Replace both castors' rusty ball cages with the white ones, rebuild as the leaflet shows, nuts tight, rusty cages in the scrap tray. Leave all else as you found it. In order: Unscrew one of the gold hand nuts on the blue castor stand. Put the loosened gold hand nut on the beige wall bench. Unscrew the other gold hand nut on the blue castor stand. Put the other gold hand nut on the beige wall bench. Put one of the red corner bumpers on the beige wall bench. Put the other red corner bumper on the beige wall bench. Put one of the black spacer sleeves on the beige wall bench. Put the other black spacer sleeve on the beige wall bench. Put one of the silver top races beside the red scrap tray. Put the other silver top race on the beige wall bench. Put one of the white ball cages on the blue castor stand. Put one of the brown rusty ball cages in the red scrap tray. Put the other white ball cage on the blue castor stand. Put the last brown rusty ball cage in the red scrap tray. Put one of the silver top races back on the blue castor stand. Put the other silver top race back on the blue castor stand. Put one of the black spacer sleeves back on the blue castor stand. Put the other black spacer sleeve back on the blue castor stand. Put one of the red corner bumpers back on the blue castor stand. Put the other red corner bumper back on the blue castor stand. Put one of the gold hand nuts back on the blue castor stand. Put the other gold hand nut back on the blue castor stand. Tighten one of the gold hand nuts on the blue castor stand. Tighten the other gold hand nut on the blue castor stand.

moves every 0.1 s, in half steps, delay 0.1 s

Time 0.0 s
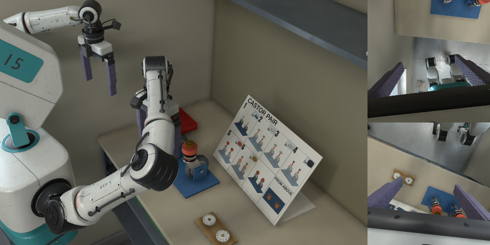C537 R481698483500600500429500570128e484650410 L428688552500600500571500430128e355639550

hold
B500500496
B500500485
B500500470
L502500498 B500500456
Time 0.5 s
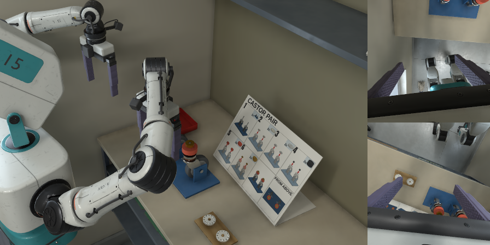C537 R482698480500600500431500572128e483650408 L431688551500600500569500428128e357639551

R501500496 B500500444
L502500498 B500500436
R500500498 B500500430
L500500498 B500500428
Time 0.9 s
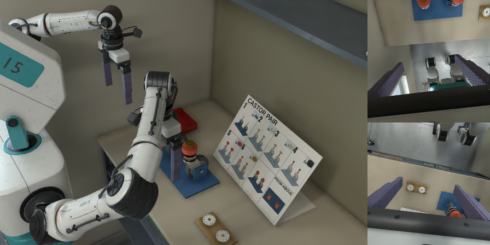C537 R484698460500600500445500583128e474650391 L447688539500600500555500417128e373639552

B500500429
B500500434
B500500442
B500500453
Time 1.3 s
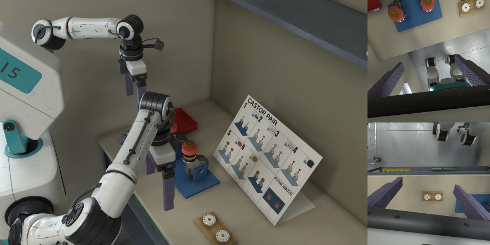C537 R483698437500600500463500593128e458651372 L463688522500600500537500407128e393639550

L500500502 B500500466
R500500502 B500500480
L499500504 B503500493
R501500504 L498500504 B513500500
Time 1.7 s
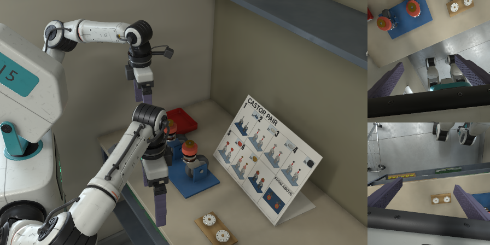C537 R481698427500600500472500596128e448651363 L468688513500600500528500404128e404639547

B529500501
B543500501
B551500500
B550500500
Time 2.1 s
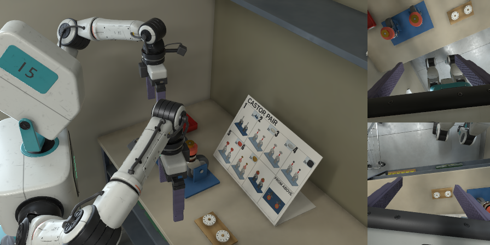C537 R494698432500600500472500596128e459650367 L481688518500600500528500404128e414639551

B541500500
B526500500
B510500501
B500500509
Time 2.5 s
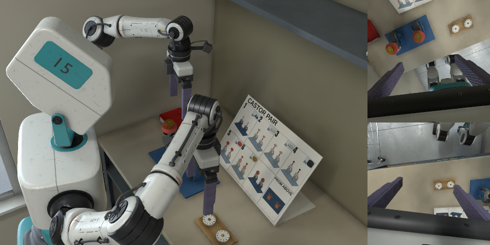C537 R510698437499600500472500596128e476650372 L497688523500600500528500404128e431639556

B498500522
L500500502 B499500537
B500500550
R500500502 B500500561
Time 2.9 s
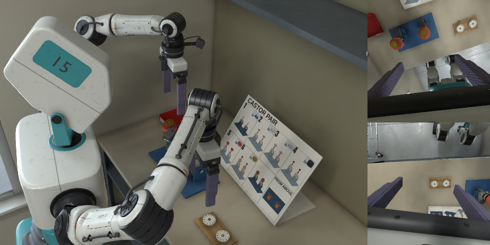C537 R511698445500600500464500593128e482650376 L491688530500600500536500407128e425639558

R498498502 L498498502 B501500567
L498500502 B501500571
B500500571
B500500568
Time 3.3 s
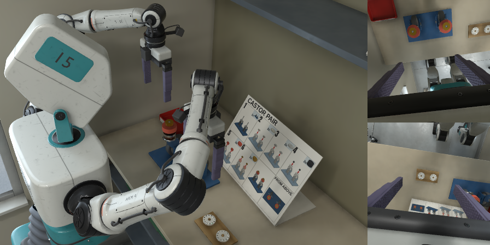C537 R513698468500600500445500584128e497650394 L475688547500600500555500416128e406639561

B500500562
B500500553
B500500541
B500500527
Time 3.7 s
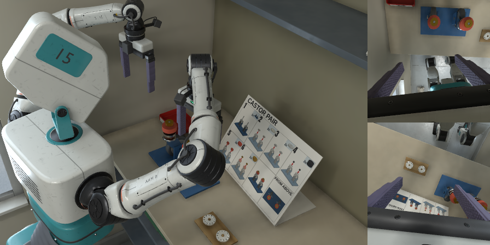C537 R510698488500600500431500573128e509650414 L459688559500600500569500427128e388639560

L502498498 B500500513
R502500496
L502500498
hold
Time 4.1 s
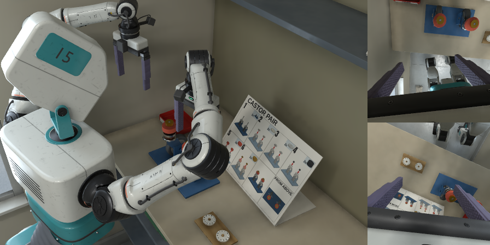C537 R509698491500600500429500570128e511650419 L456688560500600500571500430128e383639559

hold
hold
hold
R502498496500502500500
R507496491502506498500
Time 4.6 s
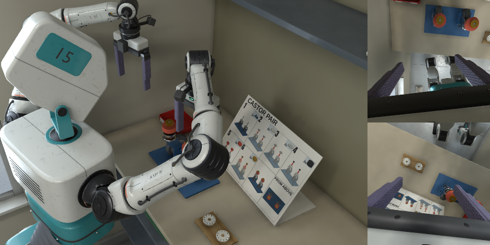C537 R509698491500600500429500570128e511650419 L456688560500600500571500430128e383639559

R512494487502512498500
R514492482502514498500e493498479
R517492478504516499500e489498472
R520490472506520499500e488500466
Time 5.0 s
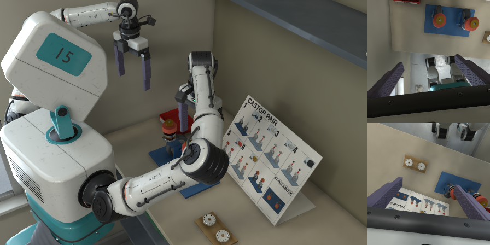C537 R512696488501600502435499576128e511650415 L456688560500600500571500430128e383639559

R522488467506524499500e489502462
R525488463506528499500e489506458
R527490459508530501500e488510454
R528492455508532501500e486512450
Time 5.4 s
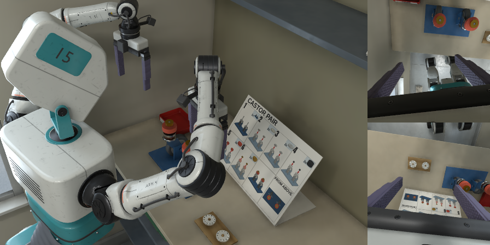C537 R517694480503600507451495587128e508651407 L456688560500600500571500430128e383639559

R526494453510534503500e485516448
R525496451512536504500e485522446
R523500449511536506500e485528446
R521504450511536509500e487532448
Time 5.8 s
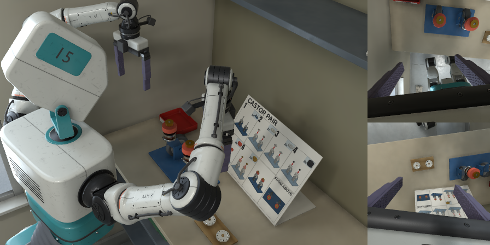C537 R523693470503599515476486596128e505655395 L456688560500600500571500430128e383639559

R518510454513536512500e489540448
R516514458515536512500e490546450
R511518461514536516500e494552455
R508522469516532518500e499556462
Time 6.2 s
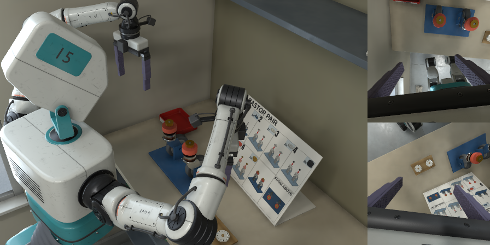C537 R527695460499597526505474597128e503665383 L456688560500600500571500430128e383639559

R503526478516530520500e500558466
R498530488513526522500e505560474
R494530499513524524500e510562483
R491532509511520524500e515564492
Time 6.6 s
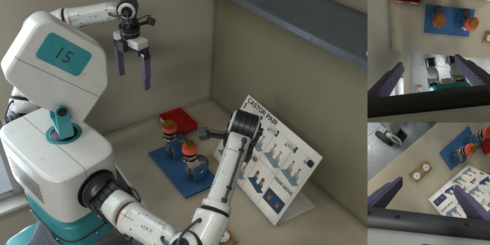C537 R527701456490592538530466589128e504678375 L456688560500600500571500430128e383638559

R486530518511516524500e518560500
R480528528509512523500e523556509
R475524535507508523500e532554518
R470522543503506523500e534550531
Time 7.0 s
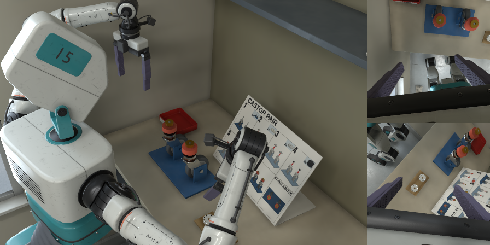C537 R524707461479586547547467582128e508692375 L456688560500600500571500430128e383639559

R468520548499502520500e539546539
R465520554498498518500e540536546 Le498496502
R461516555496496516500e538524549 Le500502502
R457512555493494511500e539514554
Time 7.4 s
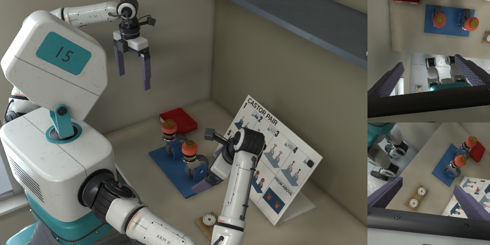C537 R516712472467582547552474582128e516702383 L456688560500600500571500430128e383638559

R455510553489494507500e537504555
R453508548487494504500e533492557
R452506544486494500500e529484556 Le500498502
R454506540486494496500e525476556 Le500502502
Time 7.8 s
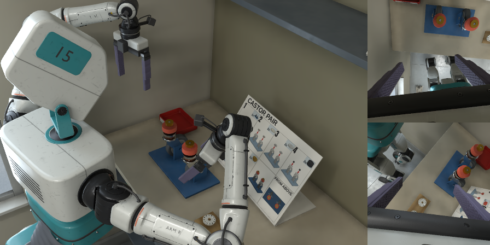C537 R506714483461584537549485586128e524703397 L456688560500600500571500430128e383638559

R457506535485496494500e519470555
R462506527483498492500e515462552
R465506522483500490500e510458546
R469506518484500486500e506454543
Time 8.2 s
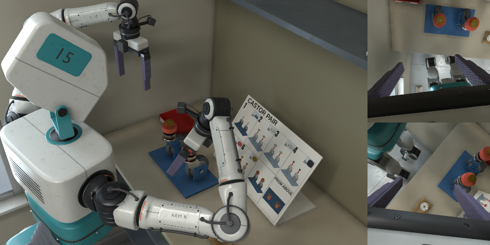C537 R497715490465590525546494588128e529696409 L456688560500600500571500430128e383639559

R474508513484500484500e503454539
R481508510484502484500e500454534
R485506508486504484500e496454532
R489506505488506484500e492454527
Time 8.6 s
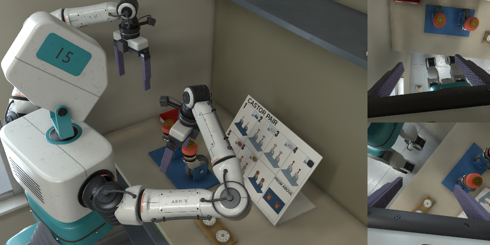C537 R492717492477596513547499588128e529686418 L456688560500600500571500430128e383639559

R494506501488506484500e491458521
R498506500490506485500e489460519
R500504500492506485500
R500502498492506487500e488466515
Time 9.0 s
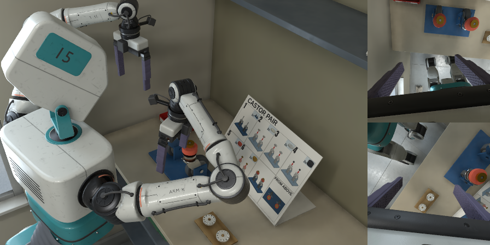C537 R491719493489599505551501586128e527676424 L456688560500600500571500430128e383639559

R501502496493504489500
R502500498495504489500e491476507
R502502498495504491500
hold
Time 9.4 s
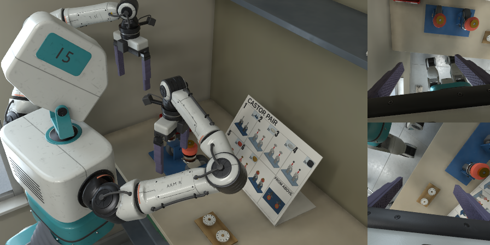C537 R491719492498600501554500584128e525670426 L456688560500600500571500430128e383639559

R500500498498500498500
hold
R500500500
hold
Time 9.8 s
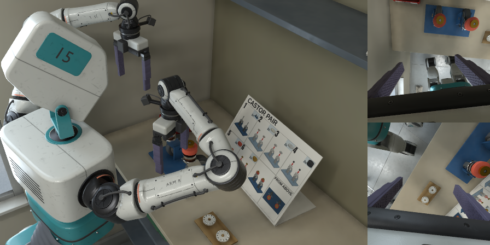C537 R491719492500600500555500584128e525669427 L456688560500600500571500430128e383639559

hold
R506504515500502500460 L509516509500502500460
R512510532500506500460 L520534519500502500460
R521516557500512500460e497494538 L534558531500504500460e526520516
R526520576502516500460 L545576538500508500460e536528519
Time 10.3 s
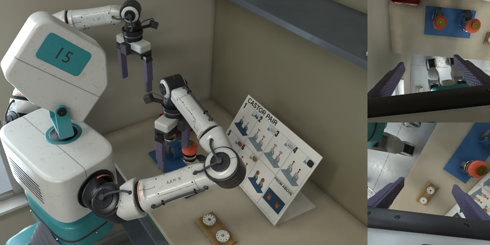C537 R493720497500600500557501582109e525669430 L459693563500600500570500429111e385640560

R529522584502518500462 L549584543500510500460e541534524
R531524587500518500500 L548584547500510498500e541538526
R531524589500518498500 L541582554500510498500
R531524589502518498500 L534580561500510498500e534556537
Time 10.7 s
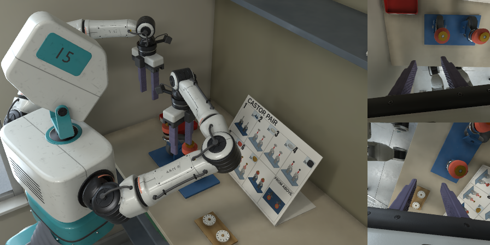C537 R499725515499600499568501574060e523669443 L469711573500600500565500424060e394647565

R529522584502518498500 L532576565500508498500e532560536
R526520576502516498500 L528572562502508500500
R521516557502512498500 L522554545502506500500
R513510536 L517534526
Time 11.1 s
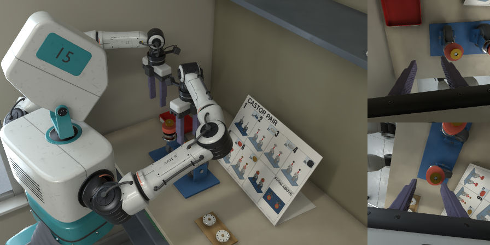C537 R505730533500600499576501564060e520671458 L476728586499600499560500420060e401660572

R506504517 L509516511
hold
hold
hold
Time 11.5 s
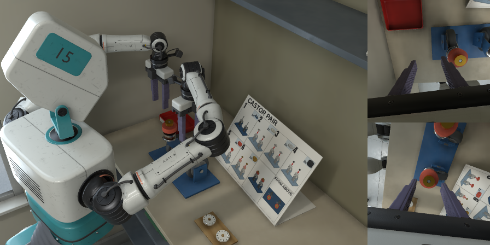C537 R506731536500600500577500564060e519672462 L477731589500600500559500420060e404663573

R500512500
R500526502
R500538502
R500542500
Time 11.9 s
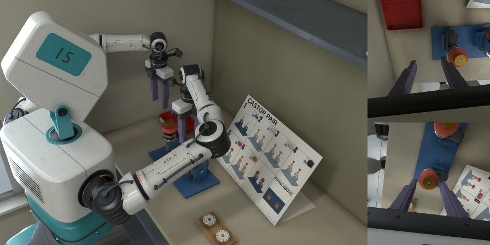C537 R506735536500600500577500564060e519673462 L477731589500600500560500420060e404663573

R502534500
R500522500502502500460
R500510500500502500460
R500504500500500500460
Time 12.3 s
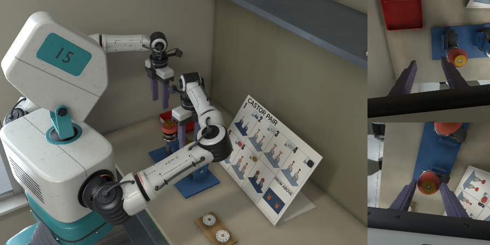C537 R506741536500600501578500563060e521676462 L477731589500600500560500420060e404663573

R500500500
R500500500500500500460
R500498500500500500490
R500498500500492500490
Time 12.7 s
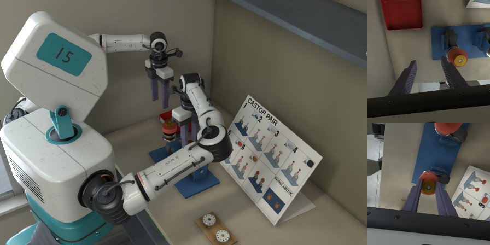C537 R506741536500600500578500563033e521677462 L477731589500600500560500420060e404663573

R500498500500452500490e500500500
R500498500500408500500
R500498500500388500500
R502498500500386500500e504512501
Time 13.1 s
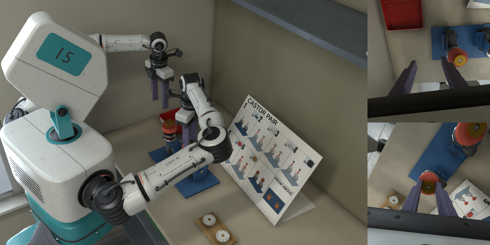C537 R506741536500600500541500591033e521677462 L477731589500600500560500420060e404663573

R502498500500386500500
R502498500500384500500
R502498500500384500500e502510502
R502498500500384498500
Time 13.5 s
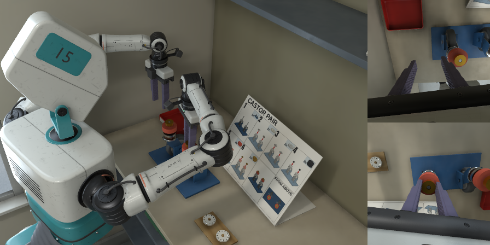C537 R506741536499600500456500590033e522681463 L477731589500600500560500420060e404663573

R502498502500384498500
R502498502500386500500e502510500
R500498502500386500500
R500498502502392498500
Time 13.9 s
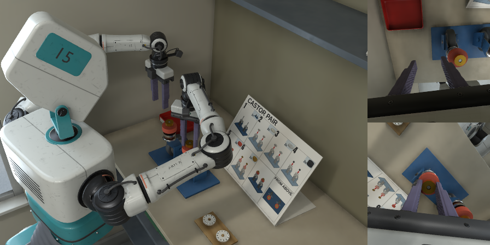C537 R506741536500600500403500525033e522683463 L477731589500600500560500420060e404663573

R500498502502432500500e500500498
R500498502500476500500
hold
hold
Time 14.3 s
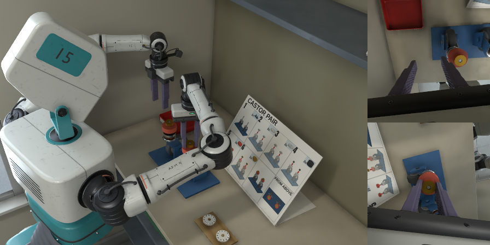C537 R506741536500600500401500484033e522684463 L477731589500600500560500420060e404663573

R500498502502452500500
R500498502502404500500
R500498502500386500500
R500498502500386498500e500504502
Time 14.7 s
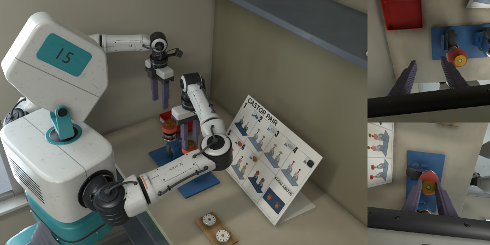C537 R506741536500600500419500442033e523686463 L477731589500600500560500420060e404663573

R500498502502386500500
R500498500502384500500
R500498500502384500500e502504500
R500498500500384498500
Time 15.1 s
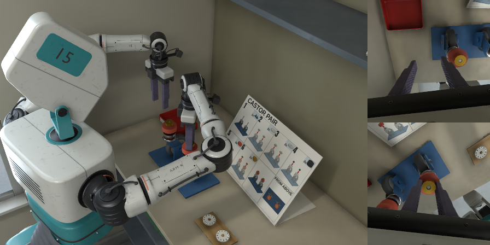C537 R506741536499600500492500400033e523688464 L477731589500600500560500420060e404663573

R500498500502384498500
R500498500502384500500e502506498
R500498500500384500500 Le498506504
R500498500500394500514
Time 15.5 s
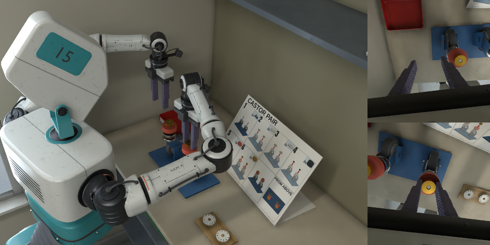C537 R506741536500600500572500430033e523689464 L477731589500600500560500420060e404663573

R500498500500434500500
R500500500500476500500
hold
R500500500500508500500
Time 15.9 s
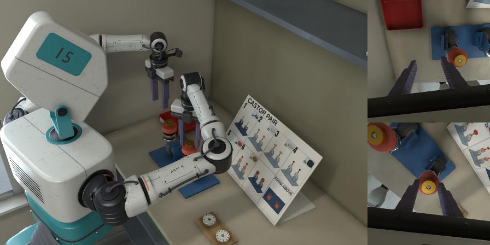C537 R506741536500600500594500465047e523690465 L477731589500600500560500420060e404664573

R500500500500548500500
R500500498500592500500e501492494
R500500498500612500500
R500500500500616500500
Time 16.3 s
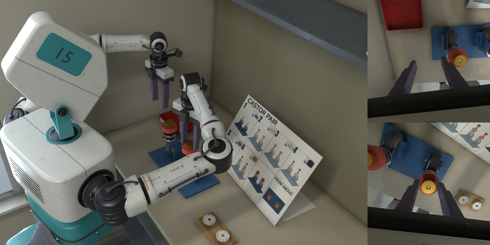C537 R506741536500600500568500426047e523689464 L477731589500600500560500420060e404664573

R500500502500616502500e498488500
R500500500500616502500
R500500500500616500500
R498502500500614500500
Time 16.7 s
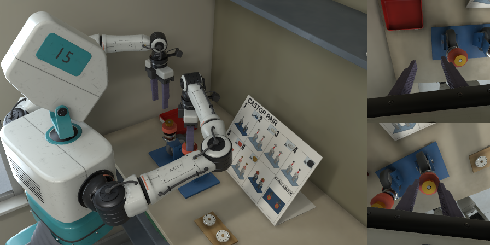C537 R506741536500600500487500401047e523687464 L477731589500600500560500420060e404664573

R500500500500614500500e498488498
R500500500500616500500
R500500500500616500500
R498500500500614502500e498490500
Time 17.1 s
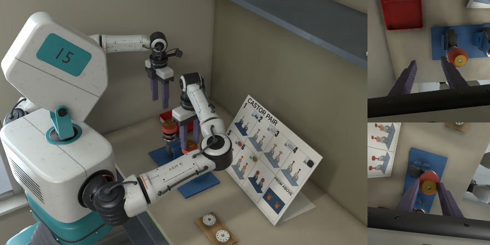C537 R506741536500600501415501447047e523685463 L477731589500600500560500420060e404664573

R500500500500614502500
R500500500500616500500
R500500500500616500500e499488496
R500500500500614502500
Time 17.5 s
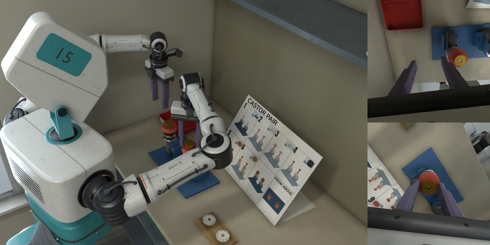C537 R506741536500600500405500530047e523684463 L477731589500600500560500420060e404664573

R500500500500616502500
R500500500500616500500e496484498
R500500500500614500500
R500498500500614502500
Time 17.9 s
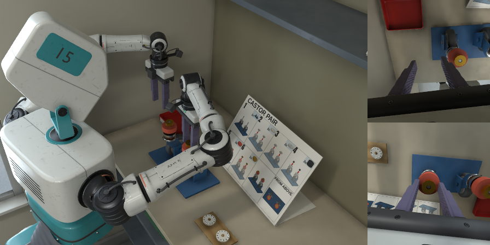C537 R506741536500600500462500592047e522681463 L477731589500600500560500420060e404664573

R500500500500616502500e496486498
R500500500500616500500
R500500500500616500500
R500500500500606500460e496486498
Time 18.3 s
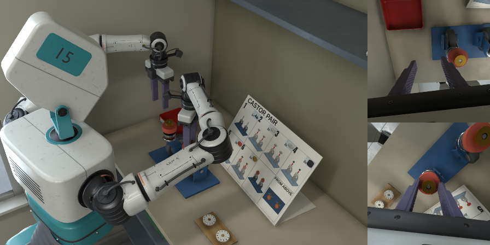C537 R506741536500600500546500589047e521678462 L477731589500600500560500420060e404664573

R500500500500566500460
R500500500500524500460
R500500500502504500466
R500500500502492500500
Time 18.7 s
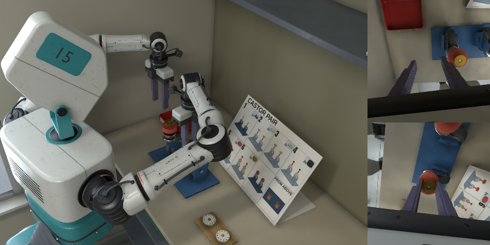C537 R506741536500600500578500563033e520676462 L477731589500600500560500420060e404664573

R500500500500450500500
R500500500500408500500
R500500500500388498500e502508502
R500500500500384498500
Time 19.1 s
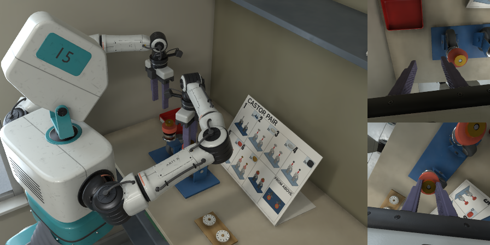C537 R506741536499600500541500591033e521678462 L477731589500600500560500420060e404664573

R500500500500384500500
R500500500500386500500
R500500500500386500500e502508502
R500500500500384500500
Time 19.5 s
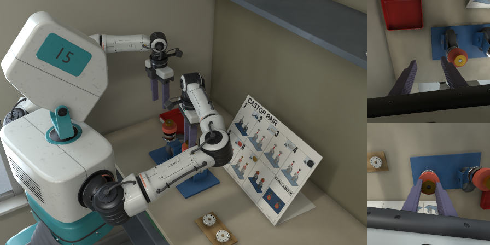C537 R506741536500600500457500590033e522681463 L477731589500600500560500420060e404664573

R500500500500384500500
R500500500500384498500
R500500500500384498500e502508498
R500500500500384500500
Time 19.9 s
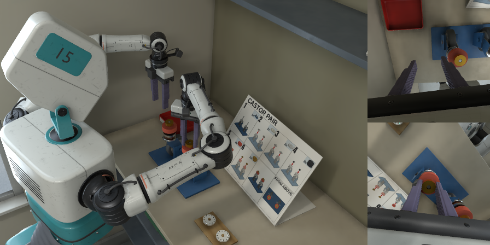C537 R506741536500600500403500525033e522684463 L477731589500600500560500420060e404664573

R500500500500384500500
R500500500500386500500e502508498
R500500500500386500500
R500500500500384500500
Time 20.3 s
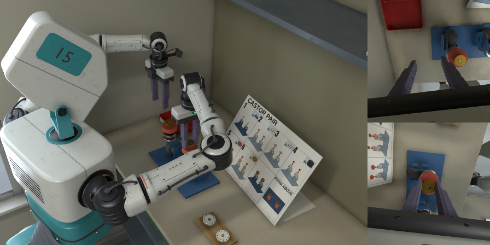C537 R506741536500600500419500442032e523685464 L477731589500600500559500420060e404664573

R500500500500384498500e500504500
R500500500502384500500
R500500500502384500500
R500500500502384498500e502506500
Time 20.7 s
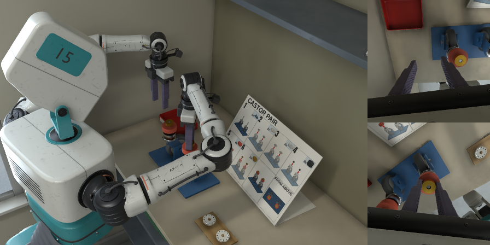C537 R506741536499600500493500400032e523687464 L477731589500600500560500420060e404664573

R500500500500386498500
R500500500502386500500
R500500500502384500500e502506498
R500500500500392500515
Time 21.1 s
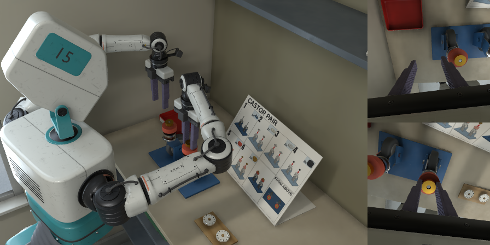C537 R506741536500600500571500430032e523689464 L477731589500600500560500420060e404664573

R500500500500432500500
hold
hold
hold
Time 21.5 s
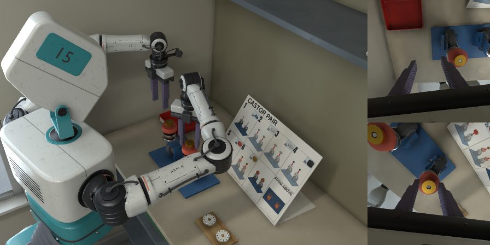C537 R506741536500600500593500464047e523690465 L477731589500600500560500420060e404664573

hold
R502500500500548500500
R502500500500596500500e501494496
R500500500500614500500
R498500500500616500500e498488500
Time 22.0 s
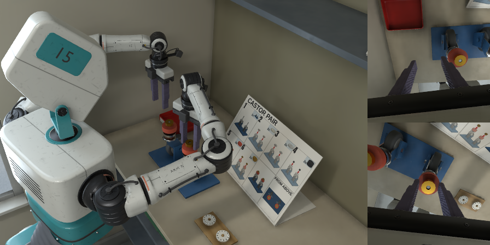C537 R506741536500600500568500426047e523689464 L477731589500600500560500420060e404664573

R498500500500616500500
R500498500500616500500
R500500500500614502500e501494496
R500500500500614500500
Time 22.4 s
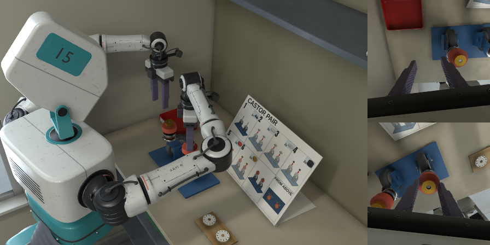C537 R506741536500600500487500401047e523688464 L477731589500600500560500420060e404664573

R500500500500616500500e498488498
R500500502500616500500
R502500500500616500500
R500500500500614502500e498488498
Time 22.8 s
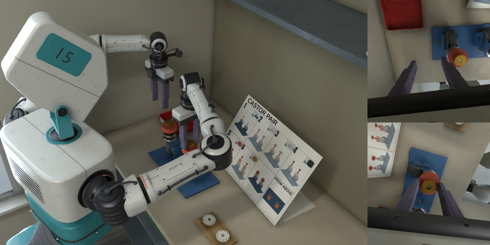C537 R506741536500600500416500446047e523685464 L477731589500600500560500420060e404664573

R500500500500614502500
R500500500500616500500
R500500500500616500500
R500500500500614500500e499488496
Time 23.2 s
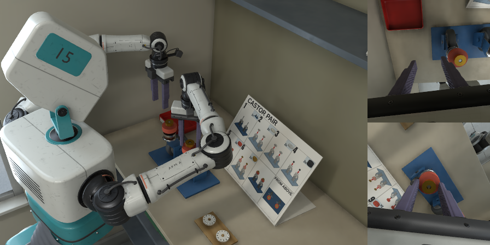C537 R506741536500600500405500530047e522684463 L477731589500600500560500420060e404664573

R500500500500614502500
R498500500500616502500e496484499
R500500500500616500500
R500500500500616500500
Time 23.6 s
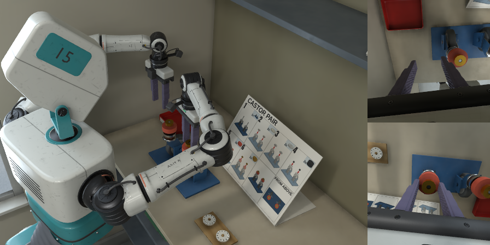C537 R506741536500600500462500592047e522681463 L477731589500600500560500420060e404664573

R500500500500614500500e496488498
R500500500500614500500
R500500500500616500500
R500500500502608500460e497484496
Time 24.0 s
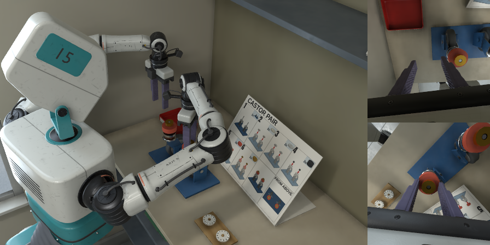C537 R506741536500600500546500589047e521678463 L477731589500600500560500420060e404664573

R500500500502566500460
R500500500500524500460
R500500500500504500467
R502500500500492500500
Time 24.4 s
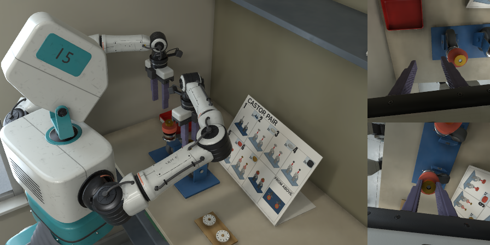C537 R506741536500600500578500563032e520676462 L477731589500600500560500420060e404664573

R500500500500450500500
R500500500500408500500
R500500500500388500500e504512502
R500500500500384500500
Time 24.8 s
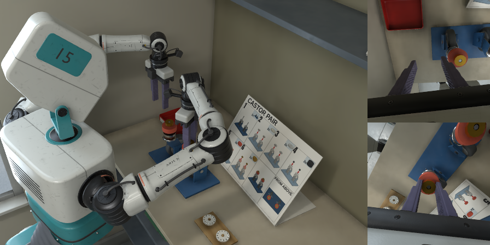C537 R506741536500600500541500591032e521678462 L477731589500600500560500420060e404664573

R502500500500384500500
R502500500500386500500e501508504
R502500500500386500500
R500500500500384498500
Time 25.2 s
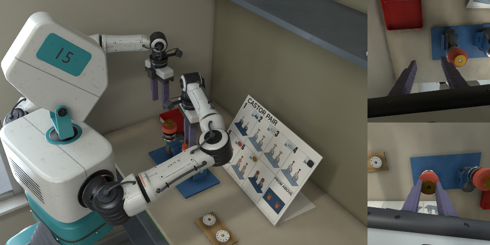C537 R506741536500600500457500590032e522681463 L477731589500600500560500420060e404664573

R500500500500384498500
R500500500500384500500e502508502
R500500500500384500500
R500500500500384498500
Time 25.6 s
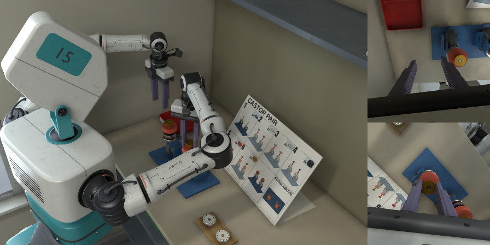C537 R506741536499600500403499525032e522683463 L477731589500600500559500420060e404664573

R500500500500384498500e502510500
R500500500500384500500
R500500500500386500500e500504500
R500500500502386498500
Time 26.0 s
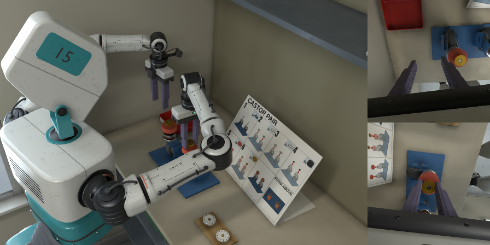C537 R506741536499600500419499442032e523686464 L477731589500600500560500420060e404664573

R500500500502384498500
R500500500502384500500
R500500500502384500500e502506498
R500500500502384500500
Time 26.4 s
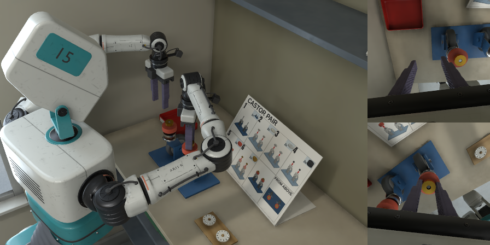C537 R506741536500600500492500400032e523688464 L477731589500600500560500420060e404664573

R500500500502384500500
R500500500502386500500e502506496
R500500500502386500500
R500500500502392500515
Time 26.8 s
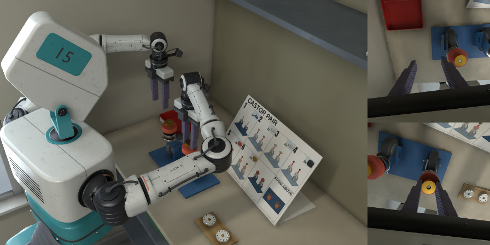C537 R506741536500600500571500430032e523689465 L477731589500600500560500420060e404664573

R500500500502432500500
R500500500502476500500
hold
hold
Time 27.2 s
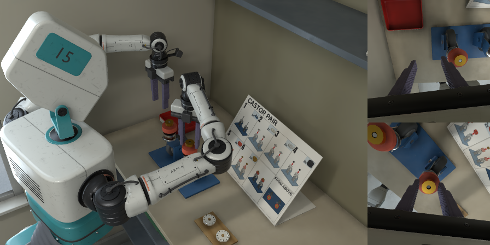C537 R506741536500600500594500465047e523690465 L477731589500600500560500420060e404664573

hold
R500500500500508500500
R500500500500548500500e498488502
R500500500500592500500
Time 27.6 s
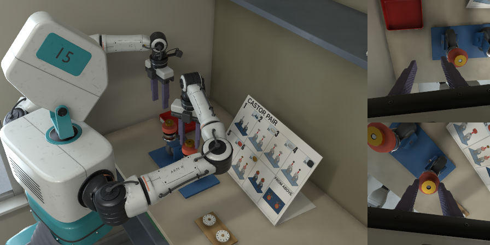C537 R506741536500600500591500458047e523690464 L477731589500600500560500420060e404664573

R500498500500612500500
R500500500500616502500
R500500500500616502500e498488500
R500500500500614500500
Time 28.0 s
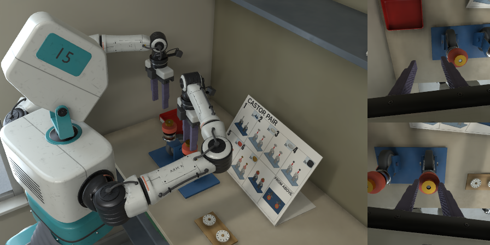C537 R506741536499600500530501405047e523689464 L477731589500600500560500420060e404664573

R500498500500614500500
R500500500500616500500
R500502500500616500500e498488500
R500500500500614500500
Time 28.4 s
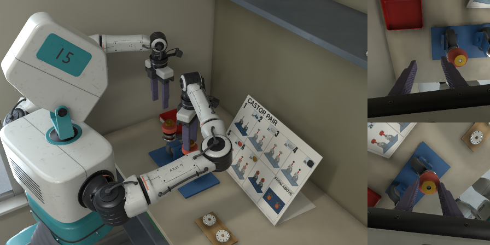C537 R506741536500600501446501416047e523687464 L477731589500600500560500420060e404664573

R500498500500616502500
R500500500500616502500e498490500
R500502500500614500500
R500500500500614500500
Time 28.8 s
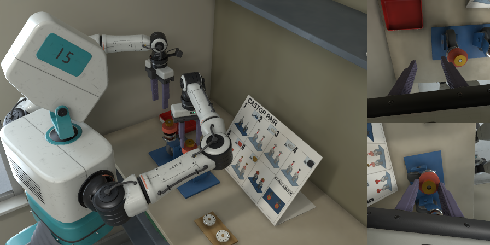C537 R506741536500600500401500487047e523684463 L477731589500600500559500420060e404664573

R500500500500616502500e498488498
R500500500500616502500
R500500500500616500500
R500500500500614500500e496486499
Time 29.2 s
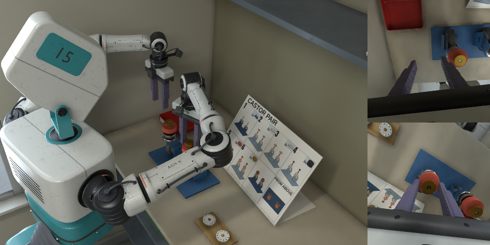C537 R506741536500600500426500568047e522682463 L477731589500600500560500420060e404664573

R500500500500614500500
R500498500500616502500
R500500500500616502500
R500500500500616500500e497484496
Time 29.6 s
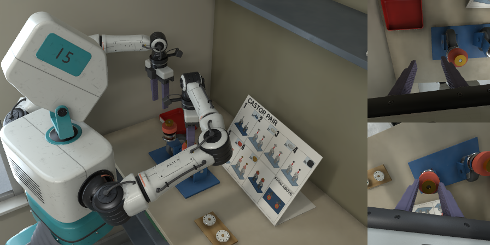C537 R506741536500600500505500600047e522680463 L477731589500600500560500420060e404664573

R500500500500614500500
R500500500500606500460
R500500500500568500460
R500500500500524500460
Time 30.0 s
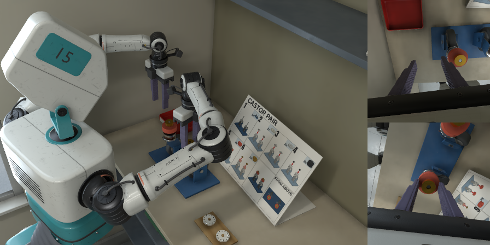C537 R506741536500600500575500566047e521677462 L477731589500600500560500420060e404664573

R500500500502502500460
R500500500502500500490
R500500500500500500490
R500500500500500500490
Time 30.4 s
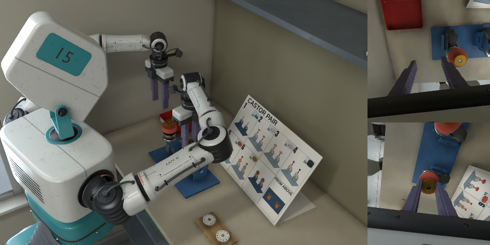C537 R506741536500600500578500563032e521677462 L477731589500600500560500420060e404664573

hold
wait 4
R500500500500450500500e500500500
R500500500500402500500
R500500500500386498500
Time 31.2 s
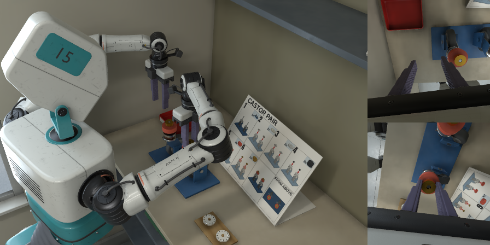C537 R506741536500600500568500574032e521677462 L477731589500600500560500420060e404664573

R500500500500386498500e504514502
R500500500500384500500
R500500500500384500500e502508500
R500500500500384500500
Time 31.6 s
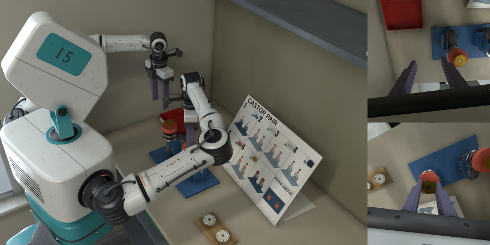C537 R506741536500600500488500599032e522680463 L477731589500600500560500420060e404664573

R500500500500386500500
R500500500502386500500e504512499
R500500500502384500500
R500500500500384500500
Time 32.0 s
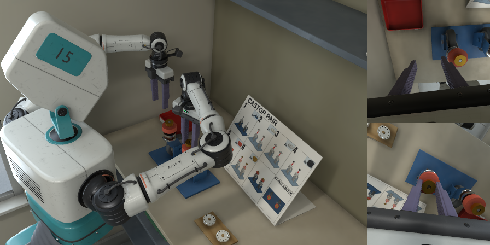C537 R506740536500600500416500555032e522683463 L477731589500600500560500420060e404664573

R500500500500384500500e502510500
R500500500502384500500
R500500500500384500500e502508496
R500500500500386500500
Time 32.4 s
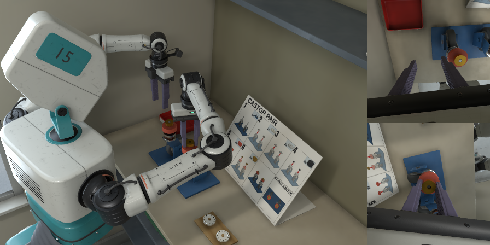C537 R506740536500600500404500471032e523685464 L477731589500600500560500420060e404664573

R500500500502386500500
R502500500502384500500e502506498
R502500500500384500500
R502500500500384498500
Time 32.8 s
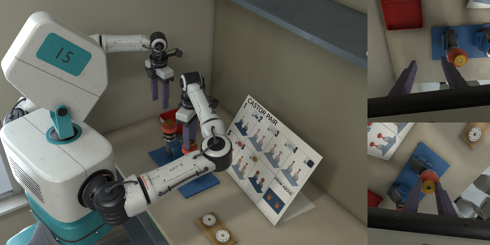C537 R506740536499600500461500408032e523687464 L477731589500600500560500420060e404664573

R502500500502384498500e502506498
R502500500500386500500
R502500500500386500500
R502500500502384500500e502506496
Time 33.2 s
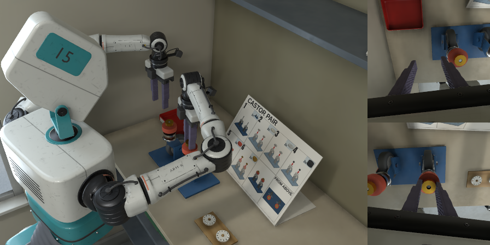C537 R506740536500600500545500411032e523688465 L477731589500600500560500420060e404664573

R502500500502392500515
R502500500502432500500
hold
hold
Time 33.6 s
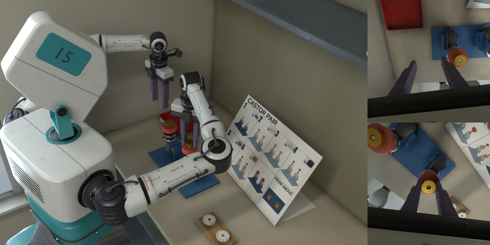C537 R506740536500600500593500463043e523690465 L477731589500600500560500420060e404664573

R498500502500508500500
R498500502500548500500
R500500500500592500500e501492496
R500500500500612500500
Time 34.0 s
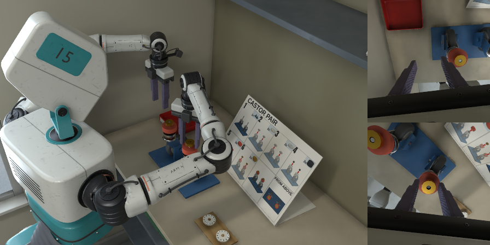C537 R506740536500600500587500451047e523690465 L477731589500600500560500420060e404664573

R500500500500616500500
R498500500500616500500e498490498
R500500500500614502500
R500500500500614502500
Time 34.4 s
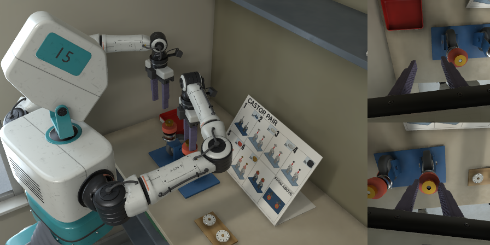C537 R506740536500600500519500402047e523688464 L477731589500600500560500420060e404664573

R500500500500616500500e498488500
R500500500500616500500
R500498500500616500500
R500500500500616502500e498488500
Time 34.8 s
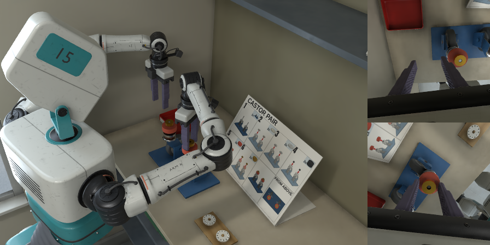C537 R506740536500600501437501422047e523686464 L477731589500600500560500420060e404664573

R500500500500614502500
R500500498500614500500
R500500500500616500500
R500500500500616502500e496484501
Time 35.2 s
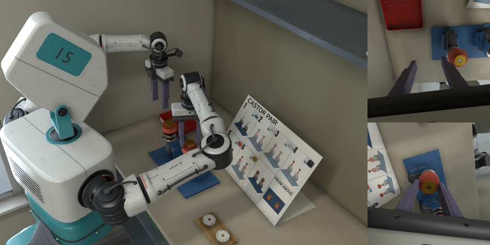C537 R506740536500600501400500498047e523684463 L477731589500600500560500420060e404664573

R500500500500614502500
R500500500500614500500
R500500500500616500500
R500500500500616502500e496484499
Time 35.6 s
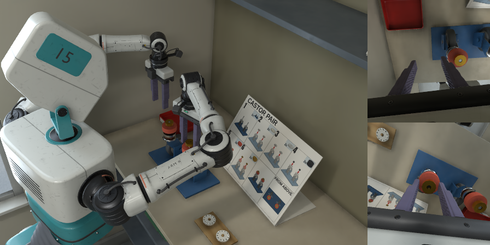C537 R506740536500600500434500575047e522682463 L477731589500600500560500420060e404664573

R500500500500616502500
R500500500500614500500
R500500500500614500500
R500500500500616500500e497484496
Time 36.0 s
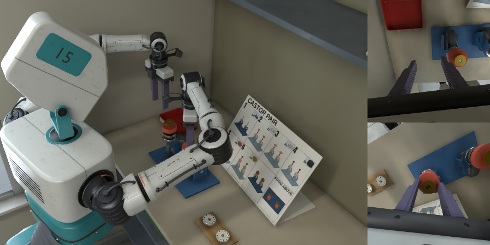C537 R506740536500600500515500599047e521679463 L477731589500600500560500420060e404664573

R500500500500608500460
R500498500502566500460
R500500500502524500460
R500500500500504500500
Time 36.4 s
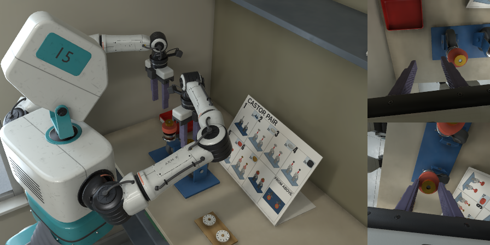C537 R506740536500600500577500564047e521676462 L477731589500600500560500420060e404664573

hold
R500500500500498500467
R500500500500492500500
R500500500500452500500
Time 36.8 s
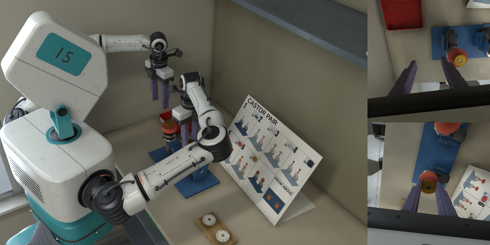C537 R506740536500600500578500563032e521676462 L477731589500600500560500420060e404664573

R500498500500408500500e502508502
R500498500500388500500
R500498500500384500500
R500496500500384500500e502510502
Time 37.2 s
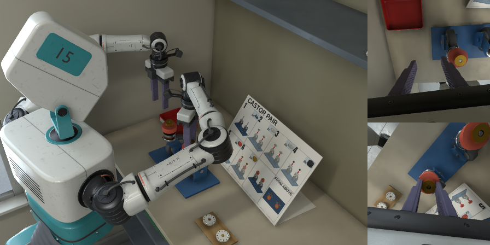C537 R506740536500600500531500595032e521678462 L477731589500600500560500420060e404664573

R500496500500386500500
R500496500500386498500
R500496500500384498500e502508502
R500494500500384500500
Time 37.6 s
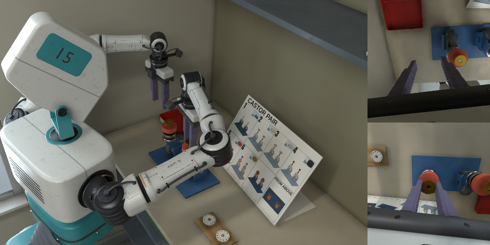C537 R506740536500600500447500585032e522682463 L477731589500600500560500420060e404664573

R500494500500384500500
R500494500500384498500e502508498
R500496500500384498500
R500496500500384500500e500504500
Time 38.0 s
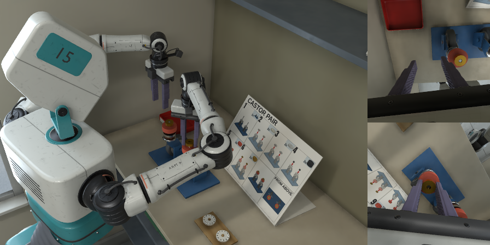C537 R506740536500600500401500514032e522684463 L477731589500600500559500420060e404664573

R500496500502386500500
R500496500502386498500
R502496500500384498500e500502500
R502496500500384498500
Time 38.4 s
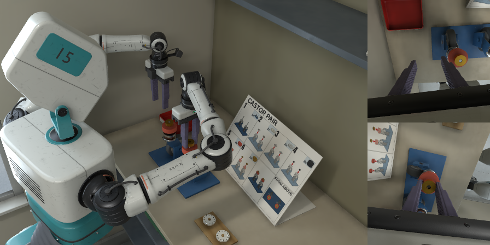C537 R506740536500600500425500433032e523686464 L477731589500600500560500420060e404664573

R502496500502384500500
R502496500502384500500
R502496500502386498500e502504498
R502496500502386498500
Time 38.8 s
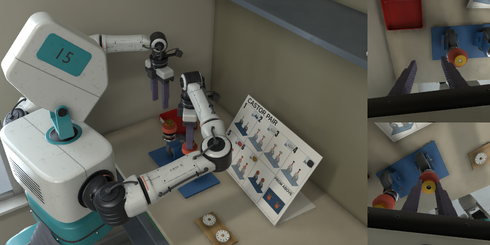C537 R506740536499600500504500400032e523688464 L477731589500600500560500420060e404664573

R502496500502384500500
R500498500500384500500e500504500
R500502500500392500500
R500500500500434500500
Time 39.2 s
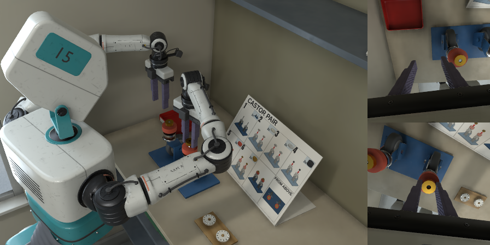C537 R506739536500600500579501438032e523689465 L477731589500600500560500420060e404664573

R500500500500478500500
hold
hold
R500476500500504500500
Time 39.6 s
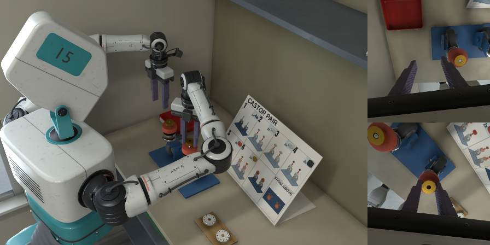C537 R506739536500600500593500464032e523690465 L477731589500600500560500420060e404664573

R505452495500512500500e495460493
R532456472500532500500e505452464
R562476445500554500500
R579492432500568500500
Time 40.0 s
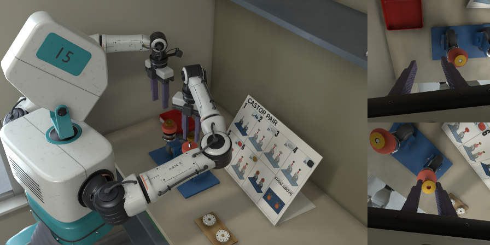C537 R509732534500600500588500453032e523683462 L477731589500600500560500420060e404664573

R582500430500574500500
R577516431498576500500
R573534435498576500500e517514434
R564558446498576500500e514524441
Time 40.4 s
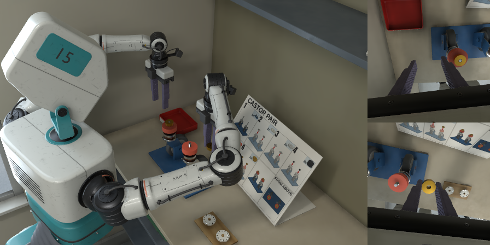C537 R526733519500600501551501414032e529685446 L477731589500600500560500420060e404664573

R552576456500576500500e511532447 L500500500500502500500
R539590467500576500500e508534457 L503502494
R527596475500578500500 L508500483500504500500
R518602482500578500500 L514500468500508500500
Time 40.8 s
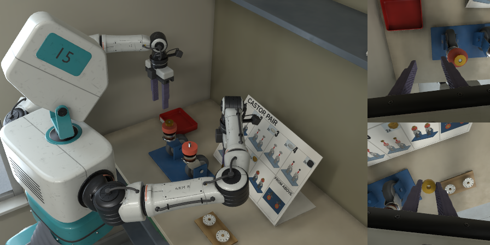C537 R538748509500600501495501400032e531691434 L477731588500600500559500419060e404664573

R513604490500576500500 L520500454500512500500
R507604495500568500500 L525500445500516500500
R502600498500558500500 L526500441500516500500
R500582498500536500500 L523500447500514500500
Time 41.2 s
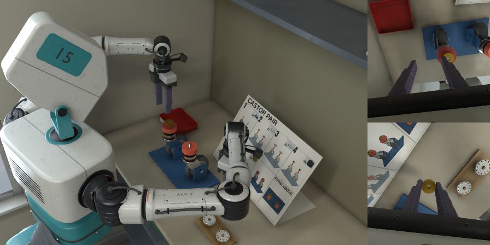C537 R541771506500600500443500418032e532700432 L482731579500600500552500414060e407663571

R500560500 L520500456500512498500
R500538500 L514500470498508498500
R500522500 L509500481498504500500
R502508500 L503500490
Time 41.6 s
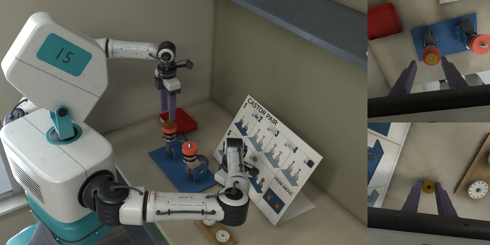C537 R541786506499600500430500428032e532706432 L486731569501600500544500410060e411663568

R500506500
hold
hold
hold
L502514502e500498498
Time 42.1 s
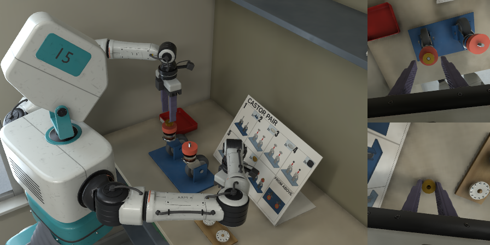C537 R541786506500600500430500428032e532707433 L486731568500600500543500410060e411663567

L502528502
L502538500
L502544500
L500536500
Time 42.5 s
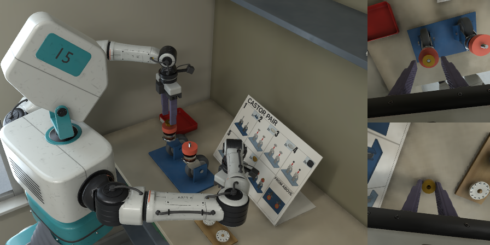C537 R541786506500600500430500428032e532707433 L487736568500600500543500410060e412664568

R500506500500500500517 L502522500500500500460
L500512500500502500460
L500504500500502500460
hold
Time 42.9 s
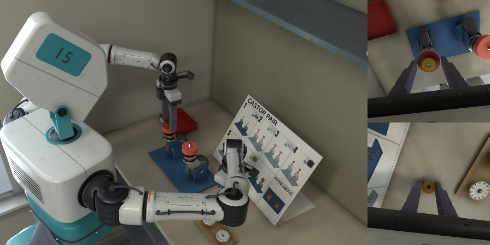C537 R541786506500600500430500428032e532707433 L487742568500600500543500410060e412666569

L502500502500500500460
L502500502500500500467
R500498500 L502500502500492500500
R500484500 L502500502500450500500
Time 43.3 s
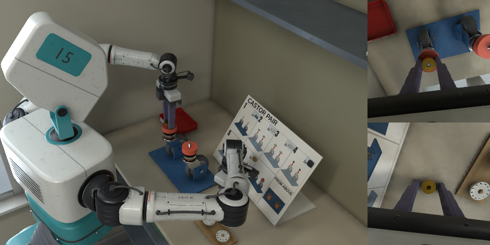C537 R541787506500600500430500428049e532707433 L487742568500600500543500410033e412666569

R502462500500500500531 L502500502500406500500e502482486
R502434500 L502500502500388500500
R496414499 L502500502500384500500
R476406499 L502500502502382500500
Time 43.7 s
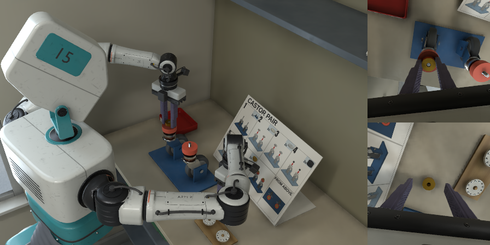C537 R541779506500600500430500428080e532704432 L487742568500600500585500447033e412664567

R458408499 L502500502502382500500e501490490
R450412498 L502500502500384500500e500500500
R448414497 L502500502500384500500
R448414497e496460503 L502500502500384500500e500500500
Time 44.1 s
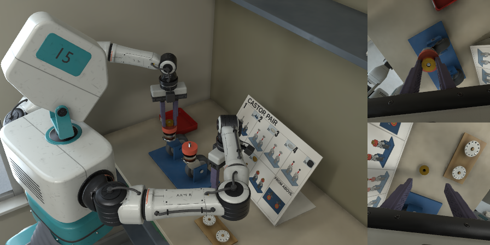C537 R534758506500600501430501428080e532697430 L487741568500600500595500531033e412662566

R448416497e495458507 L502500502500384500500
R448420499e495462509 L500500502500384500500e500500500
R450426498 L500500502500392500500e499504504
R464444497 L500500502500432500500
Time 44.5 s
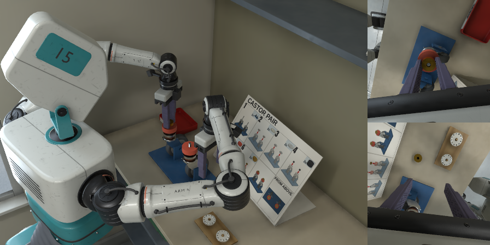C537 R522740505500600501430501428080e531688431 L487741568500600500537500593033e413661565

R478466499 L500500500500476500500
R488486500 L500500500500496500500
hold
R500500500
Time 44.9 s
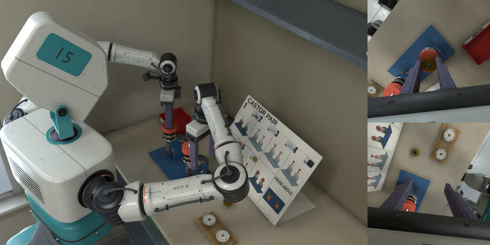C537 R517731504500600500430500428080e530684433 L487741568500600500508500600033e413661565

hold
L500500502500492500500
L500500502500452500500e499504504
L500500502500408500500
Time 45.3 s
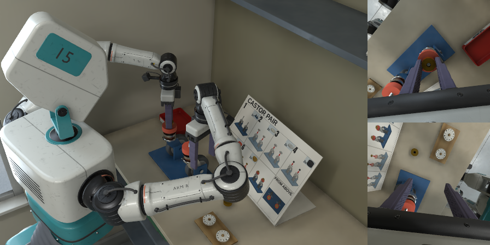C537 R516731504500600500430500428080e530684433 L487741568500600500501500600033e413661565

L500500500500388500500e500502502
L500500500500386500500
L500500500500386500500e500502502
L500500500500384500500
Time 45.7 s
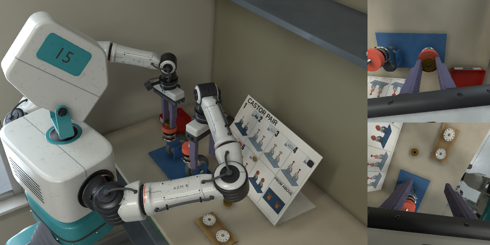C537 R517731504500600500430500428080e530684433 L487741568500600500427500568033e413661565

L500500500500384500500e500500500
L500500500500384500500e500502502
L500500500500384500500e500500500
L502500500500384500500e500504502
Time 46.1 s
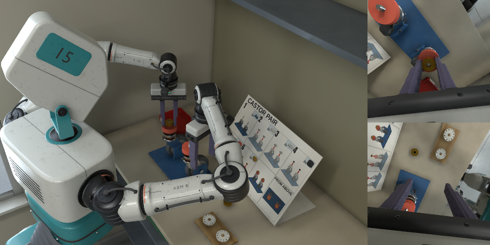C537 R517731504500600500430500428080e530684433 L487741568500600500401500488033e412661565

L502500500500386500500
L502500500500394500514
L502500500500432500500
hold
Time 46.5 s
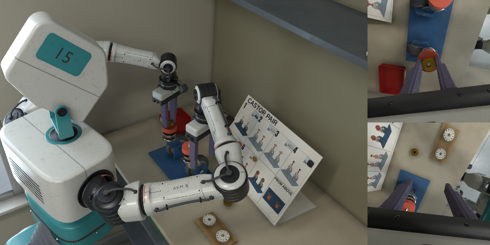C537 R516731504500600500430500428080e530684433 L487741568500600500440500420033e413661564

hold
hold
L500500500500500500500
L498500500500508500500
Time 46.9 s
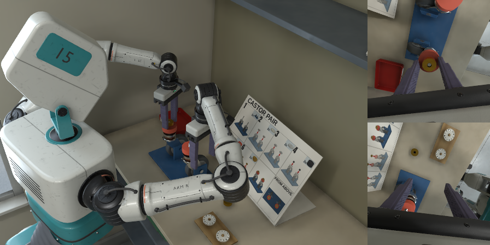C537 R517731504500600500430500428080e530684433 L487741568500600500443500418047e413660564

L498500500500548500500
L500500500500592500500
L500500500500612500500
L500500500500614500500
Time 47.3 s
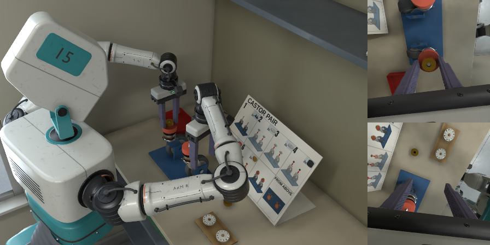C537 R517731504500600500430500428080e530684433 L487741568500600500412500452047e412662566

L500500500500616500500
L500502500500616500500
L500500500500614500500
L500500500500614500500e499514510
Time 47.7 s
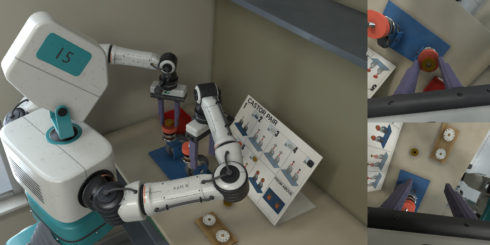C537 R517731504500600500430500428080e530684433 L487741568500600500407500536047e412667569

L500500500500616500500
L500500500500616500500
L500500500500614500500
L500502500500614500500
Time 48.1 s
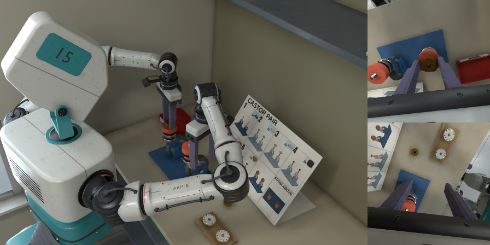C537 R517731504500600500430500428080e530684433 L487741568500600500468500595047e412670572

L500500500500616500500e499512506
L500500500500616500500
L500500500500616500500
L500502500500614500500
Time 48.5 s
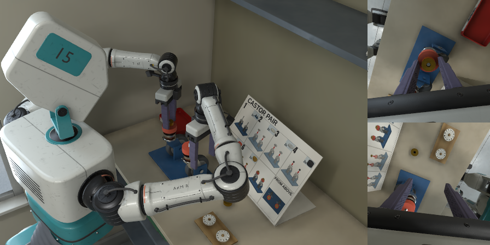C537 R517731504500600500430500428080e530684433 L487741568500600500552500585047e412673573

L500500500500614500500
L500500500500616500500
L500500500500616500500e502508502
L500500500500614500500
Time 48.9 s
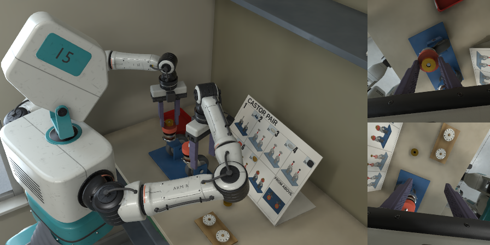C537 R517731504500600500430500428080e530684433 L487741568500600500599500515047e412677575

L500500500500614500500
L500500500502616500500
L500500500502616500500
L500500500500608500460
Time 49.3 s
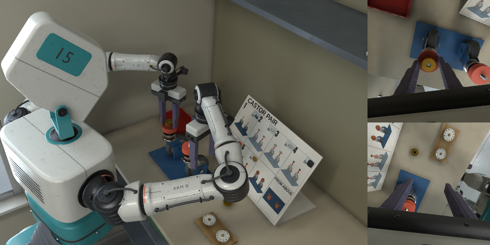C537 R517731504500600500430500428080e530684433 L487741568501600500575500434047e412679576

L500500500500566502460
L500500502500522500460
L502500500500504500500
L500500500500500500465
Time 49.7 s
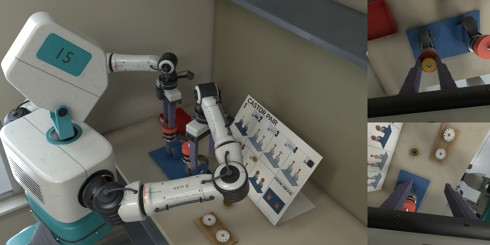C537 R517731504500600500430500428080e530684433 L487741568500600500543500410033e412681576

hold
L500500500500492500500
L500500500500452500500e498488498
L500500500500408500500
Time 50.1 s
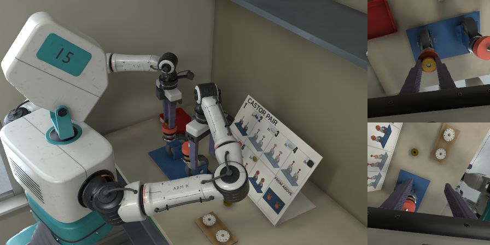C537 R517731504500600500430500428080e530684433 L487741568500600500549500413033e412681576

L500500500500388500500
L500500500500384500500
L500500500500384500500
L500500500500386500500
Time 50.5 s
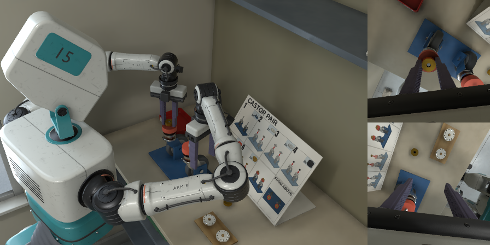C537 R516731504500600500430500428080e530684433 L487741568500600500598500478033e412679576

L500500500500386500500e497482494
L500500500500384500500
L502500500500384500500
L502500500500384500500
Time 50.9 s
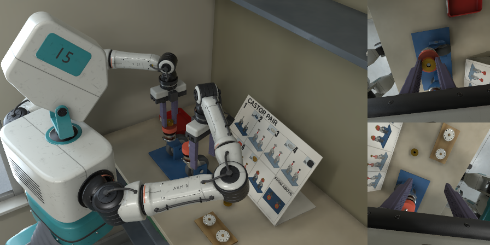C537 R516731504500600500430500428080e530684433 L487741568500600500580500560033e412675574

L502500500500384500500
L502500500500384500500
L502500500500384500500e499480490
L502500500500386500500
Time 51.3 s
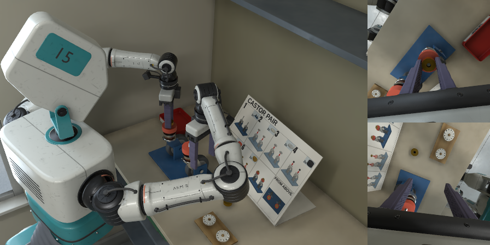C537 R516731504500600500430500428080e530684433 L486741568500600500505500600033e412673573

L502500500500386500500
L502500502500384500500
L502500502500384498500
L502500502500384498500e500476486
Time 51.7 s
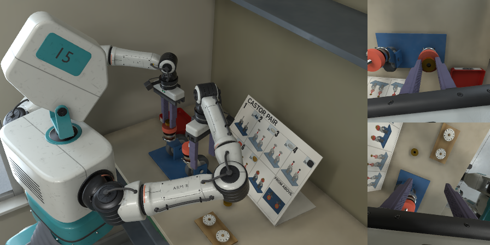C537 R516731504500600500430500428080e530684433 L487741568500600500427500568033e412669571

L502500502500384500500
L502500502500384500500
L502500502500386500500
L502500502500386500500
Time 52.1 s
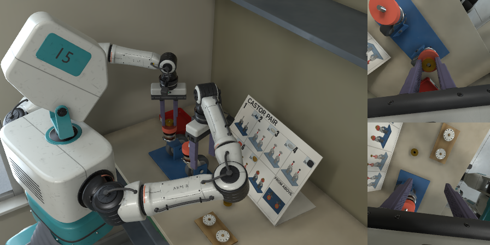C537 R516731504500600500430500428080e530684433 L487741568500600500401500488033e412665568

L502500502502384500500
L500500502502392500514
L500500502500432500500
hold
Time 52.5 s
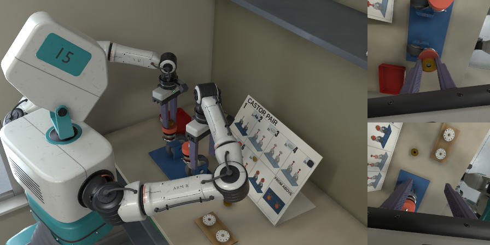C537 R517731504500600500430500428080e530684433 L487741568500600500440500420033e413661565

hold
hold
hold
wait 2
L500500500500548500500
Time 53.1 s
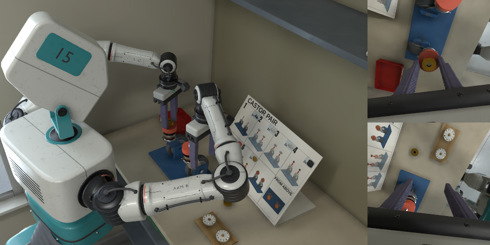C537 R517731504500600500430500428080e530684433 L487741568500600500443500418047e413661565

L500500500500596500500
L500500500500614500500
L500502500500616500500e498514512
L500500500500616500500
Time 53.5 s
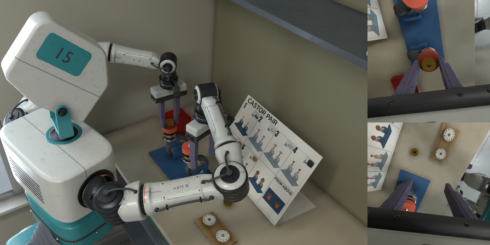C537 R517731504500600500430500428080e530684433 L487741568500600500408500462047e412664567

L500500500502614500500
L500500500500614498500
L500502500500616500500
L500500500500616500500
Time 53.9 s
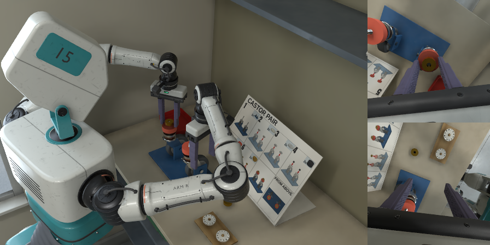C537 R517731504500600500430500428080e530684433 L487741568500600500411500546047e412667570

L502500500500614500500
L500500500500614500500
L500500500500616500500e499512506
L500500500500616500500
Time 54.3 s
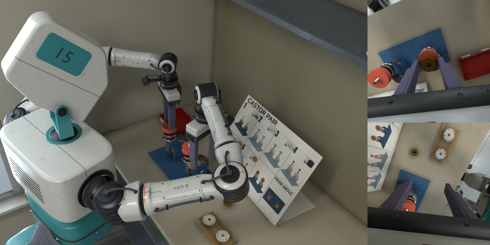C537 R517731504500600500430500428080e530684433 L487741568500600500478500598047e412672573

L500500500500614500500
L500500500500614500500
L500500500500616500500
L500502500500616500500
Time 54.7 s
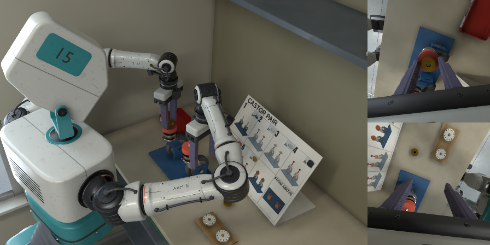C537 R517731504500600500430500428080e530684433 L487741568500600500561500580047e412675574

L500502500500614500500e502506502
L500500500500614500500
L500498500502616500500
L500500500502616500500
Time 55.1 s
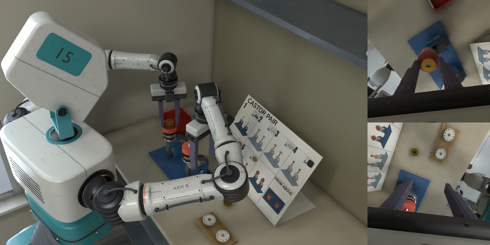C537 R517731504500600500430500428080e530684433 L487741568501600500600499505047e412677575

L500500500500616502500
L500500500500614502500
L500500500500606500460
L500502500500568500460
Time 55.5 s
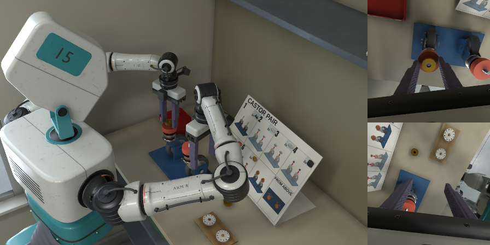C537 R517731504500600500430500428080e530684433 L487741568500600500568500426047e412680576

L500502500500524500460
hold
L500498500500500500490
L500498500500500500490
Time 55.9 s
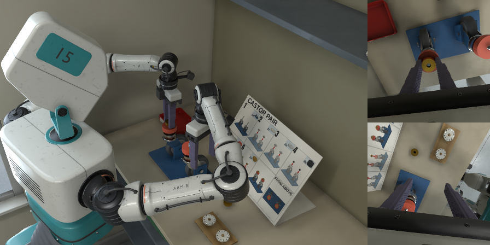C537 R517731504500600500430500428080e530684433 L487741568500600500543500410033e412681576

L500498500500492500490
L500498500500450500500
L500498500500408500500e499484496
L500498500500388500500
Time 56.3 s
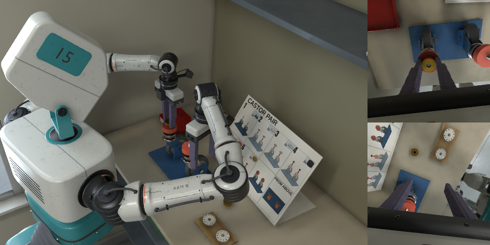C537 R517731504500600500430500428080e530684433 L487741568500600500564500423033e412681576

L500498500500384500500
L500498500500386500500
L500498500500386500500
L500498500500384500500
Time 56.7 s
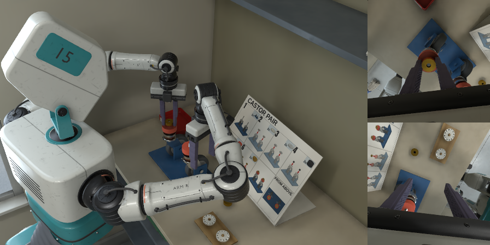C537 R517731504500600500430500428080e530684433 L487741568500600500600500499033e412678575

L500498500500384500500e499482494
L502498500500384500500
L502498500500384500500
L502498500500384500500
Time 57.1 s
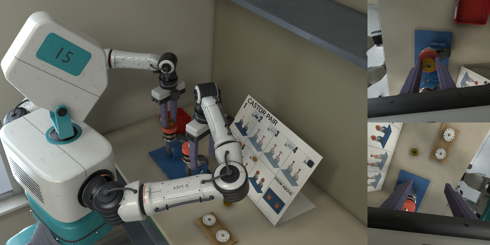C537 R516731504500600500430500428080e530684433 L486741568500600500565500576033e412675574

L502498500500386500500
L502498500500386500500e499480490
L502498500500384500500
L502498500500384500500
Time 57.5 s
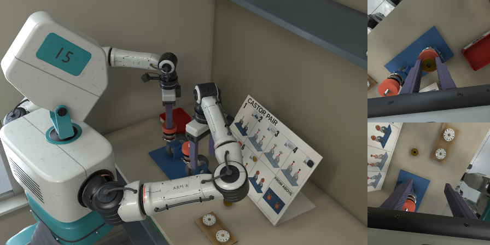C537 R516731504500600500430500428080e530684433 L486741568500600500484500599033e412672573

L502498502500384498500
L502498502500384498500
L502498502500384500500
L502498502500384500500e502478482
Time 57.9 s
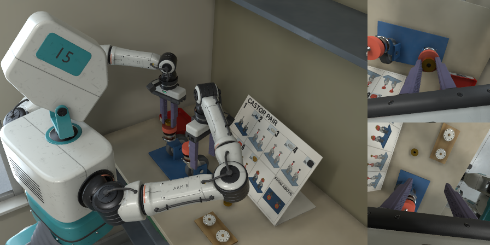C537 R517731504500600500430500428080e530684433 L487741568500600500414500551033e412668571

L502498502500384500500
L502498502502384500500
L502498502502386500500
L500498502500386500500
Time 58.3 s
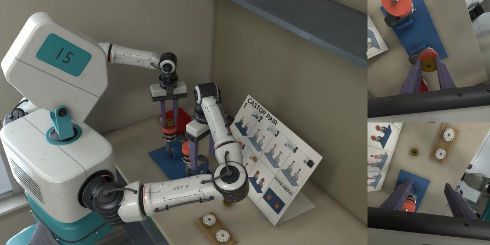C537 R517731504500600500430500428080e530684433 L487741568500600500406500466033e412664568

L500498502500392500514
L500498502500432500500
L500498502502476500500
hold
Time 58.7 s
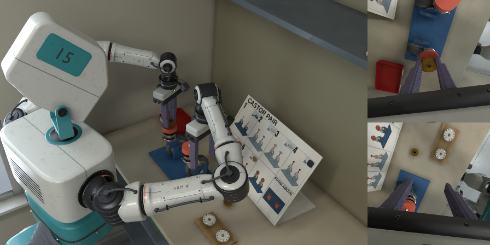C537 R517731504500600500430500428080e530684433 L487741568501600500443500418043e412661565

L500502500500508502500
L500502500500550500500
L500502498500592500500
L498500500500612500500e498514514
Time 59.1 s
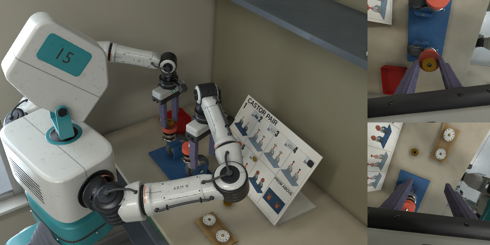C537 R517731504500600500430500428080e530684433 L487741568500600501425501434047e412662565

L500500500500616500500
L500500500500616500500
L500502500500614500500
L500500500500614500500
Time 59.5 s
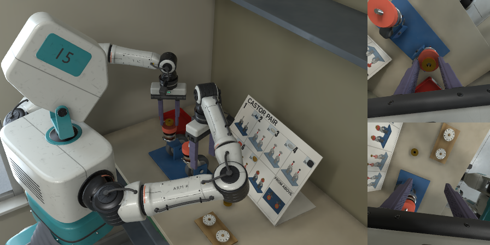C537 R517731504500600500430500428080e530684433 L487741568500600500401500515047e412666569

L500500500500616500500
L500500500500616500500
L500500500502614500500e499510508
L500500500500614500500
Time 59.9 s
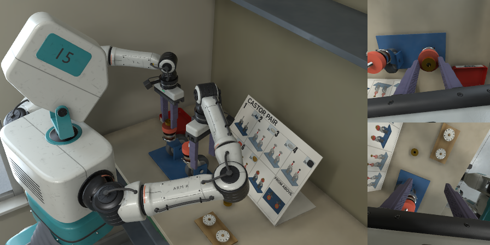C537 R517731504500600500430500428080e530684433 L487741568500600500448500586047e412670572

L500500500500616500500
L500502502500616500500
L500500500500614500500
L500500500500614500500
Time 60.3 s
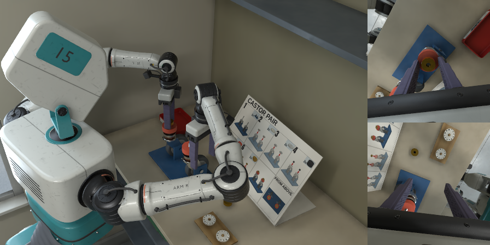C537 R517731504500600500430500428080e530684433 L487741568500600500532500595047e412673574

L500500500500616500500e500508502
L500500500500616500500
R500498500 L500500500500614500500
L500500500500614500500
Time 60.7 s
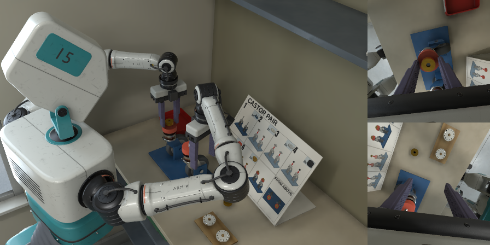C537 R517731504500600500430500428080e530684433 L487741568500600500593500536047e412676574

L500500500502616500500
L500500500502616500500
L500502500500616500500
L500500500500614502500e502506500
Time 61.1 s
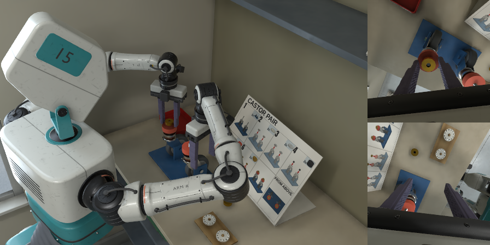C537 R517731504500600500430500428080e530684433 L487741568501600500588500452047e412679576

L500500500500606502460
L500500500500568500460
L500502500500524500460
L500500500500502500460
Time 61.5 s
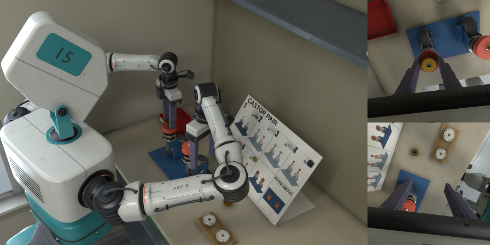C537 R517731504500600500430500428080e530684433 L487741568500600500543500410035e412681576

L500500500502500500490
L500500500502500500490
L500500500500500500490
hold
hold
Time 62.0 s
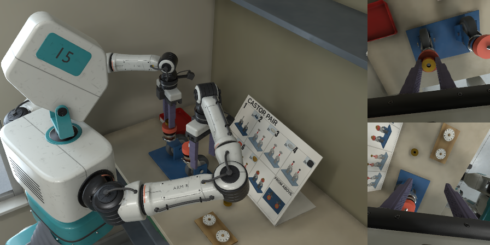C537 R517731504500600500430500428080e530684433 L487741568500600500543500410033e412681576

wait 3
L500500500500450500500
L500500500500402500500
L500500500500386500500
L500500500500386500500e497484496
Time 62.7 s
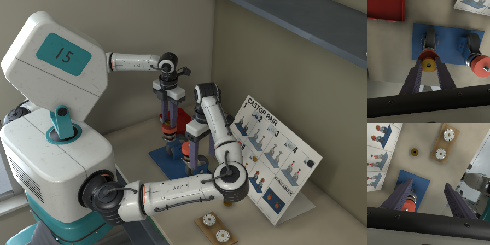C537 R517731504500600500430500428080e530684433 L487741568500600500579500439033e412680576

L500500500500384500500
L500500500500384500500
L500500500500386500500
L500500500500386500500
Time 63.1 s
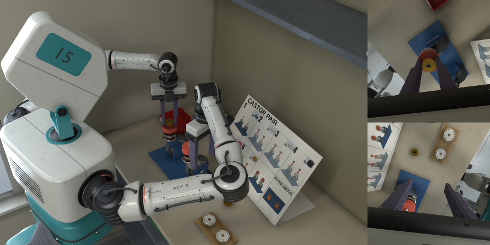C537 R516731504500600500430500428080e530684433 L487741568500600500598500521033e412677575

L502500500500384500500
L502500500500384500500e499482492
L502500500500384498500
L502500500500384500500
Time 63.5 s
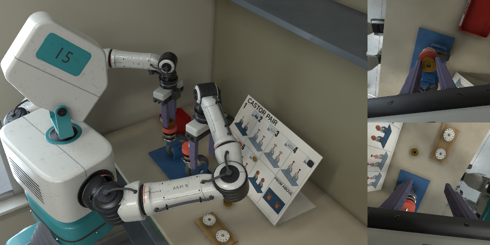C537 R516731504500600500430500428080e530684433 L486741568500600500547500588033e412674574

L502500500500384500500
L502500500500384498500
L502500500500386498500
L502500502500386500500e502480488
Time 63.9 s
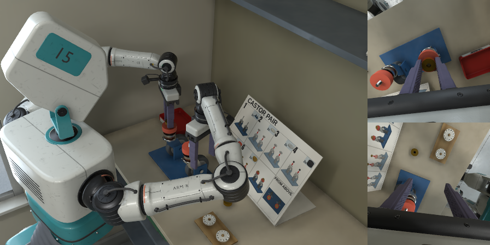C537 R517731504500600500430500428080e530684433 L486741568500600500462500593033e412671573

L502500502500384500500
L502500502500384500500
L502500502502384500500
L502500502502384500500
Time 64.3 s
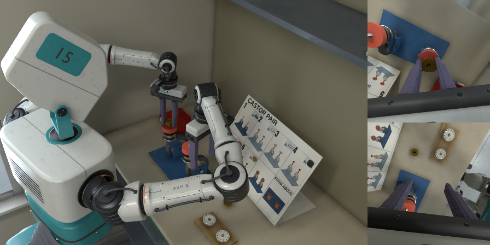C537 R517731504500600500430500428080e530684433 L487741568500600499405500531033e412668570

L502500502500384500500e502476482
L502500502500384500500
L500500502502386500500
L500500502502394500514
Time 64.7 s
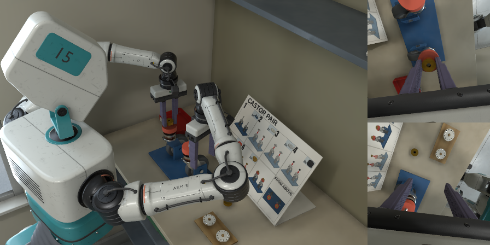C537 R516731504500600500430500428080e530684433 L487741568500600500415500447033e412663567

L500500502500432500500
hold
hold
hold
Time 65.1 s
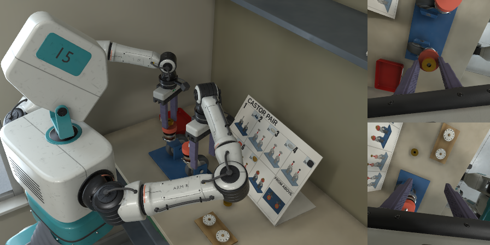C537 R517731504500600500430500428080e530684433 L487741568501600500443500418047e412661565

hold
L500498500500508500500
L500500500500548500500
L500500500500592500500
L500500500500612500500
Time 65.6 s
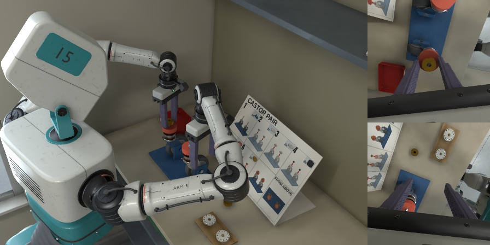C537 R517731504500600500430500428080e530684433 L487740568501600500431500427047e412661566

L500500500502614500500
L500502500502614500500
L500502500500616500500
L500500500500616500500
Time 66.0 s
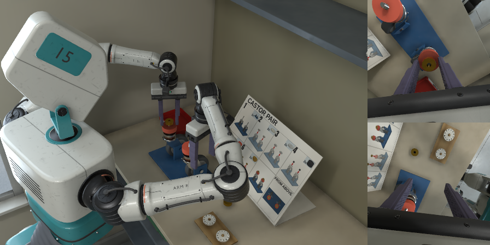C537 R517731504500600500430500428080e530684433 L487740568500600500400500504047e412666569

L500500500500614500500e499512508
L500500500500614500500
L500500500500616500500
L500500500500616500500
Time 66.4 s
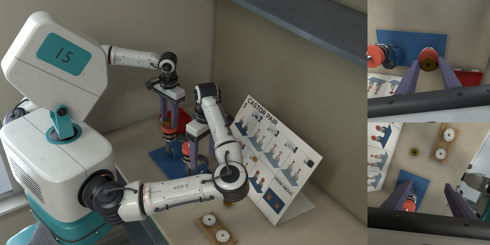C537 R517731504500600500430500428080e530684433 L487740568500600500439500579047e412669572

L500500500500614500500
L500500500500614500500
L500500500500616500500
L500500500500616500500e502508502
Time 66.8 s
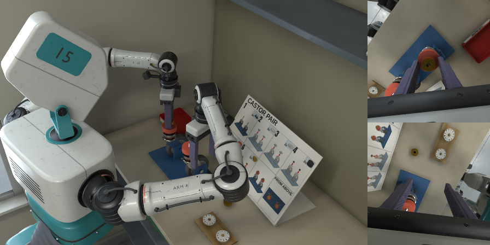C537 R517731504500600500430500428080e530684433 L487740568500600500521500598047e412674574

L500500500500614500500
L500500500500614500500
L500500500500616500500
L500500500500616500500
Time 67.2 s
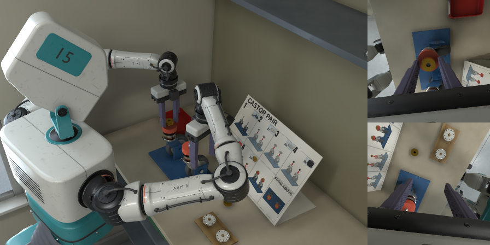C537 R517731504500600500430500428080e530684433 L487740568500600500589500547047e412676575

L500500500500614500500
L500502500502614500500
L500502500502616500500e500506502
L500500500500616500500
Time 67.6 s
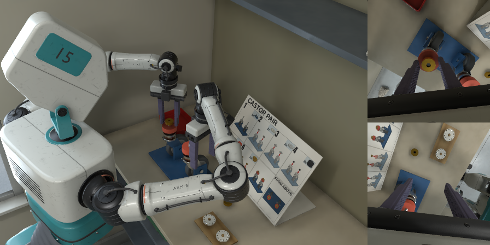C537 R517731504500600500430500428080e530684433 L487740568500600500593500462047e412679576

L500498500500608500460
L500500500500566500460
L500500500500524500460
L500500500
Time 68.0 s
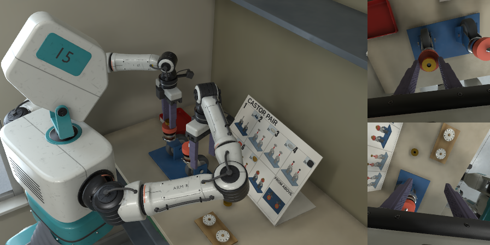C537 R517731504500600500430500428080e530684433 L487740568501600500544500410047e412681576

hold
L500500500500498500490
L500500500500490500490
L500500500500452502490
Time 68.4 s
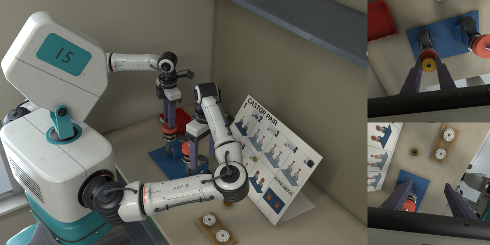C537 R517731504500600500430500428080e530684433 L487740568501600500543500410033e412681576

L500498500500408502500
L500498500500388500500
L500498500502386500500e495482495
L500498500500386500500
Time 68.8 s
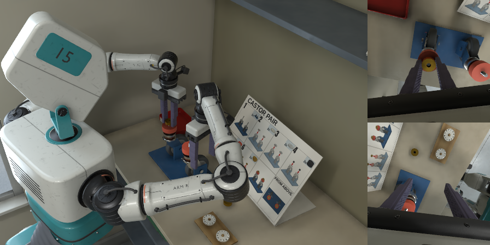C537 R517731504500600500430500428080e530684433 L487740568500600500585500448033e412680576

L500496500500384500500
L500496500500384500500
L500496500500384500500
L502496500500384500500e499482492
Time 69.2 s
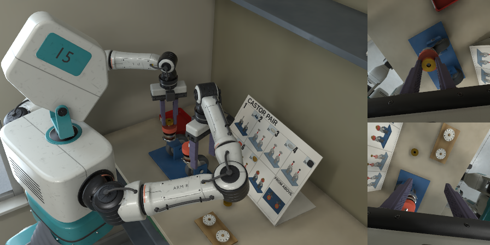C537 R517731504500600500430500428080e530684433 L487740568500600500595500531033e412677575

L502496500500384500500
L502496500500384500500
L502496500500386500500
L502496500500386500500
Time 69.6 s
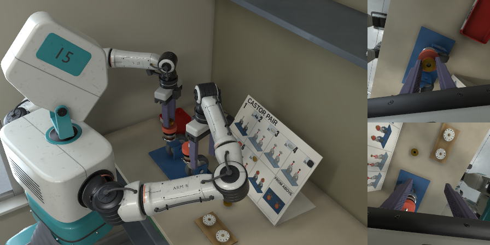C537 R517731504500600500430500428080e530684433 L486740568500600500537500593033e412674574

L502496500500384498500e499478490
L502496500500384498500
L502496502500384500500
L502496502500384500500
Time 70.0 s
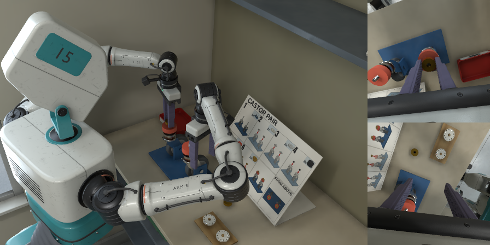C537 R517731504500600500430500428080e530684433 L486740568500600500453500588033e412670572

L502496502500384498500
L502496502502384498500
L502496502502384500500e502476482
L502496502500386500500
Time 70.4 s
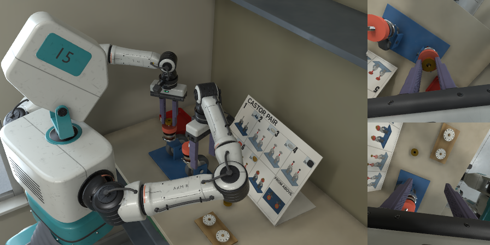C537 R517731504500600500430500428080e530684433 L487740568500600500402500520033e412667570

L500498502500386500500
L500500502502384500500
L500500500502392500500
L500498502500434500500
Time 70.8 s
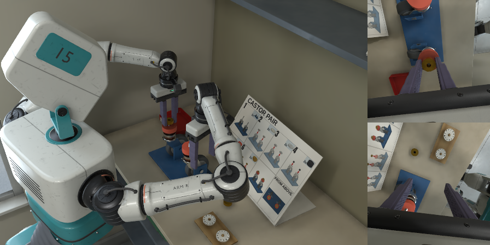C537 R517731504500600500430500428080e530684433 L487740568500600500422500438033e412662566

L500500500500478500500
L500500500500496500500
hold
L500496500
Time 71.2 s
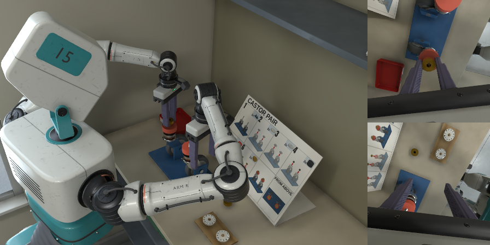C537 R517731504500600500430500428080e530684433 L487740568500600500443500418033e412661565

L500474500500502500500
L497454494500504500500
L487458458500512500500
L478476421500520500500e482462480
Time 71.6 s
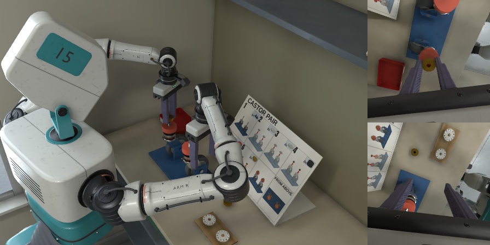C537 R517731504500600500430500428080e530684433 L487734568500600500442500418033e412659564

L472494402500524500500
L471506399500524502500
L472522404500526502500
L476538406498526500500
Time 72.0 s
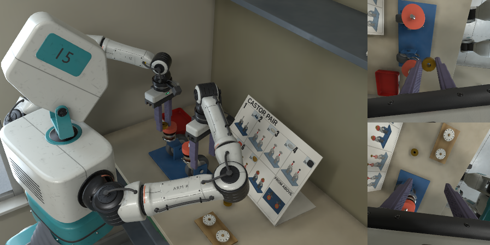C537 R517731504500600500430500428080e530684433 L481732548500600501430501429033e408652560

L479558417498526500500
L481572431498526502500
L485586446498526502500
L487594458500526500500
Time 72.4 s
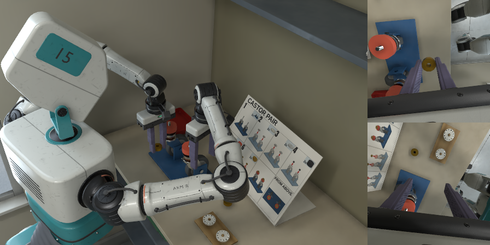C537 R517731504500600500430500428080e530684433 L477744530500600501417500444033e411652557

L492600471500526498500
L494602481498526498500
L497604490498522500500
L499598496500520500500
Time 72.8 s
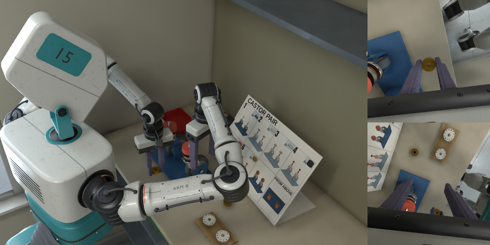C537 R517731504500600500430500428080e530684433 L475766523500600500408500462033e419660557

L500580498
L500558500500504498500
L500536500
L500522500
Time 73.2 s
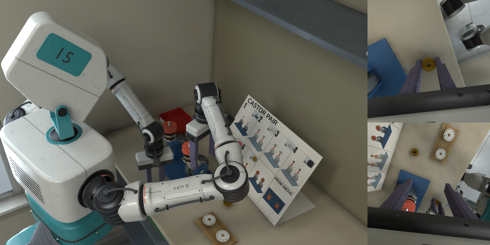C537 R517731504500600500430500428080e530684433 L474784522500600500404500471033e426669556

hold
hold
hold
L500506500500500500517
hold
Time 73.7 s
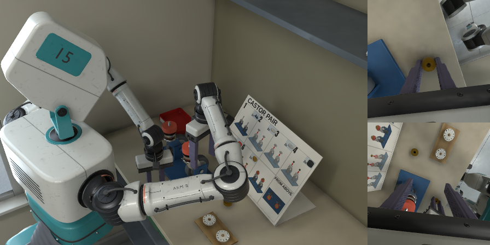C537 R516731504500600500430500428080e530684433 L474786522500600500404500471033e427671556

hold
hold
hold
hold
L500490500
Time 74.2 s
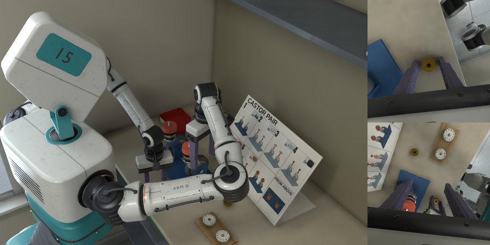C537 R517731504500600500430500428080e530684433 L474787522500600500404500471050e427671556

L500472500
L500446500500500500530
L500418500
R499500504 L501400504
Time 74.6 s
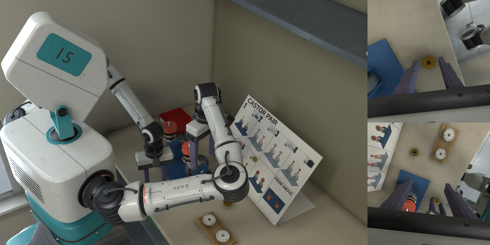C537 R517731504500600500430500428080e530684433 L474781522500600500404500471050e425668556

R497500510 L503396510
R493500521 L504398519
R487500535 L507400525
R484500548 L511406536
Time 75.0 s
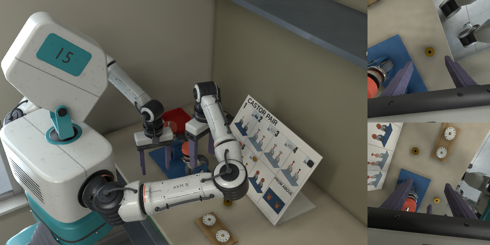C537 R516731507500600500430500428080e530684436 L475759525501600500404501471080e416658558

R483502556 L514412548
R482502558 L516422563
R482500560 L520434575
R482500560e483490554 L523452586
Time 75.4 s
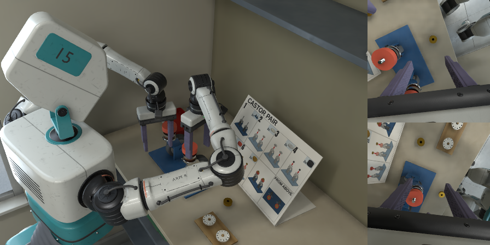C537 R512731518500600500430500428080e528683447 L478739535500600500404500471080e409654561

R480500558e481490550 L526472594
R483500552e479490550 L528486596
R486500545 L528496594
R489500535 L522500581
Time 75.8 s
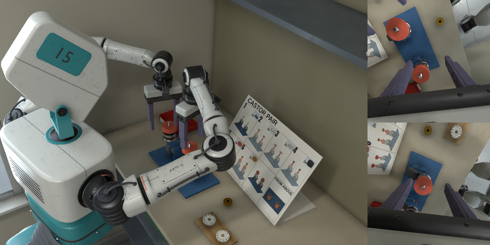C537 R508731531500600499430499428080e523681459 L483731555500600499404500471080e409657565

R493500521 L515500556
R496500512 L510500530
L505500511
hold
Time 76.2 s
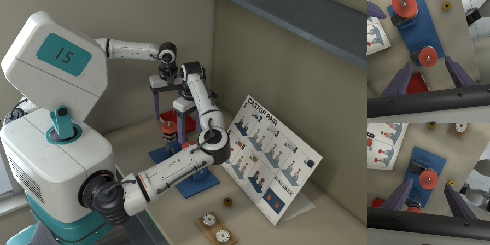C537 R506731536500600500430500428080e521680464 L487731568500600499404500471080e411662566

hold
R500518500 L500518500
R500540500 L500538500
R500556500 L502558500
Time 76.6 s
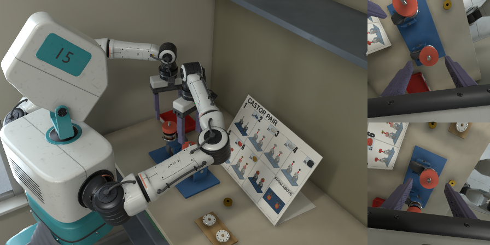C537 R506732536500600500430500428080e521681464 L487733568500600500404500471080e411662567

R500562500 L500562500
R500550500 L500550500
R500532498 L500530500
R500514500 L500514500
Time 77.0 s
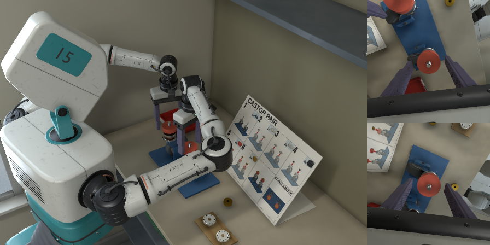C537 R506745536500600500430500428080e523687464 L487745568500600500404500471080e412667569

hold
hold
R500498500500502500460 L500500500500500500460
R500500500500502500460 L500500500500500500460
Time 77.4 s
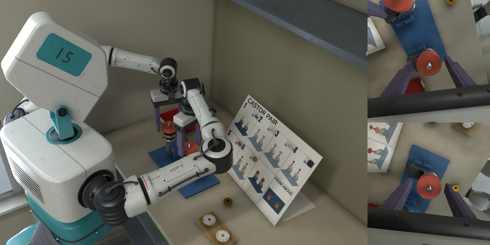C537 R506746536500600500430500428080e523688463 L487746568500600500404500471080e412667569

R500500500500500500460 L500500500500500500460
L500500500500500500460
R500500500500500500460 L500500500500500500490
R500500500500500500490 L500500500500500500490
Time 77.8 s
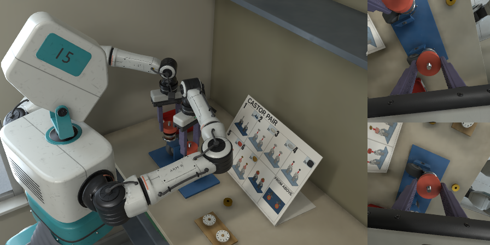C537 R506746536500600500430500429056e523688463 L487746568500600500404500471055e412667569

R500496500500500500490 L500496500500500500490
R500478500500500500490 L500478500
R500456500e494472499 L500456500
R500440500 L500440498
R505436495 L497436494
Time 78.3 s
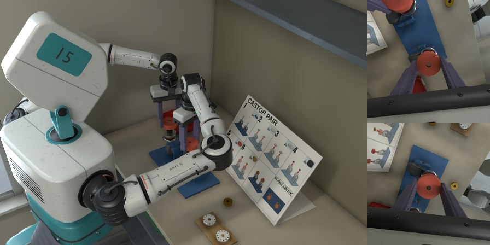C537 R506740536500600500430500429056e523686464 L487740568500600500404500471055e412666569

R532452468 L477452463
R560474439 L455476428e461454493
R570494426 L445500410
R566510430 L443518410
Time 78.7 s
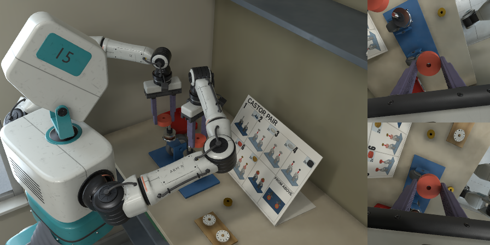C537 R515731527500600501430500429056e525682457 L480732558501600501404501471055e407658567

R553544446e520522438 L450546421
R542576459e517532450 L460572434
R530598472e515544464 L470592452
R518606482e511548475 L478602465
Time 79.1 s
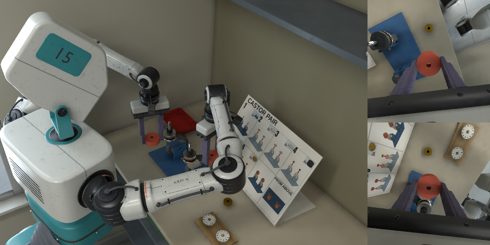C537 R526743516500600500430500429056e530687443 L470744542500600501404501471055e402654566

R509608489e507542481 L485606476
R507608493 L490608485
R504608497 L495608491
R502606498 L499604496
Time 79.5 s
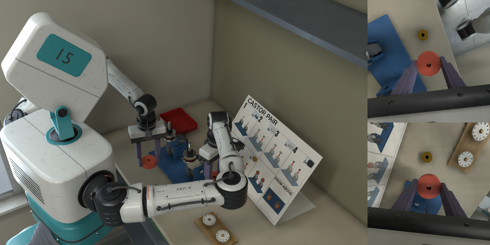C537 R528767514500600500430500429056e531697439 L467767537500600500404500471055e409660567

R500588500 L498588498
R500564500 L500564500
R500540500 L500540500
R500524500 L500524500
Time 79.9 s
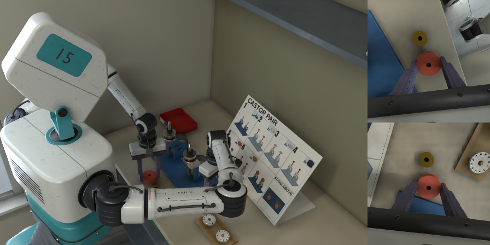C537 R528785514500600500430500429056e531706440 L467785536500600500404500471055e417669567

R500510500 L500510500
hold
hold
R498506500500500500519 L500506500500500500519
hold
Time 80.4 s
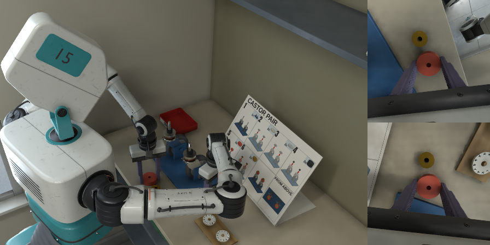C537 R528786514500600500430500429056e531707440 L467786536500600500404500471055e418671566

hold
hold
hold
hold
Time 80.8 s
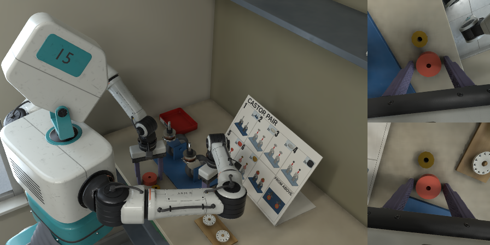C537 R528787514500600500430500429075e531708440 L467787536500600500404500471074e418671566

R500488500 L500488502
R500470500 L500470502
R500440500500500500472e502466498 L500442500500500500472
R502412500 L500412498
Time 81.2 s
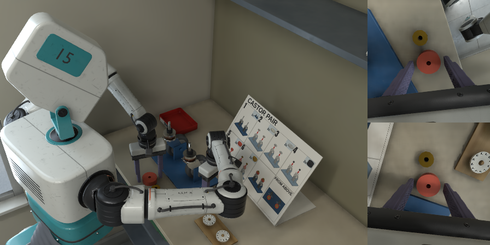C537 R528782514500600500430500429075e531707439 L467782537500600500404500471074e417669567

R500396500 L500396502
R496392503 L503392506
R493392507 L508394513
R491392509e494450517 L512394520
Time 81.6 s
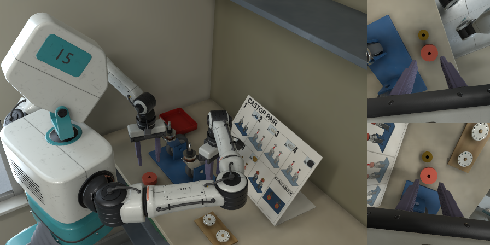C537 R528760515500600501430500429047e531697439 L468760537501600500404501471047e408660567

R486394512e491448521 L518398529
R477396521e488452533 L525404540
R467416534e484460544 L533420557
R456444547e481468554 L545440572
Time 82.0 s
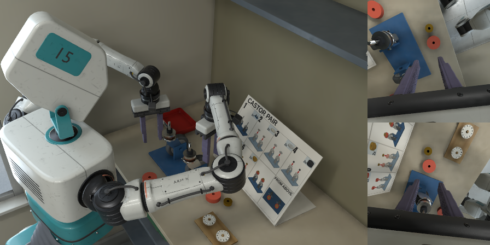C537 R524737518500600500430500429047e529687444 L472738545500600500404500471046e402654567

R444472559e478478564 L552466581
R435490568e473484571 L555488586
R437500562 L547500577
R456502547 L533502555
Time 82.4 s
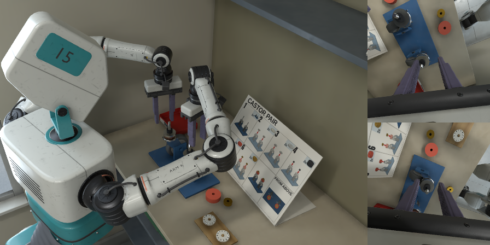C537 R511731531500600500430500429047e524681457 L483731562500600499404499471046e407658567

R477500525 L518500531
R491500509 L509500511
hold
hold
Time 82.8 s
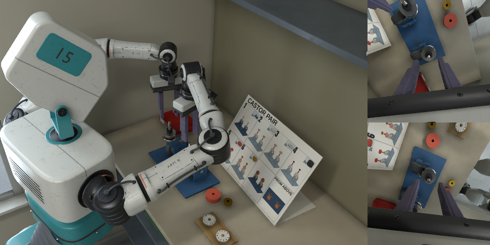C537 R506731536500600500430500429047e521680464 L487731568500600500404500471046e412662566

hold
R500514500 L500514500
R500530500 L500530500
R500548500 L500548500
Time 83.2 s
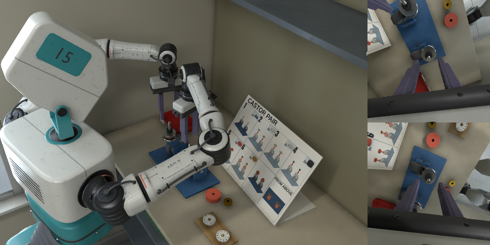C537 R506733536500600500430500429047e521681464 L487733568500600500404500471046e412662567

R500560500 L500558502
R502562500 L500562500
R500554500 L500554500
R500538500e505512495 L500538500
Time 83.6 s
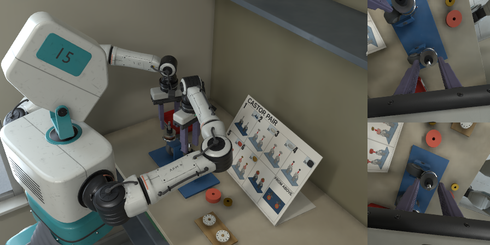C537 R506746536500600500430500429047e523687464 L487746568500600500404500471046e412666569

R500522500 L500522500
R500510500 L500510500
L500504500
hold
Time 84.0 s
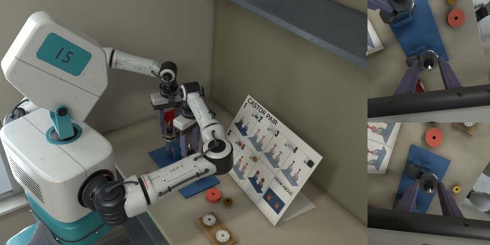C537 R506750536500600500430500429047e524689463 L487750568500600500404500471046e413668570

R500498500500500500460 L500500500500500500460
R500498500500500500460 L500500500500500500460
R500500500500500500460 L500500500500500500460
L500500500500500500460
hold
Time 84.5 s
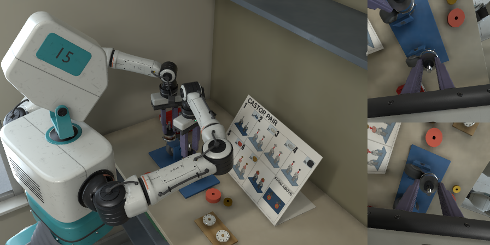C537 R506750536500600500430500429047e524689463 L487750568500600500404500471022e413669570

R500500500500500500468
hold
hold
R500498500 L500496500
R500484500 L500484500
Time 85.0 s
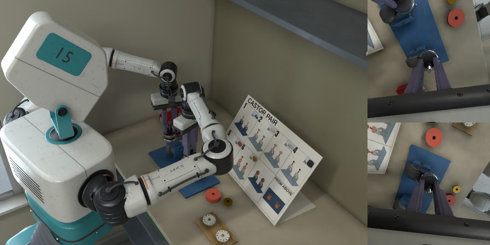C537 R506750536500600500430500429022e524689463 L487750568500600500404500471022e413669570

R500468500 L500468500
R500452500 L500454500
R500442500 L500444500
R500440500 L500440500
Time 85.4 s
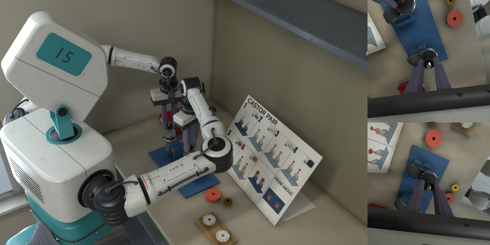C537 R506744536500600500430500429022e523687463 L487744568500600500404500471022e412666569

R497444494 L499444492
R492462457e509476463 L494460455
R487480416 L489478412e495464473
R484494393 L488494390
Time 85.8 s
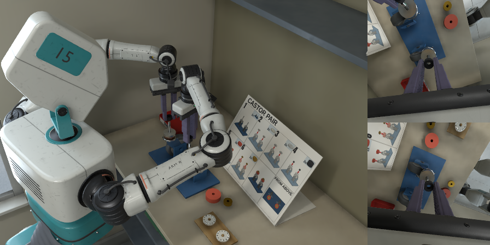C537 R505733532500600500430500429022e523681461 L486733565500600500404500471022e411661566

R480504389 L488506388
R480520392 L486520393
R481534397 L485530395
R482550403 L489546400
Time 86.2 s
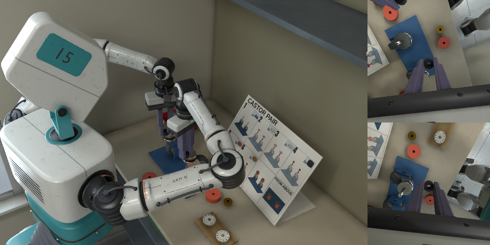C537 R502733509501600501430501429022e529683441 L484733541500600501404500471022e412655560

R485568413 L492562410
R487584428e503538428 L492580424
R489594442e500540437 L492592438
R491602459e497540457 L494600455
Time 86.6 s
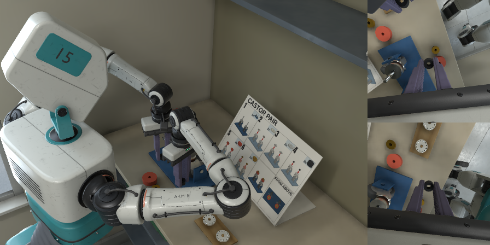C537 R499747490500600501430501429022e531691423 L482747521500600501404500471022e418655553

R493606473 L498606469
R498606484 L498608484
R499604492 L499606492
R499588496 L501590496
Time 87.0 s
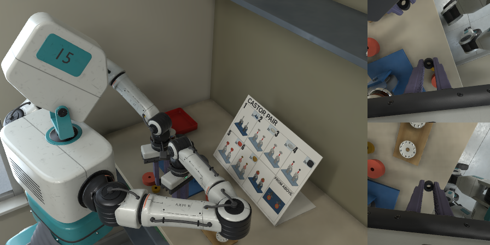C537 R497770484500600500430499429022e531700416 L481770513500600500404500471022e427664549

R500566500 L500568500
R500542500 L500544500e513530506
R500524500 L500526500e506526513
R500510500 Le503514506
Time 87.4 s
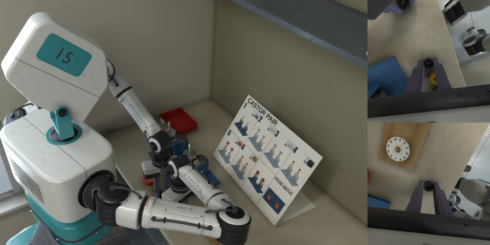C537 R497786483500600500430500429022e530707417 L481786513500600500404500471022e432673549

hold
hold
R500504500500500500518 L500504502500500500518
hold
hold
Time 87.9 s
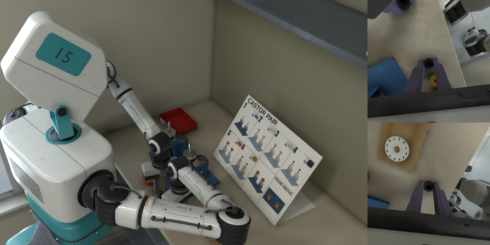C537 R497786483500600500430500429022e530707417 L481786513500600500404500471022e433674550

hold
hold
hold
L500490500
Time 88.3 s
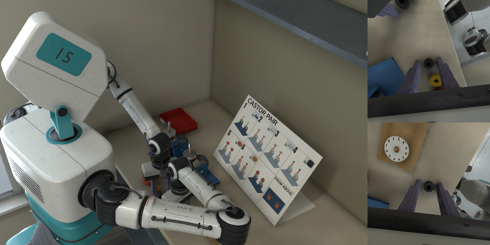C537 R497787483500600500430500429040e530707417 L480787513500600500404500471040e433675550

L500472500
L500444500500500500532
L500418500
R500490500 L500402502
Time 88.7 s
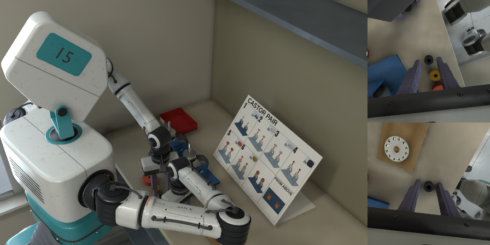C537 R497787483500600500430500429040e530707417 L481778513500600500404500471040e431671550

R500470500 L499396506
R500442500500500500532 L500396512
R500412500 L502398516
R501396506 L503400525
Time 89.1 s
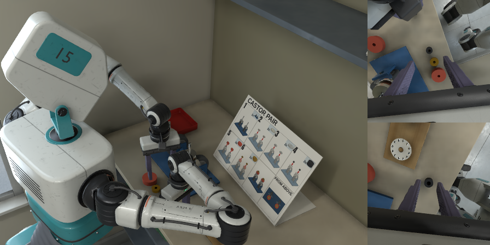C537 R497778483500600500430500429040e530705416 L481755515501600500404501471072e423660552

R502394514e502452512 L505404537
R505396527e502448529 L507416553
R507398537 L509432572
R508404549 L511456586
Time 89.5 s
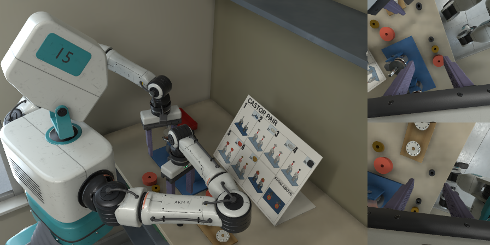C537 R498754487500600501430501429072e531695418 L482736524500600500404500471072e416654555

R510412562 L511480598
R514428576 L513496605
R517442589 L512502606
R518460597e487472587 L513502603
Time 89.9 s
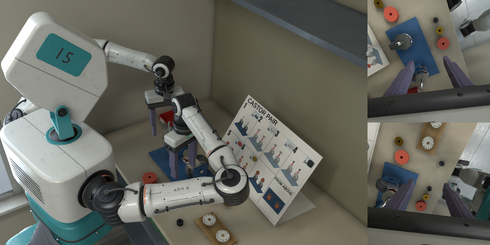C537 R500736502500600500430500429072e530686432 L484731546500600499404500471072e411657562

R519474603e480476588 L511502598
R519488605e476484588 L509500584
R519496605 L508500560
R517500589 L504500533
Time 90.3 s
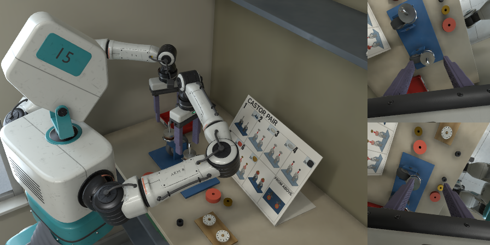C537 R504731524499600499430499429072e526681452 L486731565500600499404500471072e411662567

R512504562 L502500512
R510504536
R506502515
hold
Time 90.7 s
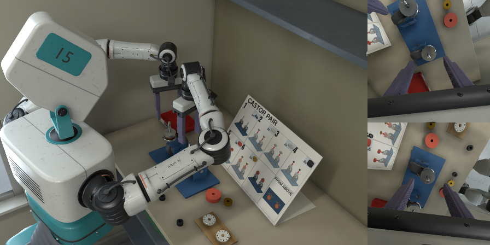C537 R506731536499600499430499429072e521681464 L487731568500600500404500471072e412663567

hold
R500516500 L500516500
R500536502 L500534500
R500554502 L500554500
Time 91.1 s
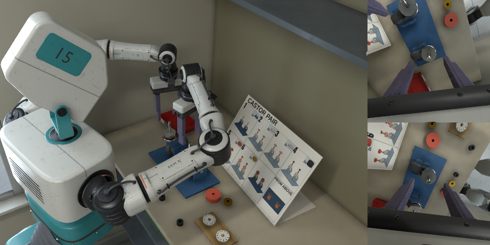C537 R506733536500600500430500429072e521681464 L487734568500600500404500471072e412664568

R500566500 L500564500
R500568498e509526493 L500566500
R500562500 L500562500
R500544500 L500546500
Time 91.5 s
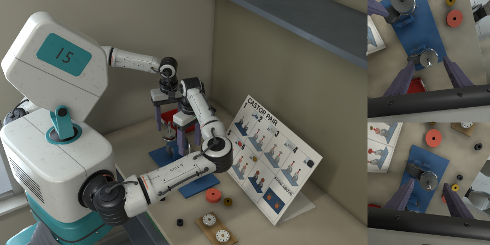C537 R506747536500600500430500429072e523688463 L487747568500600500404500471072e412668570

R500526500 L500526500
R500512500 L500510500
R500504500
L500500500
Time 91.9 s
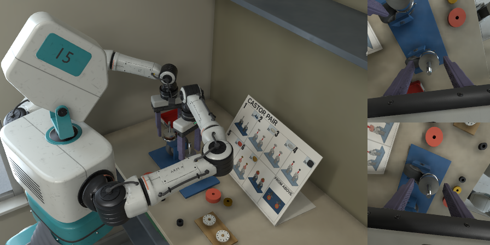C537 R506752536500600500430500429072e524691463 L487752568500600500404500471072e413671571

R500498500500500500460 L500500500500500500460
R500498500500500500460 L500500500500500500460
R500500500500500500460 L500500500500500500460
L500500500500500500460
R500500500500500500460 L500500500500500500460
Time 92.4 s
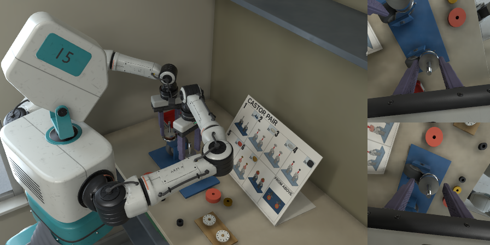C537 R506752536500600500430500429060e524691463 L487752568500600500404500471048e413671571

R500500500500500500460 L500500500500500500490
R500496500500500500490 L500496500500500500490
R500482500500500500490 L500482500500500500490
R500462500500500500490 L500462500
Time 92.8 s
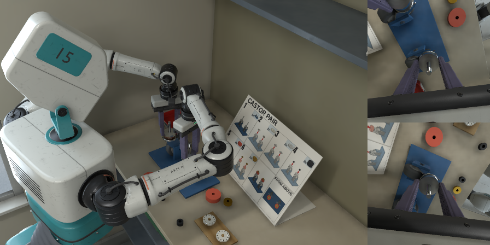C537 R506752536500600500430500429048e524691463 L487752568500600500404500471048e413671571

R500444500 L500444500
R500434500 L500434500
R500432500 L500432498
R499436494e493466495 L497438506
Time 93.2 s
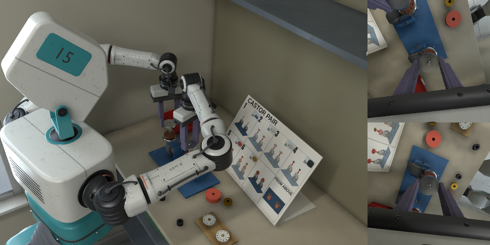C537 R506740536500600500430500429048e523686464 L487740568500600500404500471048e412667570

R497456457e509474463 L491456537
R498476419 L483474572
R497490401 L479490584
R495500400 L480504578
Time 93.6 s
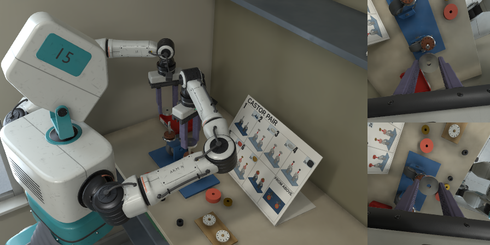C537 R506731525500600501430501429048e525681456 L484731579500600500404500471048e410665570

R497514413 L484530564
R497530429 L487554551
R499560447 L491576537
R499588464e512538457 L495590524
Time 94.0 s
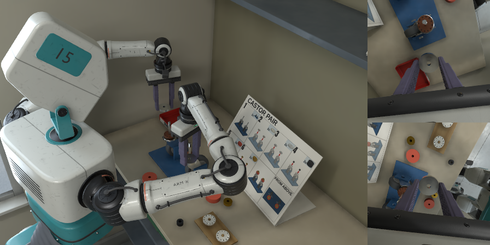C537 R505736507500600501430501429048e529684439 L481739592500600500404500471048e407670575

R499602478500500500500e508538469 L498596516
R498602486 L497596510
R499602490 L497596508e505536509
R501602494 L499594504
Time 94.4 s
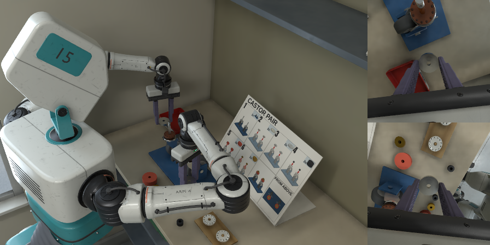C537 R505758503500600500430500429048e531693432 L480761595500600500404500471048e407679579

R501602496 L500594500
R498596498 L500588500
R498576500 L500568500
R500554500 L500546500
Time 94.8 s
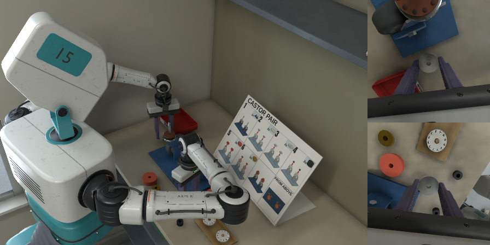C537 R505780502500600500430500429048e532703432 L480781595500600500404500471048e410688580

R500536498e500506500 L500530500
R500522500e500502502 L500518500
L500508500
R500504500
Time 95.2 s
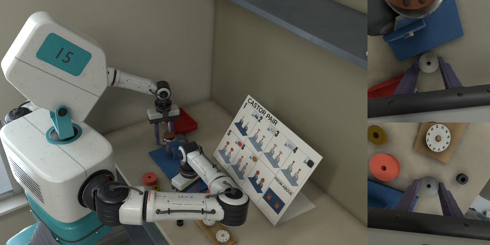C537 R505786502500600500430500429048e532706432 L480786595500600500404500471048e411693580

hold
hold
R502504500500500500518 L500504500500500500518
hold
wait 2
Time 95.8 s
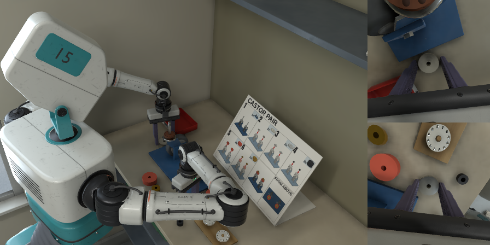C537 R505786502500600500430500429048e532707432 L480787595500600500404500471066e411693580

R500504500
hold
R500498500 L500490500
R500490500 L500470500
R500476500 L500442500500502500500
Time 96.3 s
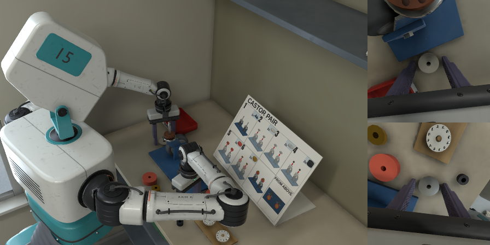C537 R505787502500600500430500429066e532707432 L480786595500600500404500471066e411693580

R500462500 L500414500500504500500
R502456496 L500398498500508500500
R507458491 L501394496500512500500
R517464478 L503394492500514502500
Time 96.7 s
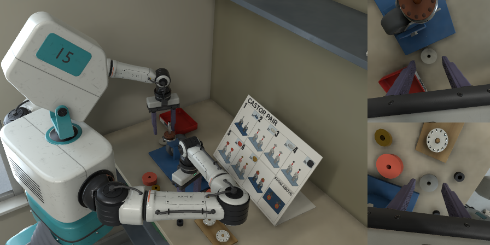C537 R506780501500600500430500429066e532704431 L480769595501600500403501474066e408684580

R527470463 L506394489500514502500
R536476454 L509396481500514500500
R539484451 L511398475500514500500
R539488449 L515412462500514500500
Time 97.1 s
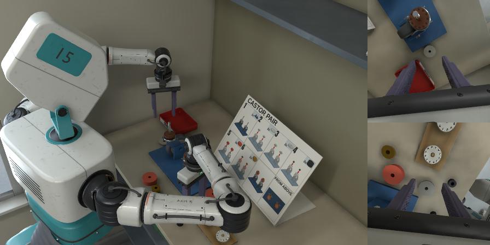C537 R511773494500600501430501429066e531701422 L481746593501600500401501485066e407674577

R541490447 L523440445500512502500
R541492447 L531466429500512502500
R541496449 L537488414500512500500e533484466
R541498449 L543498405500514500500e535486460
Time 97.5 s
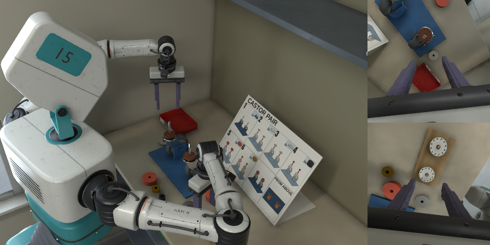C537 R520770483500600501430500429066e529701408 L486731581500600501400500495066e412668570

R541498447 L543500403500514500500
R539498449 L543500401498514500500
R536498456 L543502403498514500500
R529500465 L543502403500514500500
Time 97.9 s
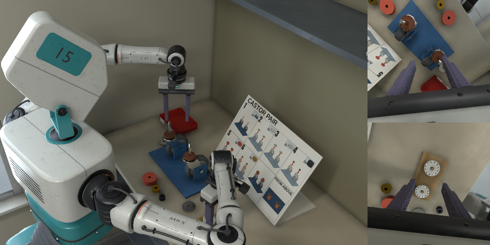C537 R529770472500600501430500428066e524701396 L495731560500600500400500505066e420666561

R519504476 L541502404500512500500
R510506485 L535500420500510498500
R505510495 L525500445
R500510500 L514500470498502500500
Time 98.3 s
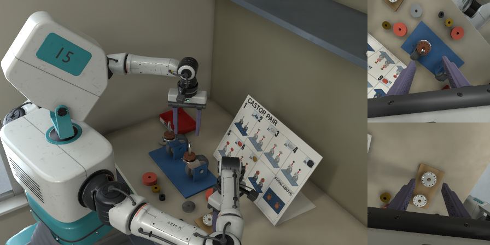C537 R533770466500600501430500428066e521701392 L504731540500600501401500514066e430668549

R500506502 L506500489
hold
R500500500
hold
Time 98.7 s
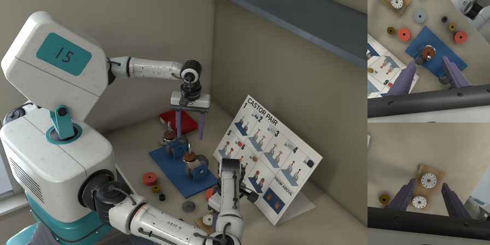C537 R534772466500600500430500429066e522702392 L506731536500600500401500515066e432669546

R500504500 L500510500
R500510500 L500528500
R498522502 L500548500
R498534502 L500564500
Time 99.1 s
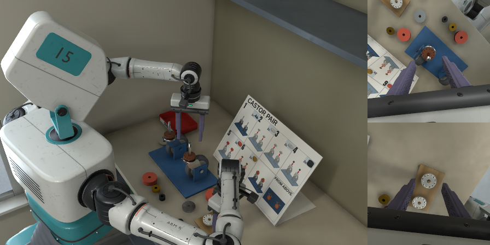C537 R534773466500600500430500429066e522702392 L506734536500600500401500515066e432670547

R500536500 L502572502
R502530500 L502570502
R500524500 L500558500
R500516500 L500540500
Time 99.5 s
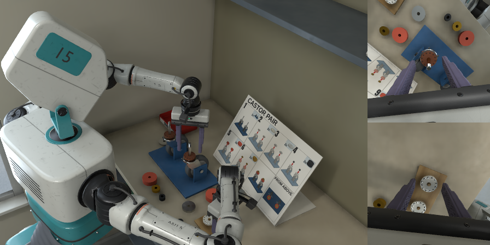C537 R533780466500600500430500429066e522703393 L506749536500600500401500515066e433675550

R498510500 L500520500
hold
R500500500 L500502500
hold
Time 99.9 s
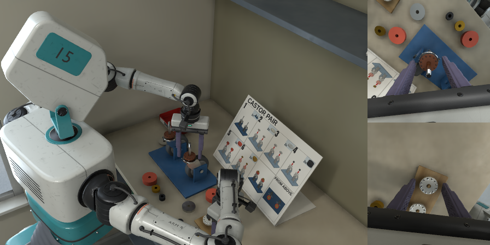C537 R533782466500600500430500429066e522704393 L506754536500600500401500515066e433677551

R500500500500500500460 L500500500500500500460
R500500500500500500460 L500500500500500500460
R500500500500500500460 L500500500500500500460
hold
R500500500500500500460 L500500500500500500460
R500500500500500500490 L498500500500500500460
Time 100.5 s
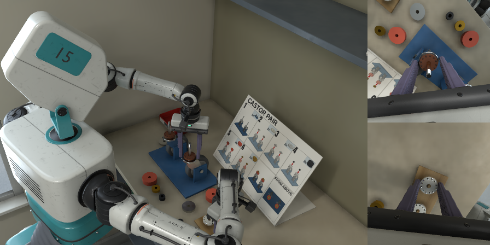C537 R533782466500600500430500429044e522704393 L506755536500600500401500515044e433678551

R500500500500500500490 L500500500500500500490
R500500500500500500490 L500500500500500500490
R500496500 L500488500500500500490
R500490500 L500468500
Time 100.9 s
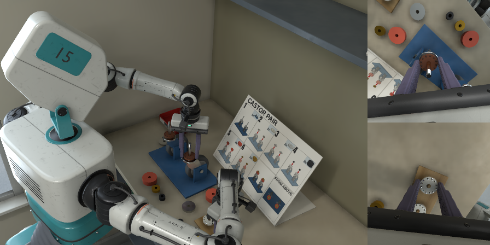C537 R533782466500600500430500429043e522704393 L506755536500600500401500515044e433677551

R500480500 L500448500
R500468498 L500432498
R500448500 L500426500
R498426504 L500428500500502500500
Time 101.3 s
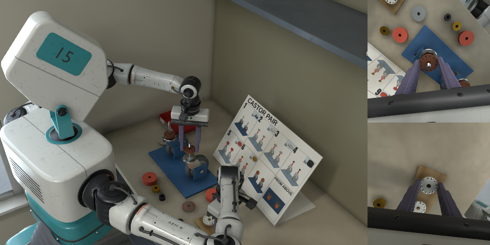C537 R533778466500600500430500429043e522703392 L506744536500600500401500515044e432673550

R495414509e505478511 L495444524500508500500e499488492
R493412519 L490466565502514500500e484488516
R490414529 L487484599500518500500
R485420538 L486492611500522498500
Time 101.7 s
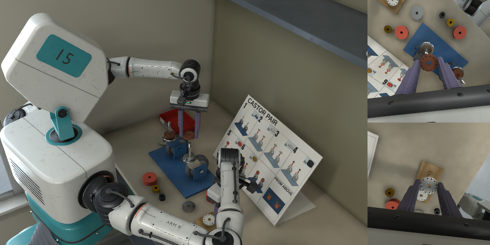C537 R533760468501600501430501429043e522698394 L505732542500600501402500521044e430669549

R482428548 L484502611502524498500
R478434558 L484500611502524498500
R475444565 L486500611504524497500
R473454571 L486500609507524491500
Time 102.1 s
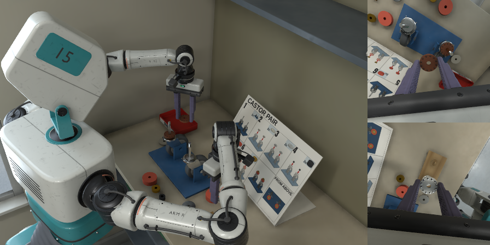C537 R529744478500600500430500429043e527693405 L502731567501600501407501538044e426672558

R472462577 L486500609509524489500
R469468581 L484502611512526487500
R469474581 L486510609514526488500
R469480583 L486522607516524488500
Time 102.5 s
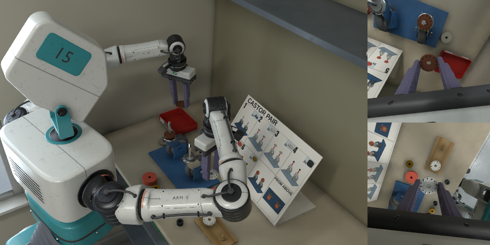C537 R522735495500600500430500429043e530687423 L498731591509599506416505555044e420674567

R469486585 L487540599515522492500
R467492584 L489558587515524494500
R469494585 L491578571513524496500
R469496585e478482580 L493592552510524499500
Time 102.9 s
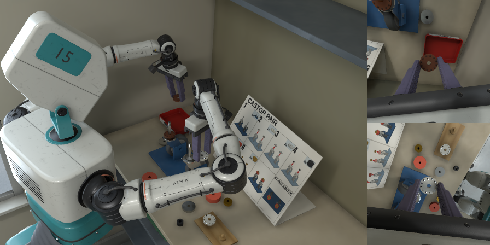C537 R515732513500600500430500429043e529683442 L495740612517597514428503570044e414679574

R469500583 L496602532508520501500
R470504577 L498604516506516501500
R476510559 L501590506504512501500
R487516535 L500564502
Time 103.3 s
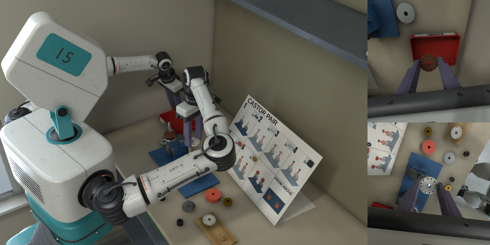C537 R508732531500600499430500429043e523681460 L494762620520597517440498580044e412690579

R496516516 L500534498
L500512498
hold
hold
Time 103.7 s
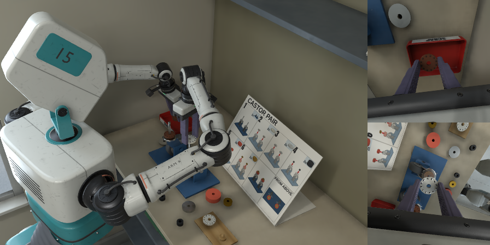C537 R506734536500600500430500429043e522682464 L494771620520597517442498581043e412695579

hold
hold
R500508500 L500500500
R500518500
R500522500
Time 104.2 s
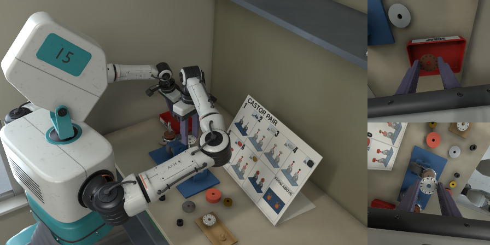C537 R506735536500600500430500429043e522682464 L494771620520597517442498581043e412695579

R500522500
R500522500
R500520500
R500518500
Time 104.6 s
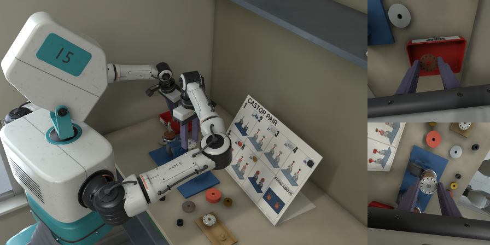C537 R506740536500600500430500429043e522685464 L494771620520597517442498581043e412695579

R500516500
R500510500
hold
R500500500
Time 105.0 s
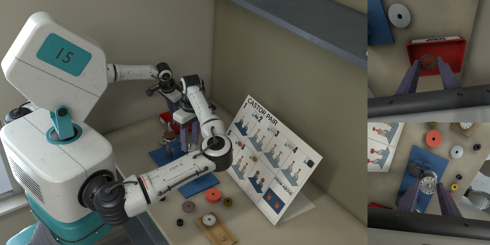C537 R506743536500600500430500429043e523686464 L494771620520597517442498581043e412695579

hold
R500502500 L500502500
R500514500 L500518500
R500530500 L500536500
R500542500e504514497 L500550500
R500546500e505514495 L500552500
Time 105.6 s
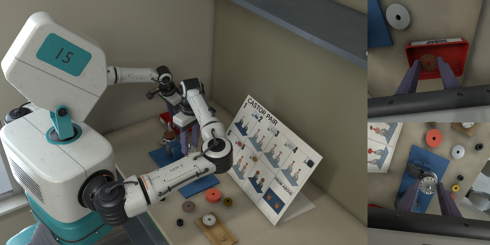C537 R506748536500600500430500429043e523688463 L494776620520597517442498581043e413697579

R500536500 L500540500
R500524500500500500518 L500526500500500500512
R500510500 L500512500
hold
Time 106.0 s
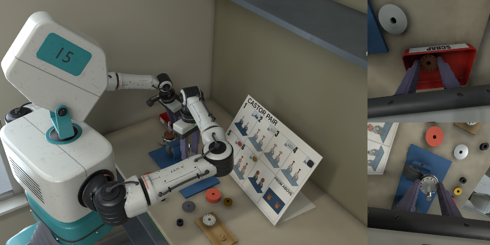C537 R506754536500600500430500428043e524691463 L494784620520597517442498581044e414702578

hold
R500502500
hold
R500496500 L500498500
R500480500 L500486500
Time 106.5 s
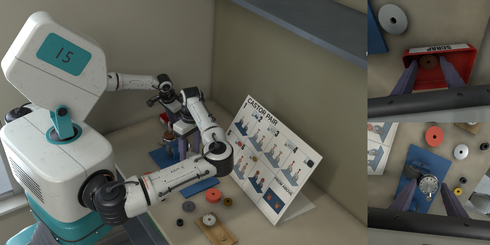C537 R506755536500600500430500428061e524691463 L494784620520597517442498581055e414702578

R500462500 L500470500500500500511
R500444500 L500444500498496498500
R500436500500500500504 L500426498496490498500
R498430500 L499414496494478499500e501450494
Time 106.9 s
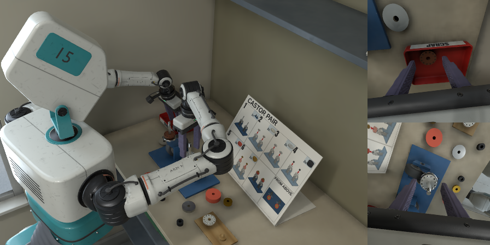C537 R506747536500600500430500429061e524688463 L494778620520597517441498581066e413698579

R501434494 L497414492490466501500
R508446471 L498412486488462498500
R520464442e517480448 L498414482488462498500
R525484419e526492421 L497416473490460499500
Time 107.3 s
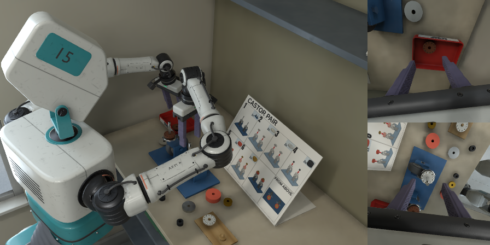C537 R507733533500600500430500428065e523682462 L493759619518597515425504566066e413688577

R531498403e528506407 L496420465490460501500
R532508397e525516400 L494426455488462502500
R531514399e519520400 L491434444485462506500
R529526401e511522399 L488446434485460510500
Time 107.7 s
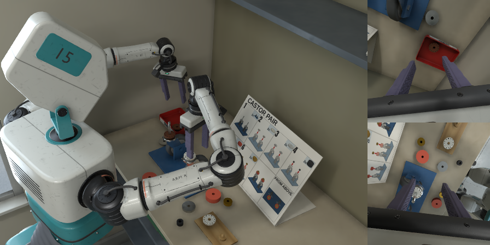C537 R513732514500600501430501429065e529683442 L493741611514598511409509540066e414679574

R528538405e505530402 L490460424484460512500
R527554415 L488478418486460512500
R524570424 L487490414488460513500
R518584442 L487496412493460509500
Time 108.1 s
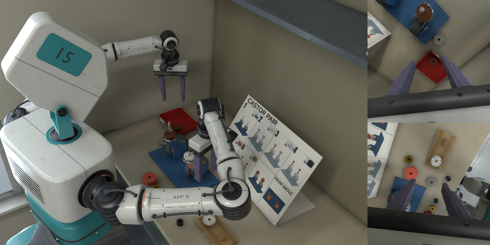C537 R520740493500600501430501429065e530689420 L490732595505600503401504510066e416673569

R513594459 L489500414496460503500
R507598477 L488500420498464500500
R504594488 L487500428498470500500
R501574496e499516496 L491500444498480502500
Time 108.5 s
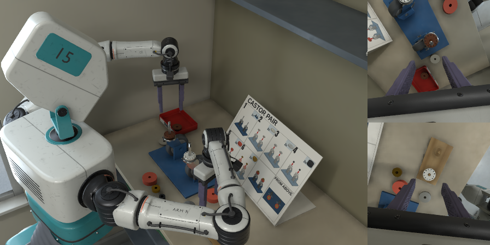C537 R523760484500600500430500429065e529698409 L488731577501600501402501480066e413667569

R500548498 L494502467498490502500
R500522502 L498502486
R500506500 L499500496
hold
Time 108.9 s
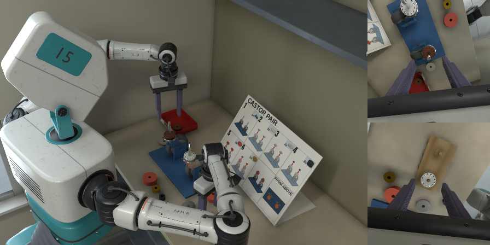C537 R523772483500600500430500429065e529701408 L487731568500600500404500471066e411664568

hold
R500506500 L502518500
R500516500 L502538500
R502528500 L500558502
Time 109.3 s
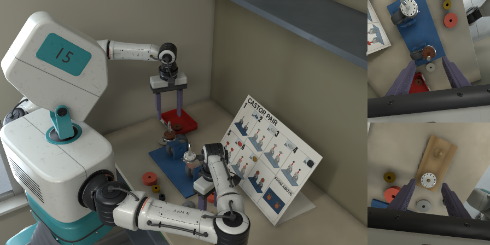C537 R523772483500600500430500429065e529701408 L487733568500600500404500471066e412665569

R502536502 L500570502e501518510
R500536500 L500572500
R500528500 L500566498
R500520500 L500550500
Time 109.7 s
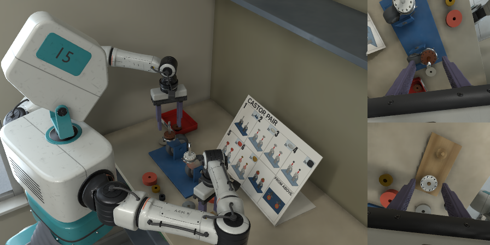C537 R523779483500600500430500429065e529703409 L487747568500600500404500471066e412669571

R500512502500500500460 L500530500500500498460
R500506500500500500460 L500512500500500498460
R500502500500500500460 L500504500500500500460
hold
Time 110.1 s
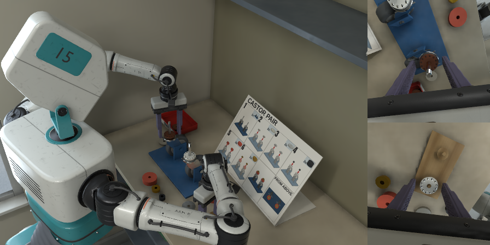C537 R523782483500600500430500429065e529704409 L487754568500600500404500471066e413672572

R500500500500500500460
R500500500500500500490 L500500500500500500460
R500500500500500500490 L500500500500500500490
R500500500500500500490 L500500500500500500490
R500496500 L500496500500500500490
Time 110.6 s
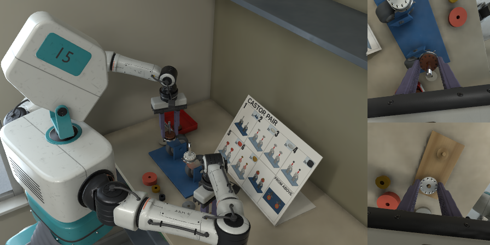C537 R523782483500600500430500429043e529704409 L487754568500600500404500471043e413673572

R500476500 L500478500
R500450500 L500458500
R498420502500496500500 L500438500
R497400506500494500500 L500428500
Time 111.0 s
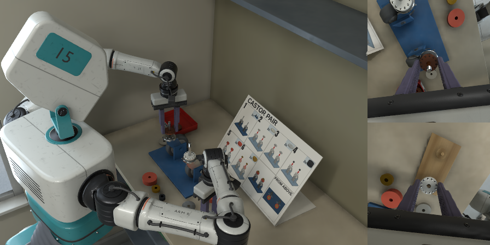C537 R523775483500600500430500428043e529703409 L487748568500600500404500471043e412671572

R494394513500492500500e504464519 L500428500500502500500
R489398523498488500500e506458529 L501434506500504500500
R483402538498488500500 L507454539500512500500
R479408550500488500500 L512476576502520500500
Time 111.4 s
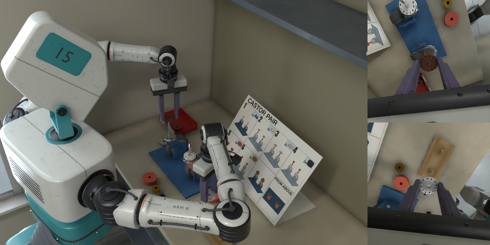C537 R521752487501600500436501423043e529695412 L487733570500600500404500474043e411665569

R475420565500488502500 L516490597502524498500
R470436577500488502500 L515498601505526495500
R465452586500488500500 L515502601509528491500
R460464594500488498500e489466597 L515506603516528486500
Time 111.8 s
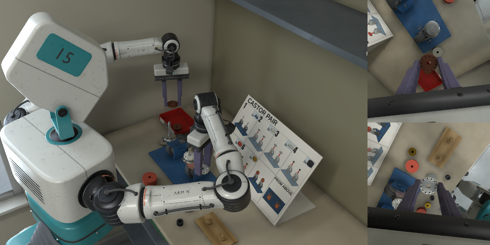C537 R515735502500600500443500418043e531687428 L490731590503600501400503492043e416671569

R459478598502488498500 L517512601520528482500
R459490600502486500500 L517516601523528481500
R459498600502486500500 L518528597523528481500
R459500600502488500500 L516538593524526483500
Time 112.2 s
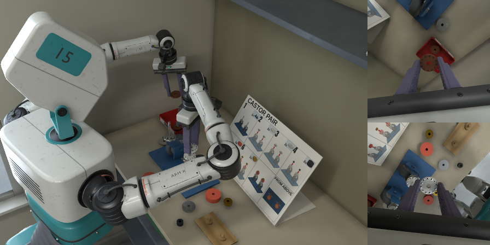C537 R506731523500600499452499412043e527682451 L493734612516598513402514515043e414675572

R459500600502488500500e456490591 L513554584524526487500
R459500600502488498500e446488592 L513566572523526491500
R461500602502488498500e438494589 L511582556521526495500
R461502600502488498500e430498588 L507592539518524498500
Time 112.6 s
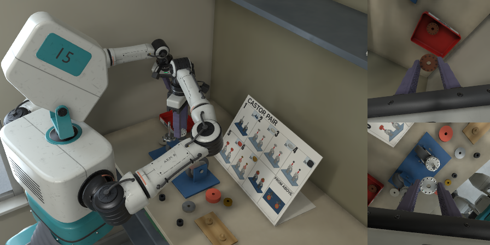C537 R496731545500600499460499408043e516680472 L496747629528593525409518536043e410682578

R461502598502490498500e421502582 L505594523514520500500
R464504592504490499500e415504578 L503588510508516501500
R475512565e436508554 L500568502
R487520537502496498500e464510528 L500544498502502500500
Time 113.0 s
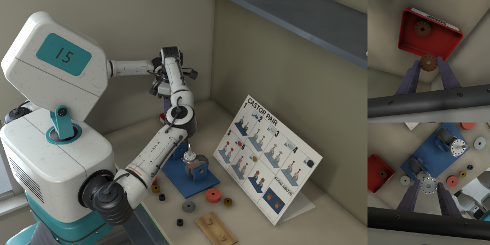C537 R487732565500600499467499405043e498680491 L496766634531591528414513550043e409692581

R498514516502498500500 L500520498
hold
hold
hold
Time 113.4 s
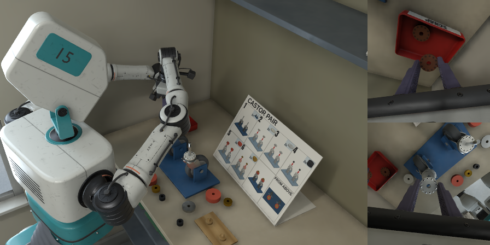C537 R487734568500600500468500405043e493681495 L496770633531591529415513550043e409695581

R500510500
R500518500
R500522498
R500518498
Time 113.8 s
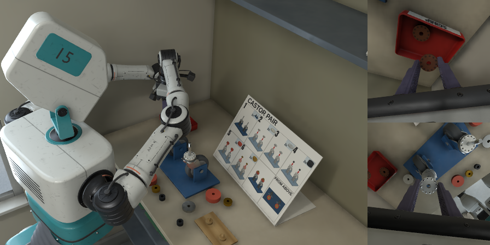C537 R486737568500600500468500405043e494683495 L496770633531591529415513550043e409695581

R500510500
hold
hold
R500508500
R500518500
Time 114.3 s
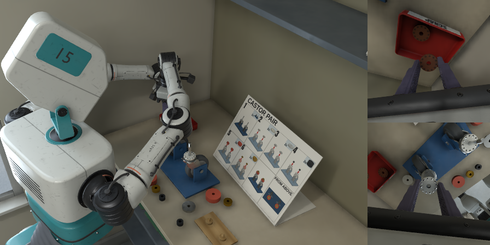C537 R486739568500600500468500405043e495684494 L496770633531591529415513550043e409695581

R502522500
R500520500
hold
hold
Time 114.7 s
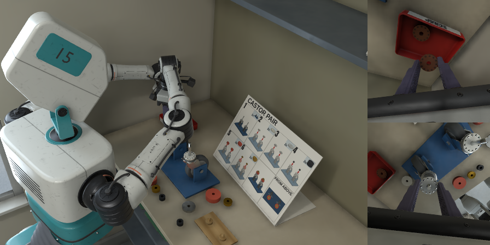C537 R487742568500600500468500405043e496686494 L496770633531591529415513550043e409695581

R500508500
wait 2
R498506500
R496502499
hold
R496502499
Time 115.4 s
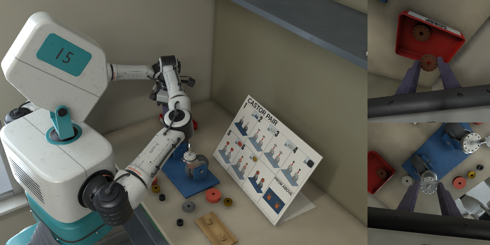C537 R486742568500600500468500405043e496686494 L496770633531591529415513550043e409695581

R498502500
R500504500
hold
hold
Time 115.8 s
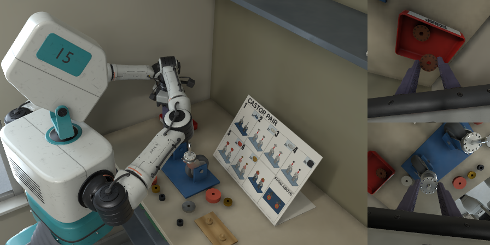C537 R486743568500600500468500405043e496686494 L496770633531591529415513550043e409695581

hold
L500518500
L500538500498500502500
L500550500
L500552500500500498500
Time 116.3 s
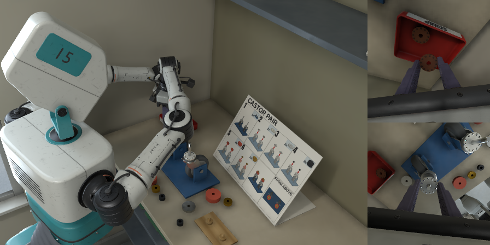C537 R486743568500600500468500405043e496686494 L496774633531591528415513550043e410698581

L500542500502500498500
L500526500502500500513
hold
L500502500
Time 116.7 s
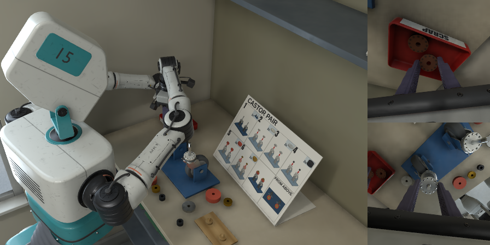C537 R486743568500600500468500405043e496686494 L496783633531591529415513550043e411702580

hold
L500498500
L500480500
L500460500500498498514
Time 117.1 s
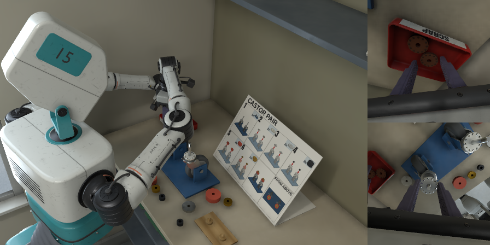C537 R486743568500600500468500405043e496686494 L496783633531591529415513550056e411703580

L500450500497492496500
L495452493490484497500
L475464462477470509500
L454478432463460521500
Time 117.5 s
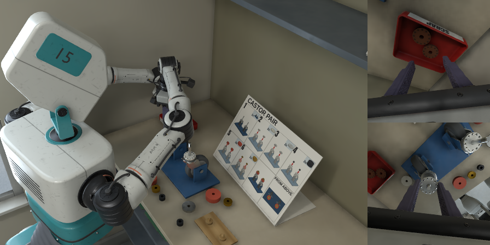C537 R486743568500600500468500405043e496686494 L496774633531591528412516544070e409697581

L452486423460458525500
L455492430467456522500
L454496432473452519500e507480495
L454500434480450518500
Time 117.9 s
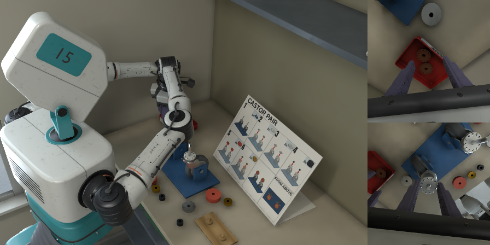C537 R486743568500600500468500405043e496686494 L487770618511599510401510511070e413693579

L465506447486458512500
L478516467493468507500
L490526487498476504500
L497532496498482502500
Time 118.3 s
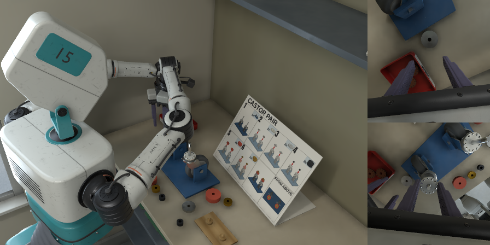C537 R486743568500600500468500405043e496686494 L479771607501600501402501479070e410689580

L500524498
L500508500500498500500
hold
hold
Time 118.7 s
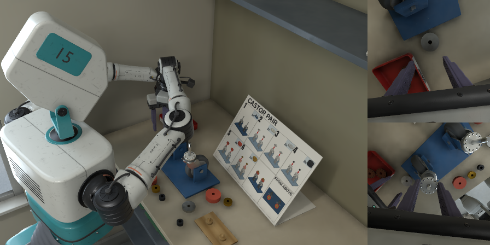C537 R486743568500600500468500405043e496686494 L479776606500600500404500471070e411692580

R500514500
R502532500
R502544500
R500546500
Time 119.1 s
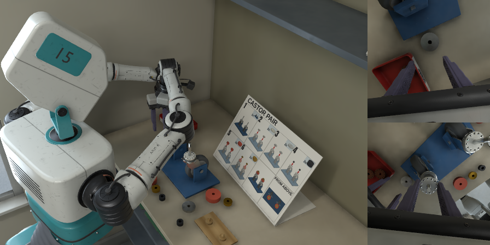C537 R486746568500600500468500405043e497688494 L479776606500600500404500471070e411692580

R500538500
R500524500500500500518
R500510500
hold
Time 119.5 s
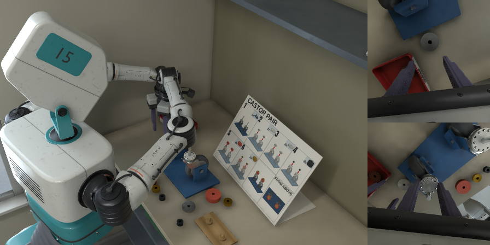C537 R487754568500600500468500405043e498692494 L479776606500600500404500471070e411692580

R500502500
R500498500
R500480500e496482501
R500460500
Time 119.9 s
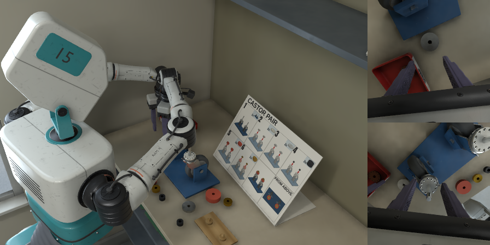C537 R487755568500600500468500405061e498693494 L479776606500600500404500471070e411692580

R500442500
R500432500500500500509
R500428500
R501432494500502500500
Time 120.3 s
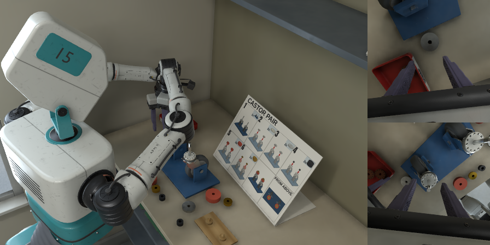C537 R487743568500600500468500405061e496686494 L479776606500600500404500471070e411692580

R509450465500504500500
R519470430500508500500e568478442
R526486407500512500500e585484420
R530496397498514500500e582494412
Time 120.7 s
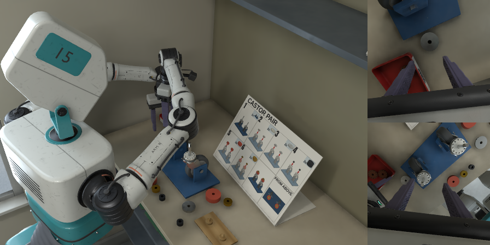C537 R489732561500600501465501406070e502680488 L479776606500600500404500471070e411692580

R528500393498514502500e575504407
R528502391498516502500e565506406
R528502391498516502500e555506404 L500494500
R528502391498514502500e545504403 L500486500
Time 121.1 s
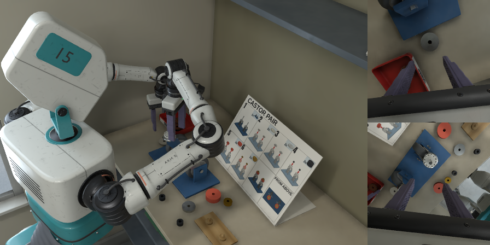C537 R495731538501600501455502411070e519680468 L479776606500600500404500471070e411692580

R528502391498514502500 L500480500
R528504395498514502500 L501476496
R524518410498514502500 L503478478
R519540430496512501500 L503486460
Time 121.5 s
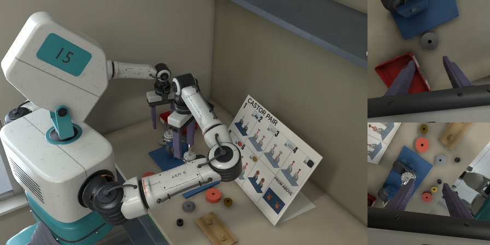C537 R501731515500600502446502416070e528682446 L479772606500600500404500471070e410690580

R512572451496512501500 L504492456
R508596469498514500500e511542461 L503496460
R507608481500516500500e508542471 L502504472
R504610488500514500500e507544481 L500510486
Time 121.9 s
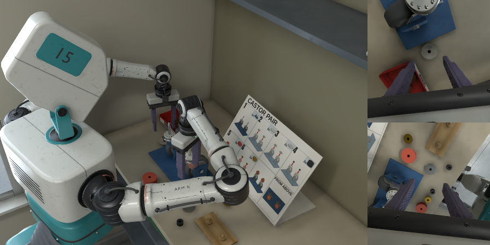C537 R505746503500600500438501422070e531689434 L480770597500600500404500471070e409685580

R501608494500512500500e502544496 L499520494
R500600498500510500500 L500528498
R500578498 L500526500
R500548500 L502514500
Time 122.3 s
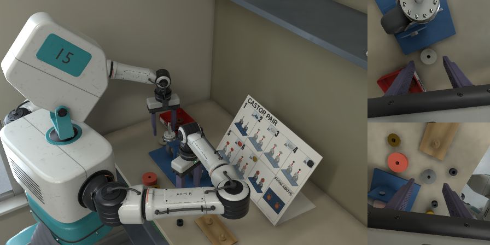C537 R505769502500600500430500428070e532699432 L480774595500600500404500471070e409687580

R500524500 L500508498
hold
R500500500
hold
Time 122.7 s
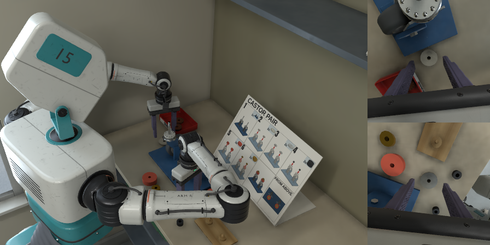C537 R505776502500600500430500428070e532702431 L480776595500600500404500471070e409688580

R500500500 L500502500
R500512500 L500512500
R500526500 L500526500
R500538500 L500538500
R500544500 L500544500
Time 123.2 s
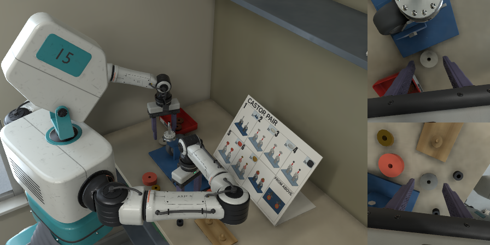C537 R505780502500600500430500428070e532703432 L480780595500600500404500471070e410690580

R500536500 L500536502
R500522500 L500522502
L500510500
R500502500
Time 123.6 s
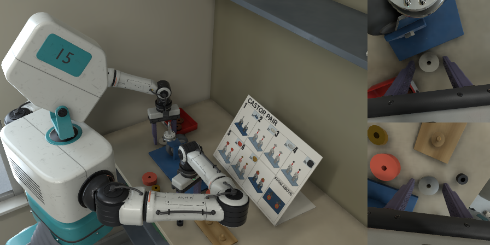C537 R505786502500600500430500428070e532707432 L480786595500600500404500471070e411694580

hold
R500500500500500500460 L500500500500500500460
R500500500500500500460 L500500500500500500460
R500500500500500500460 L500500500500500500460
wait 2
R500500500500500500460 L500500500500500500460
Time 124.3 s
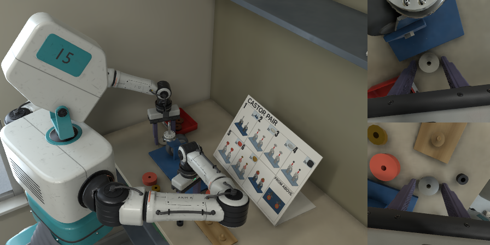C537 R505786502500600500430500428054e532707432 L480786595500600500404500471051e411694580

R500500500500500500490 L500500500500500498490
R500500500500500500490 L500500500500500498490
R500496500500500500490 L500496500500500500490
R500476500 L500476500
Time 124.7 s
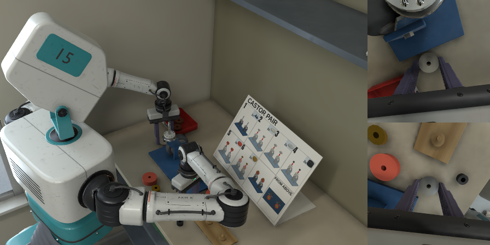C537 R505786502500600500430500428048e532707432 L480786595500600500404501471048e410694580

R500448502e500474502 L502448500
R500422500e502460498 L500424500
R500406502 L498410498
R500400502 L499406496
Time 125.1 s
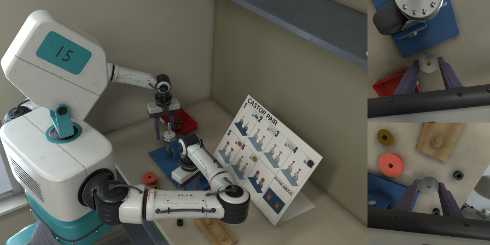C537 R505776502500600501430501428048e532702432 L480776595500600500404501471048e409688580

R499396504 L501402496
R499398508 L501406494
R500400512e494452517 L503406492
R500400518e491448525 L504406486
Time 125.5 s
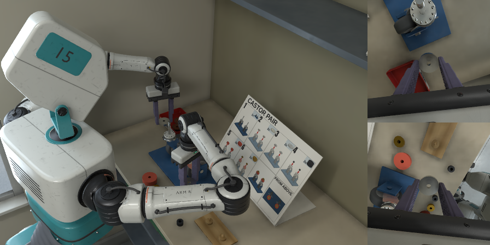C537 R505754503500600501430501428048e532693432 L480756594500600500404500471048e407678579

R501404526 L505408480
R501426538 L506420471
R501452553 L509436461
R503476573 L513462445
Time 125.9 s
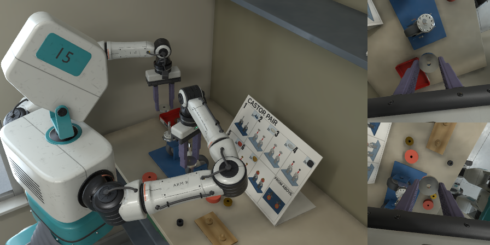C537 R505734509500600500430500428048e529684439 L481736590500600500404500471048e407670575

R505492589 L517486432
R504502595 L520500424
R504508591 L518504426e515484480
R504514565 L511512445e512490485
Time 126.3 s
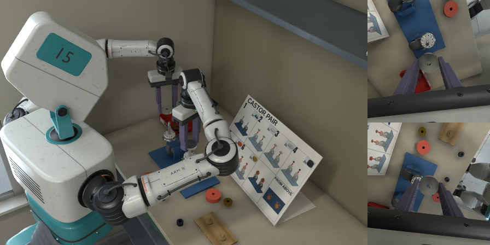C537 R506731527500600499430499428048e525681456 L485732576500600501404500471048e410666571

R502518534 L506516472
R502514514 L504512488
hold
hold
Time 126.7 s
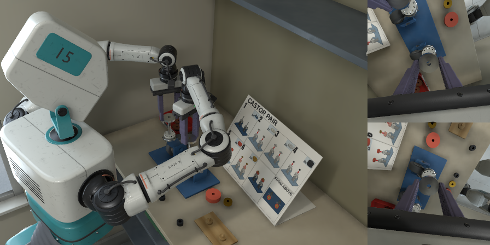C537 R506734536500600500430500428048e522682464 L487734568500600500404500471048e411665569

hold
R500508500 L500508502
R500516500 L500518502
R500522500e502504498 L500522500
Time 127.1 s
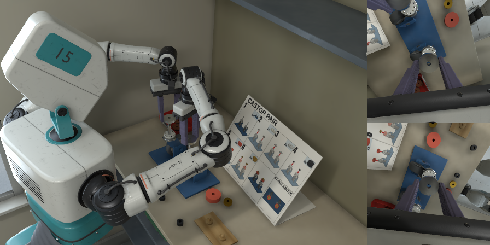C537 R506735536500600500430500428048e522683464 L487736568500600500404500471048e411665569

R500522500 L500520500
R500520500 L500520500
R500520498 L500520500
R500518498 L500518500
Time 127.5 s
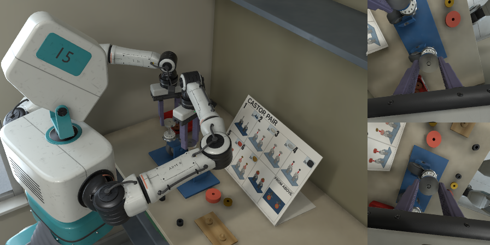C537 R506740536500600500430501428048e523684464 L487740568500600500404500471048e412667570

R500516500 L500516500
L498510500
hold
hold
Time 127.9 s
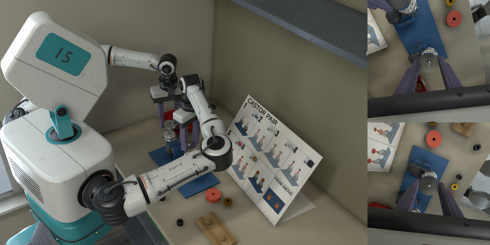C537 R506742536500600501430501428048e523686463 L487742568501600501404501471048e412668571

R498504502 L498504500
R498502502 L496502499
R496502503
L496502501
R498500502 L498500500
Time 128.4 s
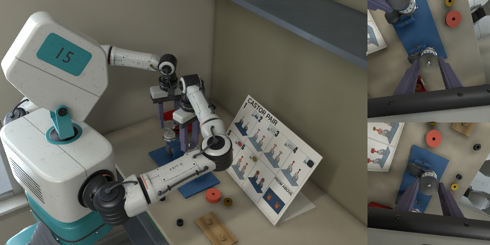C537 R506743536500600500430500428048e523686464 L486743568500600500404500471048e411668571

R500502502 L500502500
hold
hold
hold
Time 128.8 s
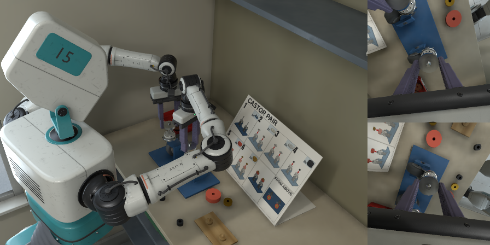C537 R506743536500600500430500428048e523686464 L486743568500600500404500471048e412668571

R500510500 L500512500
R500524500 L502526500
R500536500 L502536500
R500540498 L500538500
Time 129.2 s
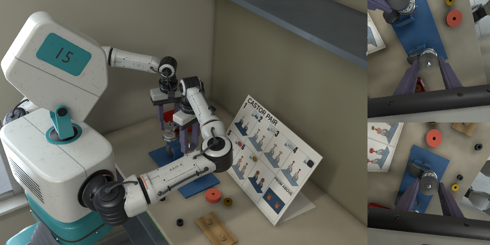C537 R506746536500600501430501428048e523687463 L487746568500600500404500471048e412670571

R500530500 L500530500
R500520500500500500518 L500518500500500500518
L498508500
hold
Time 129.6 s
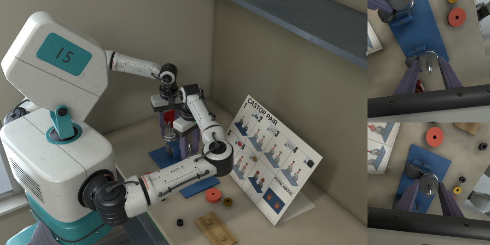C537 R506752536500600500430500428048e524691463 L487752568500600500404500471048e413672572

L500502500
hold
hold
R500498500 L500496500
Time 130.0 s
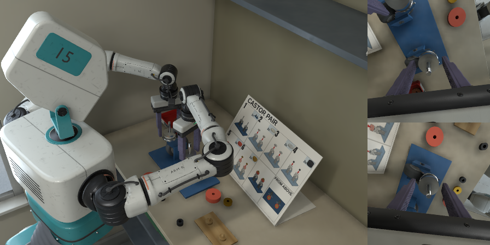C537 R506753536500600500430500428066e524691463 L487753568500600500404500471066e413673572

R500482500 L500482500
R500462500e496476501 L500462500
R500444500e491464505 L500444500
R500436498 L500434500500500500478
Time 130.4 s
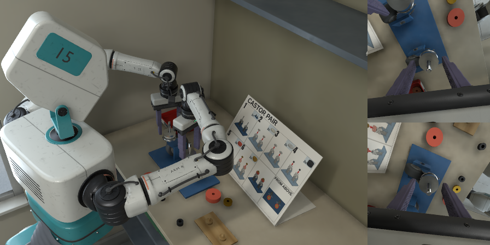C537 R506749536500600501430500428066e524689463 L486749568500600500404500471066e412671572

R500434500 L500432500500500500500
R499438494498500500478 L501436492
R493454461 L496456455
R486474424 L490478418
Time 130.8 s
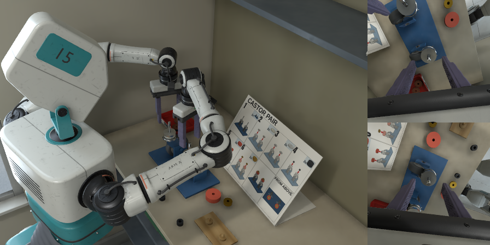C537 R506735536500600500430500428066e522682464 L487734568500600500404500471062e411666569

R485490401 L489492398
R481502395500500502500e526502411 L488502394e503470474
R481514395 L487512395
R481524397 L487522395
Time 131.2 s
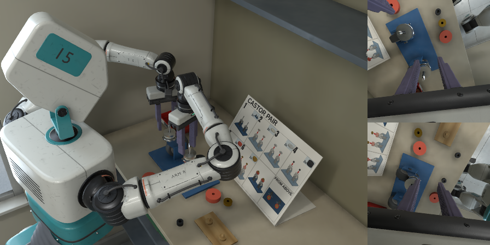C537 R503732516501600501430501428044e527681447 L485732547500600501404501471044e411659564

R482538403 L489536400
R484552409 L488548408
R486568422 L490564420
R488582436 L493580432
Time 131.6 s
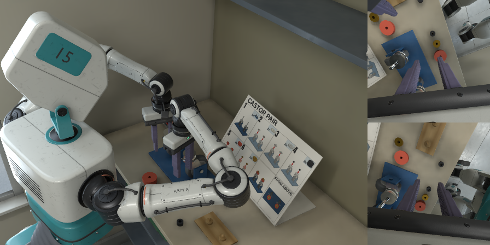C537 R499739495501600501430501428044e530687428 L482739526500600501404500471044e416657558

R492592453e499538449 L495592449
R494598467e496534465 L496598465
R496600481 L498600482
R499594492 L499596492
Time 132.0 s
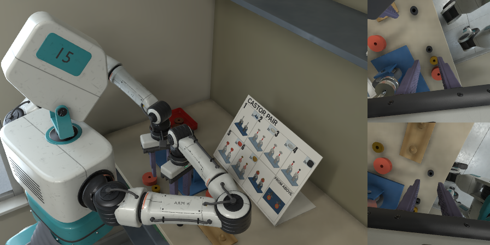C537 R497759484500600500430500428044e530695417 L481759514500600501404500471044e424663554

R500572498 L499574496
R500546500 L500548498
R500520500 L500522500
R500506500
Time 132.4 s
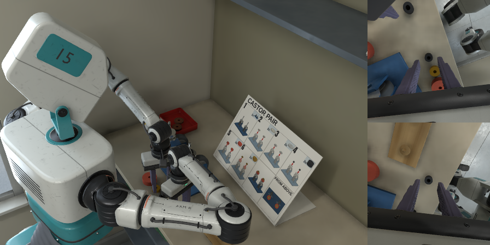C537 R497775483500600500430500428044e531702416 L481775512500600500404500471044e429671553

hold
hold
R500512500 L502512500
R500526500 L502526500
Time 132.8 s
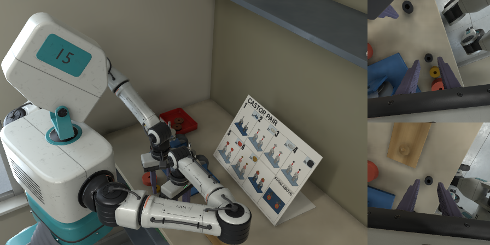C537 R497776483500600500430500428044e530703416 L481776513500600500404500471044e429671553

R500538500 L500538500
R500542500 L500542500
R500534500 L500536500
R500522500 L500522500
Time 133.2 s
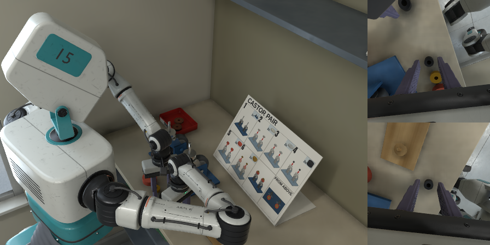C537 R497784483500600500430500428044e530706416 L481784513500600500404500471044e431675552

R500510500 L500510500
hold
hold
R500500500500500500460 L500500500500500500460
R500500500500500500460 L500498500500500500460
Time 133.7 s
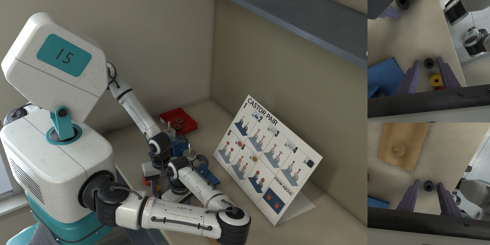C537 R497786483500600500430500428044e530707416 L481786513500600500404500471044e432677552

R500500500500500500460 L500498500500500500460
R500500500500500500462 L500500500500500500464
hold
hold
R500496500 L500496500
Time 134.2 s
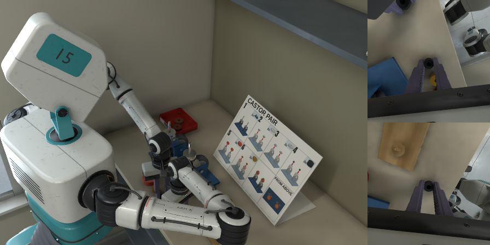C537 R497786483500600500430500428022e530707416 L481786513500600500404500471022e432677552

R500476500 L500476500
R500450500 L500450500
R500420502e502462500 L499420504
R501400506e501452504 L499400506e487472506
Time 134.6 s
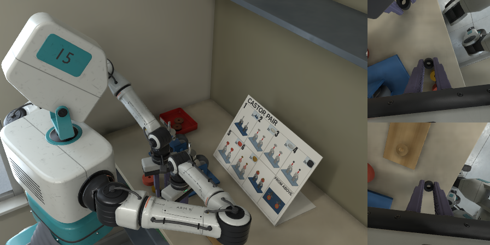C537 R497779483500600500430500428022e530705416 L481779513500600500404500471022e431674552

R502394512 L500392514e464450511
R503396521 L501394522e461446509
R504398531 L504396535e460458513
R506402543 L506402547
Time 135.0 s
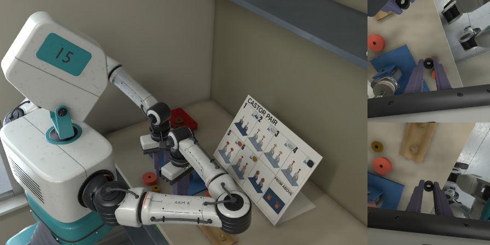C537 R498755487500600501430501428022e531695418 L481755516501600500404501471022e423663555

R510412560 L508414564
R513422574 L508426576
R515440587 L510442590
R516454595e487468585 L511456598
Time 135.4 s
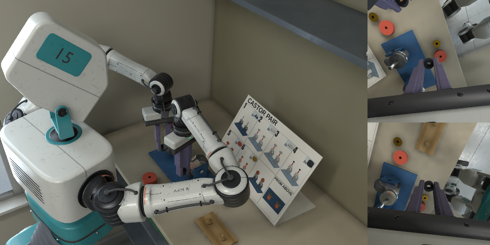C537 R500737500500600500430500428022e530686431 L483737531500600500404500471022e415658559

R519472601e483474586 L512472606
R521486606 L512484608
R519496605 L512496606
R517504599 L513504601
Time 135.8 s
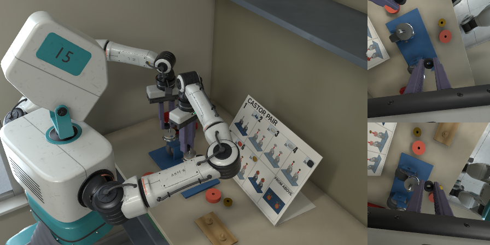C537 R504731523499600499430499428022e527681451 L485731554500600500404500471022e411660565

R515514573 L509512572
R511522542 L505518543
R506516517 L504512519
hold
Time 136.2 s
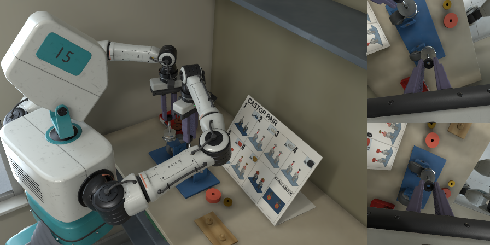C537 R506734536500600500430500428022e522682464 L486734568500600500404500471022e411665569

hold
hold
R500510500 L500510498
R500518500 L500518498
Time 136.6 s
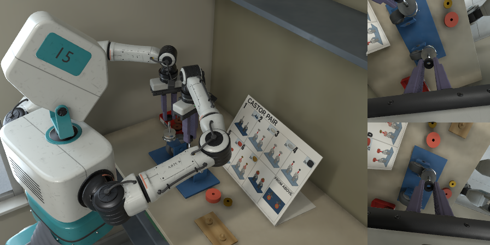C537 R506734536500600500430500428022e522682464 L487734568500600500404500471022e411665569

R500522500 L500522500
R500522500 L500522500
R500522498 L500522500
R500522498e502502496 L500520500
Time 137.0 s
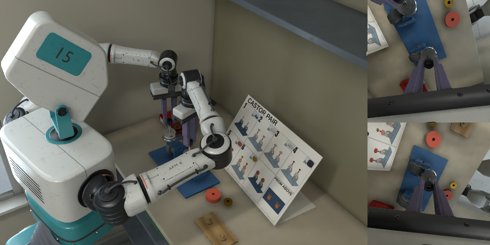C537 R506739536500600500430500428022e522685464 L487739568500600500404500471022e412667570

R500520500 L500520500
R500514500 L500518500
R500510500
L500502500
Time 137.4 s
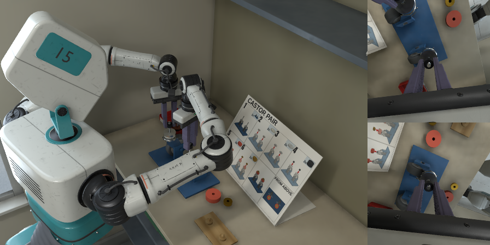C537 R506743536500600500430500428022e523686463 L487743568500600500404500471022e412668571

hold
hold
R500518500 L500518500
R500534500 L500534500
R500536500 L500536500
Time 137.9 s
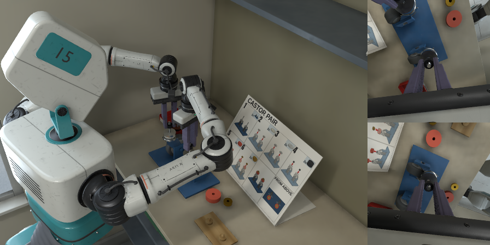C537 R506744536500600500430500428022e523687463 L487744568500600500404500471022e412669571

R500526500500500500518 L500526500500500500518
R500514500 L500514500
hold
hold
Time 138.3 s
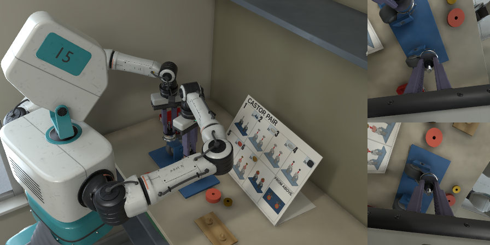C537 R506750536500600500430500428026e524689463 L487750568500600500404500471022e412671572

hold
hold
R500496500 L500496498
R500482500 L500482500
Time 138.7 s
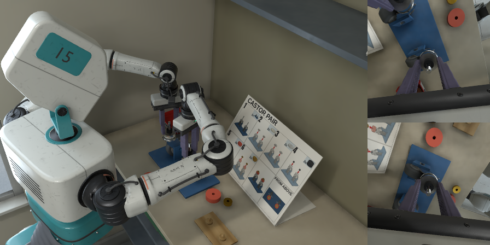C537 R506750536500600500430500428040e524690463 L487750568500600500404500471040e413671572

R500466500 L500464500
R500450500 L500448500
R500440500 L500440500
R500438500 L500438500
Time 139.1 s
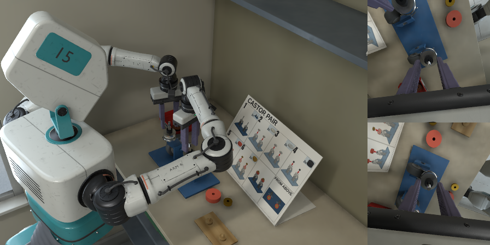C537 R506742536500600500430500428040e523687463 L487742568500600500404500471040e412669571

R505444495500500500538e492468499 L497444492500500500538
R530462468e508480469 L477464459
R560480439e524496439 L453484425
R572496429e527506429 L445500410
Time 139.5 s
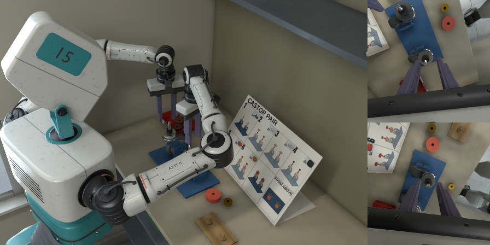C537 R511732531500600500430500428046e523681461 L483732562500600501404500471048e409663569

R567508434 L447514414e468470498
R555536447 L453538425e482482498
R542564457 L460560436
R530586470 L470578450
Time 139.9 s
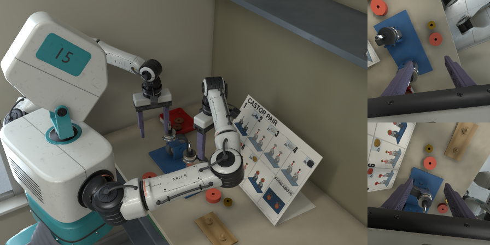C537 R524737518500600501430500428078e528684446 L472737544501600501404501471078e403657569

R518594482 L479590463
R511598489 L485598476
R507600493 L490598485
R504596497e503532492 L495596491
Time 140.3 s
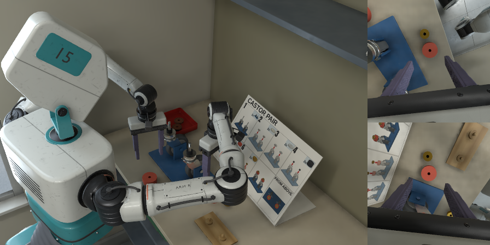C537 R528757514500600500430500428078e531694440 L468757537500600501404500471078e406661570

R502588498 L499590496
R500566500 L498568500
R498542500 L500542502
R500520502 L500518500
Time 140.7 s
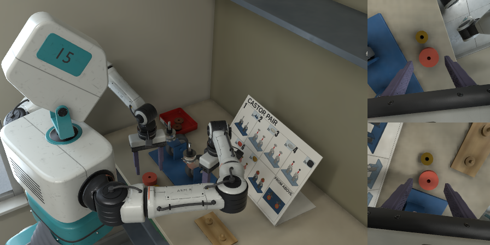C537 R528774514500600500430500428078e531701439 L468774536500600500404500471078e412669571

L500504500
R500500500 L500500500
hold
R500500500 L500502500
R500510500 L500512500
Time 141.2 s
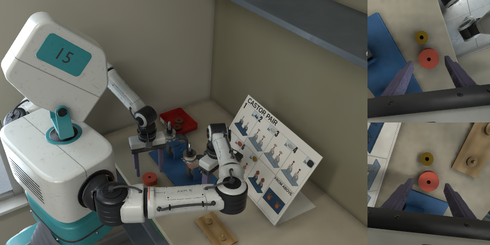C537 R528776514500600500430500428078e531702439 L468776536500600500404500471078e413670571

R500524500 L500524500
R500538500 L500536500
R500544500 L500542500
R500536500 L500536500
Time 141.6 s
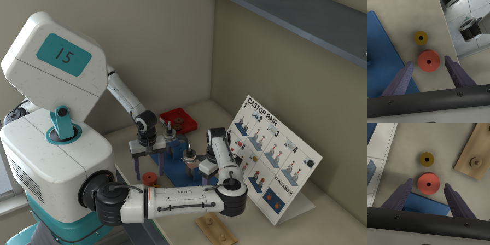C537 R528782514500600500430500428078e531704439 L467782536500600500404500471078e415673571

R500522500 L500522500
L500510500
R500502500
hold
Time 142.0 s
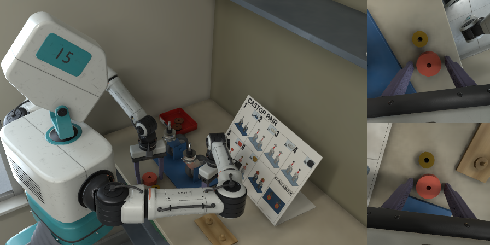C537 R528786514500600500430500428078e531707440 L468786536500600500404500471078e417676570

R500500500500500500460 L500500500500500500460
R500500500500500500460 L500498500500500500460
R500500500500500500460 L500498500500500500460
L500500500
R500500500500500500460 L500500500500500500460
R500500500500500500490 L500500500500500500490
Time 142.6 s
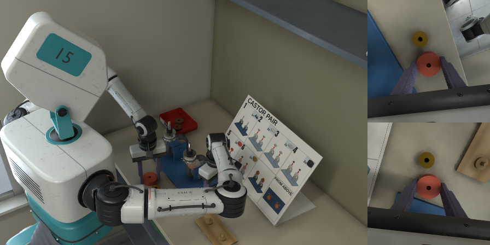C537 R528786514500600500430500428056e531707440 L468786536500600500404500471055e416676570

R500496500500500500490 L500496500500500500490
R500476500500500500490 L500476500500500500490
R500448500 L500450500
R500420500e502462498 L500422502
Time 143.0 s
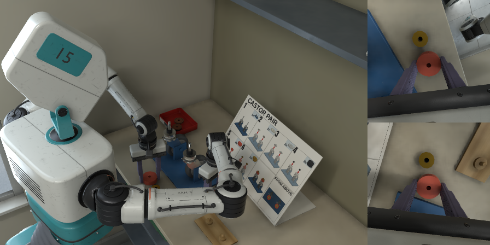C537 R528784514500600500430500428056e531706439 L468784536500600500404500471055e416674571

R498400502e500452500 L502402502e482474502
R496392503e498452504 L503392506e464452497
R495392505 L505392511e463446489
R493392507 L510394517e467458492
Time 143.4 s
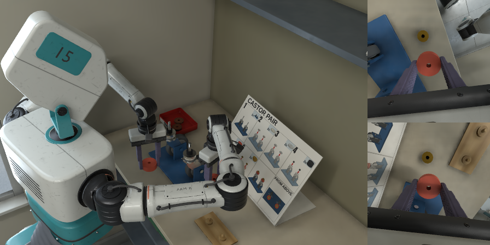C537 R528764515500600501430501428055e531697439 L468764537500600501404500471055e409665571

R488394513 L515398524
R479398521 L523404537
R470406530 L532414551
R456436543 L540436566
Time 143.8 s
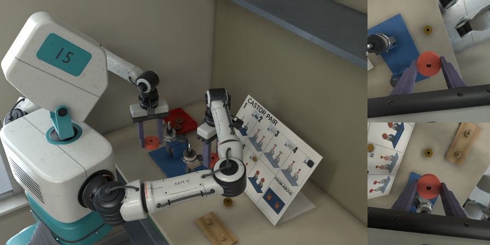C537 R525741517500600501430500428055e530687443 L471741543500600500404500471055e403658569

R444468555e478472560 L548458579
R437490566e475482569 L553482586
R435500568e473492569 L552500583
R449512550e479498550 L538514561
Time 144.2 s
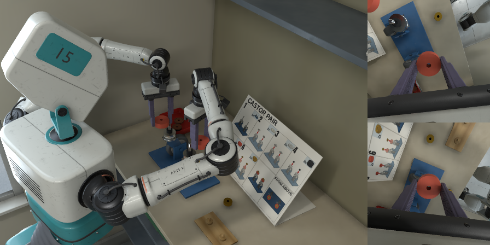C537 R514731529500600500430500428055e525681457 L481731559499600499404499471055e407660569

R472518529 L521518537
R489512511 L510512515
hold
hold
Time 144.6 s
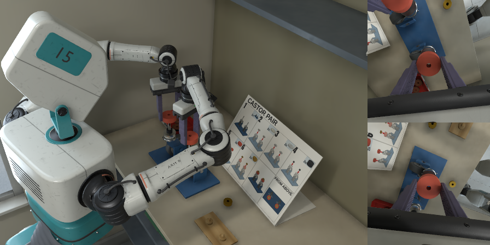C537 R506734536500600500430500428055e522682464 L487734568500600500404500471055e411665569

hold
R500508500 L500510498
R500518500 L500518498
R500522500 L500522500
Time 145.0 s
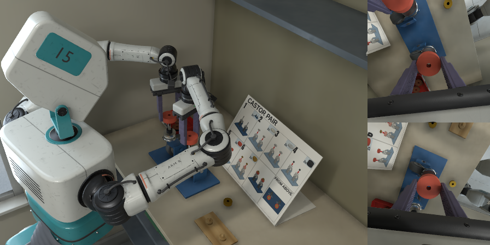C537 R506735536500600500430500428055e522682464 L487735568500600500404500471055e411665569

R500522500 L500522500
R500522500 L500522500
R500520500 L500520500
R500518500 L500518500
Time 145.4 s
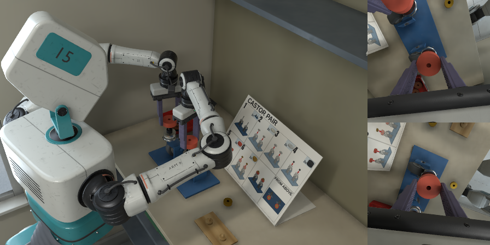C537 R506740536500600500430500428055e523685464 L487740568500600500404500471055e412667570

R500516500 L500516500
R500510500 L500510500
hold
hold
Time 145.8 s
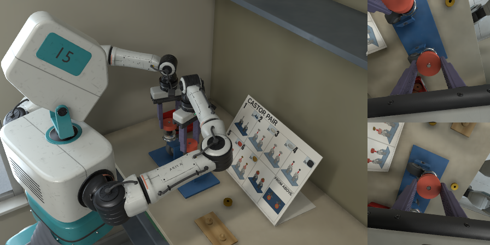C537 R506743536500600500430500428055e523686464 L487743568500600500404500471055e412668571

R500508500 L500508500
R500516500 L500516500
R500518500 L500518500
R500514500500500500519 L500514500500500500519
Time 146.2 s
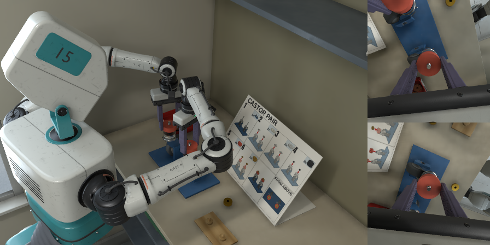C537 R506745536500600500430500428055e523687463 L487745568500600500404500471055e412669571

R500508498
L500504500
hold
hold
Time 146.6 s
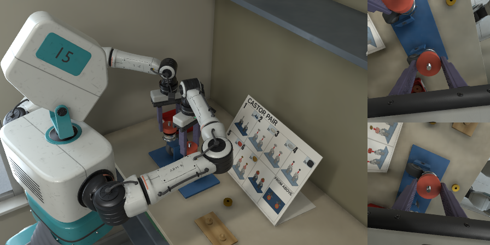C537 R506746536500600500430501428064e524688463 L487747568500600500404500471070e412670571

hold
R500496500 L498496500
R500482500 L500482500
R500464502 L500464500
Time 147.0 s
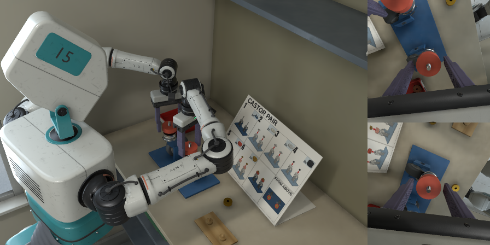C537 R506746536500600500430500428074e524688463 L487746568500600500404500471074e412670571

R498446500e491470505 L500446498
R502438496500500500479e492468501 L499438496500500500479
R521448481e500474484 L493448473
R543466463 L487464446
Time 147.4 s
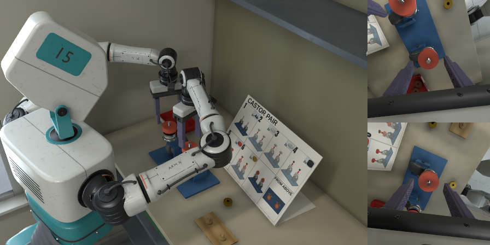C537 R507734535500600500430501428074e522683463 L486735567500600500404500471074e411666569

R564482446 L478482422
R575494435 L474496408
R577508431 L472512402
R577518433e519512434 L472522404e500478482
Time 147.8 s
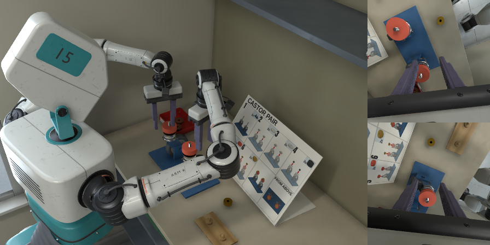C537 R521731523500600501430501428053e526682452 L482732549500600501404501471053e409660567

R572534439 L475538410e506484483
R564554446 L476554418
R550576456 L480572433
R539588467 L487584448
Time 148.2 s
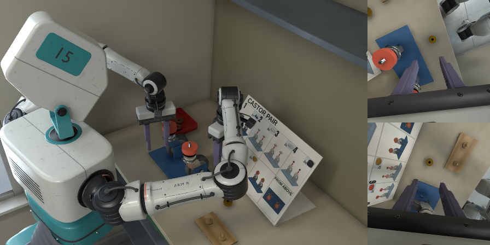C537 R536741511500600501430500428053e530687438 L476741530500600501404501471053e410656563

R527596479 L489594462
R518600486 L493598475
R509600493e503536492 L496598487
R502594496e502532496 L499592496
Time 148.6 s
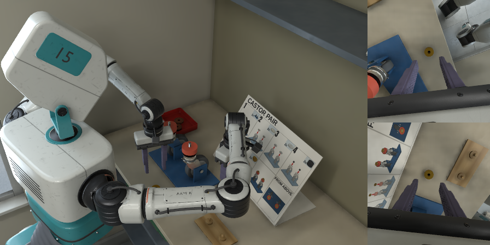C537 R541762506500600500430500428053e532697432 L474762523500600501404500471053e417662561

R500570498e500522500 L500570500
R500544500 L500544500
R500518502 L500518500
L500504500
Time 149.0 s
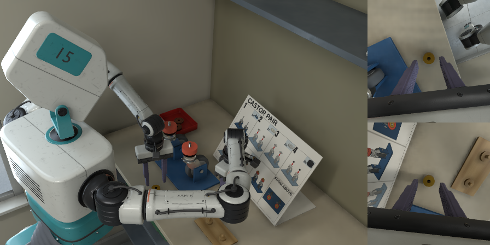C537 R541776506500600500430500428053e532702431 L474776523500600500404500471053e423669561

R500500500 L500500500
hold
R500502500 L500502500
R500512500 L500512500
R500524500 L500524500
R500538500 L502538500
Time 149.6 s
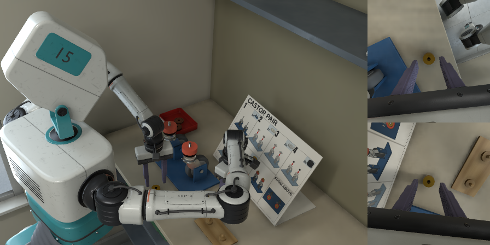C537 R541777506500600500430500428053e532703431 L474777523500600500404500471053e423670561

R500544500 L500544500
R500536500 L500534500
R500522500500500500460 L500522500500500500460
R500508500500500500460 L500510500500500500460
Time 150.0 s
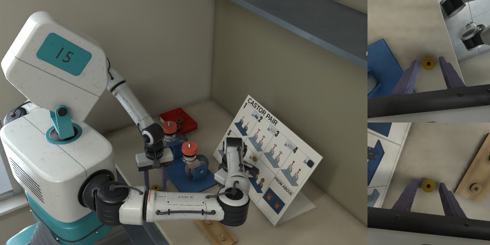C537 R541785506500600500430500428053e532706432 L474785523500600500404500471053e426674560

R500502500500500500460 L500502500500500500460
R500500500500500500460
R500500500500500500490
R500500500500500500490 L500500500500500500461
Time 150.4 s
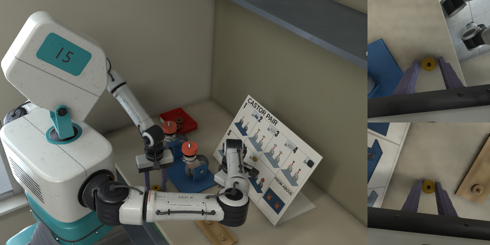C537 R541786506500600500430500428033e532707432 L474786523500600500404500471039e426675560

R500500500500500500490
hold
L500496500
R500494500 L500476500
R500486500 L500450500500498500500
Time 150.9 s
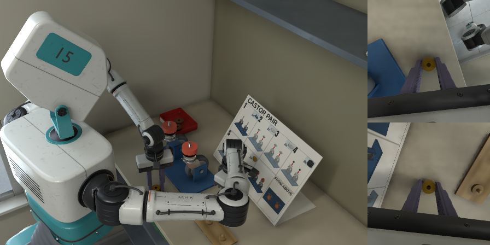C537 R541786506500600500430500428032e532707432 L474786523500600500404500471033e426675560

R500472500 L500422502500492500500
R500458500500496500500 L502404502498486500500
R494440499500474500500 L503398508500478500500
R486428500500446500500 L502400514500474500500
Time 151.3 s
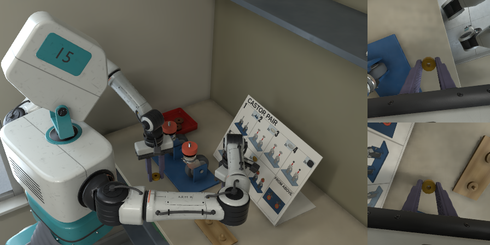C537 R541779506500600500433500426032e532705432 L475768523501600500407500463033e421666561

R478424499500428500500e500464498 L505402523500474502500e480476501
R470428498498418500500 L510404534500474502500e466464500
R466432500498412500500 L512410546500472500500
R462434499500412500500 L515418556500472500500
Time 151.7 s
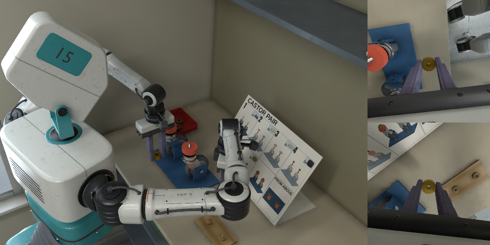C537 R536763506500600500483500401032e532698430 L476746529500600500416500445033e413657561

R460436499500412502500 L519434571500474500500
R458438497498412502500 L523448584500474500500
R456438498500412500500e497474506 L526466592502474500500
R456438498500412500500e497474508 L528484596502474500500
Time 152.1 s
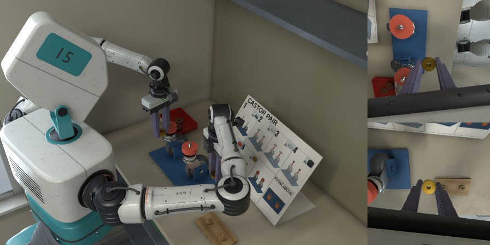C537 R527749505500600500548500412032e532694431 L481733546500600499429499429033e408654563

R458440497500416502500e496476512 L528496594502474500500
R462446497500426502500e496480514 L525504590502478498500
R472460498500450500500e497484510 L516512563502486498500
R482474500500476500500e497486508 L510516536500492498500
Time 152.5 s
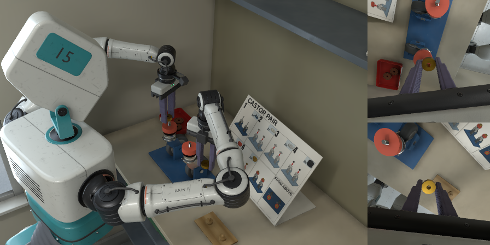C537 R518736505500600501589500454032e531688432 L486732565500600500443500418033e411659565

R490486499498492502500 L506512515
hold
R500500500500500500500 L500500498502500500500
hold
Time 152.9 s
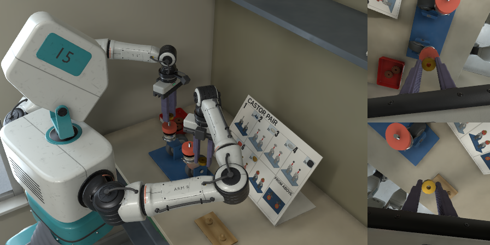C537 R517734504500600499592500460032e530686434 L487734568500600500445500417033e411661566

hold
L500510500
L500518500
L500522500
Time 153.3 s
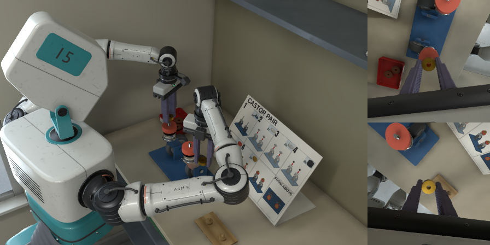C537 R517734504500600500592500460032e530686433 L487736568500600500445500417033e412661566

L500520500
L500520500
L500516500
L500508500
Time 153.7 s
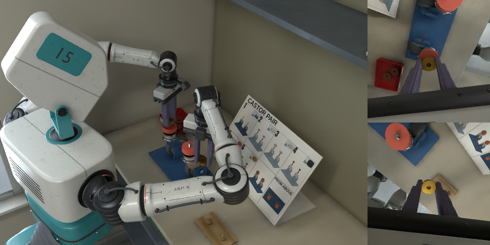C537 R517734504500600500591500460032e530687433 L487740568500600500445500417033e412663567

L500506500
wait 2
L500506500500548500500
L500506500500598500500
L500506500500616500500
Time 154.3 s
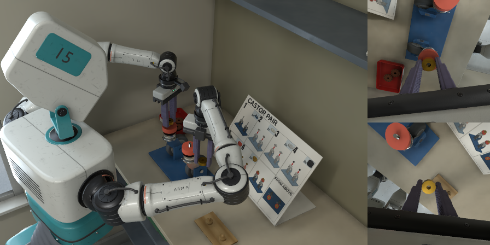C537 R517734504500600500591500460032e530687433 L487740568500600500434500425033e412664568

L500506500500616500500
R500500500 L500506500500616500500
L500506500500616500500
L500506500500616500500
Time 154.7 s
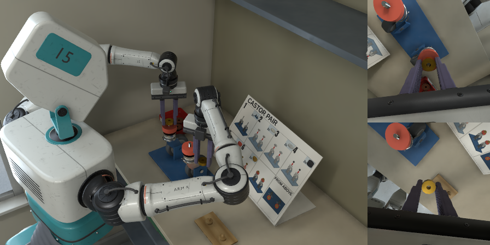C537 R517734504500600500591500460032e530687433 L487740568500600500400500502033e412668571

L500506500500618500500e501514508
L500506500500618500500
L500506500500616500500
L500506500500616500500
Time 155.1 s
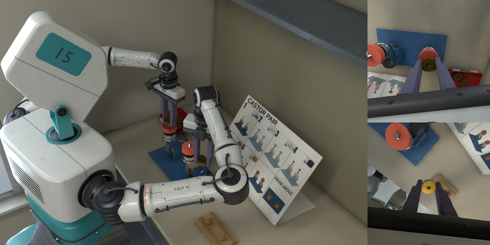C537 R516734504500600500591500460032e530686433 L487740568500600500437500578033e412672573

L500506500500618500500
L500506500500618500500
L500506500500616500500
L500506500500616500500e499510504
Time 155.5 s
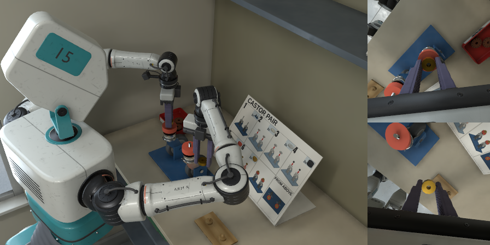C537 R516734504500600500591500460032e530686433 L487740568500600500519500598033e412675574

L500506500500618500500
L500506502500618500500
L500506502500616500500
L500506502502616500500
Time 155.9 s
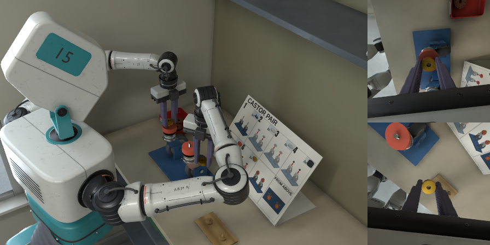C537 R516734504500600500591500460032e530687433 L487740568500600500588500548033e412678575

L500506500502616500500
L500506500500618500500
L500506500500618500500
L500506500500616500500e500506502
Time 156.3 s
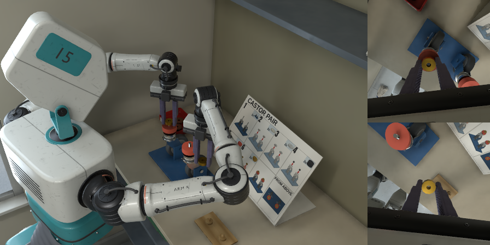C537 R516734504500600500591500460032e530687433 L487740568500600500593500464032e412681576

L500506500500608500500
L500506500500568500500
L500506500500526500500
hold
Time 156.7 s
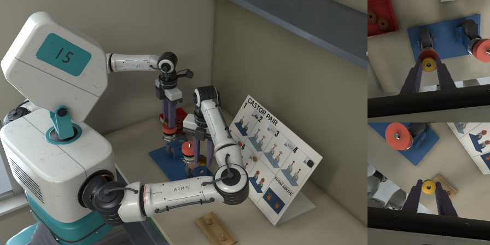C537 R516734504500600500591500460032e530687433 L487740568500600500547500412032e412682576

hold
L500506500500500502514
hold
hold
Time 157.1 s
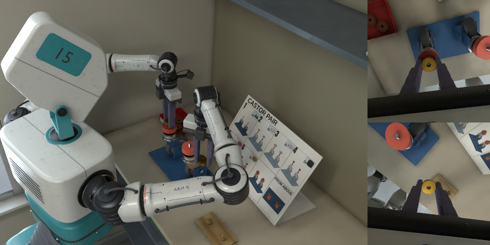C537 R516734504500600500591500460032e530687433 L487740568500600500545500411032e412682576

hold
hold
hold
L500498500500492500500
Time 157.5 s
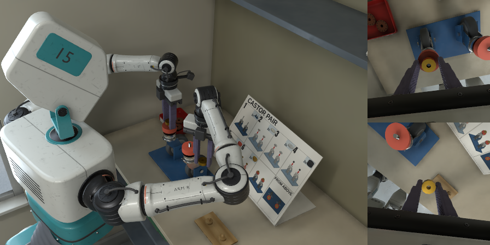C537 R517734504500600500591500460032e530687433 L487741568500600500545500411046e413682576

L500500500500452500500
L500500500500408500500
L500500500500390500500
L500500500500386500500
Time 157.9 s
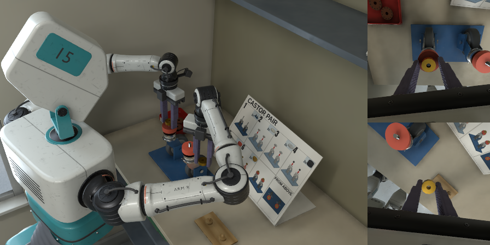C537 R517734504500600500591500460032e530687433 L487741568500600500573500432046e413682576

L500498500500384500500
L500498500500384498500e498484498
L500500500500384498500
L500500500500384500500
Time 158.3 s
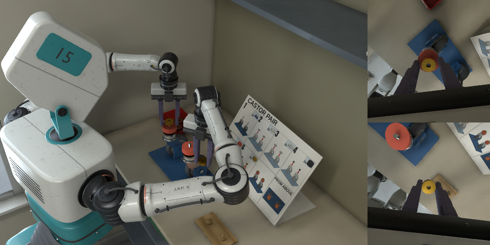C537 R517734504500600500591500460032e530687433 L487741568500600500599500512046e412679576

L500500502500386500500
L500500500500386500500
L500500500500384500500e499484494
L500498500500384500500
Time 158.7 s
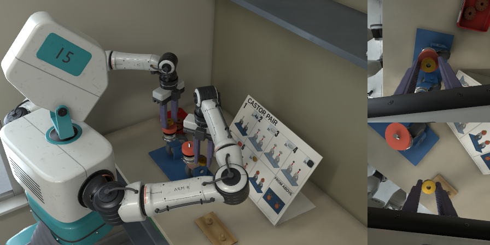C537 R517734504500600500591500460032e530687433 L487741568500600500555500584046e412677575

L500498500500386500500
L500500500500386500500
L500500500500384498500
L500500498500384498500e497478492
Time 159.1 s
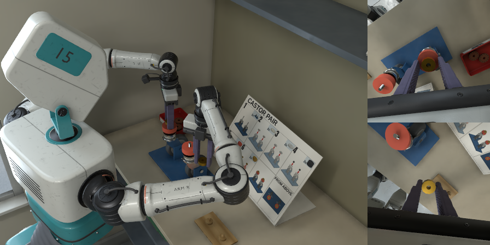C537 R517734504500600500591500460032e530687433 L487741568500600500471500596046e412674574

L500500500500386500500
L500498500500386500500
L500500500500384500500
L500500500500384500500
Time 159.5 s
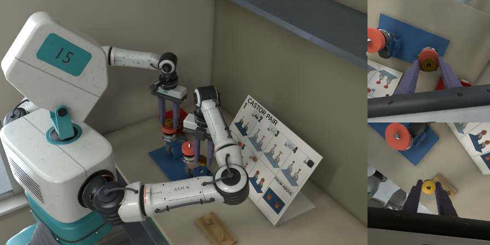C537 R517734504500600500591500460032e530687433 L487741568500600500408500540046e411670572

L500500500500384500500
L500500500500386500500
L500500500500386500500
L500498500500392500460
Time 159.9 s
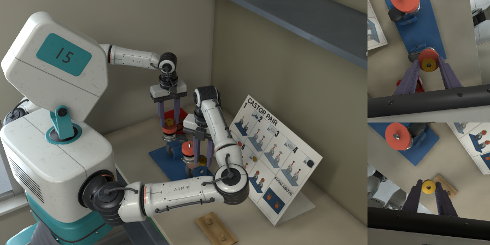C537 R517734504500600500591500460032e530687433 L487741568500600500411500455046e412667570

L500500500500432500460
L500500500500476500460
L500500500498498500460
L500500500498502500490
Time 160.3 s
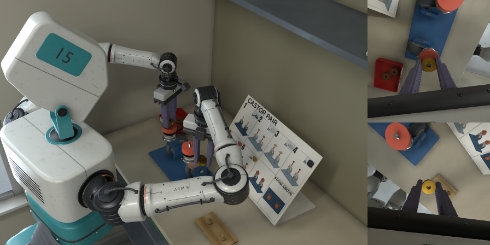C537 R517734504500600500591500460032e530687433 L487741568500600500445500416033e412664568

L500500500500500500490
L500500500500508500490
L500500500500550500500e500502502
L500500500500592500500
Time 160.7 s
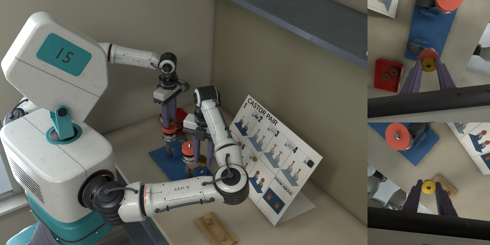C537 R517734504500600500591500460032e530687433 L487741568500600500443500418032e412665568

L500500500500612500500
L500500502500614500500
L500500502500614500500
L500500502500616500500
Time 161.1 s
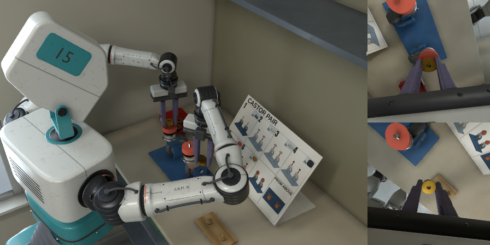C537 R517734504500600500591500460032e530687433 L487741568500600500402500481032e412668570

L500500502500616500500
L500500500500616500500
L500500500500616500500
L500500500500614500500e499510504
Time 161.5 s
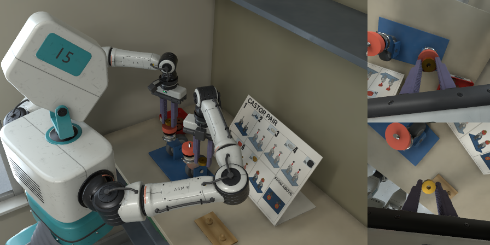C537 R517734504500600500591500460032e530687433 L487741568500600500422500563032e412672573

L500500500500614500500
L500500500500616500500
L500500500500616500500
L500500500500616500500
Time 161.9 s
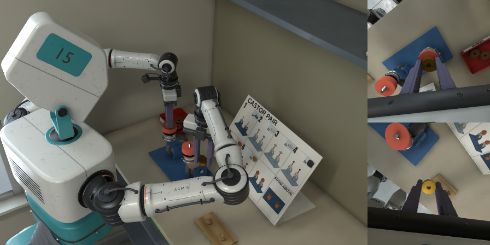C537 R517734504500600500591500460032e530687433 L487741568500600500498500600032e412675574

L500500500500616500500
L500500500500616500500
L500500500500614500500e498506504
L500500500500614500500
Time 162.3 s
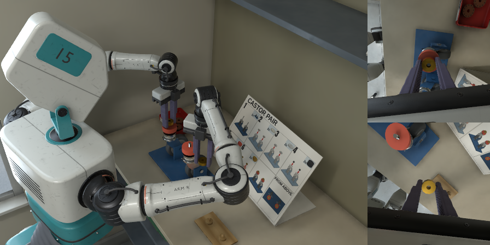C537 R517734504500600500591500460032e530687433 L487741568500600500576500565032e412678575

L500500500500616500500
L500500500500616500500
L500500500500616500500
L500500500500616500500
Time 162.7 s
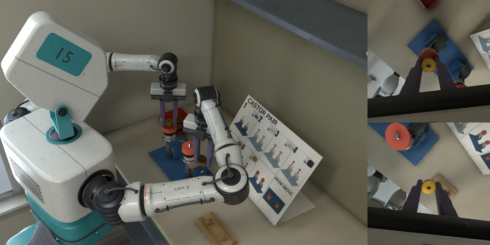C537 R517734504500600500591500460032e530687433 L487741568500600500599500484032e412680576

L500500500500614500500
L500500500500606500514
L500500500500568500500
hold
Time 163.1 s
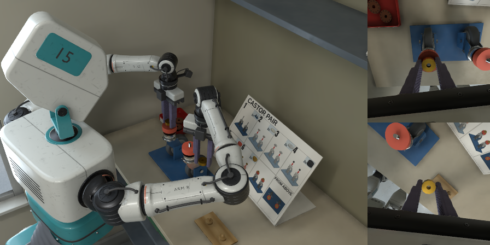C537 R517734504500600500591500460032e530687433 L487741568500600500554500416032e412683577

L500500500500504500500
hold
hold
L500500500500492500500
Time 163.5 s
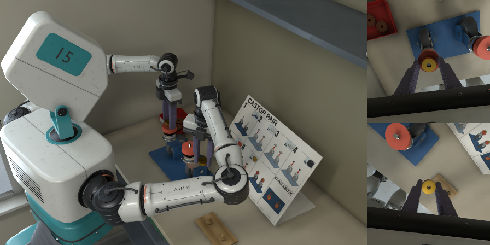C537 R517734504500600500591500460032e530687433 L487741568500600500544500410046e412683577

L500500500500452500500e498488498
L500498500500408500500
L500498498500388500500
L500500500500384500500
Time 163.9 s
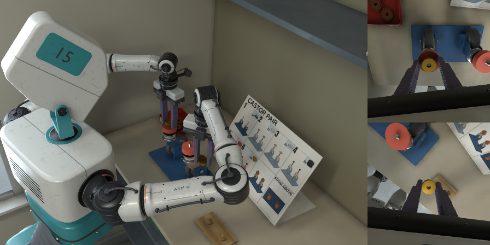C537 R517734504500600500591500460032e530686433 L487741568500600500573500431046e412681576

L500500500500384500500
L500500500500384500500
L500500500500384500500
L500500500498386498500e496484498
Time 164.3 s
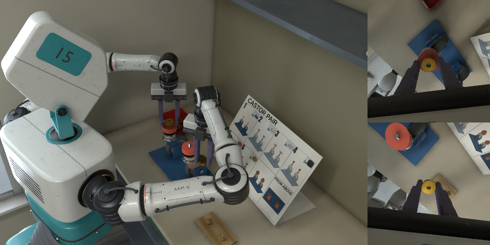C537 R517734504500600500591500460032e530686433 L487741568500600500599500512046e412680576

L500500500500386498500
L500498500500384500500
L500500500500384500500
L500500500500384500500
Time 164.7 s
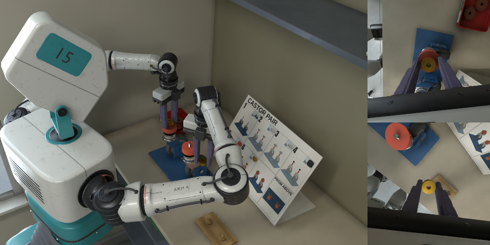C537 R517734504500600500591500460032e530687433 L487741568500600500555500584046e412677575

L500500500500386500500
L500500500500386500500
L500498500500386500500e497480492
L500498500500384500500
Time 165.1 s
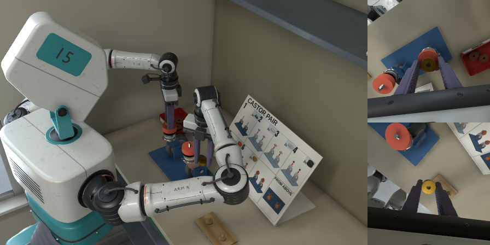C537 R517734504500600500591500460032e530687433 L487741568500600500471500596046e412675574

L500500500500384500500
L500500500500386500500
L500500500500386500500
L498500500500384500500
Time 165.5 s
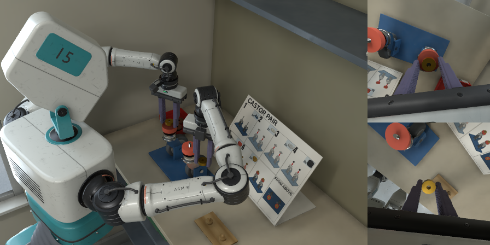C537 R517734504500600500591500460032e530687433 L487741568500600500408500540046e412671572

L500500500500384500500
L500500500500384500500e502476484
L500498500500386500500
L500498498500394500460
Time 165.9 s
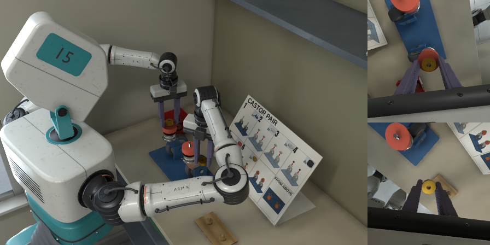C537 R517734504500600500591500460032e530687433 L487741568500600500411500455046e412667570

L500500500500432500460
L500500500500476500460
L500500500500498500464
hold
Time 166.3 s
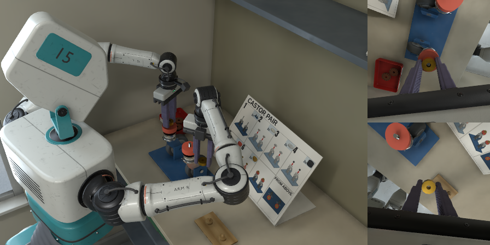C537 R517734504500600500591500460032e530687433 L487741568500600500445500417033e412664568

hold
L500500500500548500500
L500500500500596500500
L500500500500614500500
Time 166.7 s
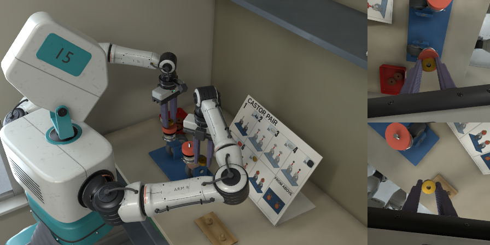C537 R517734504500600500591500460032e530687433 L487741568500600500426500433032e412665568

L500500500500616500500
L500500500500616500500
L500500500500616500500
L500500500500614500500
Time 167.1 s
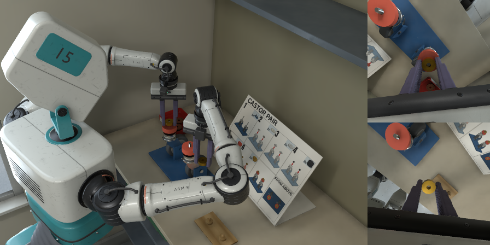C537 R517734504500600500591500460032e530687433 L487741568500600500401500514032e412669571

L500500500500614500500
L500500500500616500500e499510506
L500500500500616500500
L500500500500616500500
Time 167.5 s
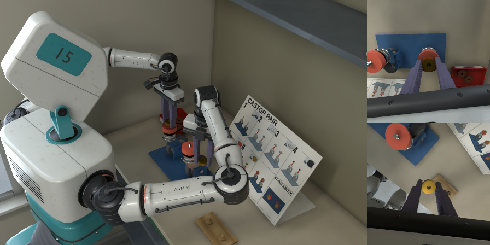C537 R517734504500600500591500460032e530687433 L487741568500600500447500585032e412673573

L500500500500616500500
L500500500500616500500
L500500500500614500500
L500500500500614500500
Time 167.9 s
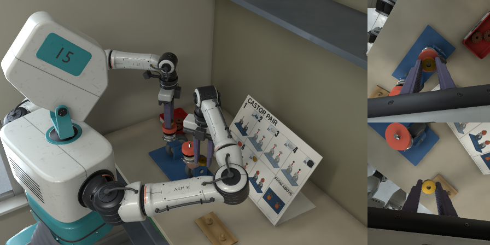C537 R517734504500600500591500460032e530687433 L487741568500600500531500595032e412676575

L500500500500616500500e502508502
L500500500500616500500
L500500500500616500500
L500500500500616500500
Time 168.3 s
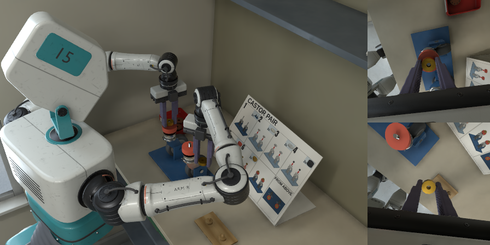C537 R517734504500600500591500460032e530687433 L487741568500600500593500538032e412679576

L500500500500614500500
L500500500500614500500
L500500500500616500500
L500500500500616500500e502504500
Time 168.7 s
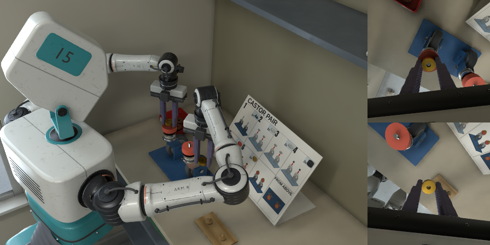C537 R517734504500600500591500460032e530687433 L487741568500600500589500454032e412681576

L500500500500608500514
L500500500500568500500
hold
hold
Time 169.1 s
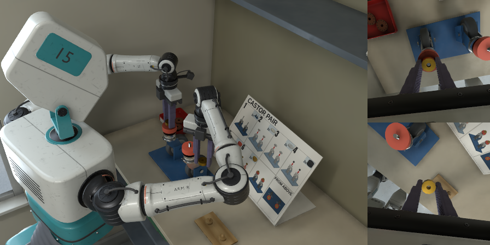C537 R517734504500600500591500460032e530687433 L487741568500600500544500410036e413683576

L500500500500500500500
hold
L500500500500492500500
L500500500500452500500
L500500500500408500500
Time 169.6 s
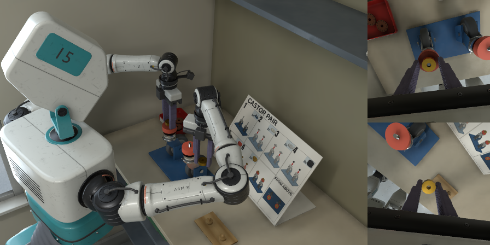C537 R517734504500600500591500460032e530687433 L487741568500600500546500411046e413683576

L500500500500388500500
L500500500500384500500
L500500500500384500500e496486498
L500500500500386500500
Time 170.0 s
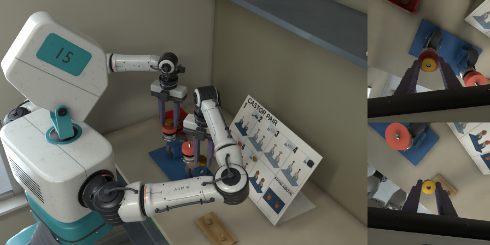C537 R517734504500600500591500460032e530687433 L487741568500600500595500469046e412681576

L500500500500386500500
L500500500500384500500
L500500500500384500500
L500500500500384498500e496486498
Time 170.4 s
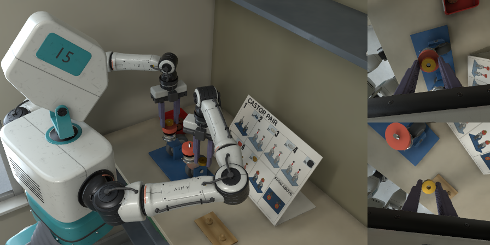C537 R517734504500600500591500460032e530686433 L487741568500600500585500553046e412679575

L500500500500384498500
L498500500500386500500
L500498500500386500500
L502498500500384500500e499482492
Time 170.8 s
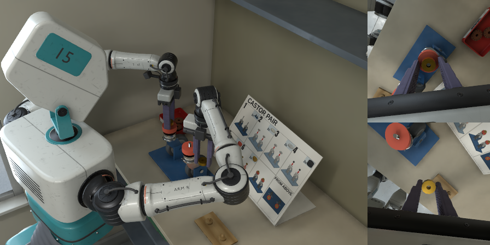C537 R517734504500600500591500460032e530687433 L487741568500600500514500599046e412676575

L500500500500384500500
L500500500500386500500
L500500500500386500500
L500500500500384500500
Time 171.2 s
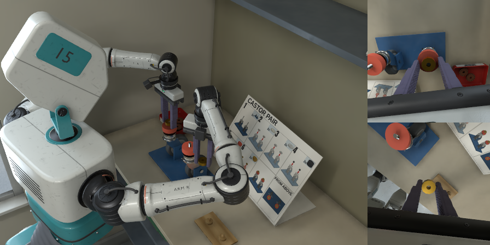C537 R517734504500600500591500460032e530686433 L487741568500600500434500575046e412673573

L500500500500384500500e499480490
L500500498500386500500
L500498500500386500500
L498500500500384500500
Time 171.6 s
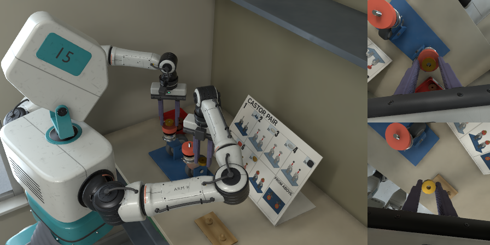C537 R517734504500600500591500460032e530686433 L487741568500600500400500497046e412669571

L500500500500384500500
L500500500500394500460
L500500500500434500460
L500500500500476500460
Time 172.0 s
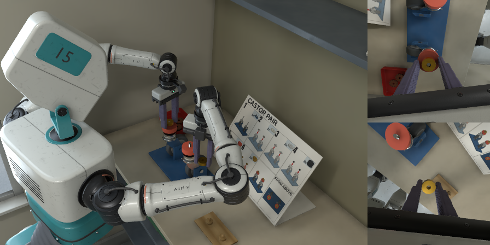C537 R517734504500600500591500460032e530686433 L487741568500600500436500423046e412665569

L500500500500496500460
hold
hold
L500500500500508500500
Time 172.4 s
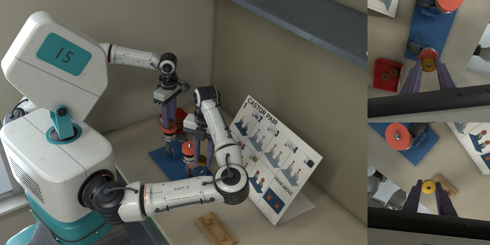C537 R517734504500600500591500460032e530686433 L487741568500600500445500417032e412665569

L500500500500550500500
L500500500500592500500
L500500500500610500500e499514508
L500500500500614500500
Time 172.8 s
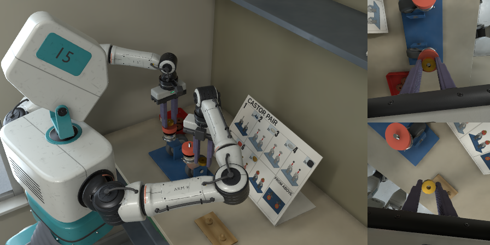C537 R517734504500600500591500460032e530686433 L487741568500600500413500450032e412667570

L500500500500616500500
L500500500500616500500
L500500500500616500500
L500500500500616500500
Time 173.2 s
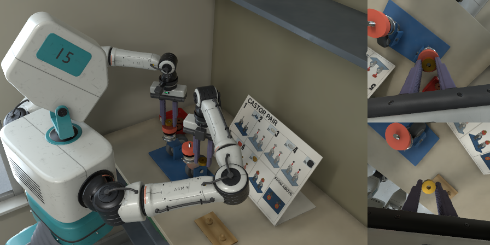C537 R517734504500600500591500460032e530687433 L487741568500600500406500535032e412671572

L500500500500616500500
L500500500500614500500e501510506
L500500500500614500500
L500500500500616500500
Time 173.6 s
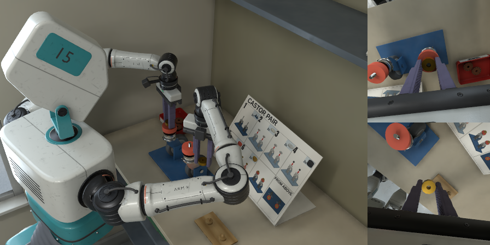C537 R517734504500600500592500460032e530686433 L487741568500600500466500594032e412674574

L500500500500616500500
L500500500500616500500
L500500500500616500500
L500500500500614500500
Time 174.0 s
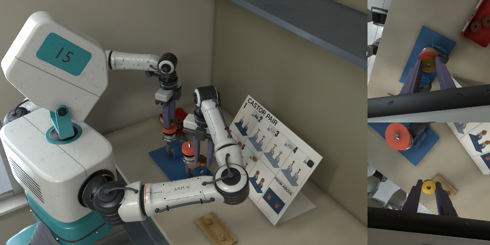C537 R517734504500600500591500460032e530686433 L487741568500600500551500586032e412677575

L500500500500614500500e502506500
L500500500500616500500
L500500500500616500500
L500500500500616500500
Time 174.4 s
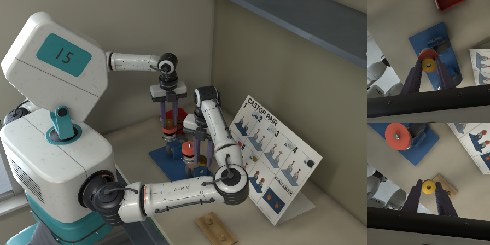C537 R517734504500600500591500460032e530687433 L487741568500600500599500517032e412679576

L500500500500616500500
L500500500500616500500
L500500500500614500500
L500500500500606500515
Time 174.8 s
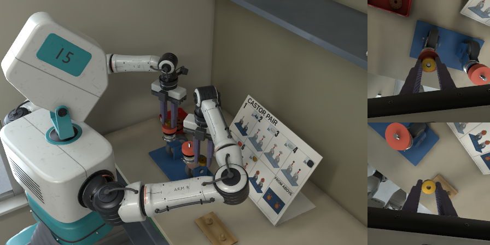C537 R517734504500600500591500460032e530687433 L487741568500600500576500435032e412682576

L500500500500568500500
hold
L500500500
L500500500500500500500
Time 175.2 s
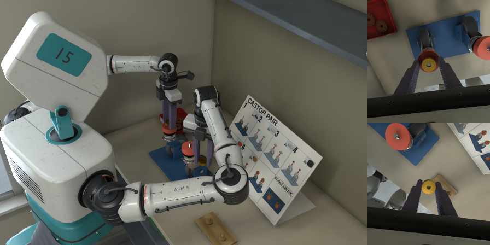C537 R517734504500600500591500460032e530687433 L487741568500600500544500410047e413684577

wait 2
L500500500500452500500e494488499
L500500500500404500500
L500498500500386500500
L500500500500384500500
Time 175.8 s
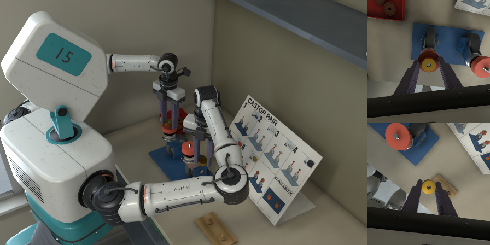C537 R516734504500600500591500460032e530687433 L487741568500600500580500439047e412682576

L500500500500384500500
L500500500500384500500
L500500500500384500500
L500500500500386500500
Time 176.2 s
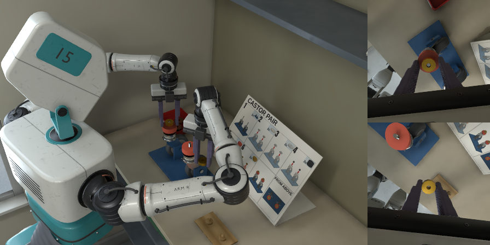C537 R517734504500600500591500460032e530687433 L487741568500600500597500523047e412680576

L500500500500386500500e499484496
L500500500500384500500
L500498500500384500500
L500500500500384500500
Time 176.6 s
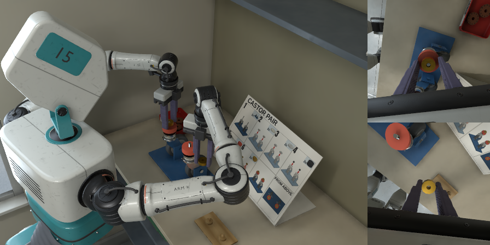C537 R517734504500600500591500460032e530686433 L487741568500600500545500589047e412677575

L500500500500386500500
L500500500500386500500
L500500500500384500500e497480492
L500500500500384500500
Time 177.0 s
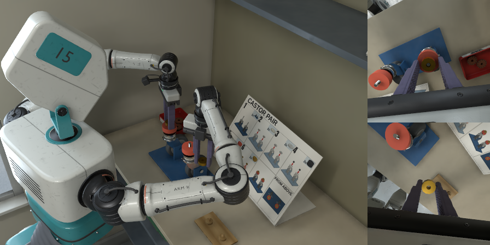C537 R517734504500600500591500460032e530686433 L487742568500600500461500592047e412675574

L500500498500386500500
L500500498500386500500
L500500500502384500500
L500500500500384500500
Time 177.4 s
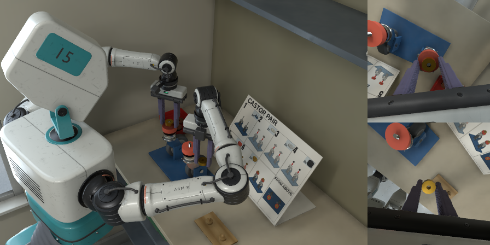C537 R517734504500600500591500460032e530687433 L487742568500600500404500529047e412671572

L500498500500386500500
L498500502500386500500
L500500500500384500500e502478484
L500500500500392500460
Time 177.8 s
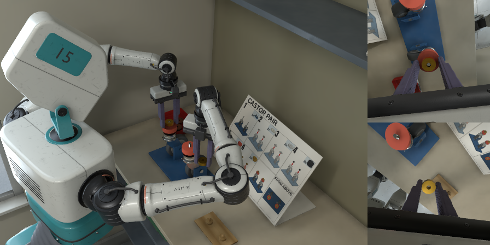C537 R517734504500600500591500460032e530687433 L487742568500600500416500446047e411668571

L500498500500434500460
L500500500500476500460
L500500500500496500465
L500500500500508500500
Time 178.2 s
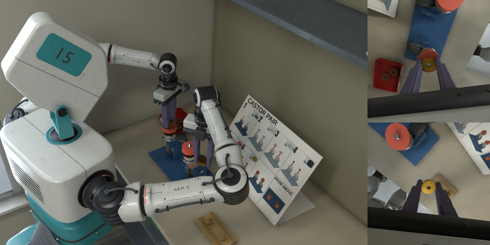C537 R516734504500600500591500460032e530687433 L487741568500600500445500416032e412665568

L500500500500550500500
L500500500500592500500
L500500500500612500500
L500500500500616500500
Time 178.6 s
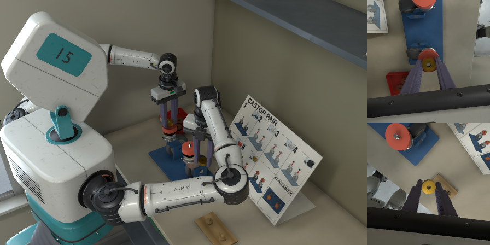C537 R517734504500600500591500460032e530687433 L487741568500600500413500450032e412667570

L500500500500616500500
L500500500500614500500
L500500500500614500500
L500500500500616500500e501512506
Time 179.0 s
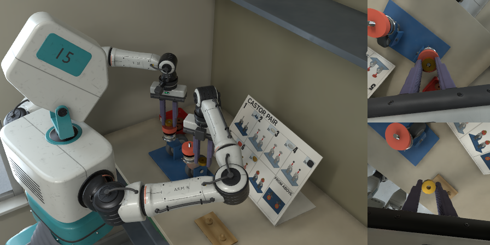C537 R517734504500600500591500460032e530687433 L487742568500600500406500534032e411671572

L500500500500616500500
L500500500500616500500
L500500500500616500500
L500500500500616500500
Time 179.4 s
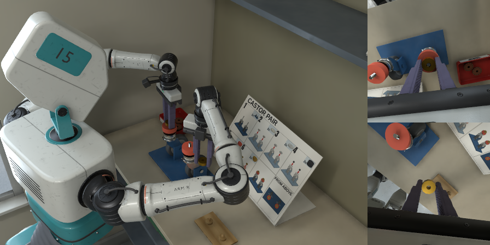C537 R517734504500600500591500460032e530687433 L487742568500600500466500594032e412674574

L500500500500614500500
L500500500500614500500e498508504
L500500500500616500500
L500500500500616500500
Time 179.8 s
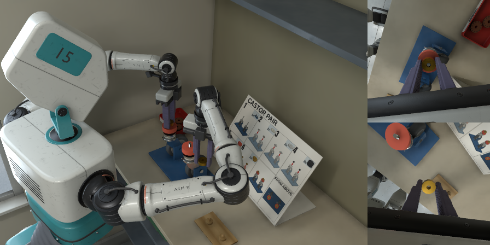C537 R517734504500600500591500460032e530686433 L487742568500600500550500586032e412677575

L500500500500616500500
L500500500500616500500
L500500500500614500500
L500500500500614500500
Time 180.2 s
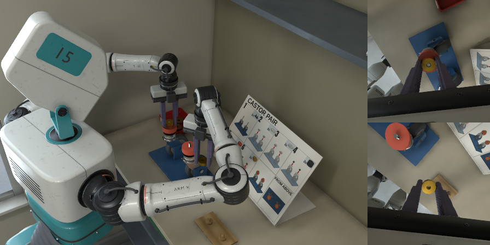C537 R517734504500600500591500460032e530686433 L487742568500600500599500517032e412680576

L500500500500616500500
L500500500500616500500e498504502
L500500500500616500500
L500500500500610500500
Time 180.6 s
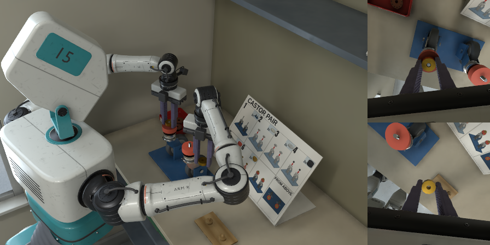C537 R517734504500600500591500460032e530686433 L487742568500600500577500437032e412682576

L500500500500572500500
hold
hold
L500500500500502500500
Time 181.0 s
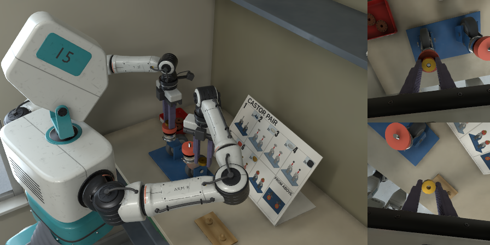C537 R517734504500600500591500460032e530686433 L487742568500600500545500410033e412683577

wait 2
L500500500500528500500
L500500500500554500500
L500500500500540500500
hold
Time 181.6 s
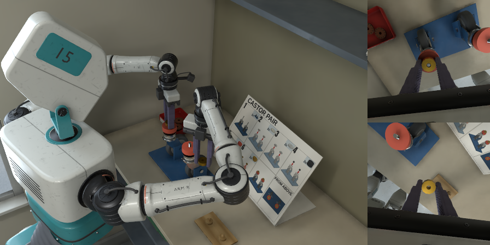C537 R517734504500600500591500460032e530686433 L487742568500600500527500404033e413684577

hold
L498500500500504500522
hold
hold
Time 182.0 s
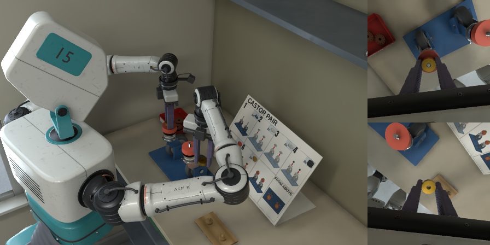C537 R517734504500600500591500460032e530686433 L487742568500600500521500402033e412684577

hold
L500500500
hold
R500498500 L500498500
R500492502 L500482500
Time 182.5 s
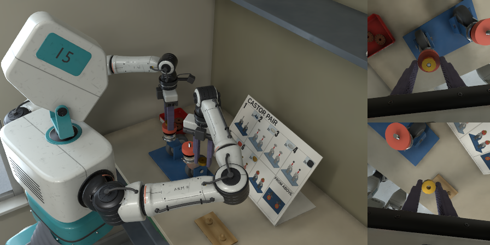C537 R517734504500600500591500460032e530686433 L487742568500600500520500402055e412684577

R497486506 L500464502500498500540
R491488523500498500500 L493442507500490500540
R486492543500494500500 L482428516500480500540
R480494562500490500500 L468426528500472500540
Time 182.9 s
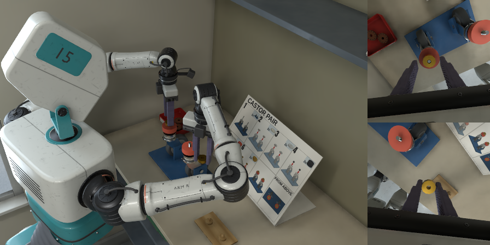C537 R516732506500600500592500460032e530685436 L486734569500600500523500403055e412681576

R476496576502488500500 L459430539500468500540
R473498581502488498500 L454432542500466500540
R476500580502488498500 L452432542500466502532e463460503
R476502574500488500500 L452432542500468502500e462450495
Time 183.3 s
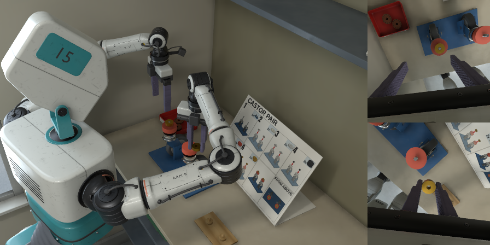C537 R511731522500600500595500468032e527684452 L478719576501600500545500411117e406673578

R480506564502488500500 L456436541500470500500e467456494
R486512543502492498500 L466450532500478500500e475466493
R495514522 L477468519500488500500e485474494
R499510506 L491486507e493484495
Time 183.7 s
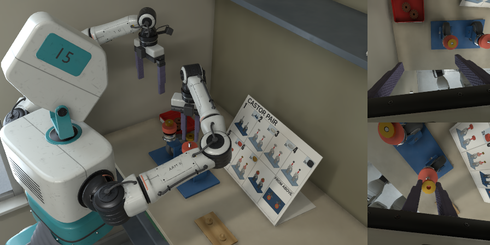C537 R506733535500600500597500476032e522684464 L468705585501600500563499422128e398664576

L498496502
hold
hold
R500508500
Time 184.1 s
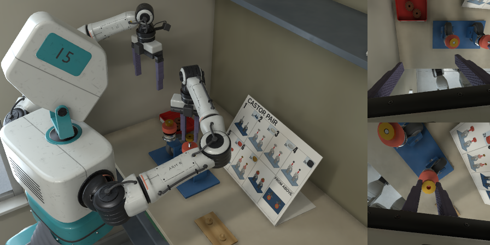C537 R506734536500600500597500476032e522684465 L467703586501600500564500423128e397662576

R500518500
R500522500
R500520500e502504496
R500518498e502502496
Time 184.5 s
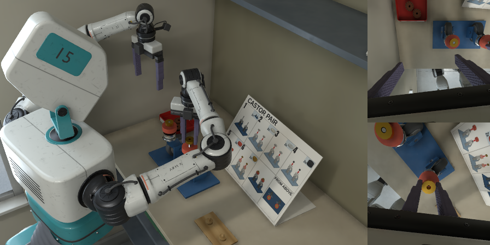C537 R506738536500600500597500476032e522686465 L467703586500600500564500423128e397662576

R500516500
R500510500
hold
hold
R500506498500548500500
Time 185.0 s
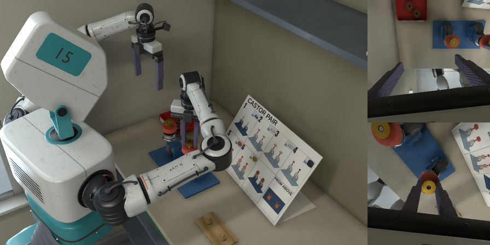C537 R506740536500600500597500476032e523687464 L467703585501600500564500423128e397662576

R500506500500596500500
R500506500500614500500e498490500
R500506500500616500500
R500506500500616500500
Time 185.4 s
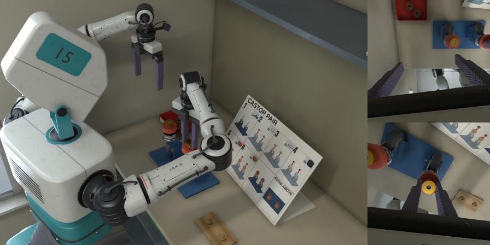C537 R506740536500600500569500428032e523686464 L467703585500600500564500423128e397662576

R500506500500616502500e501494496
R500506500500616502500
R500506500500618500500e499490496
R500506500500618500500
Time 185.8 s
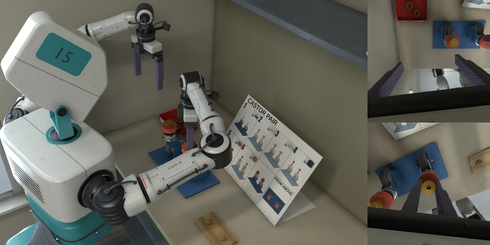C537 R506740536500600500489500401032e522684464 L467703585501600500564500423128e397662576

R500506500500616500500
R500506500500616500500e498488498
R500506500500618500500
R500506500500618500500
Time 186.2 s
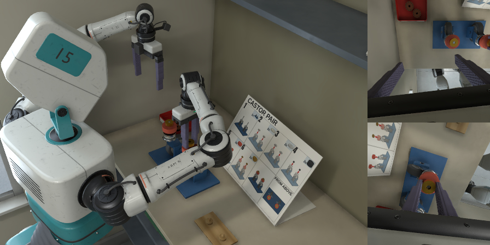C537 R506740536500600500417500444032e522681463 L467703585501600500564500423128e397662576

R500506500500616500500e496486498
R500506500500616500500
R500506500500616500500
R500506500500618500500e496486498
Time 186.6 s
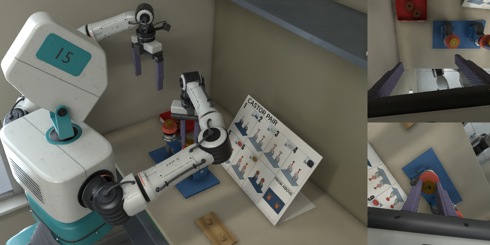C537 R506740536500600500404500528032e521679463 L467703586500600500564500423128e397662576

R500506500500618500500
R500506500500616500500
R502506500500616500500e494484497
R502506500500616500500
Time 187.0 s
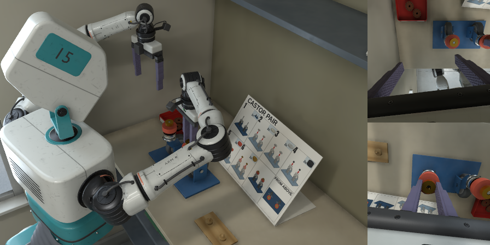C537 R506740536500600500460500592032e520676462 L467703585501600500564500423128e397662576

R502506500500618500500
R502506500500618500500e492480499
R502506500500608500500
R502506500500568500500
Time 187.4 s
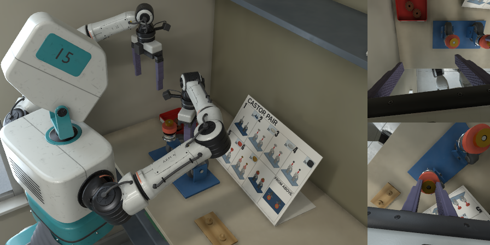C537 R506740536500600500544500590032e519672462 L467703585501600500564500423128e397662576

R502506500500526500500
hold
hold
R502506500500500500515
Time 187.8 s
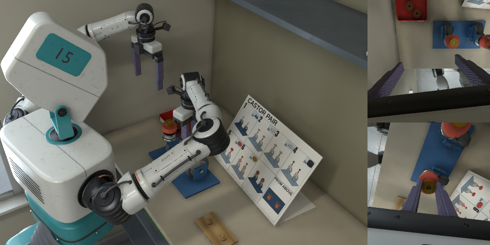C537 R506740536500600500569500572032e518670462 L467703585501600500564500423128e397662576

hold
hold
hold
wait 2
R498498500500492500500
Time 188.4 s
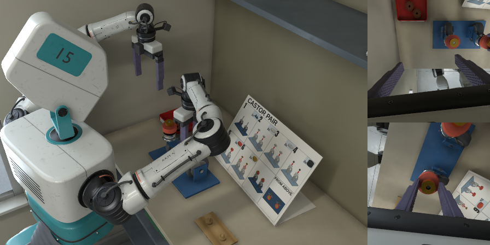C537 R506741536500600500569500572047e518671462 L467703586500600500564500423128e397662576

R498498500500452500500 L500500500
R500500500500408500500e506512501
R500502500500388500500
R498500500500386500500
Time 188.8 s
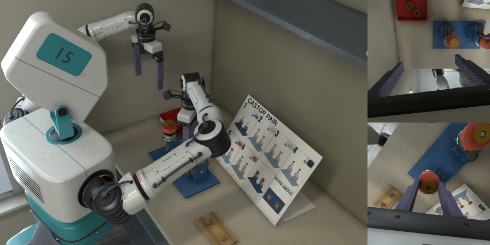C537 R506741536500600500530500596047e519672462 L467703586500600500564500423128e397662576

R500500500500384498500e506516501
R502500500500384498500
R500500500500386500500e504512502
R500500500500386500500
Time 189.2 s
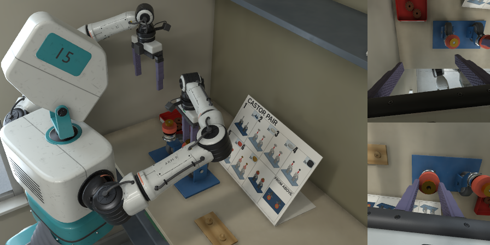C537 R506741536500600500446500584047e521676462 L467703586500600500564500423128e397662576

R500500500498384500500
R500500500498384500500e501510504
R500500500500384500500
R500500500500386500500
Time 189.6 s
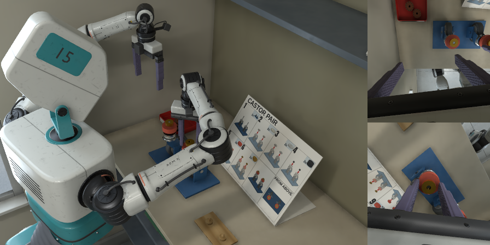C537 R506741536500600500401500512047e521679463 L467703586500600500564500423128e397662576

R500502500500386500500
R500500500500384498500e502508500
R500500500500384500500
R500498500500386500500
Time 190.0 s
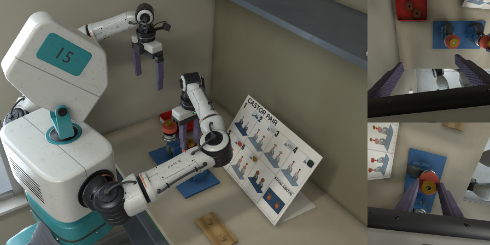C537 R506741536500600500427500432047e522682463 L467703586500600500564500423128e397662576

R500500500500386500500e502508500
R500500500500384500500
R500500500500384500500
R500500500500384500500e502510498
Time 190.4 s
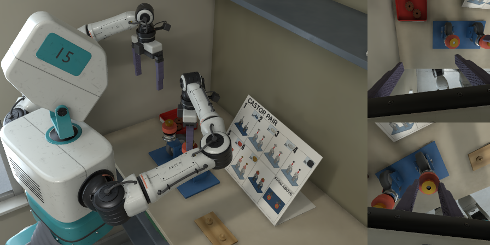C537 R506741536500600500505500400047e522684464 L467703586500600500564500423128e397662576

R500500500500384500500
R500500500500386500500e500502500
R500502500500386500500
R500500500502392500460
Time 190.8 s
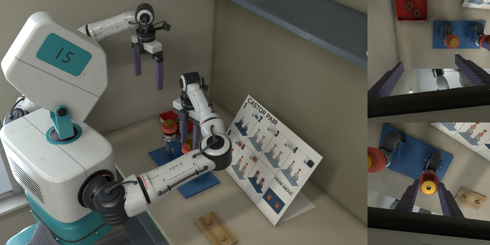C537 R506741536500600500580500439047e523686464 L467703586500600500564500423128e397662576

R500500500500432500460
R500500500500476500460
hold
R500500500500502500460
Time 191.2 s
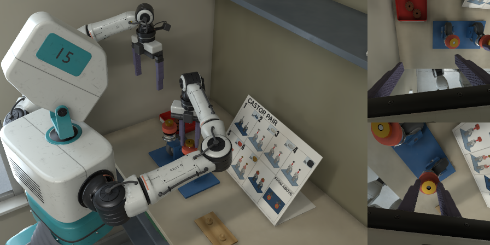C537 R506741536500600500597500477033e523688464 L467703586500600500564500423128e397662576

hold
R500500500500508500500
R500500500500548500500
R500500500500592500500e498488498
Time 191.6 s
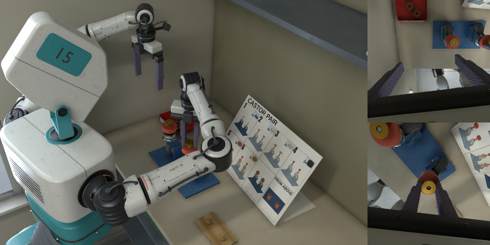C537 R506741536500600500595500470032e523688464 L467703586500600500564500423128e397662576

R500500500500612500500
R500500500500616500500
R500500500500616500500e498488500
R500500500500614500500
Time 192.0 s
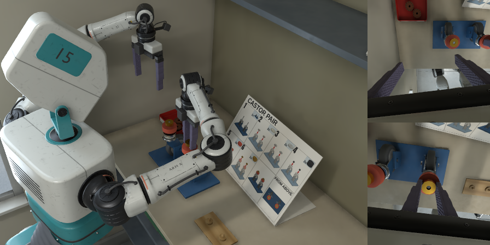C537 R506741536500600500541500409032e523686464 L467703586500600500564500423128e397662576

R500500500500614500500
R500500500500616500500e498488498
R500500500500616500500
R500500500500616500500
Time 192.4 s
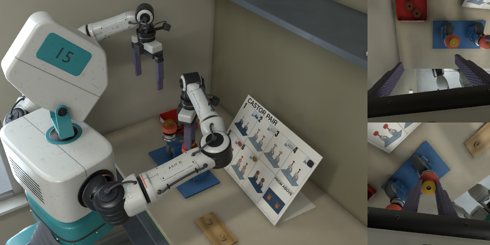C537 R506741536500600500457500410032e522683463 L467703586500600500564500423128e397662576

R500500500500616500500e496486499
R500500500500616500500
R500500500500614500500
R500500500500614500500e496486498
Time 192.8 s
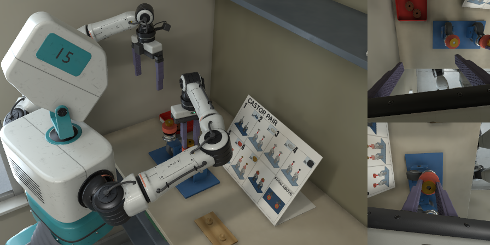C537 R506741536500600500403500475032e522681463 L467703586500600500564500423128e397662576

R500500500500616500500
R500500500500616500500
R500500500500616500500e496484498
R500500500500616500500
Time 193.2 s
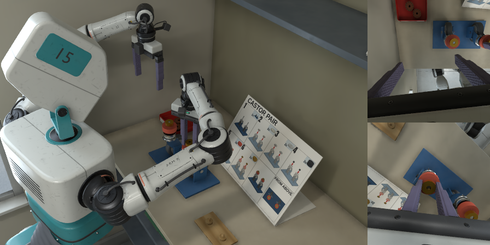C537 R506741536500600500418500558032e521679463 L467703586500600500564500423128e397662576

R500500500500616500500
R500500500500614500500e494482497
R500500500500614500500
R500500500500616500500
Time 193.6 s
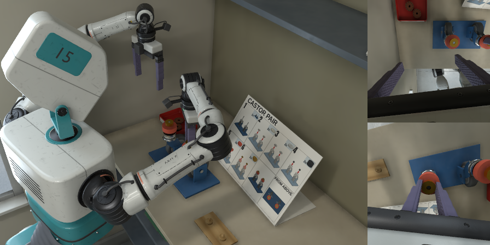C537 R506741536500600500492500600032e520675462 L467703586500600500564500423128e397662576

R500500500500616500500e492482499
R500500500500608500515
R500500500500566500500
R500500500500524500500
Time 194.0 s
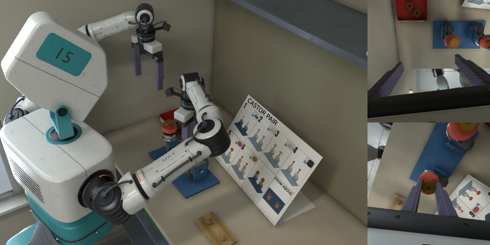C537 R506741536500600500566500575032e519671462 L467703586500600500564500423128e397662576

hold
R500500500500492500500
R500500500500450500500
R500500500500408500500e504510501
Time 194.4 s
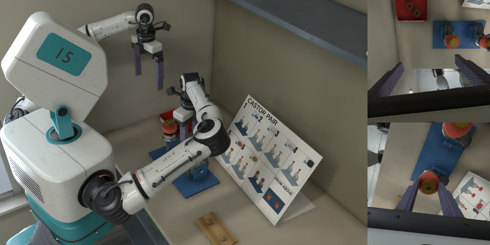C537 R506741536500600500564500577047e519671462 L467703586500600500564500423128e397662576

R500500500500388500500
R500498500500384500500
R500500500500384500500e506516501
R502500500500386500500
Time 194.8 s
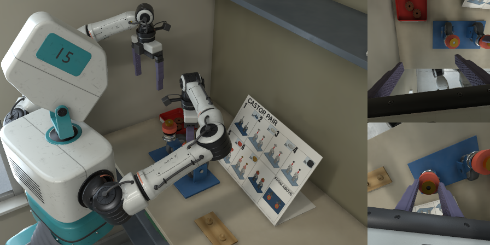C537 R506741536500600500486500599047e520675462 L467703586500600500564500423128e397662576

R500500500500386500500
R500500500500384498500e504512502
R500500500500384498500
R500500500500384500500
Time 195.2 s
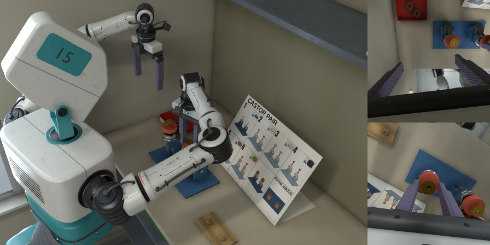C537 R506741536500600500415500553047e521678462 L467703586500600500564500423128e397662576

R500500500498386500500e502510502
R500500500500386500500
R500500500500384500500
R500502498500384498500e501508504
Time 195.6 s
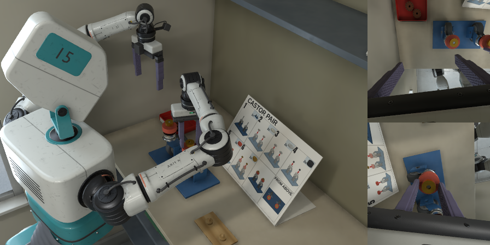C537 R506741536500600500405500470047e522681463 L467703586501600500564500423128e397662576

R500500500500384498500
R500498500500386500500
R500500500500386500500e502510502
R500502500500384500500
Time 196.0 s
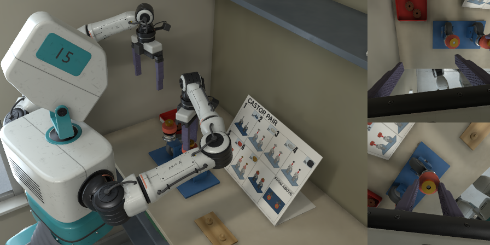C537 R506741536500600500462500408047e522684463 L467703586500600500564500423128e397662576

R500500500500384500500
R500500500500386500500e499504504
R500500500500386500500
R500498500500384500500
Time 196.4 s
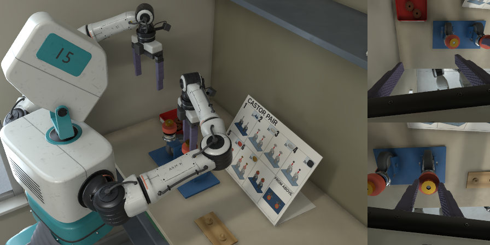C537 R506741536500600500546500411047e523685464 L467703586500600500564500423128e397662576

R500500500500384500500e502510500
R500500502500392500460
R500500500500434500460
R500502500500478500460
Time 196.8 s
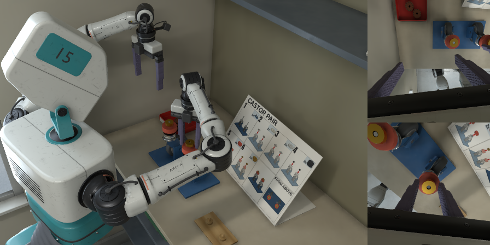C537 R506741536500600500596500472047e523687464 L467703586500600500564500423128e397662576

hold
R500500500500500500468
hold
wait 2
R500500500500548500500e501494494
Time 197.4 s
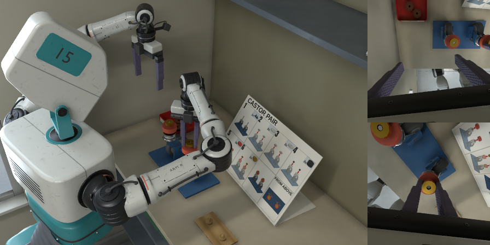C537 R506741536500600500597500476032e523688464 L467703586500600500564500423128e397662576

R500500500500596500500
R500500500500614500500e498488498
R500500500500616500500
R500500500500616500500
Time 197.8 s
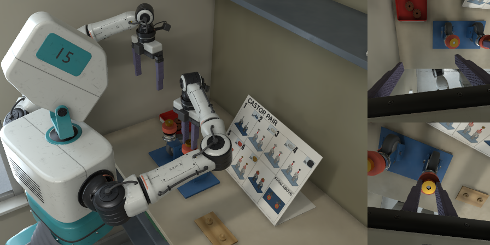C537 R506741536500600500560500420032e523686464 L467703586500600500564500423128e397662576

R500500500500614500500e498488500
R500500500500614500500
R500500500500616500500
R500500500500616500500e498488498
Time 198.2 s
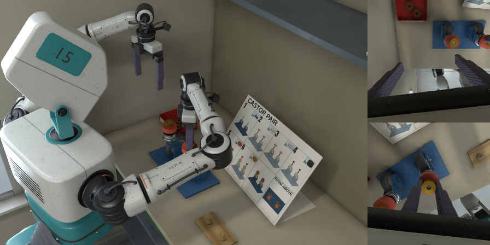C537 R506741536500600500478500402032e522684463 L467703586500600500564500423128e397662576

R500500500500616500500
R500500500500616500500
R500500500500616500500e496486498
R500500500500614500500
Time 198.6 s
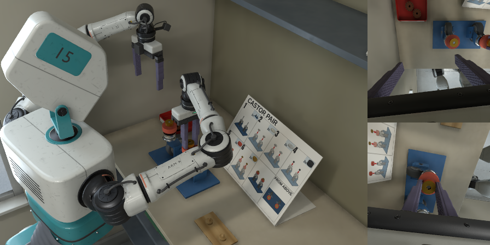C537 R506741536500600500411500455032e522682463 L467703586500600500564500423128e397662576

R500500500500614500500
R500500500500616500500e496486499
R500500500500616500500
R500500500500616500500
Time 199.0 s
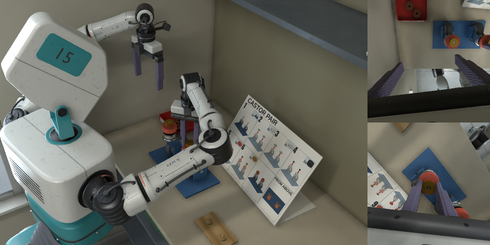C537 R506741536500600500408500539032e521679463 L467703586500600500564500423128e397662576

R500500500500616500500e494482499
R500500500500616500500
R500500500500614500500
R500500500500614500500e494482499
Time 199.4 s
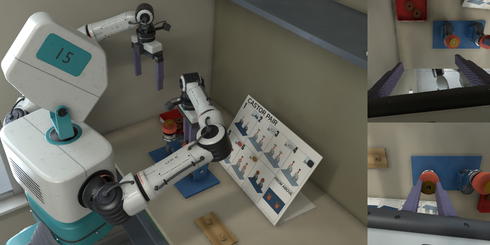C537 R506741536500600500471500596032e520676462 L467703586500600500564500423128e397662576

R500500500500616500500
R500500500500616500500
R500500500500608500515e492482499
R500500500500566500500
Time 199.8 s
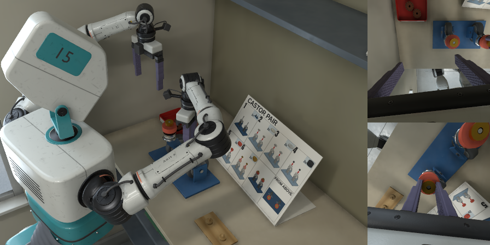C537 R506741536500600500554500584032e519673462 L467703586500600500564500423128e397662576

R500500500500524500500
hold
R500500500500492500500
R500500500500450500500
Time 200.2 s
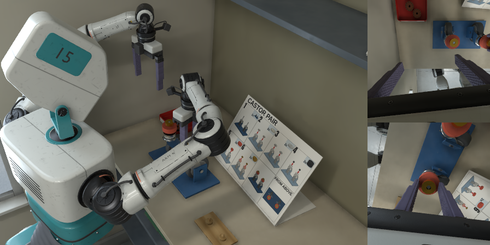C537 R506741536500600500569500572047e518671462 L467703586500600500564500423128e397662576

R500500500500408500500
R500500500500388500500e506514501
R500500500500384500500
R500500500500384500500
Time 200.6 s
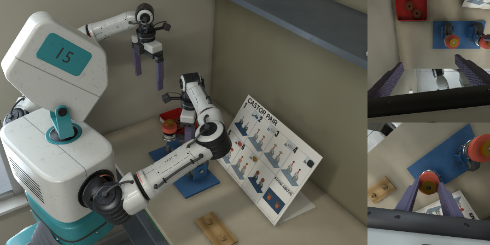C537 R506741536500600500508500600047e520674462 L467703586500600500564500423128e397662576

R502500500500386500500e504514502
R500500500500386500500
R500500500500384498500
R500500498498384498500e504512502
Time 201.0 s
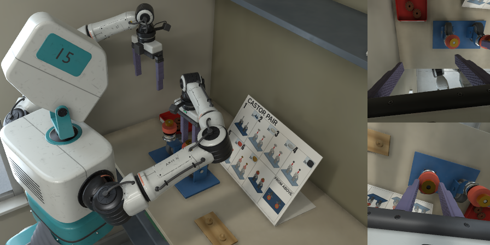C537 R506741536500600500429500570047e521677462 L467703586500600500564500423128e397662576

R500500500498386500500
R500500500500386500500
R500502500500384500500e502510500
R500500500500384500500
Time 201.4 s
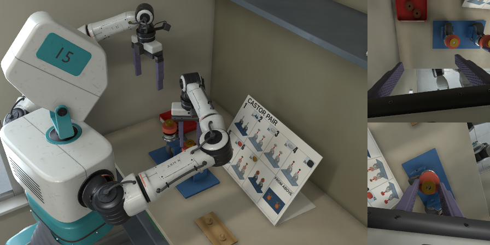C537 R506741536500600500400500491047e522681463 L467703586500600500564500423128e397662576

R500500500500384500500
R500500500500384500500e501508504
R500500500500386498500
R500500500500386498500
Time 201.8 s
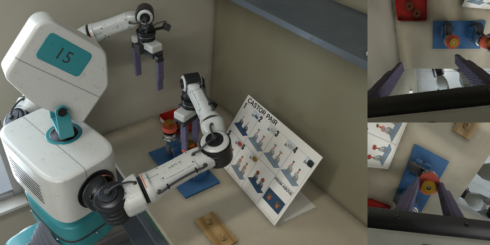C537 R506741536500600500443500418047e522683463 L467703586500600500564500423128e397662576

R500500500500384500500e502510502
R500500502500384500500
R500500500500386500500
R500500500500386500500e502508498
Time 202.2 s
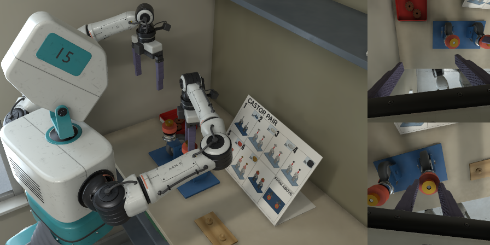C537 R506741536500600500526500404047e523685464 L467703586500600500564500423128e397662576

R500500500500384500500
R500500500500384500500
R500500500500392500460e500504500
R500500500500434500460
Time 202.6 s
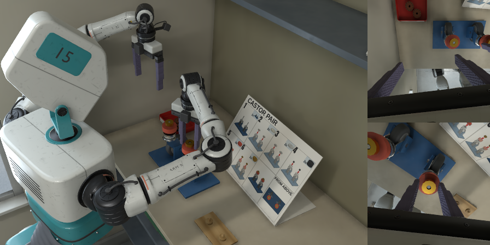C537 R506741536500600500591500458047e523688464 L467703586500600500564500423128e397662576

R500500500500478500460
R500500500500496500500
R500500500500500500465
hold
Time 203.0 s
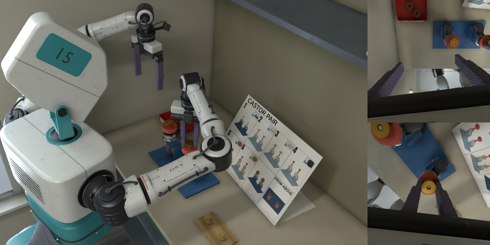C537 R506741536500600500597500476033e523687464 L467703586501600500564500423128e397662576

R500500500500508500500
R500500500500548500500
R500502500500592500500
R500502500500612500500e501492496
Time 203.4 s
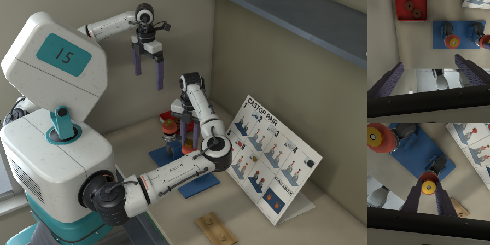C537 R506741536500600500588500453032e523687464 L467703586500600500564500423128e397662576

R500502500500616500500
R500502500500616500500e498488498
R500502500500614500500
R500502500500614500500
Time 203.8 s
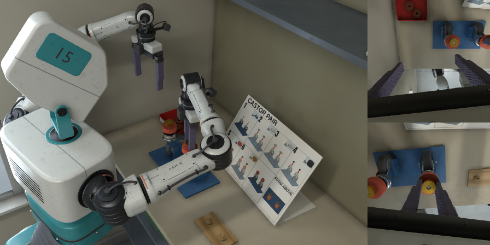C537 R506741536500600500521500402032e523685464 L467703586500600500564500423128e397662576

R500502500500616500500e498488498
R500502500500616500500
R500502500500616500500
R500502500500616500500e498488498
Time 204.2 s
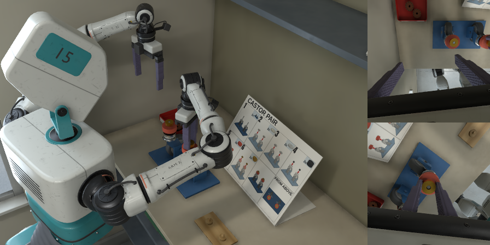C537 R506741536500600500439500421032e522683463 L467703586501600500564500423128e397662576

R500502500500614500500
R500502500500614500500
R500502500500616500500e496486498
R500502500500616500500
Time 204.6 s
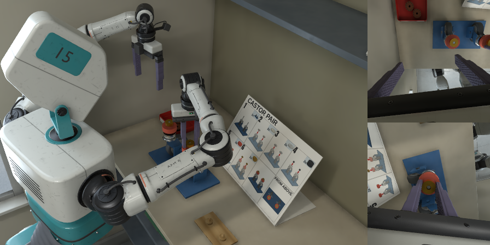C537 R506741536500600500400500496032e522681463 L467703586500600500564500423128e397662576

R500502500500616500500
R500500500500616500500e496486499
R500500500500616500500
R500500500500614500500e494484497
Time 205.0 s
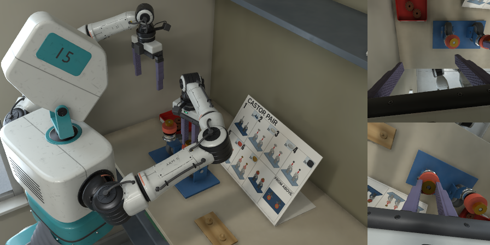C537 R506741536500600500433500574032e521678463 L467703586500600500564500423128e397662576

R500500500500614500500
R500500500500616500500
R500500500500616500500e494482499
R500500500500616500500
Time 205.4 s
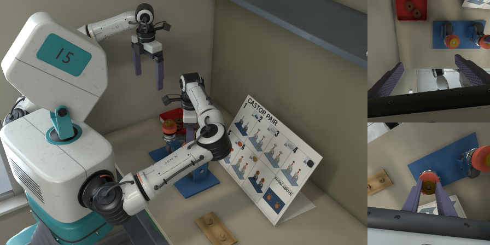C537 R506741536500600500514500599032e520675462 L467703586500600500564500423128e397662576

R500500500500608500515e492480499
R500500500500566500500
R500500500500524500500
hold
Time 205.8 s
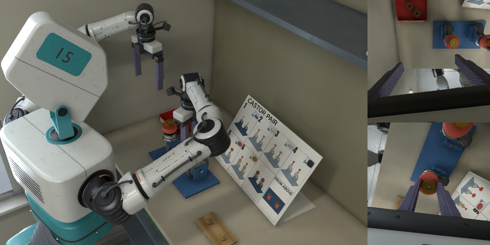C537 R506741536500600500569500572047e519671462 L467703586500600500564500423128e397662576

hold
hold
R500500500500450500500
R500500500500402500500
R500502500500386500500e506516501
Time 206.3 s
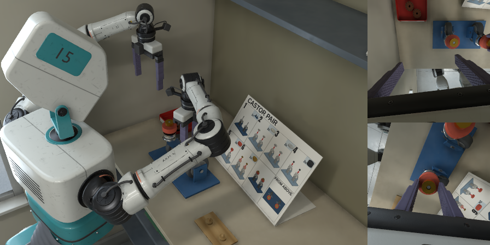C537 R506741536500600500558500581047e519672462 L467703586500600500564500423128e397662576

R500502500500386500500
R500500500500384500500
R502500500500384500500e504510501
R502500500500384500500
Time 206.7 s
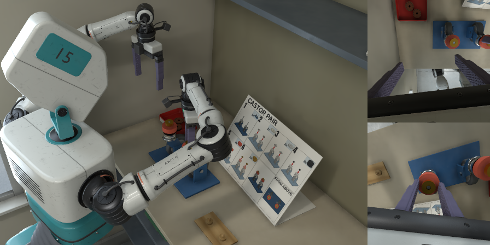C537 R506741536500600500476500597047e521676462 L467703586501600500564500423128e397662576

R500500500500386498500
R500500500500386500500
R500500500500384500500e504514502
R500500498498384500500
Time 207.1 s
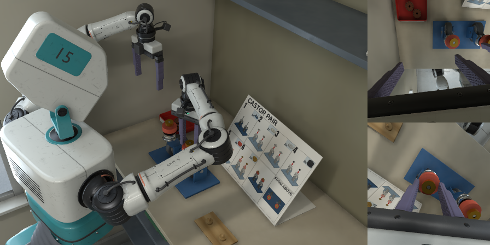C537 R506741536500600500410500544047e522680463 L467703586500600500564500423128e397662576

R500500500500384498500e502508502
R500500500500386500500
R500500500500386500500
R500500500500384500500e502510500
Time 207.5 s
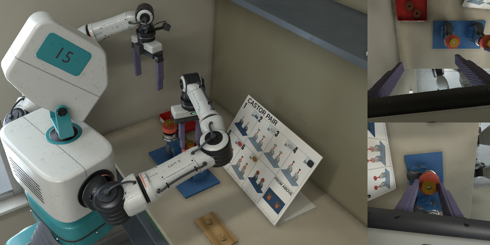C537 R506741536500600500409500459047e522682463 L467703586500600500564500423128e397662576

R500500500500384500500
R500500500500386498500
R500502500500386498500e502508500
R500500500500384500500
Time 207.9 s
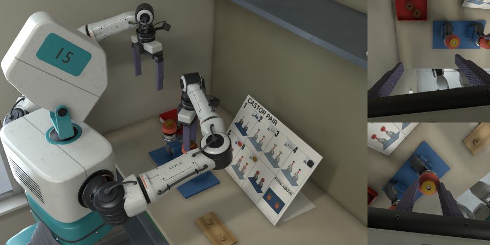C537 R506741536500600500472500404047e523685464 L467703586500600500564500423128e397662576

R500500500500384500500e499504504
R500500500500384500500
R500500500500384500500
R500500500500386500500e502508500
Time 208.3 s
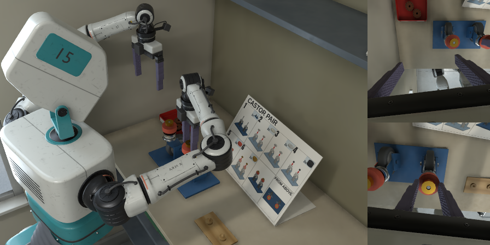C537 R506741536500600500556500417047e523686464 L467703586500600500564500423128e397662576

R500500500500394500460
R500500500500434500460
R500502500500476500460
R500500500500496500460
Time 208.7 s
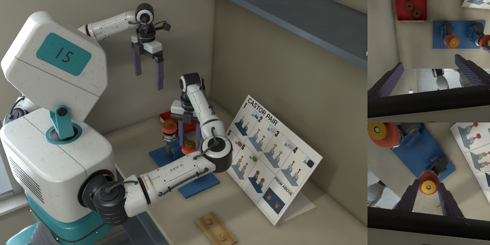C537 R506741536500600500597500474044e523688464 L467703586501600500564500423128e397662576

R500500500500500500490
R500500500500500500490
R500500500500508500490
R500500500500550500500
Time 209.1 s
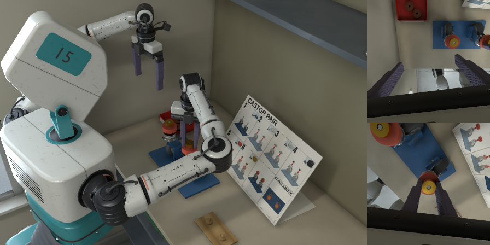C537 R506741536500600500597500476033e523688464 L467703586500600500564500423128e397662576

R500500500500592500500e498488498
R500500500500612500500
R500500500500616500500
R500500500500616500500e498488498
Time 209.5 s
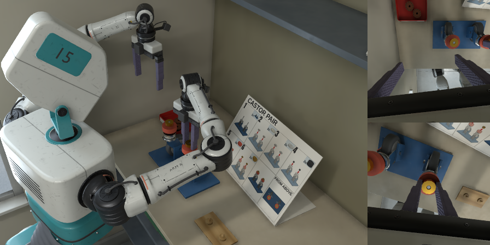C537 R506741536500600500560500420033e523687464 L467703586500600500564500423128e397662576

R500500500500614500500
R500500500500614500500
R500500500500616500500e498490498
R500500500500616500500
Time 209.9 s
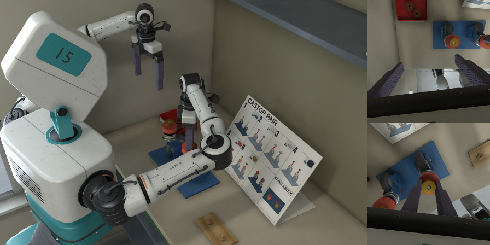C537 R506742536500600500478500402033e523685464 L467703586500600500564500423128e397662576

R500500500500616500500
R500500500500616500500e499488496
R500500500500616500500
R500500500500614500500
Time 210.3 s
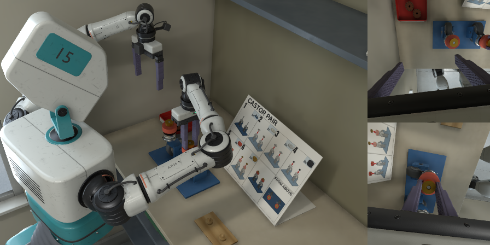C537 R506742536500600500411500455032e522683463 L467703586500600500564500423128e397662576

R500500500500614500500e496484498
R500500500500616500500
R500500500500616500500
R500500500500616500500e496486498
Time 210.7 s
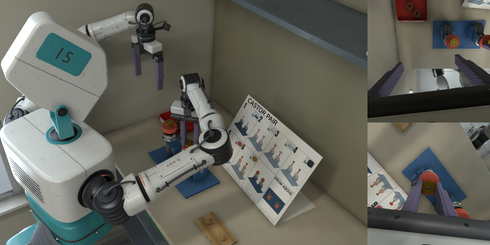C537 R506742536500600500408500539032e522680463 L467703586500600500564500423128e397662576

R500500500500616500500
R500500500500616500500
R500500500500614500500e494482497
R500500500500614500500
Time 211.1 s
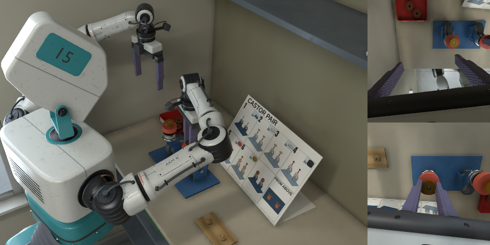C537 R506742536500600500471500596032e521677462 L467703586500600500564500423128e397662576

R500500500500616500500
R500500500500616500500e492480499
R500500500500610500500
R500500500500572500490
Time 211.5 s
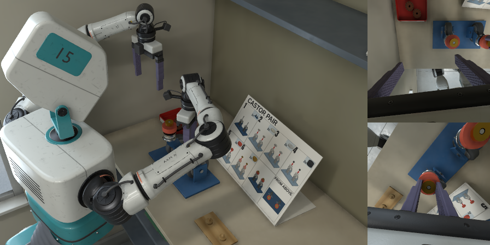C537 R506742536500600500552500585034e519673462 L467703586500600500564500423128e397662576

R500500500500526500490
R500500500500504500490
hold
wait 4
R500500500500530500500
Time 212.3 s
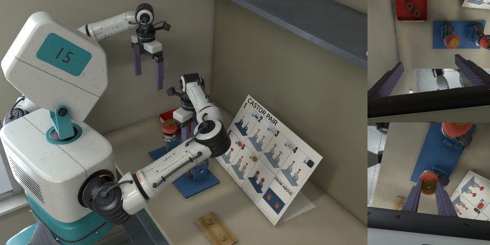C537 R506742536500600500569500572032e519672462 L467703586500600500564500423128e397662576

R500498500500554500500
R500498500500542500500
hold
hold
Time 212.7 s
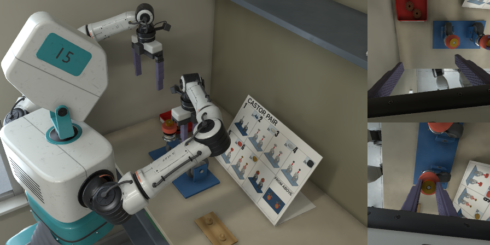C537 R506742536500600500585500553034e519671462 L467703586500600500564500423128e397662576

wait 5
R500498500500502500522
hold
hold
hold
hold
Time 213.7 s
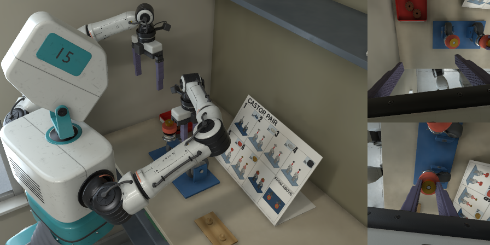C537 R506742536500600500585500553046e519671462 L467703586500600500564500423128e397662576

hold
R500492500
R500474500
R501454492500496500540e493476489
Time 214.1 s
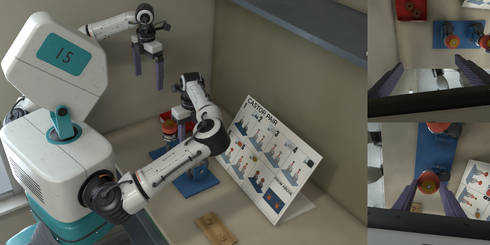C537 R506740536500600500585500552055e518671462 L467703586500600500564500423128e397662576

R501440476500486500540e495470475
R500438456500476500540
R499446433500470500540
R500452419500468500540
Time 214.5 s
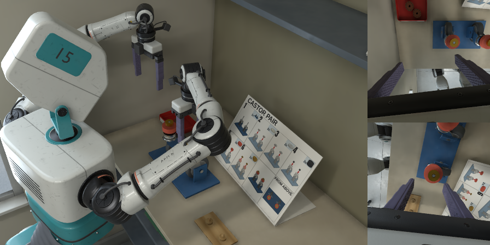C537 R506728529500600500578500563083e518666457 L467703586500600500564500423128e397662576

R501456415500466500535
R501458415498466500500
R501458417498466502500
R501464430498472502500
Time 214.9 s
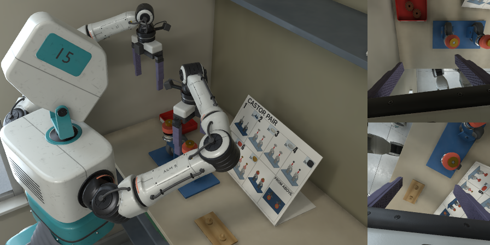C537 R506718511501600501560499580128e522664440 L467703586501600500564500423128e397662576

R501474448498484500500
R500486470498492500500
hold
hold
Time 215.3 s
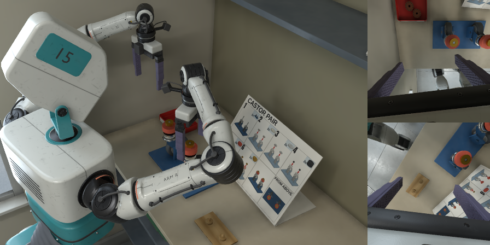C537 R507713501500600501550499587128e523665430 L467703586501600500564500423128e397662576

hold
R500500500
hold
hold
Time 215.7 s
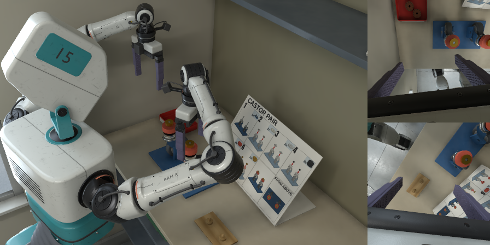C537 R507713501500600500550500587128e523665430 L467703586500600500564500423128e397662576

hold
hold
hold
hold
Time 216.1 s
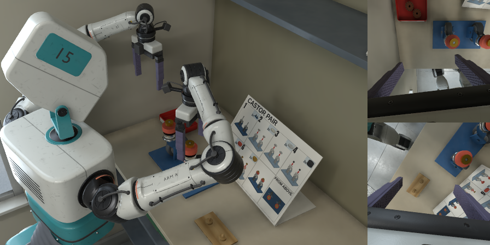C537 R507713501500600500550500587128e523665430 L467703586500600500564500423128e397662576

hold
hold
hold
hold
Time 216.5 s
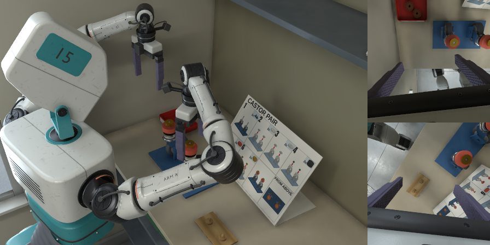C537 R507713501500600500550500587128e523665430 L467703586500600500564500423128e397662576

done
